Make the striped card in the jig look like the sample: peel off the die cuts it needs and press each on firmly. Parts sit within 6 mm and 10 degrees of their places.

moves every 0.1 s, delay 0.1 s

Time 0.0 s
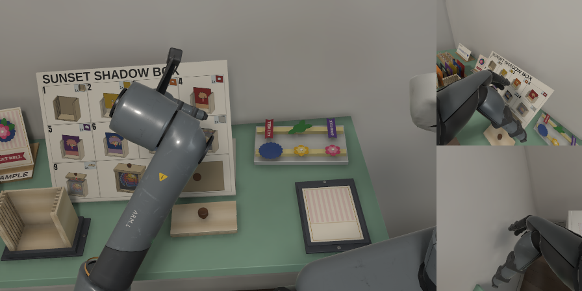C542 R611642440469555577595520524096t517487622i529606624m506607625r482607621e671645355 L471632422547567557582490444096t517513622i529394624m506393625r482393621e438670333

hold
B500500494
B500500480
R501500500 B500500462
L502500501 B500500446
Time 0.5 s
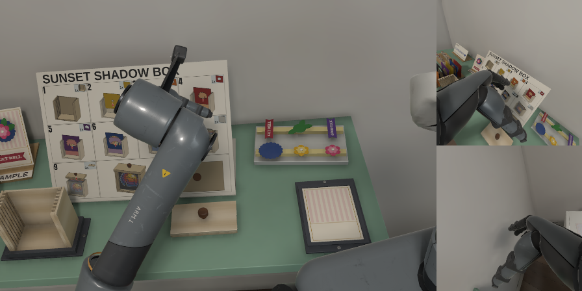C542 R617642436473555579596519519096t517487622i529606624m506607625r482607621e674645348 L477632427550567555579490439096t517513622i529394623m506393625r482393621e439670339

R503500499 L503499501 B500500439
L502499500 B500500440
B500500450
B500500464
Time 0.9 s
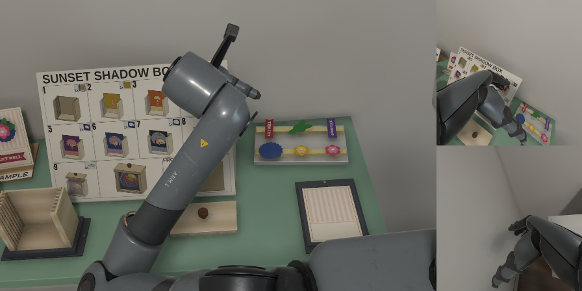C542 R642642421488555582598520501096t517487622i529606623m506607625r482607621e680645326 L503632439560567544566490426096t517513622i529394623m506393625r482393621e447669359

R498500500 B500500482
R498500501 L498500500
L497500500
hold
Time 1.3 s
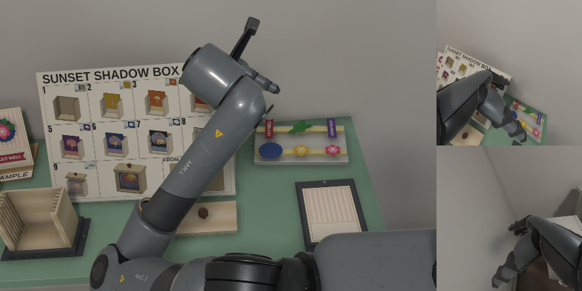C542 R644642420490555583598520499096t517487622i529606623m506607625r482607621e680645322 L505632440560567543565490424096t517513622i529394623m506393625r482393621e449670362

R500500500 L500500499
hold
hold
hold
hold
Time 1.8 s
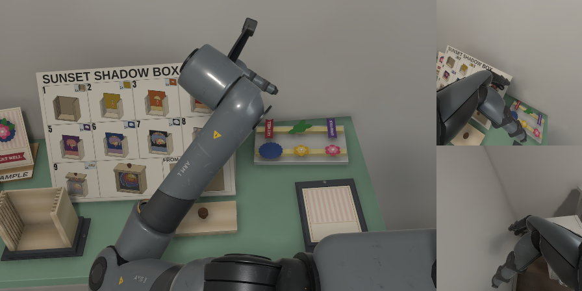C542 R644642420490555583598519499096t517487622i529606623m506607625r482607621e680645323 L504632440560567543565490424096t517513622i529394623m506393625r482393621e449670362

Lm500509501r500504501
Lm500534493r502523500
Li500501500m500555472r505557482
Lm500549458r504559456
Lm500526463r502537451
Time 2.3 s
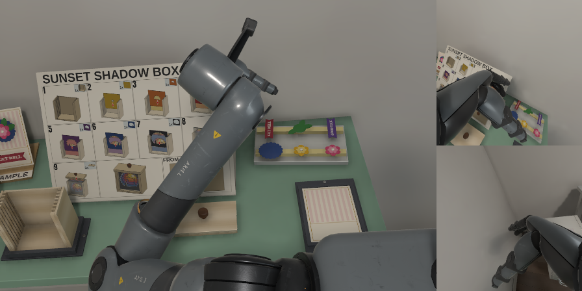C542 R644642420490555583598519499096t517487622i529606623m506607625r482607621e680645323 L504632440560567543565490424074t517513622i529395624m506448598r487450602e449670362

hold
Lm500502493r500502489
Lm500500495r500500494
L501502501t500496501i499509501
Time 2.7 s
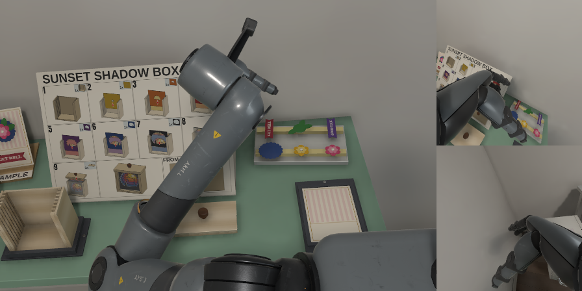C542 R644642420490555583598519499096t517487622i529606623m506607625r482607621e680645323 L505632440560567543565490424071t517513622i529395624m506456577r487461570e449670362

L506507503498499502500t500491502i499514502
L515513505497497505500t500490501i499515501
L528517506497497508500t500488500i499513500
L539520506498497509500t500488500i499511500
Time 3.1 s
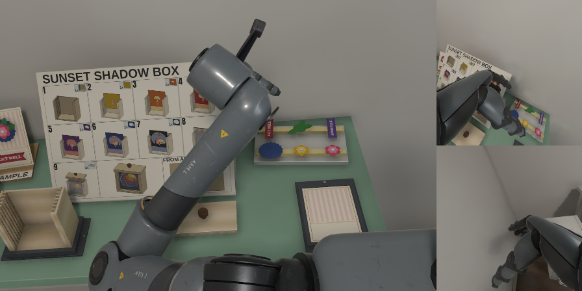C542 R643642420490555583598519499096t517487622i529606623m506607625r482607621e680645323 L509636441556571542567491427053t517503624i527411625m506456575r487460567e450667366

L546521507500497510500t500488500i499510500
L550521507501497511500t500488500i500505500
L551522506502498512500t500495500i500503500
L551524506504500512500t500497500e531490526
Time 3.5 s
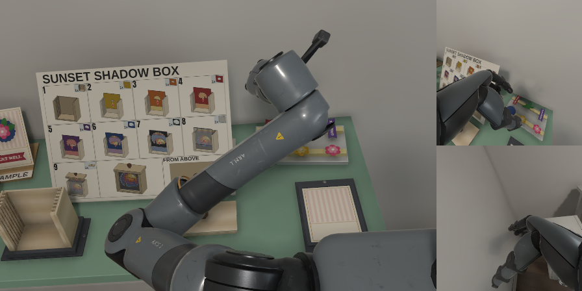C542 R644642420490555583598519499096t517487622i529606623m506607625r482607621e680645323 L529646445541580544571502430033t517488624i526421625m506456575r487460567e461662380

L550525508505501511500t500498500e531492522
L547527510506503511500t500497500e531494518
L543531512507506512500i500504500m500500499r500500499e526496513
L539536515509508512500t500499500i500500499m500501500r500499500e520498508
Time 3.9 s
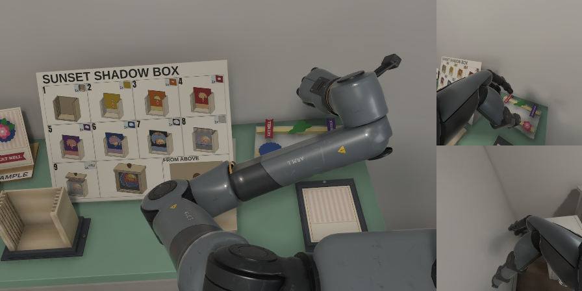C542 R644642420490555583598519499096t517487622i529606623m506607625r482607621e680645323 L550658450527582550567521429030t517486624i526422625m506456575r487460567e474659388

L529540519510511511500i500499500e509500503
L517541524509514509500i500498500e496501498
L498539530507515504500e480502492
L480534532503513499500m500499500r500501500e469500488
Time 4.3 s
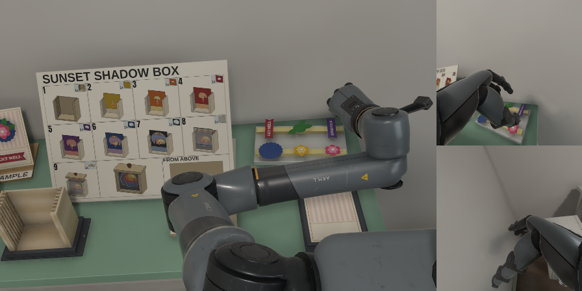C542 R644642420490555583598520499096t517487622i529606623m506607625r482607621e680645322 L561674460523579557550541423029t517485624i526422625m506457575r487459567e474659388

L464525530496508494500e464498485
L455517527490501491500e466495485
L451510520483493491500e475492490
L453505512479487494500e485490496
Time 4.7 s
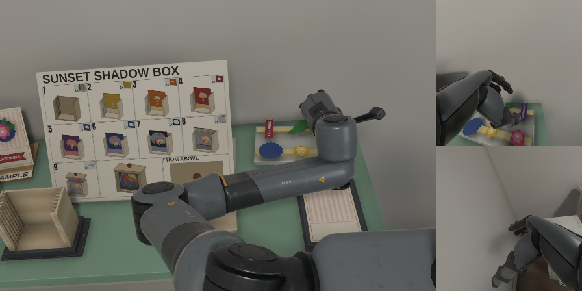C542 R643642420490555583598519499096t517487622i529606623m506607625r482607621e680645322 L545685472533581548548529417029t517485624i526422625m506456575r487460567e461657383

L461501505479483498500e497489503
L467500500479480502500e507489509
L473500497480478504500e515491513
L475501496481477506500e519492514
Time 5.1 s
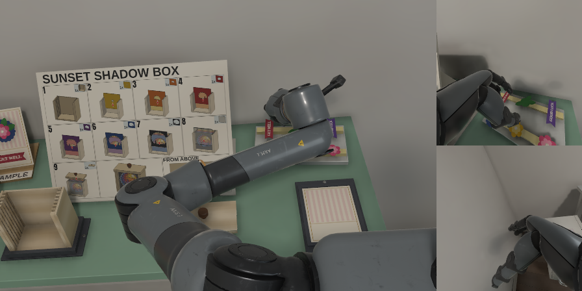C542 R644642420490555583598520499096t517487622i529606623m506607625r482607621e680645323 L527686472524593526573500431029t517485624i526422625m506456575r487460567e462652385

L477503494482477508500
L478505493484478510500
L481509494486479510500
L485513495489482509500
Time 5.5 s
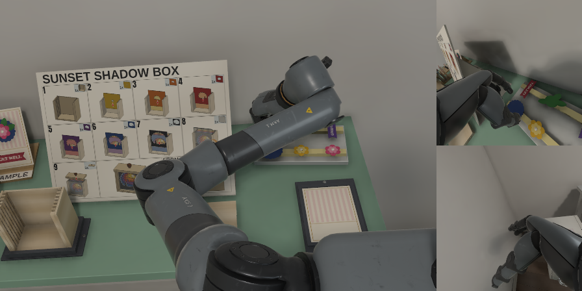C542 R644642420490555583598519499096t517487622i529606623m506607625r482607621e680645323 L518688469509599509590496456029t517485624i526422625m506456575r487460567e471651391

L490517496493487507500
L494516497496493505500
L497510498
hold
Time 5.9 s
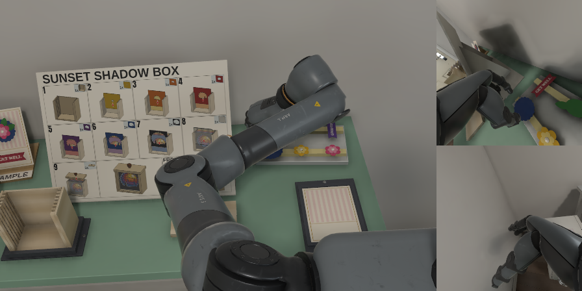C542 R644642420490555583598519499096t517487622i529606623m506607625r482607621e680645322 L514695467500600500596500471029t517485624i526422625m506456575r487460567e476652392

hold
hold
L501501501
L501503501
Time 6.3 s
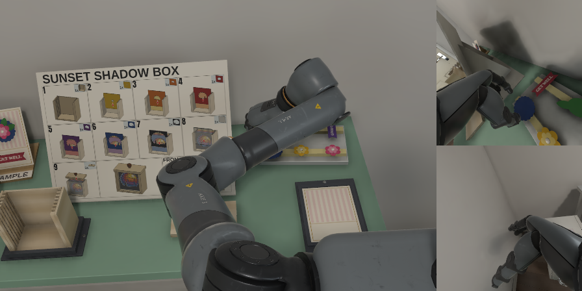C542 R644642420490555583598519499096t517487622i529606623m506607625r482607621e680645322 L514696467500600500596500471029t517485624i526422625m506456575r487460567e477652392

L502504501
L502504501500499500500
L503504501
L503504501
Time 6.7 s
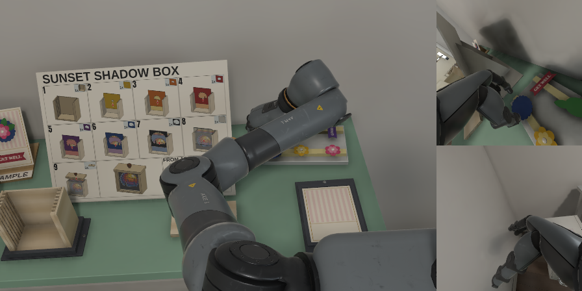C542 R644642420490555583598520499096t517487622i529606623m506607625r482607621e680645322 L515698468500600500596500472029t517485624i526422625m506456575r487460567e478653392

L503504501
L502504501
L502504501
L502504500
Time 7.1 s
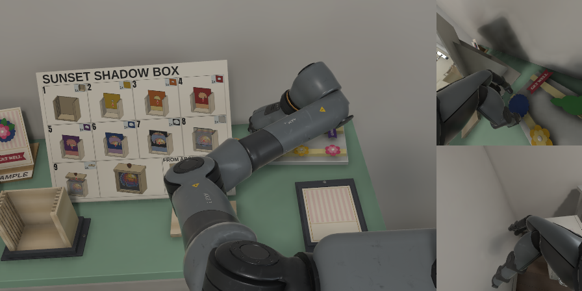C542 R644642420490555583598519499096t517487622i529606623m506607625r482607621e680645322 L516699468500600500596500472029t517485624i526422625m506456575r487460567e480653393

L502505500
L501506500
L500505500
L499503500
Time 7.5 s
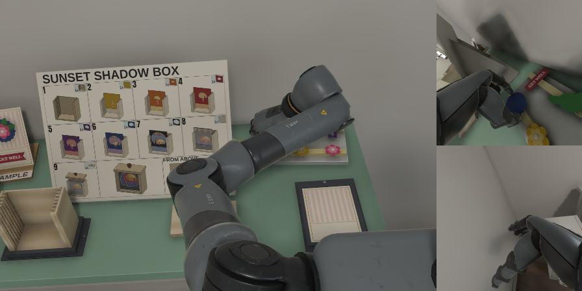C542 R644642420490555583598520499096t517487622i529606623m506607625r482607621e680645322 L516702469500600500596500472029t517485624i526422625m506456575r487460567e480654392

L499502500
L500502500
L500502500
L500502500
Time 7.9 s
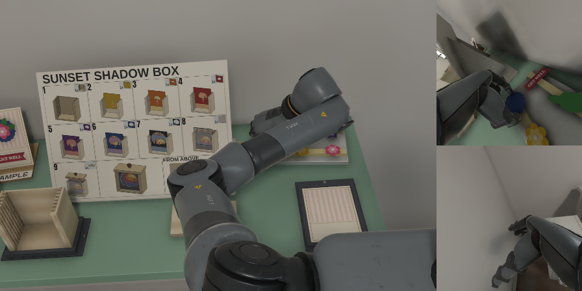C542 R644642420490555583598519499096t517487622i529606623m506607625r482607621e680645322 L516702469500600500596500472029t517485624i526422625m506456575r487460567e480655392

L500502500
L500500500
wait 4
Li500501500
hold
Lt500495500i500505500
L500501500
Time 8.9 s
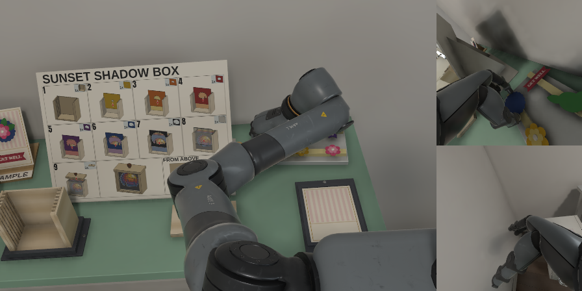C542 R644642420490555583598520499096t517487622i529606623m506607625r482607621e680645322 L516702469500600500596500472029t517485624i526423625m506456575r487460567e480655392

Li500505500
L500502499t500496500i500505500
Lt500496500i500505500
Lt500496500i500506500
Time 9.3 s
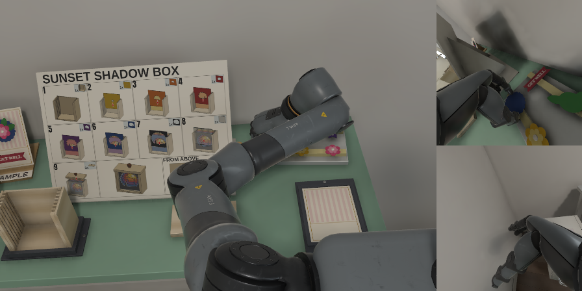C542 R644642420490555583598520499096t517487622i529606623m506607625r482607621e680645322 L516702469500600500596501472024t517481624i526426625m506456575r487460567e480655392

L500502500t500495500i499506500
L500502500i500501500
Lt500495500
Lt500497500i499506499
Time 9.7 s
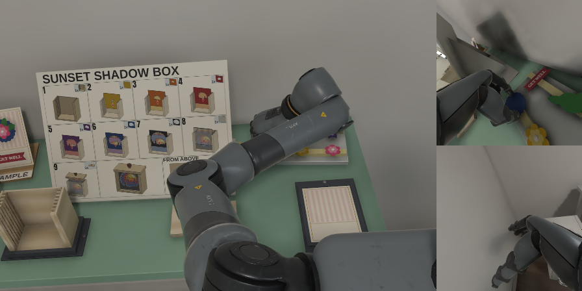C542 R644642420490555583598520499096t517487622i529606623m506607625r482607621e680645322 L516702469500600500596500472020t517478624i526426626m506456575r487460567e480655392

L500502500t500494499i499511498m500500498r500499498
Lt501491498i499514497m500500497r500500497
Lm500500497r500500497
Lm500500497r500500497
Lm500500497r500500497
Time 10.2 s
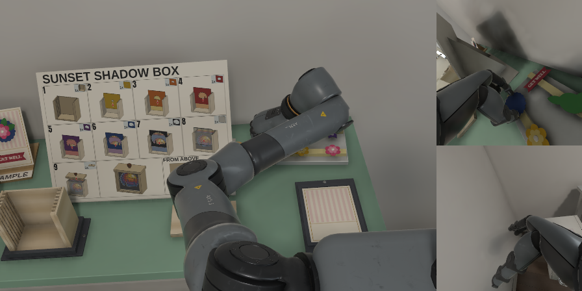C542 R644642420490555583598519499096t517487622i529606623m506607625r482607621e680645323 L516702469500600500596500472020t516478624i526428625m506456572r487460564e480655392

hold
L500500500500500500500m500500497r500500497
L500499500
L501497500m500500497r500499497
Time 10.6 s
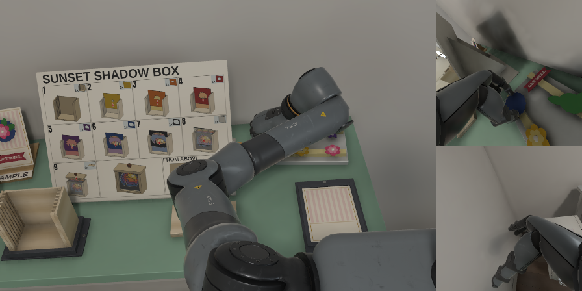C542 R644642420490555583598519499096t517487622i529606623m506607625r482607621e680645322 L516702469500600500596500472020t516478624i526428625m506456568r487460560e480655392

L501496499
L500495499m500500497r500499498
L499494500
L500493500
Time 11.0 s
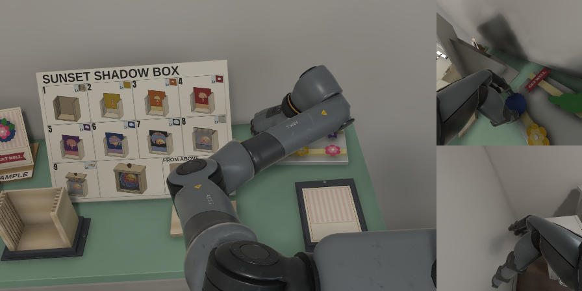C542 R644642420490555583598519499096t517487622i529606623m506607625r482607621e680645322 L516700469500600500596500472020t516479624i526429625m506456565r487458557e480654392

L502490499501502499500m500499498r500499499
L505486498503504499500
L510483496507508500500
L517483493512514501500
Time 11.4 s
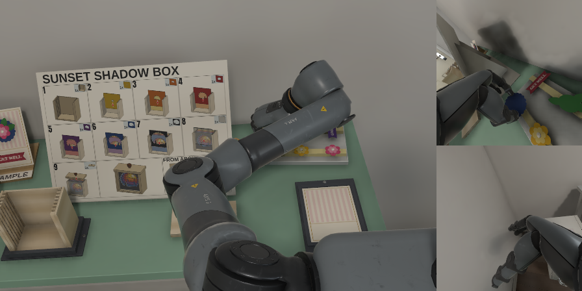C542 R644642420490555583598519499096t517487622i529606623m506607625r482607621e680645322 L519694468500600506594502466020t516479624i526429625m506455563r486458556e477653392

L522486490516518502500
L524488488518520502500
L525490489518521503500e482497494
L524493490518521504500
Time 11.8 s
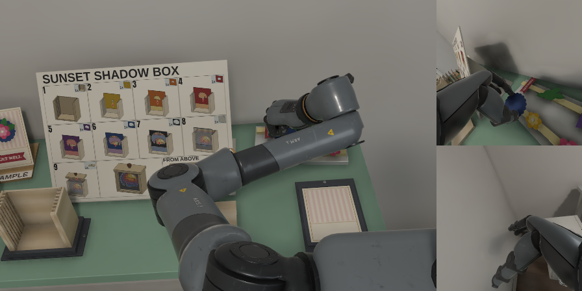C542 R644642420490555583598520499096t517487622i529606623m506607625r482607621e680645322 L529688464501595532579518442020t516479624i526429625m506455563r486458556e469653389

L524494491518521505500
L523496491518522505500
L521497492518522505500
L518499494518522505500e486496494
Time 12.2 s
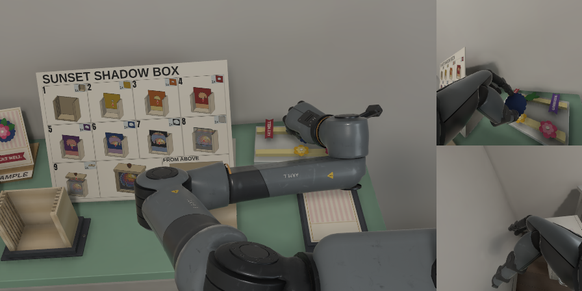C542 R644642420490555583598520499096t517487622i529606623m506607625r482607621e680645322 L540685462508583555555543428020t516479624i526429625m506455563r486458556e464652386

L514500499518522502500e483493493
L509502503516523498500e478493489
L498505508510523492500e471492483
L485506514502521485500e467491478
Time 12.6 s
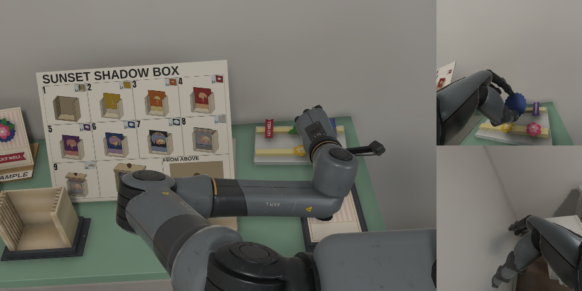C542 R644642420490555583598520499096t517487622i529606623m506607625r482607621e680645322 L545685462526570567533559426020t516479624i526429625m506455563r486458556e455649382

L476504516493514481500e470488479
L473500515484506480500e476484483
L476496511479499483500e483481489
L482495504476493487500e489474496
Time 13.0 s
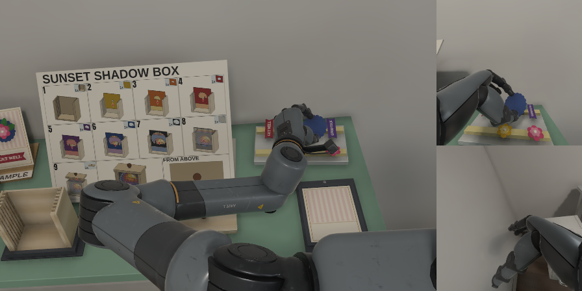C542 R643642420490555583598519499096t517487622i529606623m506607625r482607621e680645322 L536686468554567551534539414020t516479624i526429625m506455563r486458556e445643374

L488494497475489492500
L493495491475487496500
L498497485476485500500
L502499480476484504500
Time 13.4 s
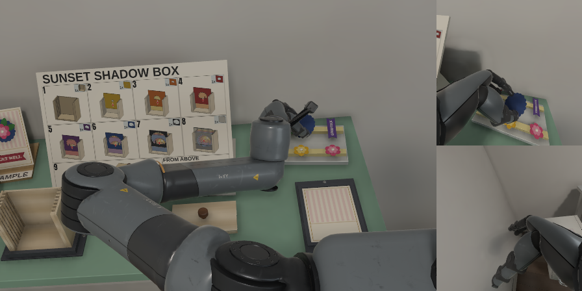C542 R644642420490555583598519499096t517487622i529606623m506607625r482607621e680645323 L532685465557575534551501414020t516479624i526429625m506455563r486458556e445632376

L506501475477483508500e520482520
Re500497499 L510502472479482510500e526486523
L513503469481481512500e532491525
L514505467482480514500e539495526
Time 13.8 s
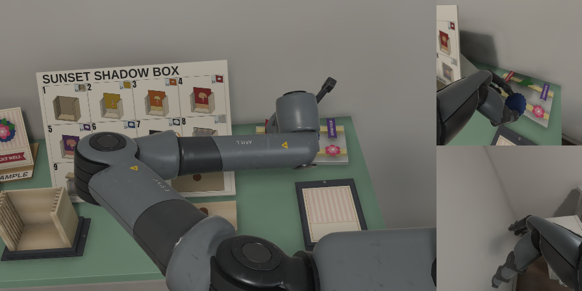C542 R644642420490555583598519499096t517487622i529606623m506607625r482607621e680644322 L535686451539590518575480437020t516479624i526430625m506455563r486458556e455626385

L515506466484480516500
L517509465486480517500
Re500501500 L518514465488480516500e551502521
Re500502500 L518519467490481516500e553495517
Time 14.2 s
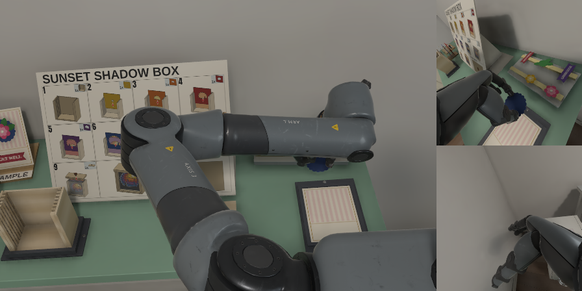C542 R644642420490555583598519499096t517487622i529606623m506607625r482607621e680644322 L541690437518598507592486463020t516479624i526430625m506455563r486458556e474626396

L513520475494486513500e546494511
L508519485497492509500e532495506
L503513493498496504500e516495502
L500506498e507498501
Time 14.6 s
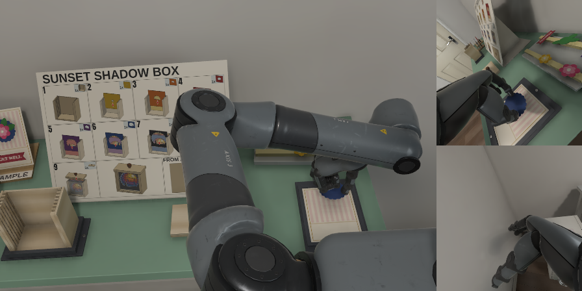C542 R644642420490555583598520499096t517487622i529606623m506607625r482607621e680645323 L545699428501600500598499481020t516479624i526430625m506455563r486458556e488623399

L500501500
hold
L500501499
hold
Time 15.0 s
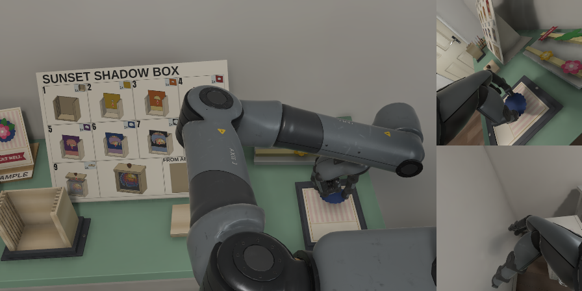C542 R644642420490555583598520499096t517487622i529606623m506607625r482607621e680644322 L545700428501600500598499482020t516479624i526430625m506455563r486458556e488623399

hold
L499502500e502497500
L499504500e503494500
L499504501e504492500
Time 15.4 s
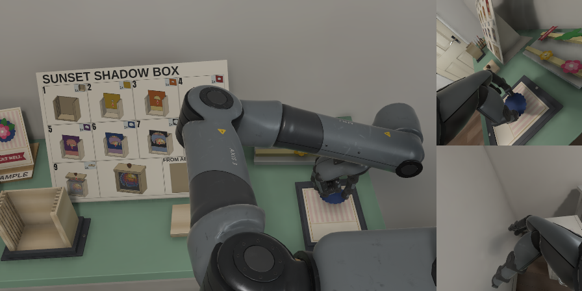C542 R644642420490555583598519499096t517487622i529606623m506607625r482607621e680645323 L545700428501600500598499482020t516479624i526430625m506455563r486458556e488622399

L499503501e503494500
L498504500500500501500
L498504500
L498504500
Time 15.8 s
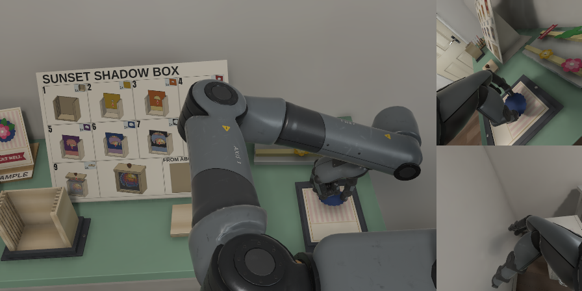C542 R644642420490555583598520499096t517487622i529606623m506607625r482607621e680645322 L544702428500600500598500482020t516479624i526430625m506455563r486458556e489621400

L498504500
L499505500501500500500
L499505500e498506500
L500504500e498507500
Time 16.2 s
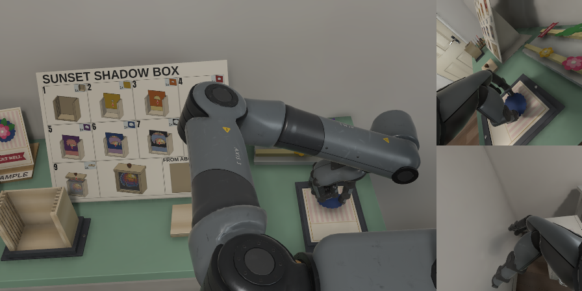C542 R644642420490555583598519499096t517487622i529606623m506607625r482607621e680645323 L544704428500600500598500482020t516479624i526430625m506455563r486458556e489623400

L500503500e499504500
L500502500e499502500
L500502500e499502500
L500502500e499502500
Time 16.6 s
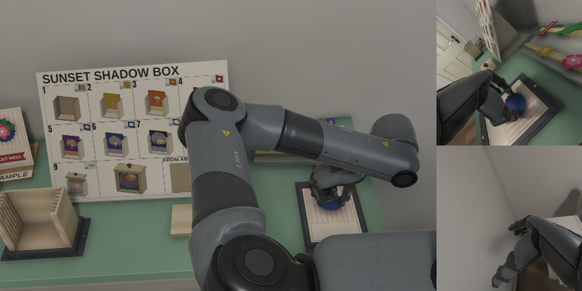C542 R644642420490555583598519499096t517487622i529606623m506607625r482607621e680645323 L544706428500600500598500482020t516479624i526430625m506455563r486458556e489624400

L500502500e499502500
L500502500e499502500
L500503500e499503501
L500500500
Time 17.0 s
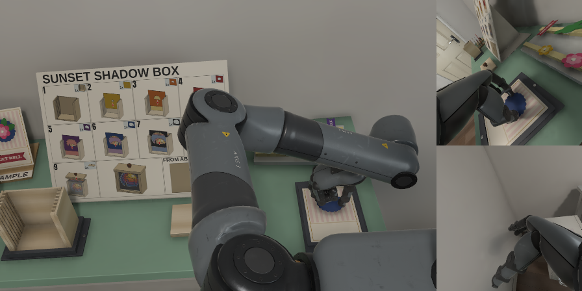C542 R644642420490555583598520499096t517487622i529606623m506607625r482607621e680644322 L544706428500600501598500482020t516479624i526430625m506455563r486458556e489625400

hold
hold
hold
hold
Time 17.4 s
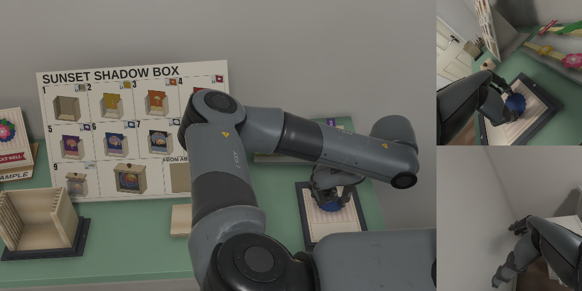C542 R644642420490555583598520499096t517487622i529606623m506607625r482607621e680644322 L544706428500600501598500482020t516479624i526430625m506455563r486458556e489625400

hold
hold
L500502500
L500504500
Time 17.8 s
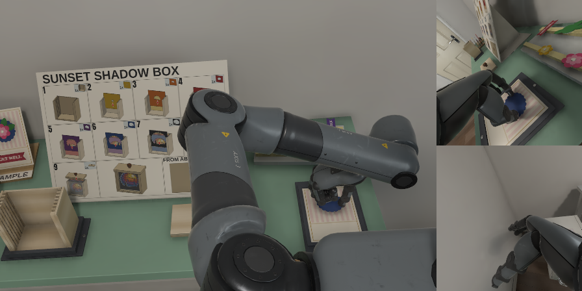C542 R644642420490555583598520499096t517487622i529606623m506607625r482607621e680644322 L544706428500600501598500482020t516479624i526430625m506455563r486458556e489625400

L500505500
L500506500
hold
L500507500
Lt502493499i500507499m500501502r500500502
Lt501501500i500498500m500500506r500501505
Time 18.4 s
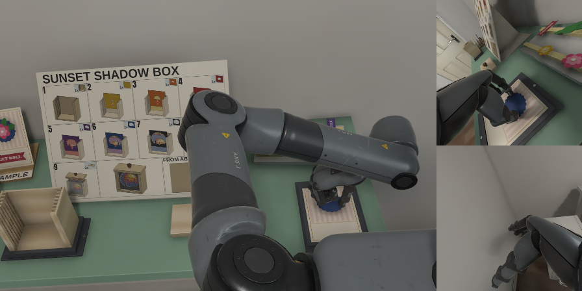C542 R644642420490555583598519499096t517487622i529606623m506607625r482607621e680644322 L544706428500600501598500482020t516479624i526430625m506455563r486458557e489626400

L500506500t501507500i501491500m500501510r500502508
Lt501509500i501490500m500500507r500501505
Lt501510500i501489500m500500505r500501505
Lt502510500i501492500m500500503
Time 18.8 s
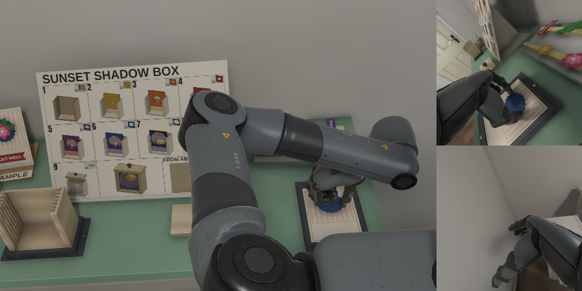C542 R644642420490555583598519499096t517487622i529606623m506607625r482607621e680644322 L544707428500600501598500482027t516482623i526421625m506456573r487459564e489626400

Lt502511500i500498500
Li500501500r500500501
Lt501505500i500503500
Lt500498500
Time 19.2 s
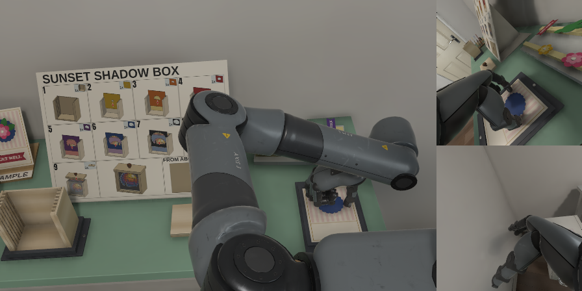C542 R644642420490555583598520499096t517487622i529606623m506607625r482607621e680644322 L544707428499600501598501482039t518492623i527418625m506456575r487460567e489626400

Lt499498500i500502500
Lt499493500i499505500m500500499r500500499
L500500500500500500500t500491500i500507500m500500498r500500498
L500499500t500493500i500505500
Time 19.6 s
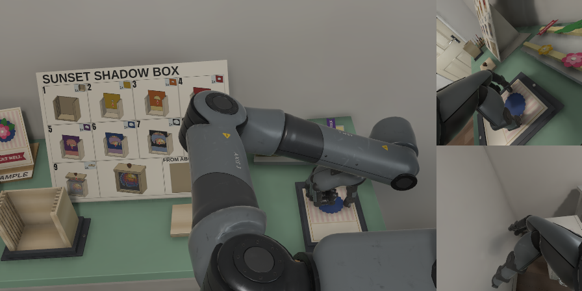C542 R644642420490555583598520499096t517487622i529606623m506607625r482607621e680644322 L544707428499600501598501482032t517487623i526421625m506456574r487460566e489626400

L500497500499500500500t500501500i500497500m500501500r500500501
L500495500t500508500i501491500m500500502
L500495500m500500502
L500494499
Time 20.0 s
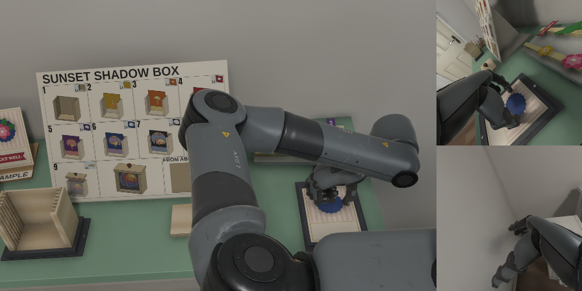C542 R644642420490555583598520499096t517487622i529606623m506607625r482607621e680644322 L544705428499600500598501482039t517491623i527416625m506456575r487460566e489625400

L500493500t500496500i500502500e501491500
L500490503500501499500t500489500i499509500e499486499
L500486507499502499500t500487500i499513500e501483499
L499483516498505500500t500490500i499512500e502478498
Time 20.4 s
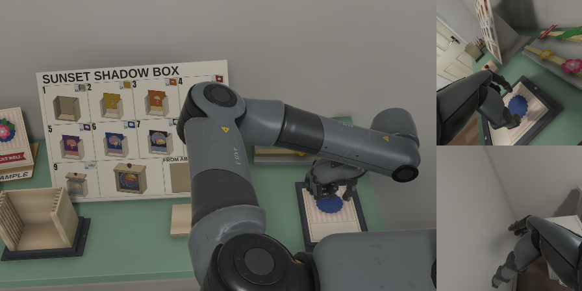C542 R644642420490555583598519499096t517487622i529606623m506607625r482607621e680645323 L544700430500600499598500479024t517481623i526425625m506456575r487460567e489620399

L500481528498509499500t500493500i499512500e504481499
L499484539497512499500t500493500i500504500e501491499
L499485546497514498500t500493500i500505500e502496500
L499488548497515497500t500498500e502499500
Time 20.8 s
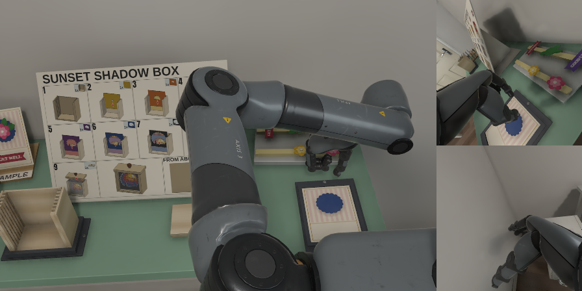C542 R644642420490555583598520499096t517487622i529606623m506607625r482607621e680644322 L543693448502600494592496462012t517473623i525434625m506456575r487460567e490615399

L499489550498515497500i500501500e505502501
L499491549499514498500t500497499i500504499m500500499r500500499e508507502
L500492548499514497500t499500500i500501500m500501500r500500501e509510502
L500495542500512497500t500499500i500501500m500501500r500500501
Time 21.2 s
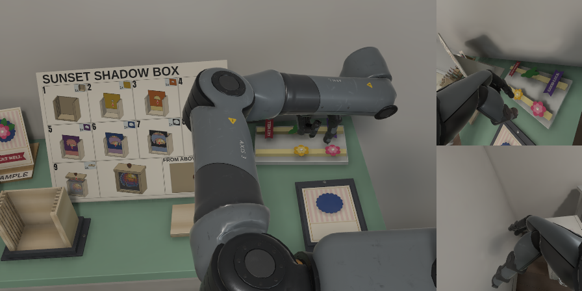C542 R644642420490555583598520499096t517487622i529606623m506607625r482607621e680644322 L542689467504599490583492445009t517472623i525436624m506456575r487460566e493617400

L500498534502509498500t501496499i500504499m500500499r500500499
L499501523503503499500t500501500i500499500m500499500r500500499
L496505514503497499500t500498500i500502500m500499500
L491504514503494501500t500495499i499505499m500500497r500500497
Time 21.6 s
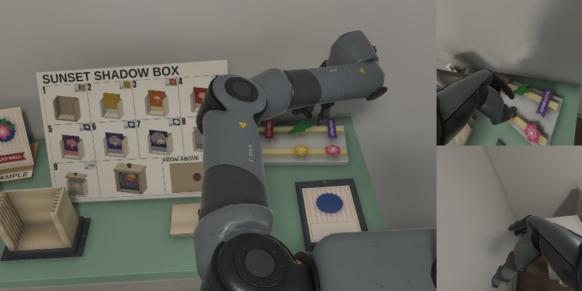C542 R644642420490555583598520499096t517487622i529606623m506607625r482607621e680644322 L541689478505600492580491441009t517472623i525437624m506456575r487460566e497621400

L487500519504493503500t500493499i499507498
L489504519504495503500t500502501i501496501m500500501r500500501
L491511516504497503500r500500503
L494516511503498502500
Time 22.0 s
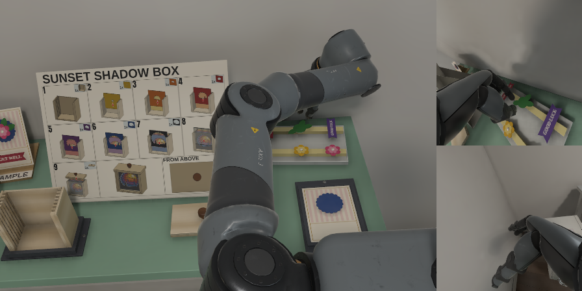C542 R644642420490555583598519499096t517487622i529606623m506607625r482607621e680644322 L536691486501600497585498447007t517470623i525437625m506456574r487460566e503625400

L497518505502499501500
L500513501
L500505500
hold
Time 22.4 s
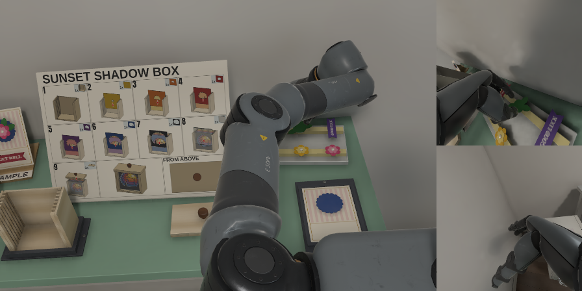C542 R644642420490555583598519499096t517487622i529606623m506607625r482607621e680644322 L536697487500600499585499448009t517472624i525435625m506456575r487460567e505629400

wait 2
L500501500
L500503500
L500504500
L500504500501501500500
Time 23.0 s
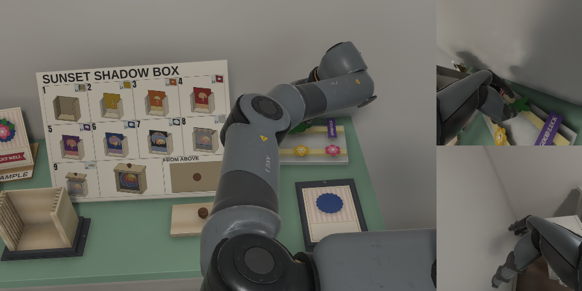C542 R644642420490555583598520499096t517487622i529606623m506607625r482607621e680644322 L536698487500600499585499448009t517472624i525435625m506456575r487460567e506630400

L500504500
L499504499
L500505499
L500506500e504501500
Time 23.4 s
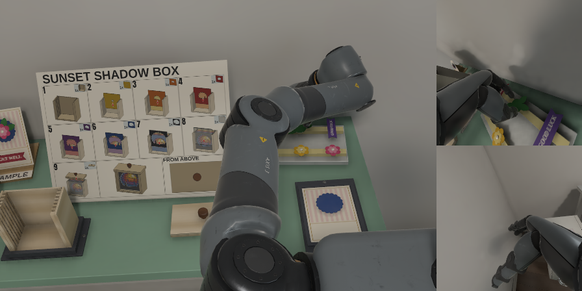C542 R644642420490555583598519499096t517487622i529606623m506607625r482607621e680644322 L535700487500600500585500447009t517472624i525435625m506456575r487460567e505631400

L500505500
L500502500
L500502500
L500502500
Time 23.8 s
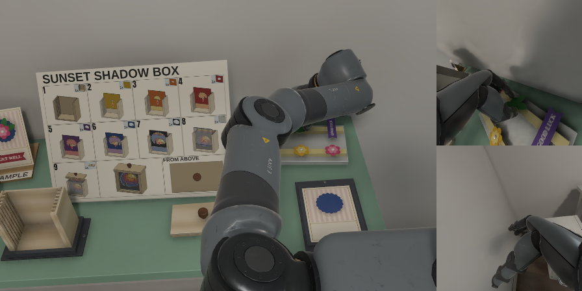C542 R644642420490555583598520499096t517487622i529606623m506607625r482607621e680644322 L536701487500600500585500447009t517472624i525435625m506456575r487460567e506631400

L500502500
L500502500
L500502499
L500502499
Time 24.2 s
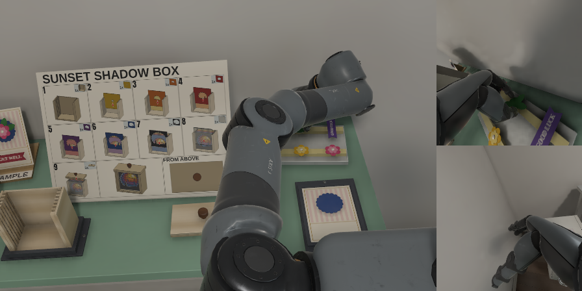C542 R644642420490555583598520499096t517487622i529606623m506607625r482607621e680644322 L536702487500600500585500447009t517472624i525435625m506456575r487460567e506631400

L499503500
hold
L500500500
hold
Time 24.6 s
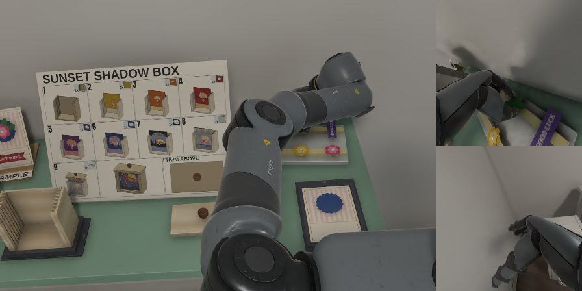C542 R644642420490555583598520499096t517487622i529606623m506607625r482607621e680644322 L536702487500600500585500447009t517472624i525436625m506456575r487460567e506632400

L500500500
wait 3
Lt500496500i500504500
Lt500494500i500505500
L500501499i500506500
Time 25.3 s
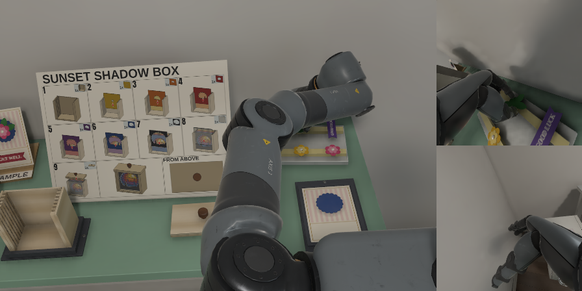C542 R644642420490555583598519499096t517487622i529606623m506607625r482607621e680644322 L535702487500600500585500447004t517468624i525438625m506456575r487460567e506632400

Lt500495500i499507500
Lt500495500i500502500
Lt500499500i500504499
Lt500495498i499508497m500500499r500500499
Lt501492497i499512496m500500497r500500497
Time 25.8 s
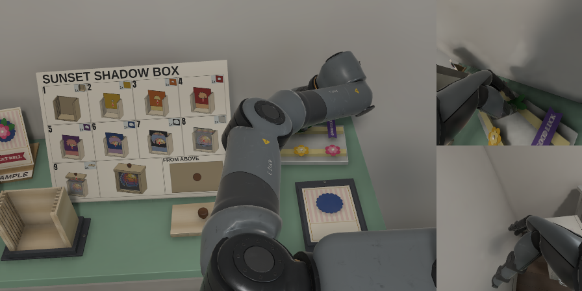C542 R644642420490555583598519499096t517487622i529606623m506607625r482607621e680644322 L535702487500600500585500447002t517466624i525440626m506456573r487460565e506631400

Lt501491497i499512496
Lt501490497m500500497r500500497
Lm500500497r500500497
Lm500500497r500500497
Lm500500497r500500497
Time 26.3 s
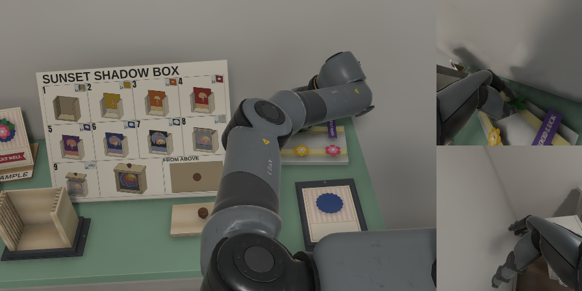C542 R644642420490555583598520499096t517487622i529606623m506607625r482607621e680644322 L535702487500600501585500447002t516466624i525440626m506456570r487460562e506631400

L500500500500500500500
L500498500m500500497r500499497
L501496499
L500495499m500500497r500499498
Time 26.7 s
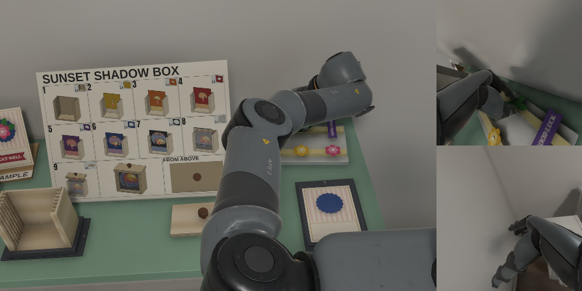C542 R644642420490555583598520499096t517487622i529606623m506607625r482607621e680644322 L536701487500600501585500447001t516466624i525441626m506456566r487459558e506631400

L500495500
L500494501
L500492500m500499499r500499499
L500487498
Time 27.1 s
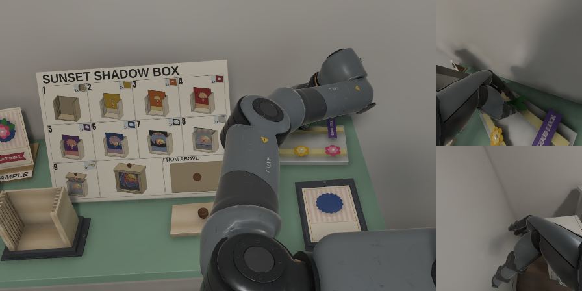C542 R644642420490555583598520499096t517487622i529606623m506607625r482607621e680644322 L536699487500600501585500447001t516466624i525441625m506456564r487458557e505629400

L503483494500499500500
L508481484502496500500
L513482472505494500500
L515487461506493500500e483480500
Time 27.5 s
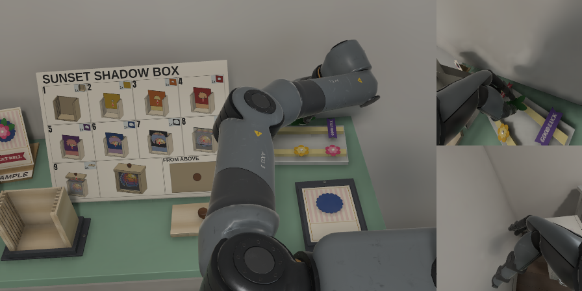C542 R644642420490555583598519499096t517487622i529606623m506607625r482607621e680644322 L538692482500600503587502450002t516466624i525441625m506455564r486457556e500623400

L515493453505493500500e485483499
L511497450503494500500e485489499
L506500449501496500500e485492499
L502501449498498500500e484492498
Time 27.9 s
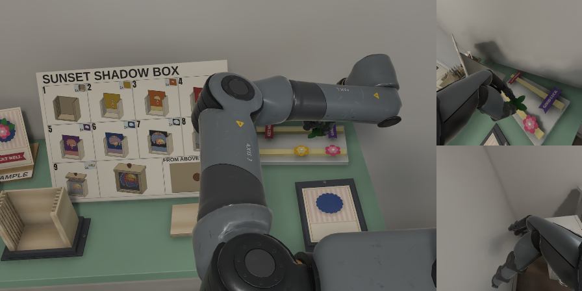C542 R644642420490555583598520499096t517487622i529606623m506607625r482607621e680644322 L545689459499599511591505459002t516466624i525441625m506455564r486457556e492617400

L500502448496500500500e485494498
L498503449494501500500e485496498
L497506452493502500500e487498498
L497513459494502500500e492503499
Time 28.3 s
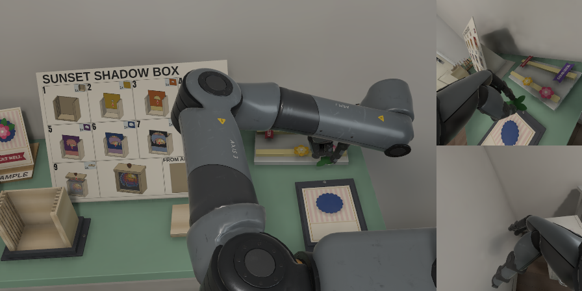C542 R644642420490555583598520499096t517487622i529606623m506607625r482607621e680644322 L545690440500600506591503458002t516466624i525441625m506455564r486457556e485615398

L498520468494502500500
L498522482
L499519492
L500510497
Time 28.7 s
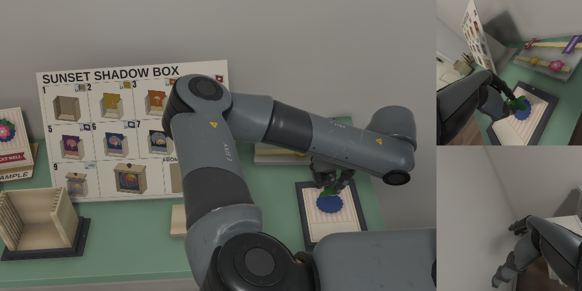C542 R644642420490555583598520499096t517487622i529606623m506607625r482607621e680644322 L544698428500600500590500456002t516466624i525441625m506455564r486457556e484619398

hold
L500500500
hold
L500501500
L500502500500499500500
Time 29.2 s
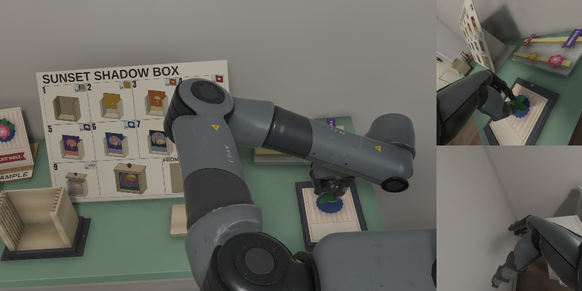C542 R644642420490555583598519499096t517487622i529606623m506607625r482607621e680644322 L544700428500600500590500456002t516466624i525441625m506455564r486457556e484619399

L499504501
L499504501500498500500
L499504501
L499504501500498501500
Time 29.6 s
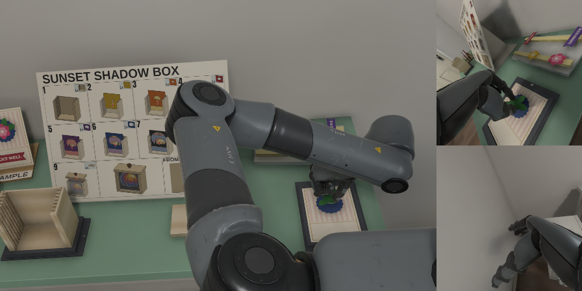C542 R644642420490555583598519499096t517487622i529606623m506607625r482607621e680644322 L544702428500600500591500458002t516466624i525441625m506455564r486457556e485620399

L499505501
L500505500
L500505500
L500504500
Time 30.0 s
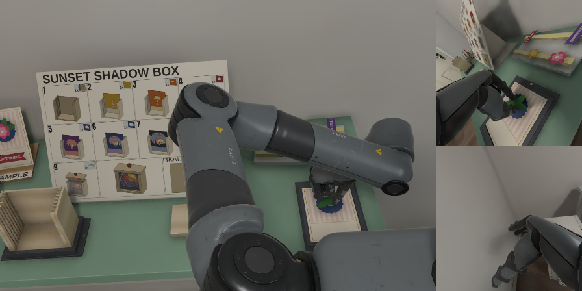C542 R644642420490555583598520499096t517487622i529606623m506607625r482607621e680644322 L544704428499600500591500459002t516466624i525441625m506455564r486457556e486622399

hold
L500502500
L500502500
L499502499
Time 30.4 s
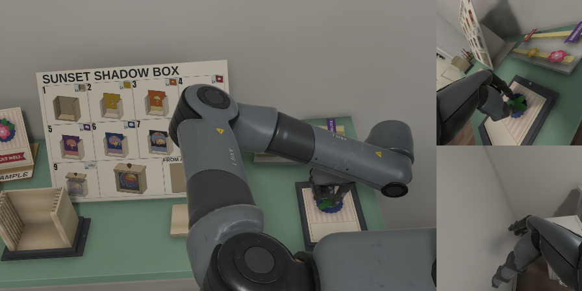C542 R644642420490555583598520499096t517487622i529606623m506607625r482607621e680644322 L544705428499600500591500459002t516466624i525441625m506455564r486457556e486622399

L499502499
L500503500
hold
L500500500
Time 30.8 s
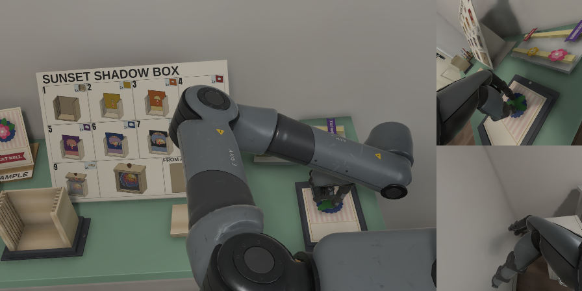C542 R644642420490555583598519499096t517487622i529606623m506607625r482607621e680644322 L544705428499600500591500459002t516466624i525441626m506455564r486457556e486623399

hold
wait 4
L500501500
L500503500
L500505500
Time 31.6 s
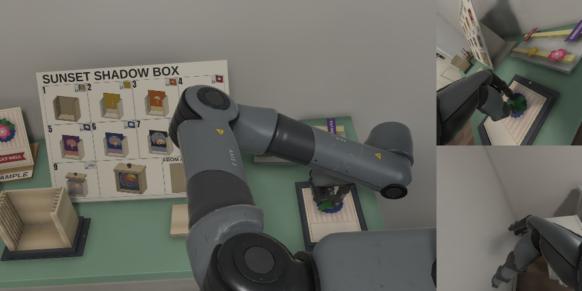C542 R644642420490555583598520499096t517487622i529606623m506607625r482607621e680644322 L544705428499600500591500459002t516466624i525441625m506455564r486457556e486623399

L500507500
hold
hold
Lt502491497i499510496
Lt502497499i500504498m500501504r500501503
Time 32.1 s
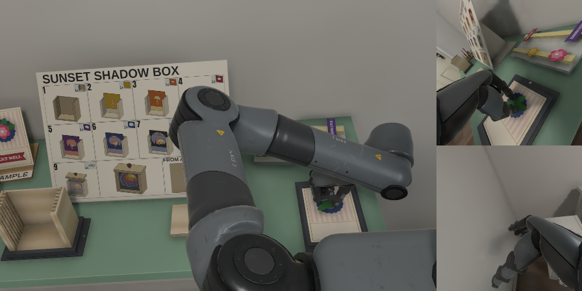C542 R644642420490555583598519499096t517487622i529606623m506607625r482607621e680644322 L544705428499600500591501459002t515466623i525441625m506455564r486457556e486623399

Lt501504500i500496499m500500506r500502508
L500506500t502508500i501492500m500502508r500500507
Lt502509500i501492500m500501508r500500506
Lt502510501i501491501m500500505r500501504
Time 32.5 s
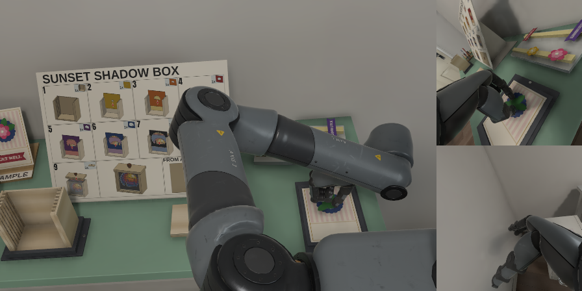C542 R644642420490555583598520499096t517487622i529606623m506607625r482607621e680644322 L544706428500600500591500459005t517469622i525438624m506457572r487458564e486623399

Lt501509501i501492501
Lt501509502
Lt500507501i500496501
Lt500500501i500498500
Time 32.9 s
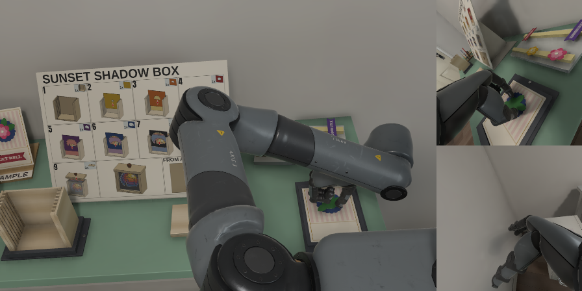C542 R644642420490555583598520499096t517487622i529606623m506607625r482607621e680644322 L544706428500600500591500459014t517475623i525432624m506456575r487460567e486623399

Lt500494499i500504499m500500498r500500498
Lt500490498i499507498m500500497r500500497
Li499507499m500500497r500500497
L499499501500500500500
L499497500t500501500i500499500m500501500r500500501
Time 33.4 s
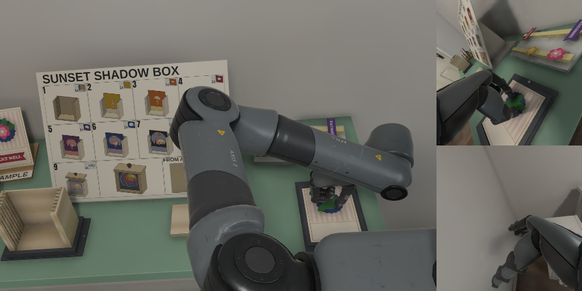C542 R644642420490555583598520499096t517487622i529606623m506607625r482607621e680644322 L544706428500600500591500459005t517468622i525437623m506456572r487460564e486623399

L499496500t500509501i501492501m500500503r500500502
L500496500t500512502i501490502r500500503
L500495500
L500493500m500500501
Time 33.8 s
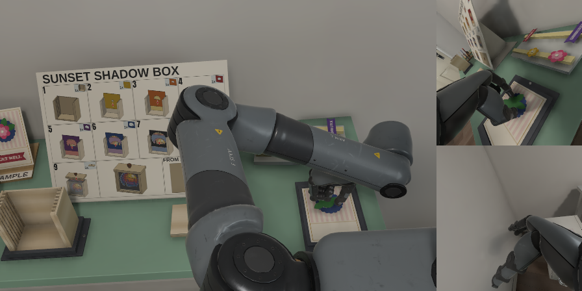C542 R644642420490555583598520499096t517487622i529606623m506607625r482607621e680644322 L544704428500600500591500459017t517477623i526430625m506456574r487460566e485622399

L500491500t500497500i500502500
L500488501t500492499i499506499r500500499
L502485505500499500500t500497500i500502500r500499500
L505481512501498501500t500498500i500502500r500499500
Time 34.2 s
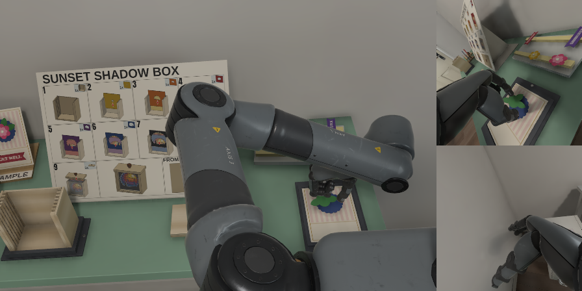C542 R644642420490555583598519499096t517487622i529606623m506607625r482607621e680644322 L544700429500600500591500459013t517474623i525432625m506456575r487460566e485620399

L509481522501498501500t500496499i499505499m500500499r500500499
L512486533502497501500t500501500i500501500m500500501r500501500
L513491540502497501500e524498502
L513493544501498499500m500500501r500500501
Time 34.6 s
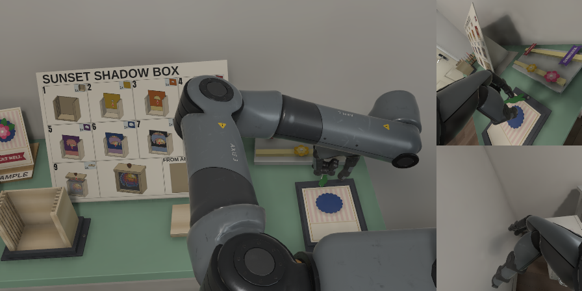C542 R644642420490555583598519499096t517487622i529606623m506607625r482607621e680644322 L548693440498600502593502463011t517473623i525434625m506456575r487460566e492618400

L512494544500498498500t500501500
L508494540499499499500
L504497535499501499500
L502506526
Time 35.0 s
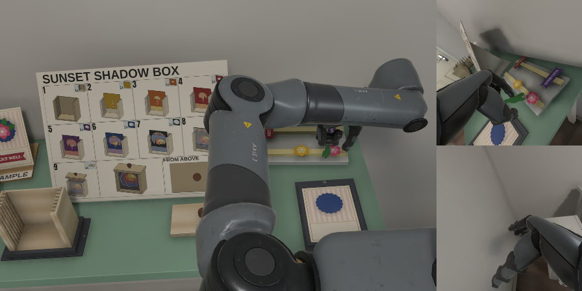C542 R644642420490555583598519499096t517487622i529606623m506607625r482607621e680644322 L552690459499600500594500465014t517475623i525433625m506456575r487460567e503621400

L501514517500501500500
L500517509
L500515503
L500509500
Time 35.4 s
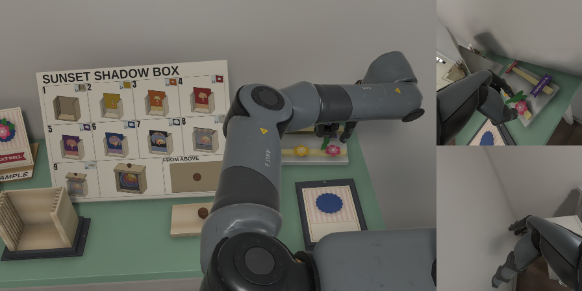C542 R644642420490555583598519499096t517487622i529606623m506607625r482607621e680644322 L552695466499600500593500464014t517475623i525432625m506456575r487460567e507626400

hold
L502508499
Li500505499
Li500506499
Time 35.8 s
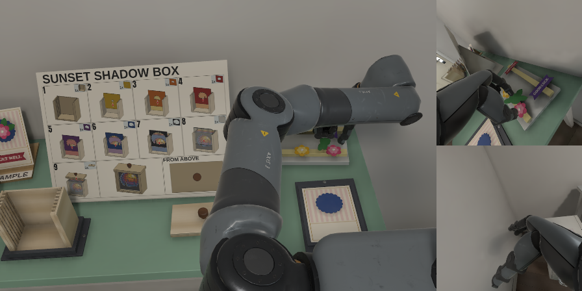C542 R644643420490555583598520499096t517487622i529606623m506607625r482607621e680644322 L552697465499600500593500464014t517475623i526431625m506456575r487460567e507627400

Li500504499
Li500504499
hold
hold
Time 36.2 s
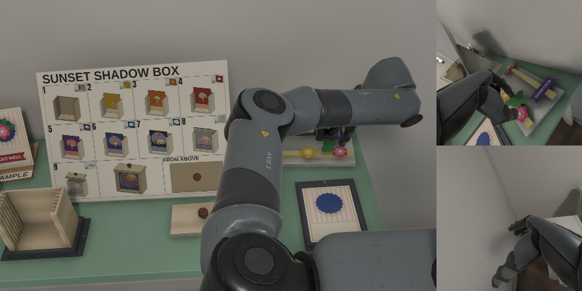C542 R644642420490555583598519499096t517487622i529606623m506607625r482607621e680644322 L552697465500600500593500464014t517475623i525433625m506456575r487460567e507626400

Li500503500
hold
hold
L500499500
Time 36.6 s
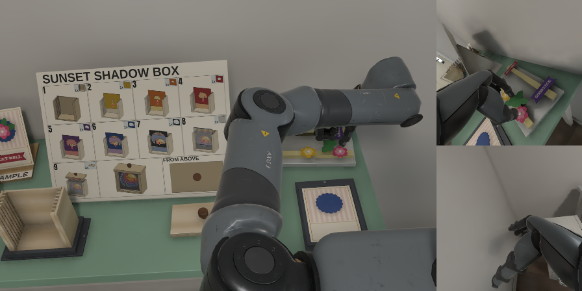C542 R644642420490555583598519499096t517487622i529606623m506607625r482607621e680644322 L552697465500600500593500464014t517475623i525433625m506456575r487460567e507626400

L500496500
L500494500
L500493500
Re500499500 L500492500i500498500e500492500
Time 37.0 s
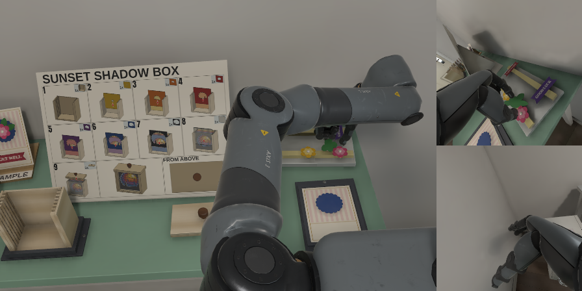C542 R644642420490555583598520499096t517487622i529606623m506607625r482607621e680644322 L552695465500600500593500464012t517475623i525435625m506456575r487460567e506625400

L500492500
L500490500i500498500
L500488500i500499500
L499488500
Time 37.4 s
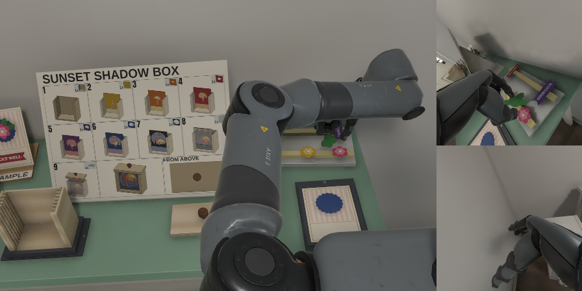C542 R644642420490555583598520499096t517487622i529606623m506607625r482607621e680644322 L552691465500600500593500464013t517475623i525433625m506456575r487460567e506622400

L499489500
L500492500
hold
L500499500
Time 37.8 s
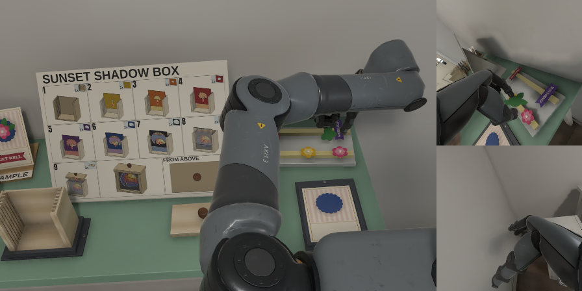C542 R644642420490555583598519499096t517487622i529606623m506607625r482607621e680644322 L552687465500600500593500464013t517475623i525433625m506456575r487460567e506621400

hold
hold
L499500494500501500500
L498500486
L497499478500502500500
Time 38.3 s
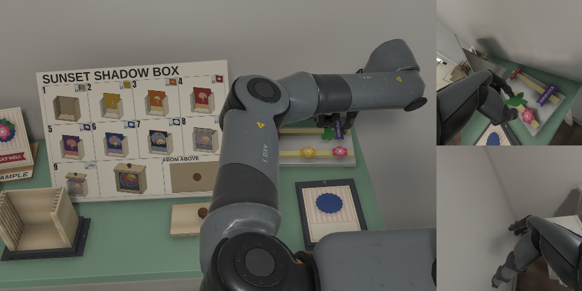C542 R644642420490555583598520499096t517487622i529606623m506607625r482607621e680644322 L552687463500600500593500463013t517475623i525433625m506456575r487460567e503620400

L496499473500503500500
L496499468500503500500e479490499
L496499465499503500500e482491499
L496500465499503500500e481492498
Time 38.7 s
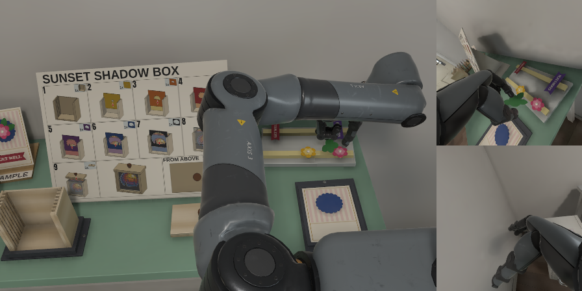C542 R644642420490555583598520499096t517487622i529606623m506607625r482607621e680644322 L550686449500600500591500458013t517475623i525433625m506456575r487460567e494616400

L496502465499503500500
L495504464499503500500
L496507465499503500500
L496512470
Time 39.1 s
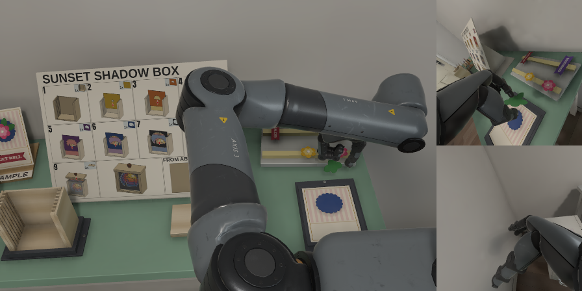C542 R644642420490555583598520499096t517487622i529606623m506607625r482607621e680644322 L549688433500600500589500454013t517475623i525433625m506456575r487460567e487615399

L497515476500502501500
L498516485
L499514493
L500508498
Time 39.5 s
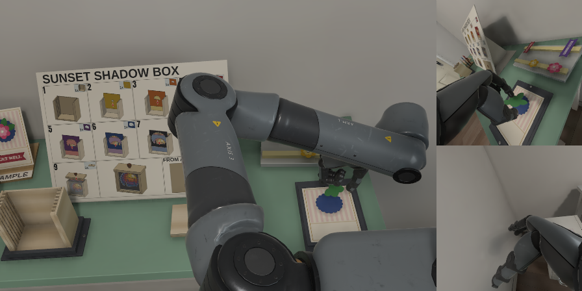C542 R644642420490555583598520499096t517487622i529606623m506607625r482607621e680644322 L548694426500600500588501452013t517475623i525433625m506456575r487460567e486618399

hold
hold
hold
L500501500500500499500
L501503500e502499500
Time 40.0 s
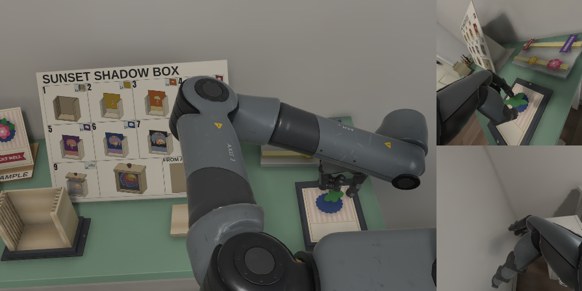C542 R644642420490555583598520499096t517487622i529606623m506607625r482607621e680644322 L548695426500600500588500452013t517475623i525433625m506456575r487460567e486619399

L501505499e503498500
L501506499499499500500e504503501
L501505500
L500505500
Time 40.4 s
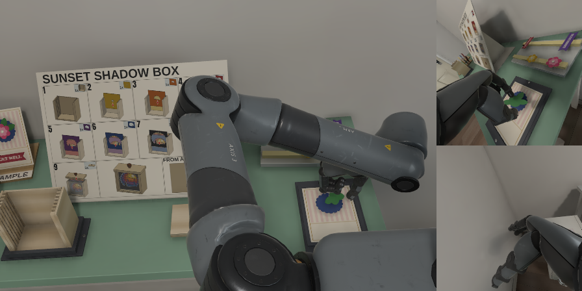C542 R644642420490555583598519499096t517487622i529606623m506607625r482607621e680643322 L549697426500600499588499453013t517475623i525433625m506456575r487460567e487619399

L499505500
L498503501
L497502502
L497502502
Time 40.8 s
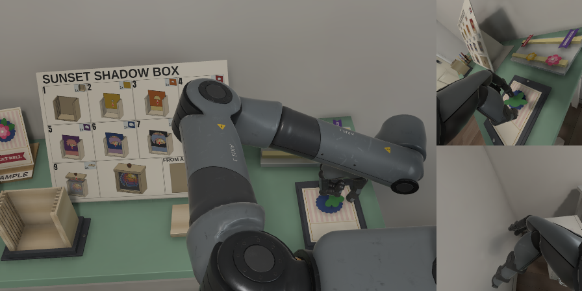C542 R644642420490555583598520499096t517487622i529606623m506607625r482607621e680644322 L548699426500600499588499453013t517475623i525433625m506456575r487460567e487620399

L498503502
L498503501
L498503501
L498503501
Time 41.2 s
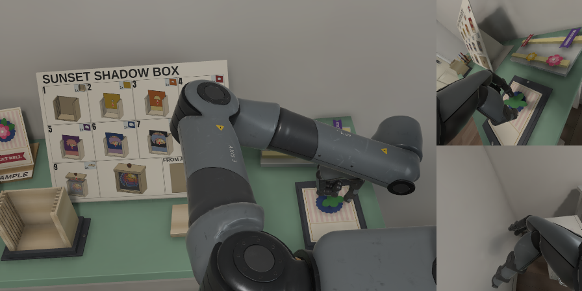C542 R644642420490555583598520499096t517487622i529606623m506607625r482607621e680644322 L547701427501600499588499453013t517475623i525433625m506456575r487460567e486621399

L498503501
L498504501
L498504501
L498503501
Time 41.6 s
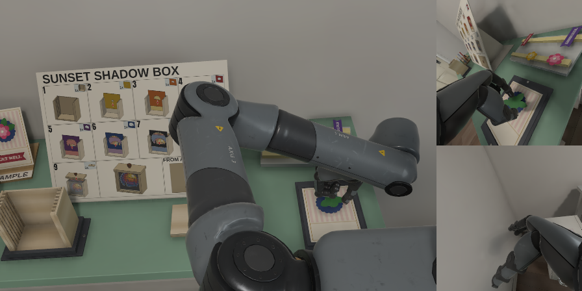C542 R644642420490555583598519499096t517487622i529606623m506607625r482607621e680644322 L546702427501600499588499453013t517475623i525433625m506456575r487460567e486621399

L499503501
L499504500
L499504500
L500504500
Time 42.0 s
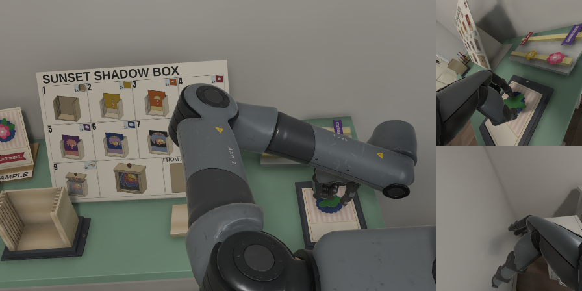C542 R644642420490555583598520499096t517487622i529606623m506607625r482607621e680644322 L546704428500600499588499453013t517475623i525433625m506456575r487460567e486622399

L500504500
L499504500
L499503500
hold
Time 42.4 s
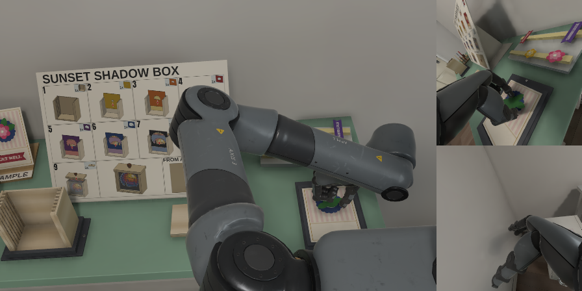C542 R644642420490555583598520499096t517487622i529606623m506607625r482607621e680644322 L546706428501600499588499453013t517475623i525433625m506456575r487460567e486623399

hold
L499500500
L498500501
L497500501i500499500
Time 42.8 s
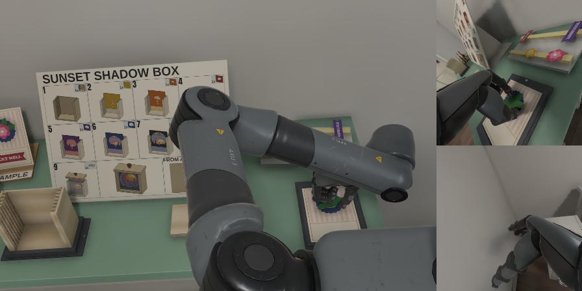C542 R644642420490555583598520499096t517487622i529606623m506607625r482607621e680644322 L545706428501600499588499453013t517475623i525433625m506456575r487460567e485623399

L496500500i500499501
L498500500
hold
L500500500t500498500i500503500
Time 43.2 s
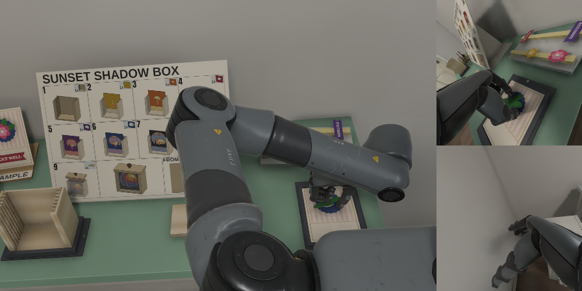C542 R644642420490555583598519499096t517487622i529606623m506607625r482607621e680644322 L544706428501600499588499453013t517475623i525433625m506456575r487460567e485623399

Lt500496500i499507499
Lt500496500
Lt500496500i500506499
Lt500497500i500499500
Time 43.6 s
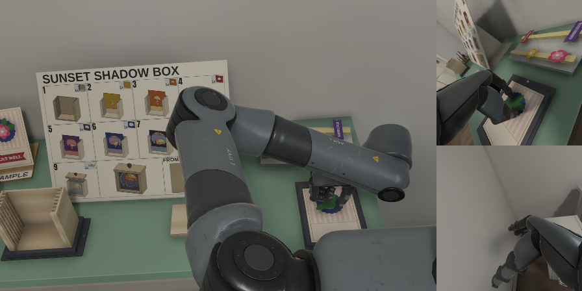C542 R644642420490555583598519499096t517487622i529606623m506607625r482607621e680644322 L544706428501600499588499453007t517471623i525439625m506456575r487460567e485623399

Lt500497500i500498500
Lt500497500
Lt500496500
Lt500496500
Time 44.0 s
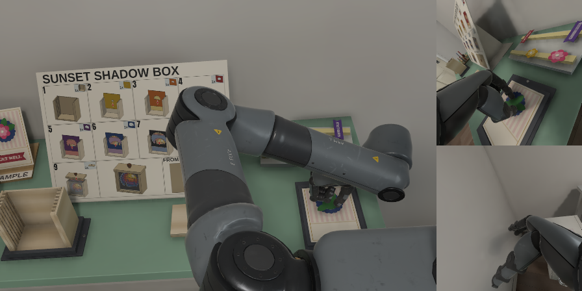C542 R644642420490555583598520499096t517487622i529606623m506607625r482607621e680644322 L544706428501600499588499453004t517467623i525438625m506456575r487460567e485623399

Lt500496500i500499500
Lt500496500
Lt500498499i500503499m500500499r500500499
Lt500494498i499507498m500500497r500500497
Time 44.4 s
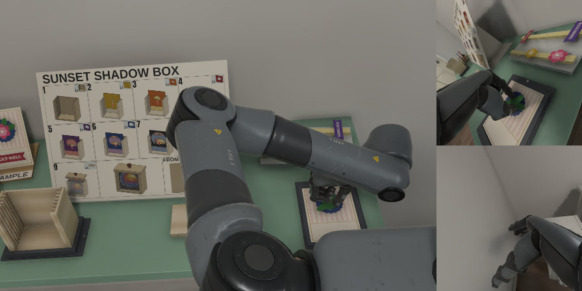C542 R644642420490555583598520499096t517487622i529606623m506607625r482607621e680644322 L544706428501600499588499453001t517464624i525437625m506456575r487460567e485623399

hold
Lm500500497r500500497
Lm500500497r500500497
Lm500500497r500500497
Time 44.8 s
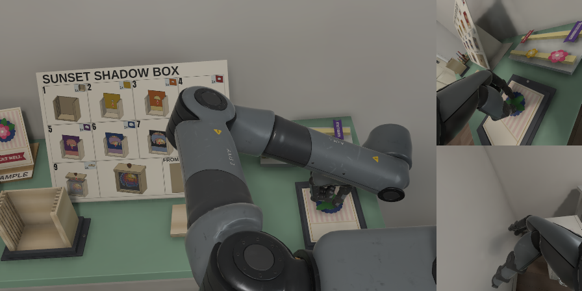C542 R644642420490555583598519499096t517487622i529606623m506607625r482607621e680644322 L544706428501600499588499453001t516465623i525438624m506456572r487460563e485623399

Lm500500497r500500497
hold
Lm500500497r500499497
L500500500500498500500
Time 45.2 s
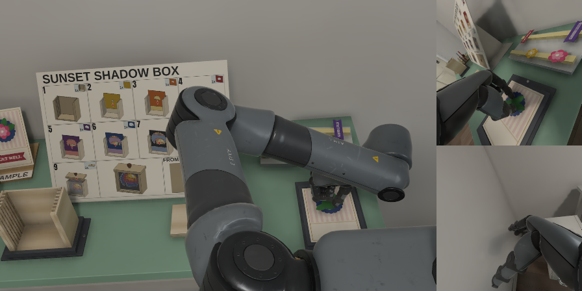C542 R644642420490555583598519499096t517487622i529606623m506607625r482607621e680644322 L544706428501600499589499453001t516465623i525438624m506456567r487459559e485623399

L500500501500495500500m500500497r500499498
L500500501500494500500
L500500501500494500500m500499498r500499499
L500500501500494500500
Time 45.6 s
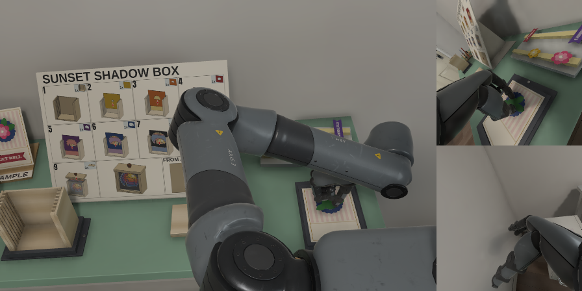C542 R644642420490555583598520499096t517487622i529606623m506607625r482607621e680644322 L544706428501600499592499460001t515465623i525438624m506456565r487458557e486624399

L500500501500494500500
hold
hold
L500500500501497500500t503492498i499507498
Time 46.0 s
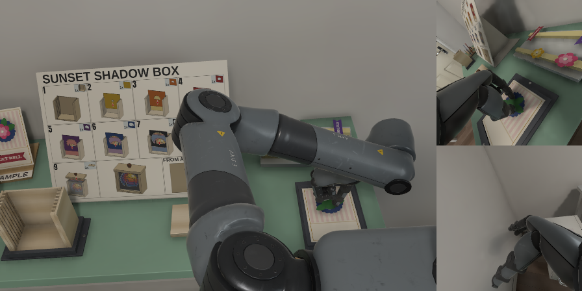C542 R644642420490555583598520499096t517487622i529606623m506607625r482607621e680644322 L544706429501600499594499465001t515465623i525438624m506455564r487458557e486625399

L500500500500495500500t503488496i499511496e504498500
L500500500500495500500t503487496i499512496
L500500500500496500500m500500499
L500500500500495500500
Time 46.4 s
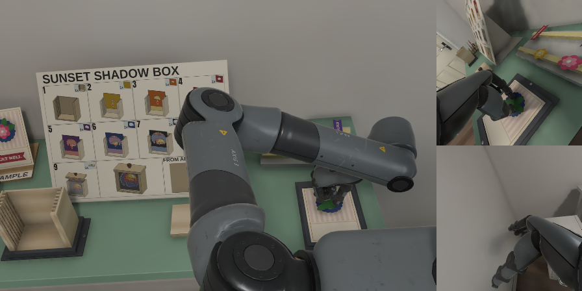C542 R644642420490555583598520499096t517487622i529606623m506607625r482607621e680644322 L545706429501600500596499473001t514465623i525439624m506455564r486458557e488624399

L500500500500495500500
L500500500500495500500
L500500500500496500500
L500500500500497500500
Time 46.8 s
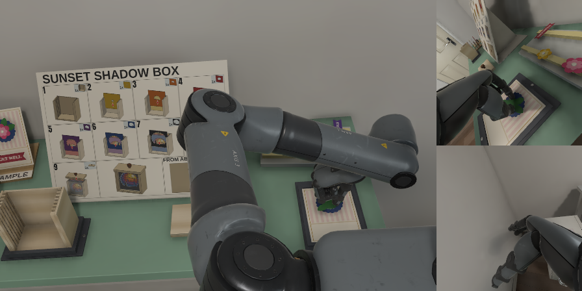C542 R644642420490555583598520499096t517487622i529606623m506607625r482607621e680644322 L545706429501600500598499479001t514465623i525439624m506455563r486458557e488625400

Lt504489497i499510497r500499499
hold
hold
hold
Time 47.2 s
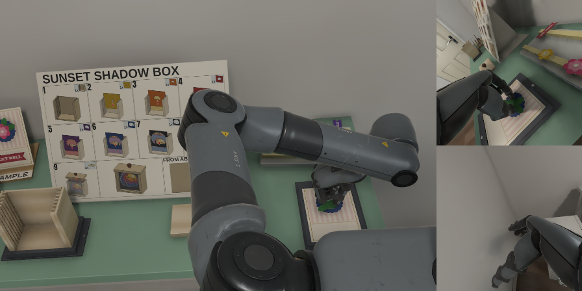C542 R644642420490555583598519499096t517487622i529606623m506607625r482607621e680644322 L545706429501600500598499480001t514465623i525439625m506455563r486457556e489625400

L500503500
L500505500
L499507500t504488496i499511496
Lt504487495
hold
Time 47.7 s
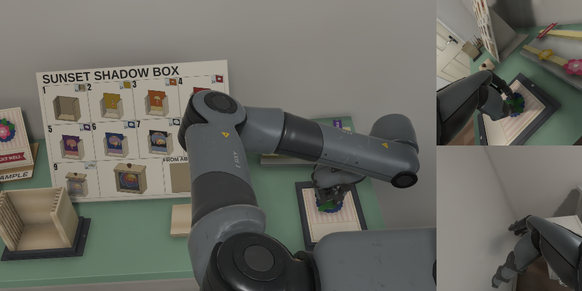C542 R644642420490555583598519499096t517487622i529606623m506607625r482607621e680644322 L544706429501600501598500480001t514465623i525440624m506455563r486457556e489626400

hold
Lt504493498i500506498m500501503r500501503
Lt503504500i500496500m500502507r500501505
Lt503512501i501490501m500500507r500503507
Lt503513501i501489501m500500506r500501506
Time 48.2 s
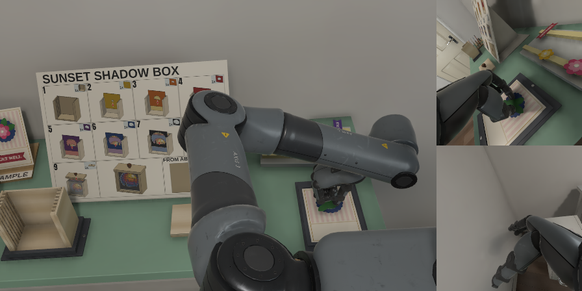C542 R644642420490555583598520499096t517487622i529606623m506607625r482607621e680644322 L544706429501600501598499480002t514467622i525439623m506457569r487459561e489626400

L500506500499500500500t503515501i501487502m500500506r500501505
Lt502512501i501489502m500500504r500500504
Lt502510501i501489502
Lt501503500i501489502
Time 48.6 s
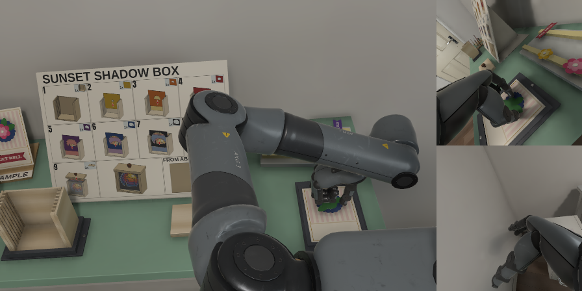C542 R644642420490555583598520499096t517487622i529606623m506607625r482607621e680644322 L545706429500600501598500480022t518483624i525433624m506456575r487459567e489626400

Lt499497500i501489502
Lt499495500i501488502
hold
Li501487502
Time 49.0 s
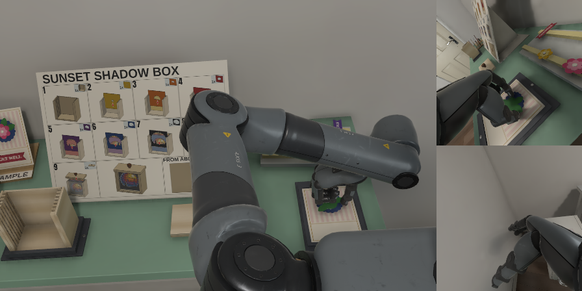C542 R644642420490555583598520499096t517487622i529606623m506607625r482607621e680644322 L545706429500600501598500480019t517479624i526430624m506456575r487459567e489626400

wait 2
L499502500499500500500t500504500i502484501
L499503499
L499503500i501489500
L500498500499500499500i500506500
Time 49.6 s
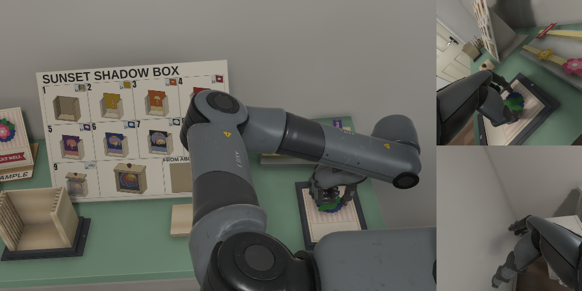C542 R644642420490555583598520499096t517487622i529606623m506607625r482607621e680644322 L545707429500600501598500480029t517481624i527416626m506456575r487459567e489626400

L500495499i499509499
L501494500t500495499i500500499r500500499
L501492500t501490498i500504499m500500497r500500497e500492500
L500490500t500500499i500502500m500500501r500501500e502488500
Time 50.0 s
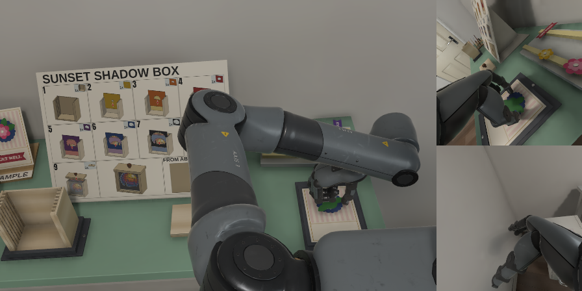C542 R644642420490555583598519499096t517487622i529606623m506607625r482607621e680643322 L545704429501600500598499480025t517480623i527420625m506456575r487459567e489624400

R500500499 L500489500t500498500i499509500m500500499r500500499e503487500
L500490500t499506501i500501500m500500501r500500501e501486499
L500494500i500501500r500500501
Lm500500501
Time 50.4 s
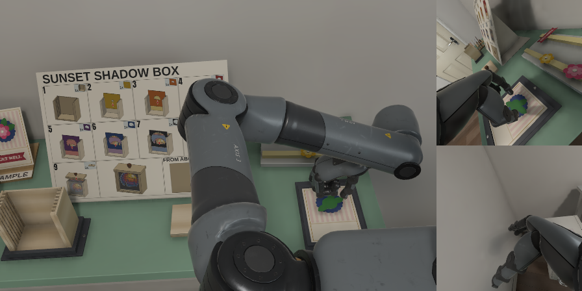C542 R644642420490555583598520499096t517487622i529606623m506607625r482607621e680644322 L545700429501600500598499480022t517479623i526425625m506456574r487460566e489619399

R500500501 L499499500
hold
L500499500t500497500i500503500
L501493502t500495500i499505500
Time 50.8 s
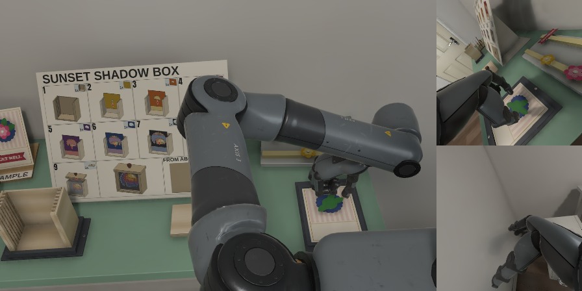C542 R644642420490555583598520499096t517487622i529606623m506607625r482607621e680644322 L545700429501600500598499480024t517482624i526425625m506456575r487460567e489619399

L502485506499502500500t500495500e503485499
L503480518497506499500t500495500i499505500e506477498
L505479531496510499500i500503499e507482498
L508485543494514498500t500499500i500502500
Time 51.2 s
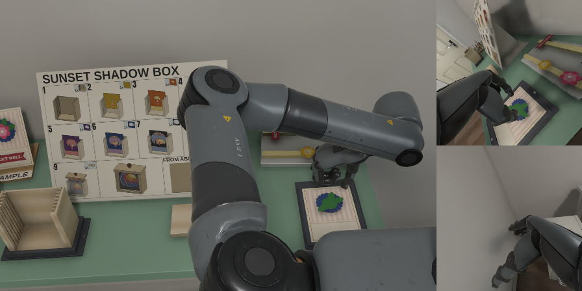C542 R644642420490555583598519499096t517487622i529606623m506607625r482607621e680644322 L546693434501600497596498474015t517476624i525432625m506456575r487460567e491612399

L510492549494516498500t500498500i500503500
L511498546496514498500t501493499i500507499m500500498r500500498
L511501539498511499500t500499500i500499500m500500501r500499500
L511504526502505500500t500502500i500497500m500500501r500500501
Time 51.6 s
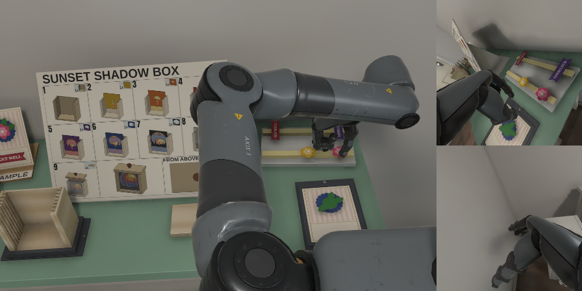C542 R644642420490555583598519499096t517487622i529606623m506607625r482607621e680644322 L550690456502599487588492453008t517471623i525436624m506456574r487460566e499616400

L511505515506499501500i500496501m500500501r500500501
L510501510508495502500
L509497509508493501500
L507501508506493500500
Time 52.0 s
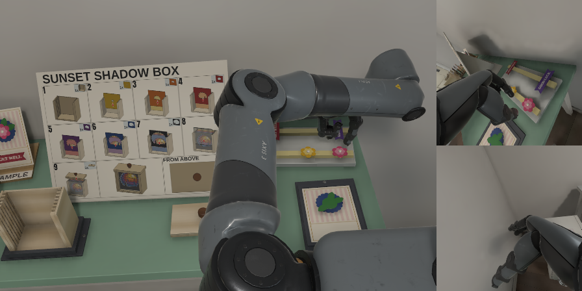C542 R644642420490555583598519499096t517487622i529606623m506607625r482607621e680644322 L554691461500600495590498456014t517475623i525432625m506456575r487460567e506618400

L504509505503494500500
L502516502502497500500e509507499
L501518501501499500500
L500511500
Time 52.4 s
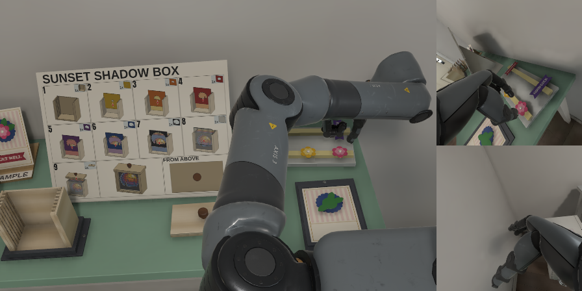C542 R644642420490555583598519499096t517487622i529606623m506607625r482607621e680644322 L556696464500600500593500463014t517475623i525432625m506456575r487460567e511622399

L500504500
L500500500
hold
hold
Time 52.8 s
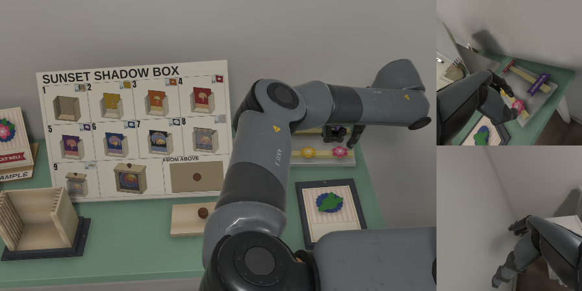C542 R644642420490555583598519499096t517487622i529606623m506607625r482607621e680644322 L556697464500600500593500463014t517475623i525432625m506456575r487460567e511623399

L500501499
L500503499
L500504499
L500504499
L500504499
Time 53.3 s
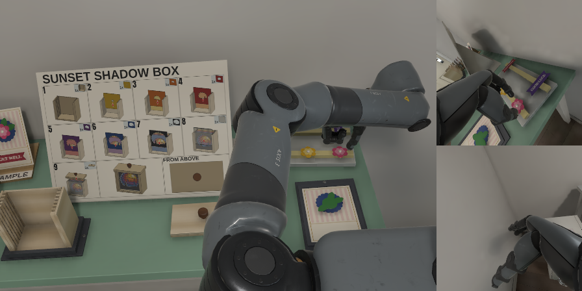C542 R644642420490555583598520499096t517487622i529606623m506607625r482607621e680644322 L556698463500600500593500463014t517475623i525432625m506456575r487460567e511623399

L500504499
L499505500
L499505500
L500504500
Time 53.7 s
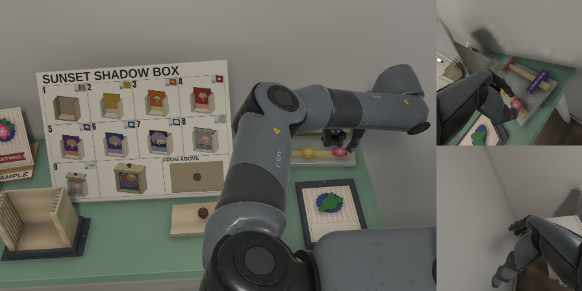C542 R644642420490555583598520499096t517487622i529606623m506607625r482607621e680644322 L556701463500600500593500463014t517475623i525432625m506456575r487460567e511625399

L500503500
L500502499
L500502499
L500502500
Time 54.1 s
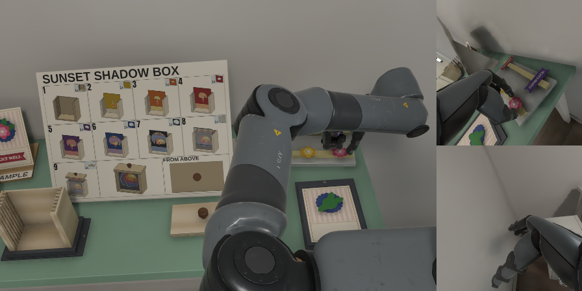C542 R644642420490555583598520499096t517487622i529606623m506607625r482607621e680644322 L556702463500600500593500463014t517475623i525432625m506456575r487460567e511625399

L500502500
L499502500
L499502500
L500503500
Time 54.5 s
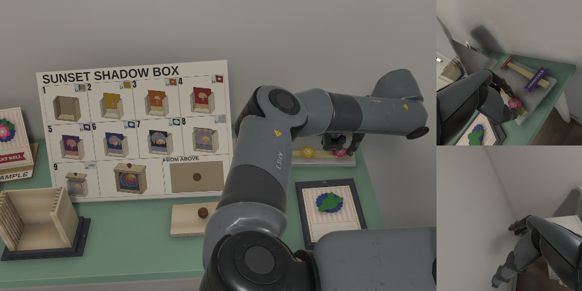C542 R644642420490555583598520499096t517487622i529606623m506607625r482607621e680644322 L556702463500600500593500463013t517475623i525433625m506456575r487460567e511626399

L500503500
L500500500
hold
L500500500
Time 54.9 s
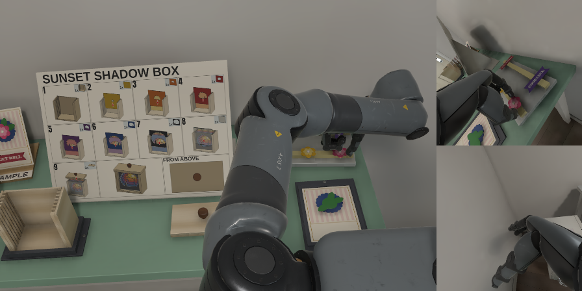C542 R644642420490555583598520499096t517487622i529606623m506607625r482607621e680644322 L556702463500600500593500463014t517475623i525433625m506456575r487460567e511626399

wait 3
Lt500495500i500505500
hold
Li500506500
Lt500496500i500506499
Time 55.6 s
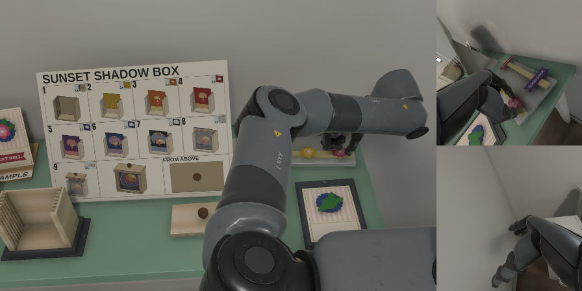C542 R644642420490555583598519499096t517487622i529606623m506607625r482607621e680644322 L556702463500600500593500463007t517470623i525436625m506456575r487460567e511626399

Li500507499
Lt500501500i500503499
Lt500496499i499507498m500500499r500500499
Lt501492498i499510497m500500497r500500497
Li499511497
Lm500500497r500500497
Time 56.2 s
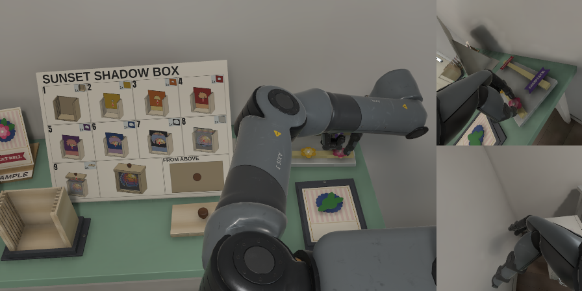C542 R644642420490555583598519499096t517487622i529606623m506607625r482607621e680644322 L555702463500600500593500463007t517470624i525438625m506456573r487460564e511626399

Lm500500497r500500497
Lm500500497r500500497
Lm500500497r500500497
L500499500500500500500
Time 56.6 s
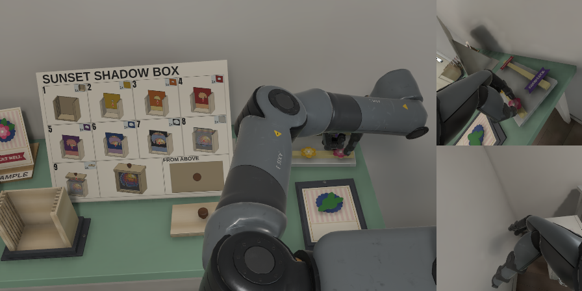C542 R644642420490555583598519499096t517487622i529606623m506607625r482607621e680644322 L556702463500600500593500463006t516470624i525439625m506456570r487460561e511626399

L501498500m500500497r500499497
L501496500
L500495500m500500497r500499498
L500494500
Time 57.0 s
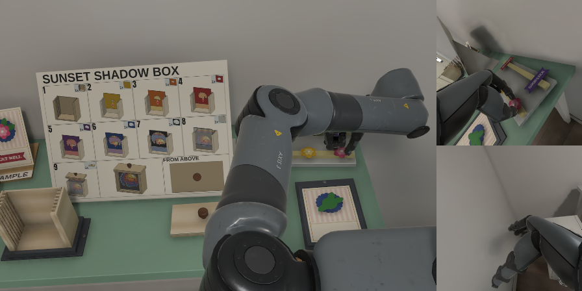C542 R644642420490555583598520499096t517487622i529606623m506607625r482607621e680644322 L556701463500600500593500463006t516470624i525439625m506456566r487459558e511625399

L500493500m500499498r500499499
L500491499
L500487499
L499484497499501500500
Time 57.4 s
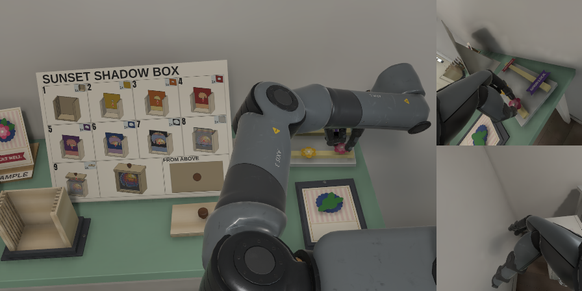C542 R644642420490555583598520499096t517487622i529606623m506607625r482607621e680644322 L556698463500600500593500463007t516470624i525439625m506455564r486458557e510623399

L497484493497503500500
L495486487496505501500
L491488482494507502500
L489490477495506502500e479484500
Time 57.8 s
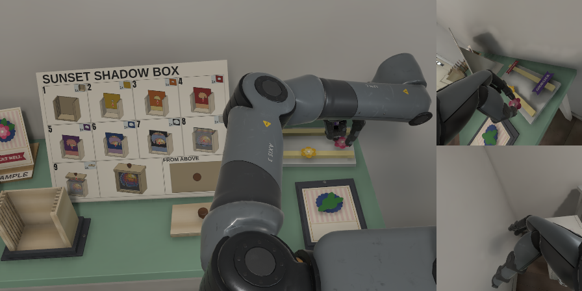C542 R644642420490555583598520499096t517487622i529606623m506607625r482607621e680644322 L554691458499600496591499458007t516470624i525439625m506455564r486458557e504617400

L487494471498500500500e476484499
L485498463500495500500
L484502456502491499500
L484507455504488499500
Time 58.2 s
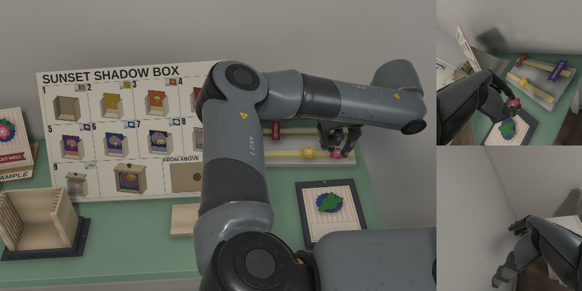C542 R644642420490555583598520499096t517487622i529606623m506607625r482607621e680644322 L549689444499600494591499459007t516470624i525439625m506455564r486458557e493612399

L486515459504489500500
L490521469503492500500
L494522483501495500500e499507501
L498517493
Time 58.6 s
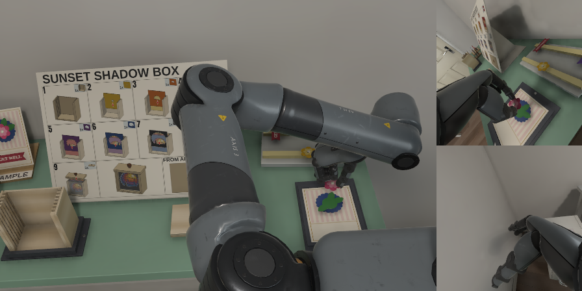C542 R644642420490555583598520499096t517487622i529606623m506607625r482607621e680644322 L544696428500600500596500471007t516470624i525439625m506455564r486458557e488614399

L500508498
hold
hold
hold
L500501500
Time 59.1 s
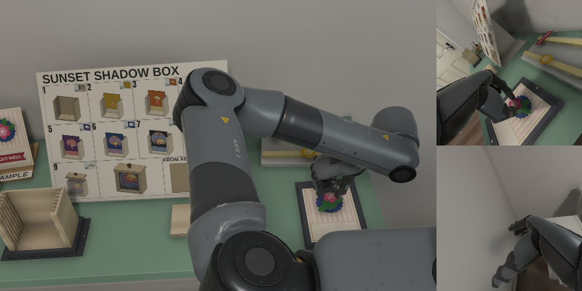C542 R644642420490555583598519499096t517487622i529606623m506607625r482607621e680644322 L544699428500600500596500472007t516470624i525439625m506455564r486458557e488615399

L500503500
L500504500
L500504501
L500504501
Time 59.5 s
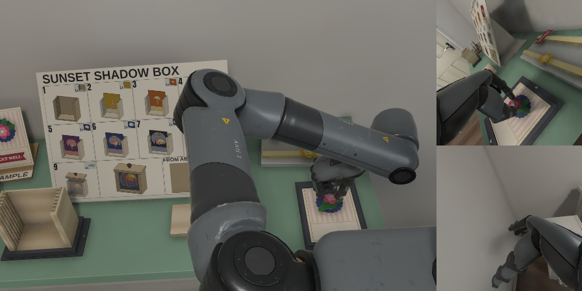C542 R644642420490555583598519499096t517487622i529606623m506607625r482607621e680644322 L544701428500600500596500472007t516470624i525439625m506455564r486458557e489616399

L500504500
L500505500
L500505500
L500504499
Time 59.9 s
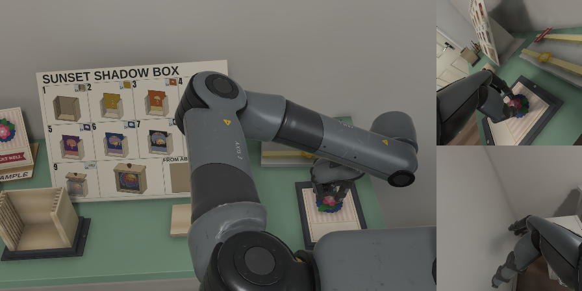C542 R644642420490555583598519499096t517487622i529606623m506607625r482607621e680644322 L544703428500600500596500472007t516470624i525439625m506455564r486458557e489617399

L500503499
L500503500
L500502500
L500502500
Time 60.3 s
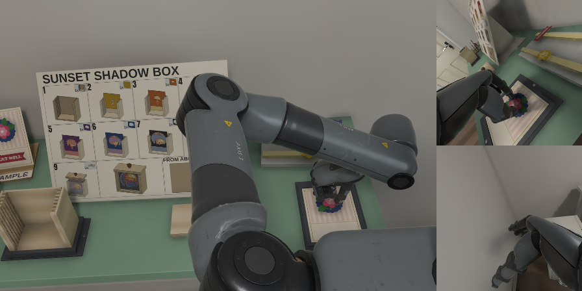C542 R644642420490555583598519499096t517487622i529606623m506607625r482607621e680644322 L544704428500600500596500472007t516470624i525439625m506455564r486458557e489618399

L500502500
L500502500
L500502500
L500500500
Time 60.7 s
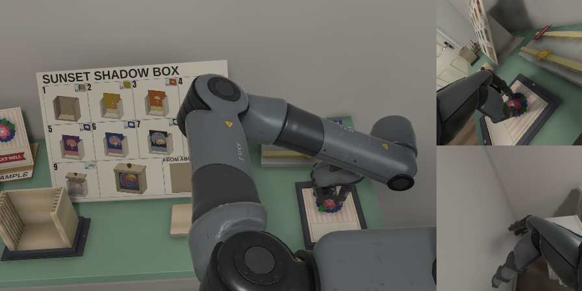C542 R644642420490555583598519499096t517487622i529606623m506607625r482607621e680644322 L544705428500600500596500472007t516470624i525439625m506455564r486458557e490618399

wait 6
L499502500
L499504500
L500506500
hold
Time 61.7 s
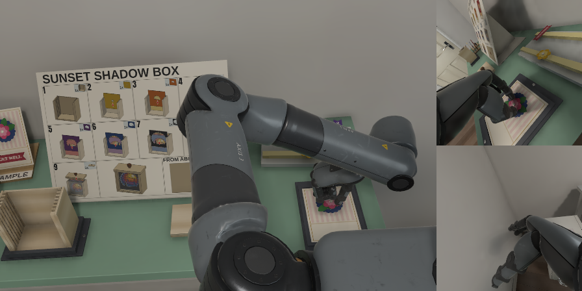C542 R644642420490555583598519499096t517487622i529606623m506607625r482607621e680644322 L544705428500600500596500472007t515471624i525440625m506455564r486458557e490619400

hold
Lm500500499
Lt502495498i500504498m500501502r500500501
Lt502503499i501495499m500501507r500501505
Lt501509500i501489500r500502507
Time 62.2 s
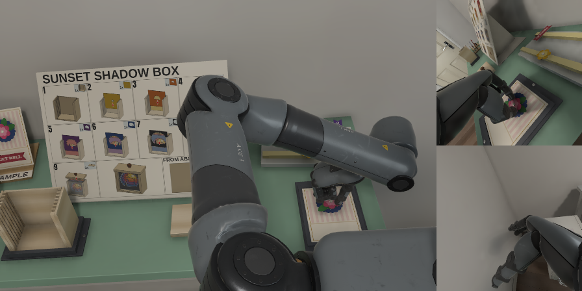C542 R644642420490555583598520499096t517487622i529606623m506607625r482607621e680644322 L544705428500600500596500473007t516471623i525439624m506456567r487458559e490619399

Lt501510501i501488501m500500506r500500506
L499504500t501511501i501487501m500500505r500501505
Lt501509501m500500504
Lt501509501i500499500
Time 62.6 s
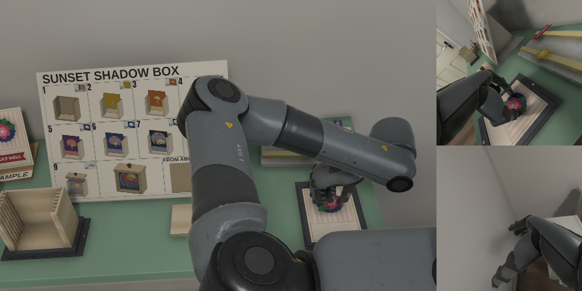C542 R644642420490555583598519499096t517487622i529606623m506607625r482607621e680644322 L544706428500600500596500472022t517479623i526426625m506456574r487460566e489619400

Lt500506500
Lt500501500i500502500
Lt500497500
Lt500496500i500502500
hold
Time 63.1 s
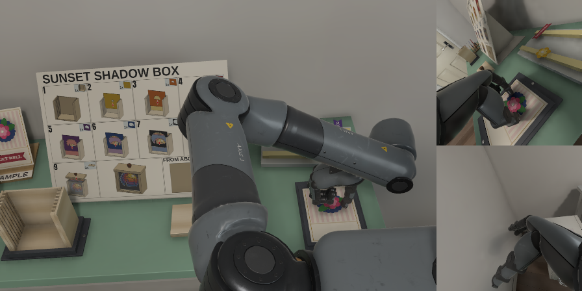C542 R644642420490555583598519499096t517487622i529606623m506607625r482607621e680644322 L544706428500600500596500472025t517482624i526426625m506456575r487460566e490619400

Lt499500500i500499500
L501499499i500498500
L502498499t499501500
L502496500t500501500
L501495500
L500492500
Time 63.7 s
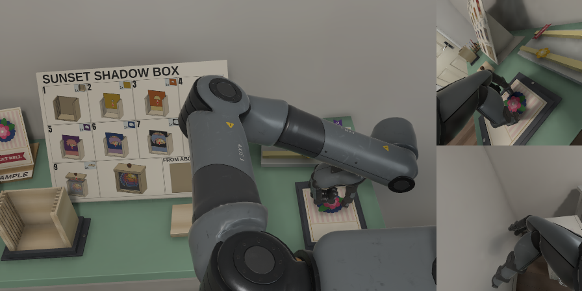C542 R644642420490555583598520499096t517487622i529606623m506607625r482607621e680644322 L545705428500600500596500472026t516483624i526424625m506456575r487460566e490619400

L500490500t501497500i500503500
L499493501t500494500i499505500
L499498502i499505500
L499500501t500495500i500506500
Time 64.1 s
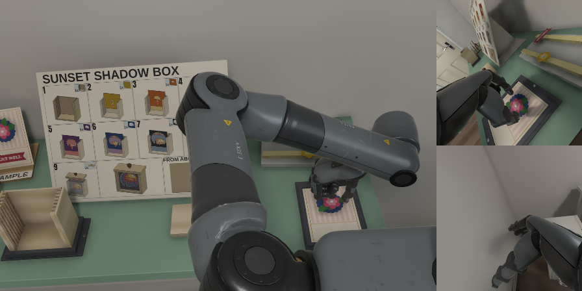C542 R644642420490555583598519499096t517487622i529606623m506607625r482607621e680644322 L544702428500600500596500472021t517479624i526428625m506456575r487460566e489617399

Lt500496500i499506500
Lt500496500i499506500
L500500500t500495500i499506500
Lt500495500i499506500
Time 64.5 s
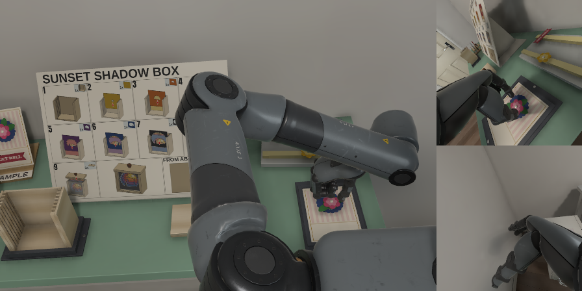C542 R644642420490555583598520499096t517487622i529606623m506607625r482607621e680644322 L544702428500600500596500472011t517474624i525436625m506456575r487460566e489617399

Lt500495500i499506500
Lt500495500i499506500
Lt500495500i499506500
Lt500495500i499507500
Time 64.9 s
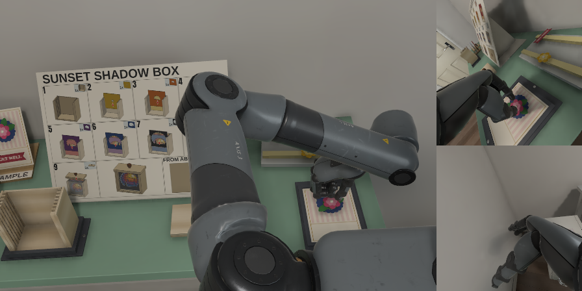C542 R644642420490555583598520499096t517487622i529606623m506607625r482607621e680644322 L544702428500600500596500472002t517468624i524443625m506456575r487460566e489617399

Lt500495500i499506500
Lt500494500
Lt500494500
Li500501500
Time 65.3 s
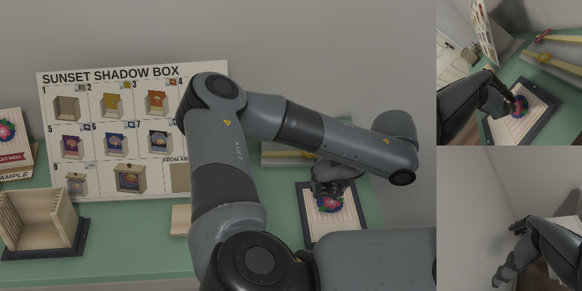C542 R644642420490555583598520499096t517487622i529606623m506607625r482607621e680644322 L544702428500600500596500472000t517462624i524450625m506456575r487460566e489617399

Lt501497499i500503499
Lt500498499i500502499m500500499
Lt501497499i500503499r500500499
Lt501495498i500504498m500500498r500500498
Lm500500497r500500497
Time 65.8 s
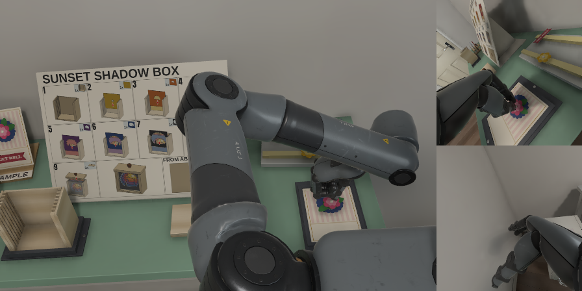C542 R644642420490555583598520499096t517487622i529606623m506607625r482607621e680644322 L544702428500600500596500472000t517460624i524449625m506456574r487460565e489617399

L500501500m500500497r500500497
L500503500m500500497
L500503500r500499498
L500502500
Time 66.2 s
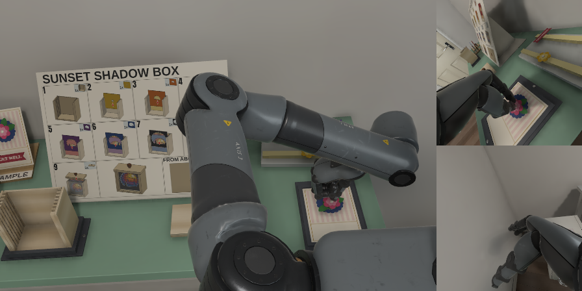C542 R644642420490555583598520499096t517487622i529606623m506607625r482607621e680644322 L544703428500600500596500472000t517460623i524449625m506456570r487460562e489618399

L500502500m500500499
L499503500t500497499
L499503500i500504499
L500502500
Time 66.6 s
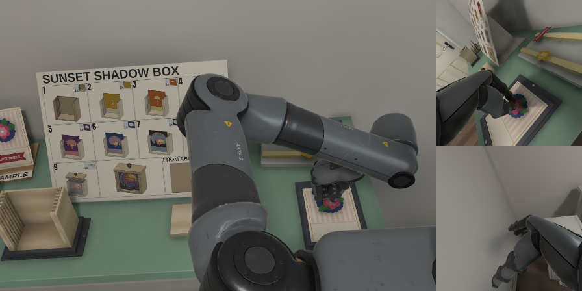C542 R644642420490555583598520499096t517487622i529606623m506607625r482607621e680644322 L544704428500600500596500472000t516460623i524449625m506456569r487459561e489618399

L500502500
L500503500
L500503500
Lt501494498i499508497
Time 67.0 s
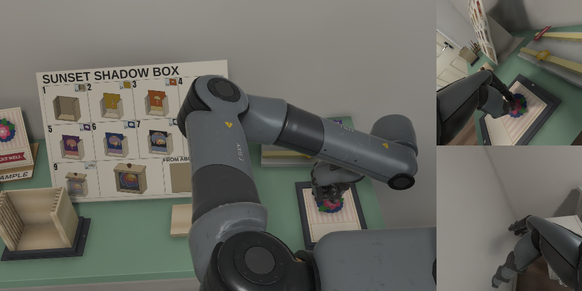C542 R644642420490555583598519499096t517487622i529606623m506607625r482607621e680644322 L544704428500600500596500472000t516460623i524449625m506456569r487459561e490619400

Lt501493498i499511496
Lt502492498i499513495m500500499r500500499
Lt502491497i499514494m500500498r500499498
Lt502492498i499507497m500500498r500499498
Lt502493498
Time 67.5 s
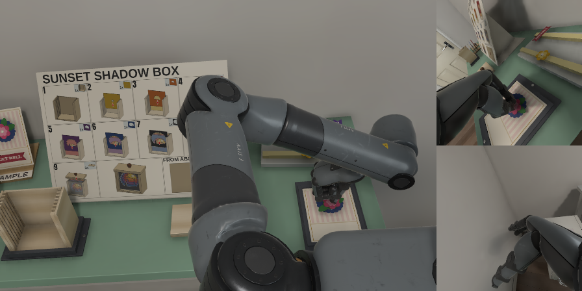C542 R644642420490555583598520499096t517487622i529606623m506607625r482607621e680644322 L544704428500600500596500472000t515460623i524452624m506456567r487458560e490619400

Lt503488496i499511495m500500499r500500499
L500500500500500500500t503488496i499512495m500499498r500500498
L499498500m500499498
L498494500m500499498r500499498
L499488501500501500500t503492497i499509496
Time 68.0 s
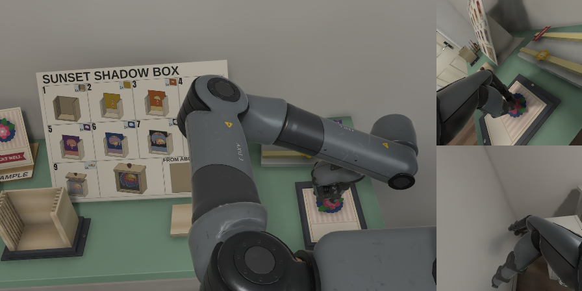C542 R644642420490555583598520499096t517487622i529606623m506607625r482607621e680644322 L544704428500600500596500472000t515459623i524451624m506455565r487458558e489618399

L499484506499504500500t503493498i499507497
L496481517499510499500t502504500i500495500m500501503r500501503
L493480529499516498500t502521501i502479502m500502508r500503507
L490485538499522497500t501529501i503471501m500500507r500501507
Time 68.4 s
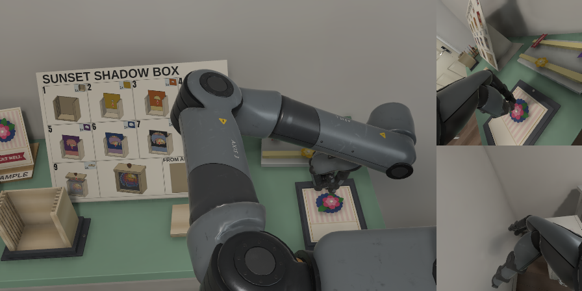C542 R644642420490555583598520499096t517487622i529606623m506607625r482607621e680644322 L543696434501600499592498462000t516461623i524449624m506456566r487458559e485614398

L488491543499525497500t500525500i502475500m500500506r500500506e479491494
L486496544499526497500t500514499i501484499m500500504r500500504e480494494
L485497544499526498500e480498494
L482499543500527498500r500501501e480501494
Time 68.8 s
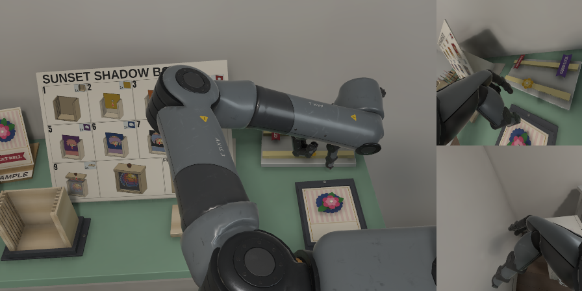C542 R644642420490555583598520499096t517487622i529606623m506607625r482607621e680644322 L536692454504600495568493427035t516489623i527418625m506456574r487459566e476611395

L479500540501527499500e479501493
L477500536502526500500
L478498534503525500500
L480495537504525500500
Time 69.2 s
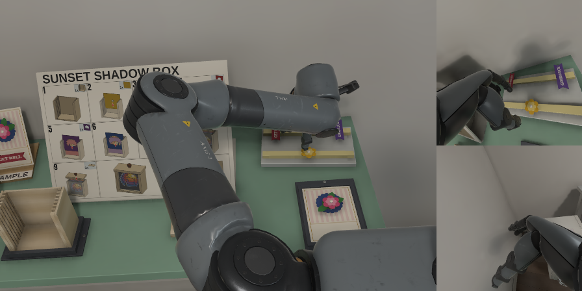C542 R644642420490555583598519499096t517487622i529606623m506607625r482607621e680644322 L527692471502600495535495406037t516490623i527417625m506456575r487460567e468612392

L483496538504523500500
L488503534503518501500e501506501
L492511525503513501500e505507503
L496516514502507500500
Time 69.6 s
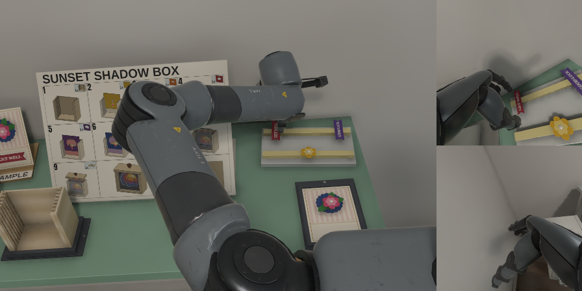C542 R644642420490555583598519499096t517487622i529606623m506607625r482607621e680644322 L520692485499600499507499400037t516490623i527417625m506456575r487460567e468615393

L498516505501503499500
L499509501
hold
hold
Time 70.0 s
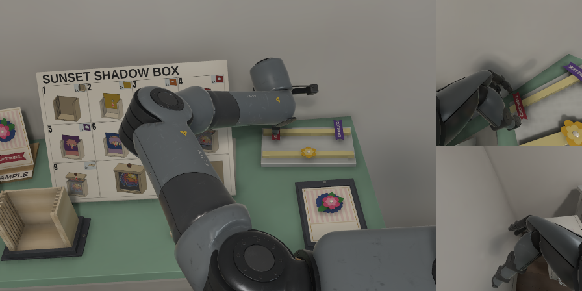C542 R644642420490555583598519499096t517487622i529606623m506607625r482607621e680644322 L520697487500600500504500400037t516490623i527417625m506456575r487460567e468618393

hold
L501502500
L501504500
L501505501500499500500
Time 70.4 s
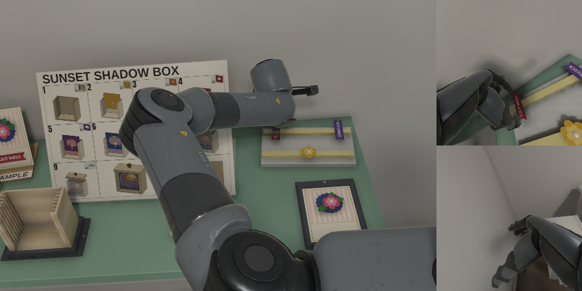C542 R644642420490555583598519499096t517487622i529606623m506607625r482607621e680644322 L520698487500600500504500400037t516490623i527417625m506456575r487460567e469618393

L501504501
L501504500
L500505500
L500505500
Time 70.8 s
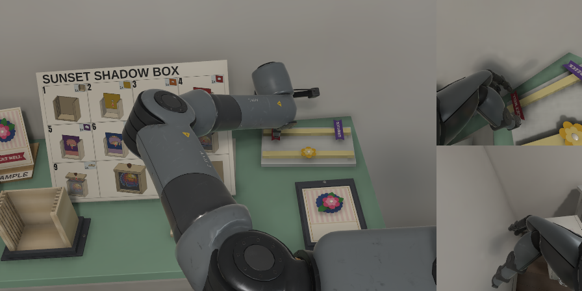C542 R644642420490555583598520499096t517487622i529606623m506607625r482607621e680644322 L520700487500600500505500400037t516490623i527417625m506456575r487460567e469620394

L500505500
L500505500
hold
L500502500
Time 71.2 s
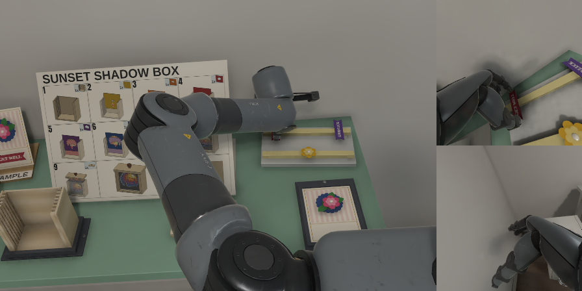C542 R644642420490555583598519499096t517487622i529606623m506607625r482607621e680644322 L520702487500600500505500400037t516490623i527417625m506456575r487460567e470621394

L500502500
L500502499
L500502499
L500502500
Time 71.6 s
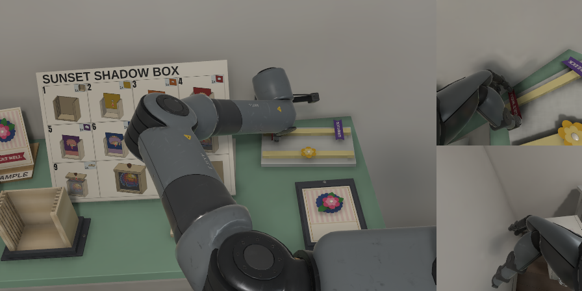C542 R644642420490555583598519499096t517487622i529606623m506607625r482607621e680644322 L520702487500600500505500400037t516490623i527417625m506456575r487460567e470621394

L500503500
L500503500
L500500500
hold
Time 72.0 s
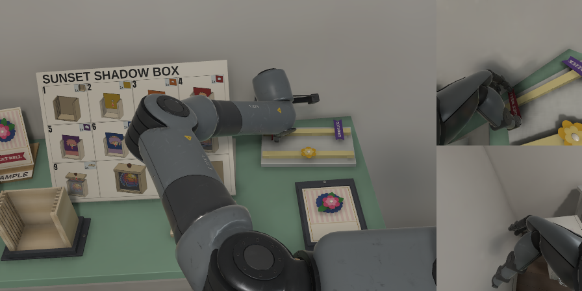C542 R644642420490555583598519499096t517487622i529606623m506607625r482607621e680644322 L521703487500600500505500400037t516490623i527417625m506456575r487460567e470622394

Li500501500
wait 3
Lt501498500i500502500
Lt500495500i499505500
hold
Lt500496500
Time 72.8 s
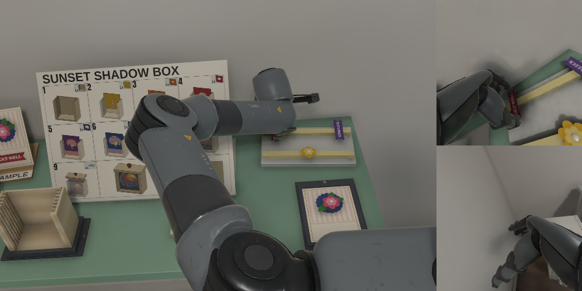C542 R644642420490555583598520499096t517487622i529606623m506607625r482607621e680644322 L521702487500600500505500400032t517487623i527419625m506456575r487460567e470621394

Lt500497500i500501500
Lt500497500
Lt500497500
Lt500496500
L500502500i500501500
Lt501499500i500503500
Lt501495500i500507500m500500498r500500498
L500501500t501492499i499510499m500500497r500500497
Lm500500497r500500497
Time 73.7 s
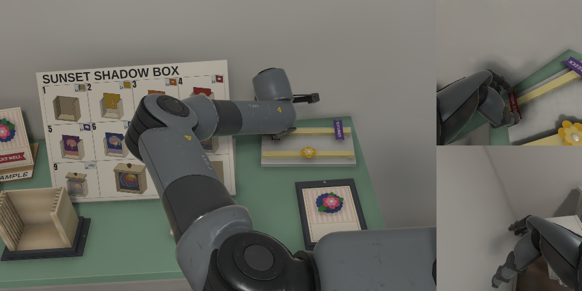C542 R644642420490555583598519499096t517487622i529606623m506607625r482607621e680644322 L521702487500600500505500400029t516484623i527420625m506456574r487460566e470621394

Lm500500497r500500497
Lm500500497r500500497
Lm500500497r500500497
hold
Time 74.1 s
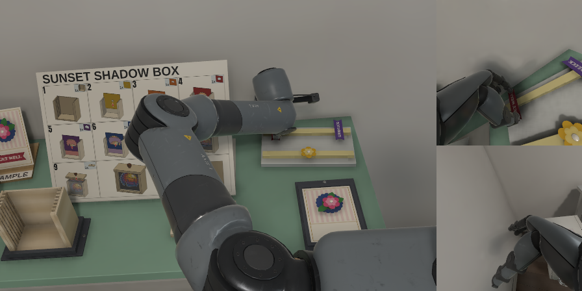C542 R644642420490555583598520499096t517487622i529606623m506607625r482607621e680644322 L521702487500600500505500400029t516483623i527420625m506456569r487460561e470621394

L500500500m500500497r500500497
L500499500
L500497500m500500497r500499498
L500496500
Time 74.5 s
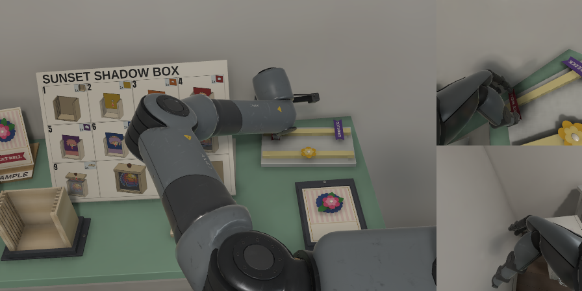C542 R644642420490555583598519499096t517487622i529606623m506607625r482607621e680644322 L521702487500600500505500400029t516483623i527420625m506456566r487460558e470621394

L500495500m500499498r500499499
L500493500
L500492500
L500488498500501500500m500500499r500499499
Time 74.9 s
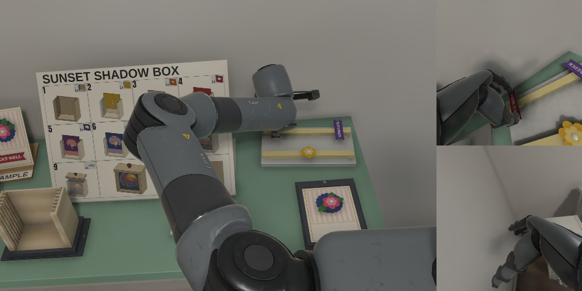C542 R644642420490555583598519499096t517487622i529606623m506607625r482607621e680644322 L521699487500600500505500400029t516483623i527420625m506455564r487459557e469620394

L501485495500503500500
L503483486501510499500
L506482475501517498500
L507484466501523498500e474483483
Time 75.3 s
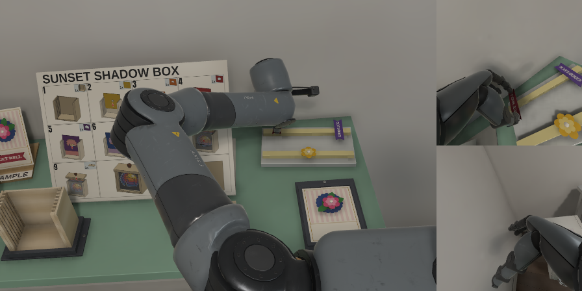C542 R644642420490555583598520499096t517487622i529606623m506607625r482607621e680644322 L522692481501600501490501401029t516483623i527420625m506455563r486458557e463615390

L509488462502526498500e474485481
L512492460502527498500e477489482
L514494459501528499500e483487484
L516495459501528500500
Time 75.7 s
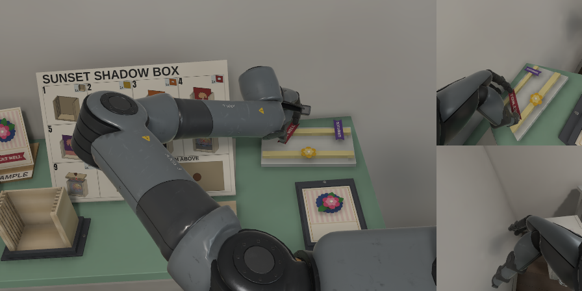C542 R644642420490555583598519499096t517487622i529606623m506607625r482607621e680644322 L528688464504600504452505413029t516483623i527420625m506455563r486458557e453609382

L519496458501528501500
L521498455502527502500
L520501453503527503500
L517504451502527503500e499487494
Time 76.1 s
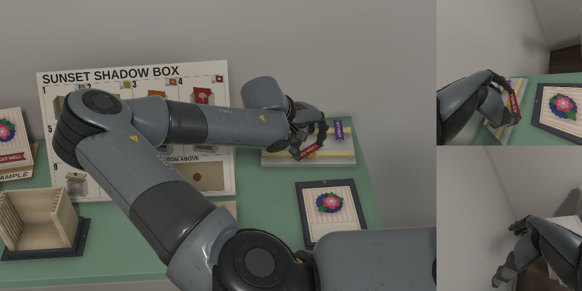C542 R644642420490555583598520499096t517487622i529606623m506607625r482607621e680644322 L537687445502600506420506440029t516483623i527420625m506455563r486458557e450605377

L514505451500525503500e502486496
L513507450498524503500e502488497
L511509451496522502500e502493499
L509515456496518501500e504499503
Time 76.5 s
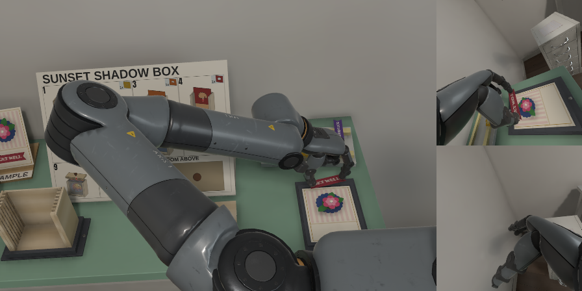C542 R644642420490555583598520499096t517487622i529606623m506607625r482607621e680644322 L543690423500600505404502472029t516483623i527420625m506455563r486458557e450600376

L507522464496515501500
L504524477496510501500
L502522489
L501514497499501500500
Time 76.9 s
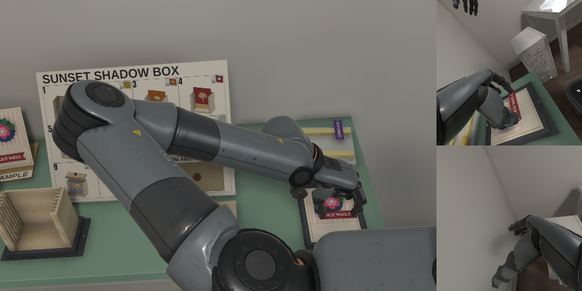C542 R644642420490555583598519499096t517487622i529606623m506607625r482607621e680644322 L545700412500600500401500487029t516483623i527420625m506455563r486458557e452603379

L500505499
hold
hold
hold
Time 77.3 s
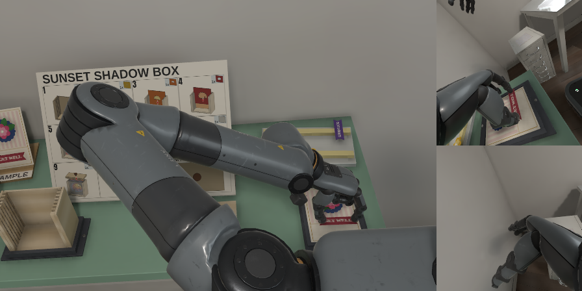C542 R644642420490555583598519499096t517487622i529606623m506607625r482607621e680644322 L545701412500600500401500487029t516483623i527420625m506455563r486458557e452604380

L499501499
L498503498500499500500
L497504497500498500500
L497504497500498500500
L497504497
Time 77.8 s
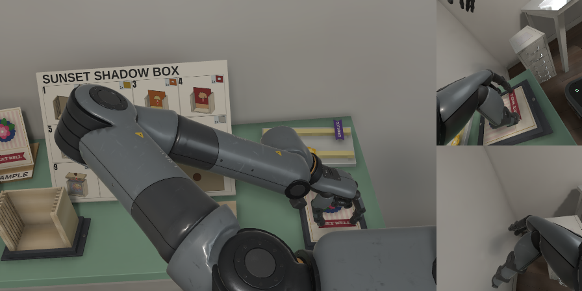C542 R644642420490555583598519499096t517487622i529606623m506607625r482607621e680644322 L544702411500600500401500485029t516483623i527420625m506455563r486458557e451605379

L497504498500499500500
L498504499
L499505499500499500500
L500504500
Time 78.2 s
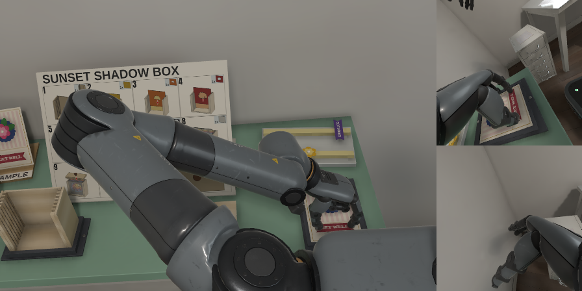C542 R644642420490555583598520499096t517487622i529606623m506607625r482607621e680644322 L543704411500600500401500483029t516483623i527420625m506455563r486458557e450607379

L500503500
L500502500
L500502500
L500502500
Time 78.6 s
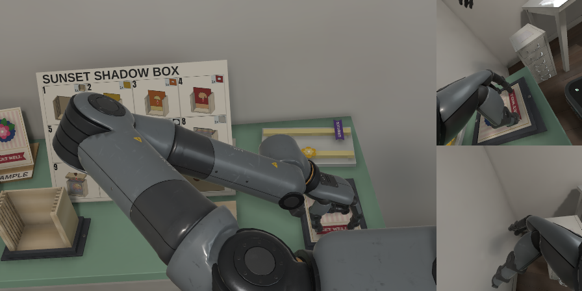C542 R644642420490555583598520499096t517487622i529606623m506607625r482607621e680644322 L543705411500600500401500483029t516483623i527420625m506455563r486458557e450608379

L500502500
L500502500
L500502500
L500502500
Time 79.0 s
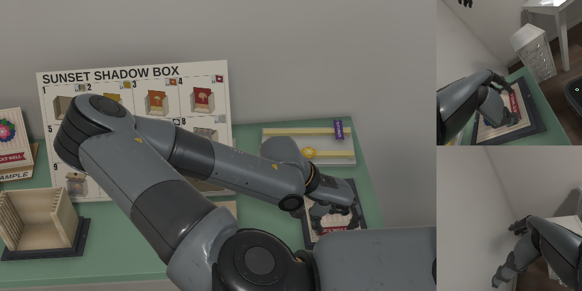C542 R644642420490555583598519499096t517487622i529606623m506607625r482607621e680644322 L543706411500600500401500483029t516483623i527420625m506455563r486458557e450609379

L500502500
L500500500
hold
hold
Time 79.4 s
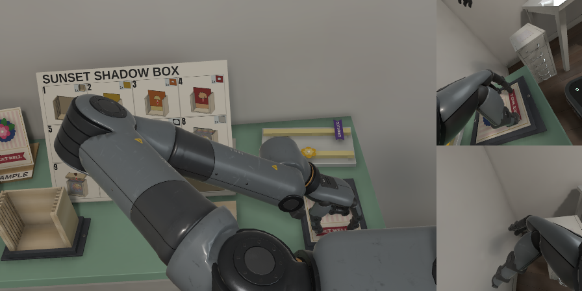C542 R644642420490555583598519499096t517487622i529606623m506607625r482607621e680644322 L543706411500600500401500483029t516484623i527420625m506455563r486458557e451609379

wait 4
L500502499
L500504499
L499505500
L499505500
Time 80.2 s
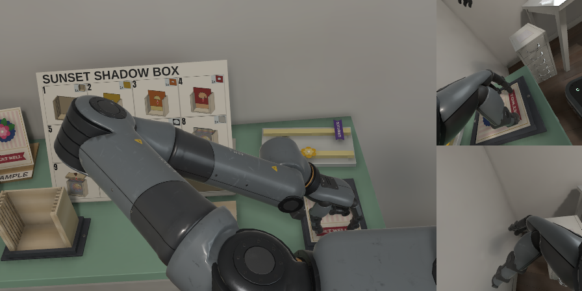C542 R644642420490555583598519499096t517487622i529606623m506607625r482607621e680644322 L543707411500600500401500483029t516484623i526421625m506455563r486458557e450609379

hold
L499506500r500499500
Lt502494500i500505500m500500501r500500501
L499505500t501502500i500498500m500500506r500501505
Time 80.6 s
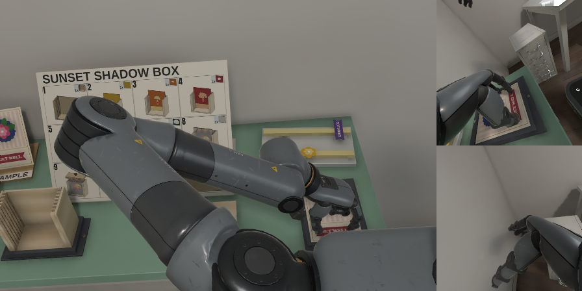C542 R644642420490555583598519499096t517487622i529606623m506607625r482607621e680644322 L543707411500600500401500483029t516484623i526421625m506455564r486457557e450609379

Lt501510500i501492500m500501508r500502507
Lt501512500i501490500m500500506
Lt501514500i501488500m500500506r500501505
Lt501511500i501492500r500501504
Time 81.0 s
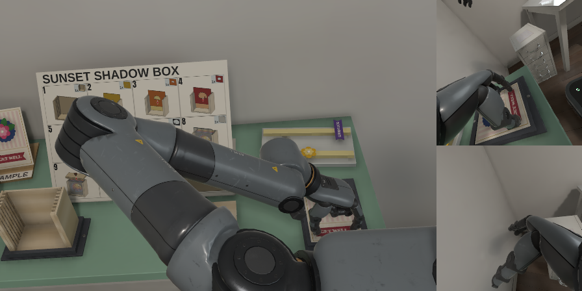C542 R644642420490555583598520499096t517487622i529606623m506607625r482607621e680644322 L543707411500600500401500483044t517496623i527413625m506456573r487460565e451610380

Lt501508500
Li501494500r500500501
L499503500
Lt501500500i500501500
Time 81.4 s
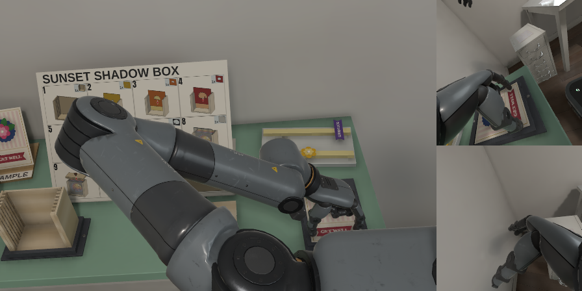C542 R644642420490555583598520499096t517487622i529606623m506607625r482607621e680644322 L544707411500600500401500483049t517498624i528409625m506456575r487460567e450610380

Lt500494500i499507500m500500499r500500498
Lt500490500i499511500m500500497r500500497
L500500500500500500500r500500497
L500499500t500492501i499508501m500500497r500500497
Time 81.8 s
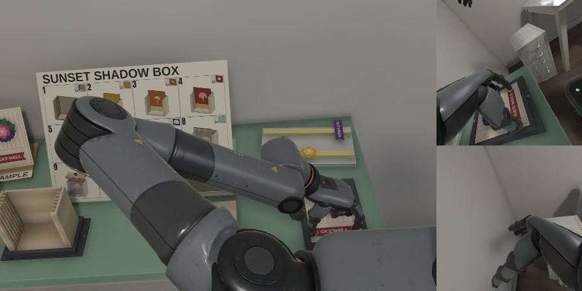C542 R644642420490555583598519499096t517487622i529606623m506607625r482607621e680644322 L543707411501600500401501483044t516496623i527416625m506456572r487460564e450609379

L500497500t501495501i500502501m500500497r500500497
L500495500t500497500i500499500m500500497r500500497
L500493500t500502500m500500505r500500505
L501495501i499505500
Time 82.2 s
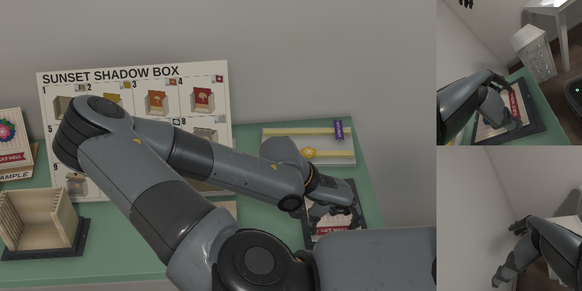C542 R644642420490555583598519499096t517487622i529606623m506607625r482607621e680644322 L543705411500600500401500483044t516496624i527416625m506456572r487460564e450608379

L501498502t500503500i499511500
Li499511500m500500501
Lt501502500i499512500
Lt501497500i500503499
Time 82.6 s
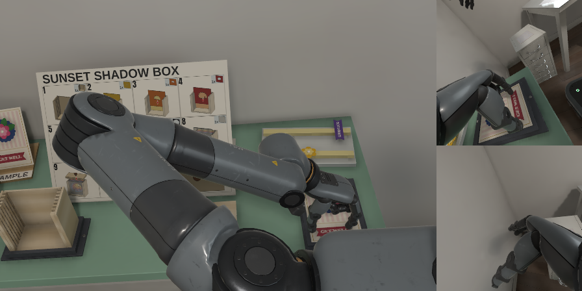C542 R644642420490555583598519499096t517487622i529606623m506607625r482607621e680644322 L543705411500600500401500483040t517499624i526428625m506456575r487460567e450607379

Lt500501500i500501500
Lt500496500i500504500
Lt500492500
Lt500490500
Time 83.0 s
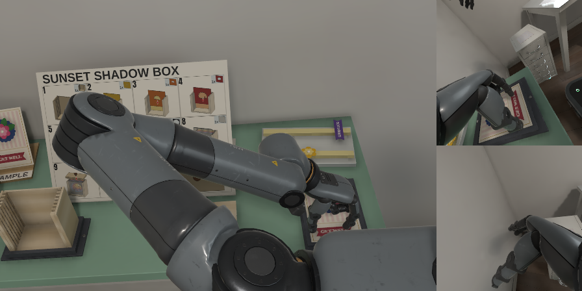C542 R644642420490555583598519499096t517487622i529606623m506607625r482607621e680644322 L543705411500600500401500483033t517494624i525433625m506456575r487460567e450607379

Lt500490500
Lt500489500
Lt500488500
Lt500492500
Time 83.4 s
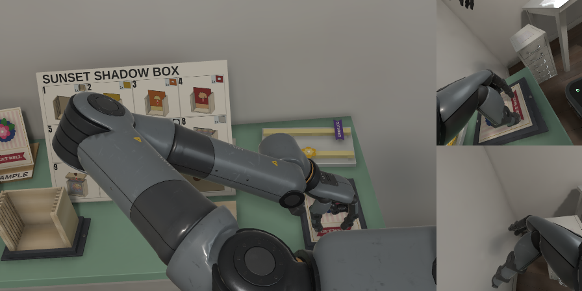C542 R644642420490555583598519499096t517487622i529606623m506607625r482607621e680644322 L543705411500600500401500483019t517481624i525434625m506456575r487460567e450607379

Lt500496499i500505499m500500499r500500499
Lt500497500i500499500m500501500r500500499
Lt500497500m500500501r500500499
Li500497500m500500501r500500501
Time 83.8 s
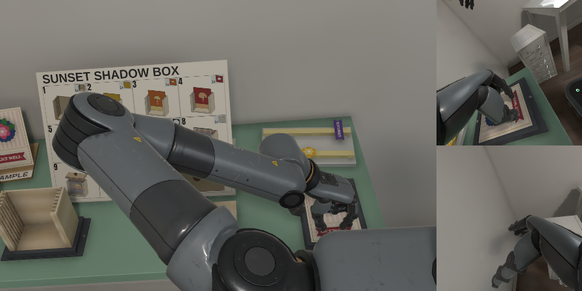C542 R644642420490555583598519499096t517487622i529606623m506607625r482607621e680644322 L543705411500600500401500483013t517475624i525434625m506457575r487460566e450607379

L500501500r500500501
L500502500
L500502500
L500502500
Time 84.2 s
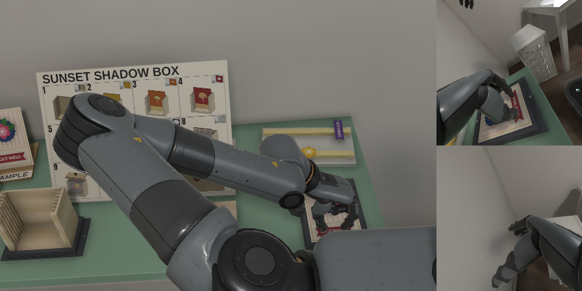C542 R644642420490555583598519499096t517487622i529606623m506607625r482607621e680644322 L543705411500600500401500483013t517474624i525434625m506456575r487460567e450608379

L500503500
L500503500
L500503500
L499503500
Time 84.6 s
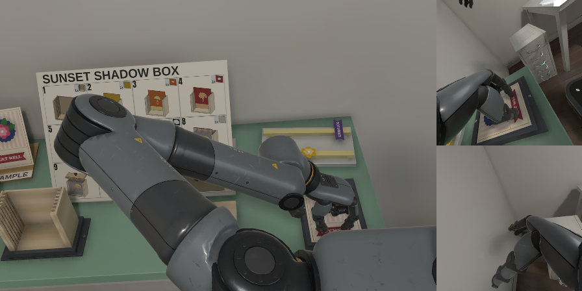C542 R644642420490555583598519499096t517487622i529606623m506607625r482607621e680644322 L543706411500600500401500483013t517475624i525434625m506456575r487460567e451609379

L499503500t499499499
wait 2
Lt500498500i500501500m500500499
Lt501494499i500505499m500500498r500500498
Lt501490498i499508498m500500497r500500497
Li500508498m500500497r500500497
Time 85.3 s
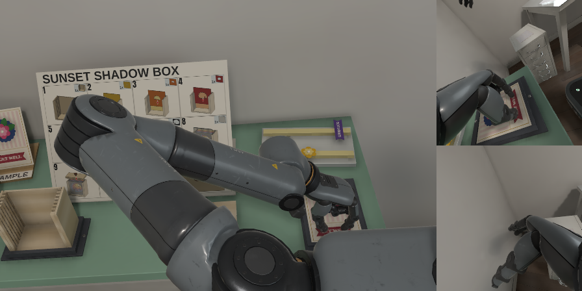C542 R644642420490555583598519499096t517487622i529606623m506607625r482607621e680644322 L543706411500600500401500483007t517471623i525438624m506456573r487460565e451609379

Lt500503501i501496501m500500499r500500499
Lt499507502m500500503r500500502
Lt499509502m500500503r500500503
L500500500t499508502i500496501
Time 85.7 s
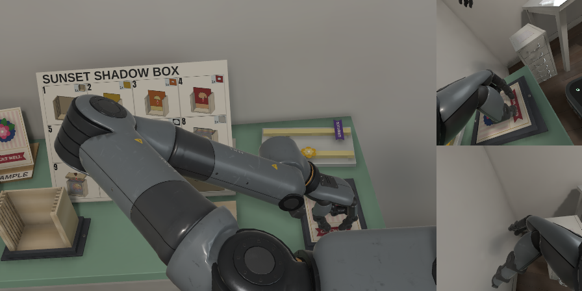C542 R644642420490555583598520499096t517487622i529606623m506607625r482607621e680644322 L544706411500600500401500483008t517470623i525436624m506456575r487460566e451609379

L499499500t499508501i500497501
L499497500t500506501
L499491500i500501500
L499484501t500499500i500499500
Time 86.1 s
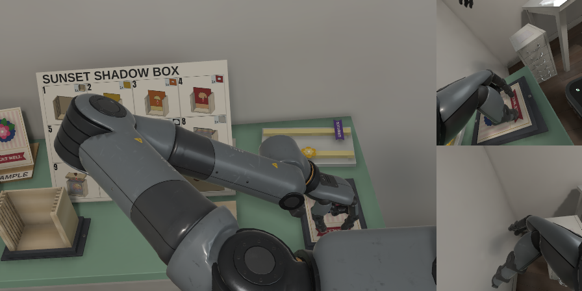C542 R644642420490555583598519499096t517487622i529606623m506607625r482607621e680644322 L543704411500600500401500483017t517478624i525433625m506456575r487460567e450607379

L497476506502501500500t500502499i500494500
L494469511504501499500t500508499i501488500
L491467514505503499500t500514500i501485500
L491469514506505499500t500515500i501485500
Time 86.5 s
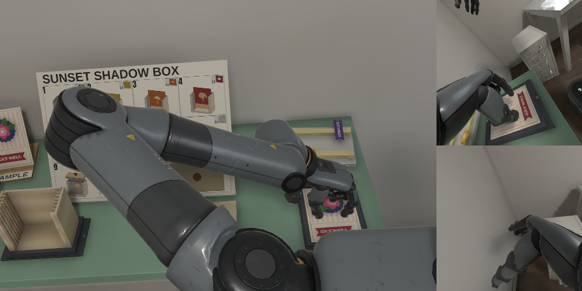C542 R644642420490555583598520499096t517487622i529606623m506607625r482607621e680644322 L541694415501600504401502485025t517483624i526425625m506456575r487460567e447601373

L497470506507509498500
L504471494507514498500
L507473487507518499500
L508474484508520499500e495496492
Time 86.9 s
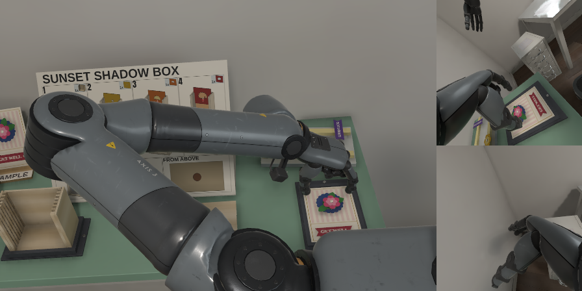C542 R644642420490555583598519499096t517487622i529606623m506607625r482607621e680644322 L541681415505599514400505502044t516495624i527413625m506456575r487460567e444600368

L505478487508518498500e497496493
L502482493506513499500
L501488497503507500500
hold
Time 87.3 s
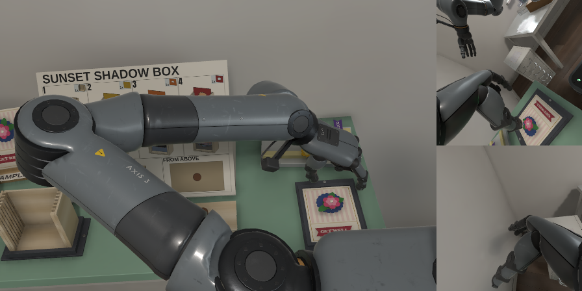C542 R644642420490555583598519499096t517487622i529606623m506607625r482607621e680644322 L543671411511597523404505526044t516495624i527413625m506456575r487460567e443598365

hold
L500500500
hold
hold
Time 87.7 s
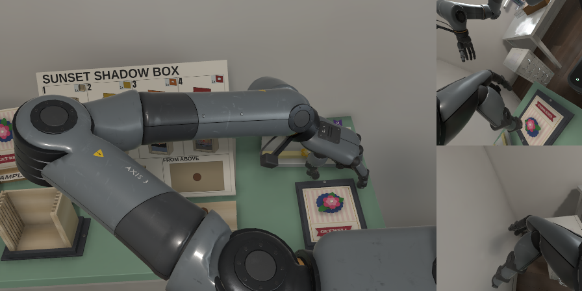C542 R644642420490555583598520499096t517487622i529606623m506607625r482607621e680644322 L543671411511597523404505527044t516495624i527413625m506456575r487460567e443598365

hold
hold
hold
hold
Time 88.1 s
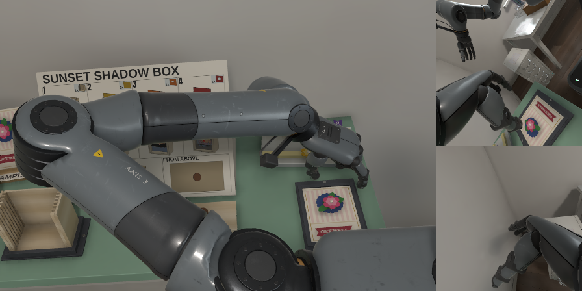C542 R644642420490555583598519499096t517487622i529606623m506607625r482607621e680644322 L543671411511597523404505526044t516495624i527413625m506456575r487460567e443598365

hold
hold
hold
hold
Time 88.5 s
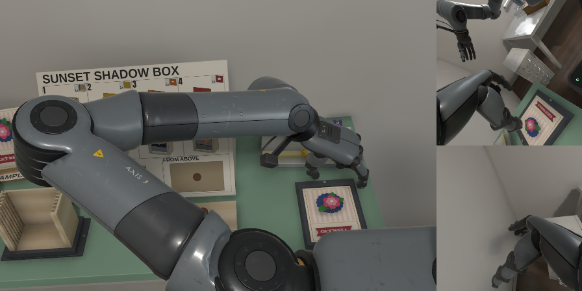C542 R644642420490555583598519499096t517487622i529606623m506607625r482607621e680644322 L543671411511597523404505526044t516495624i527413625m506456575r487460567e443598365

done
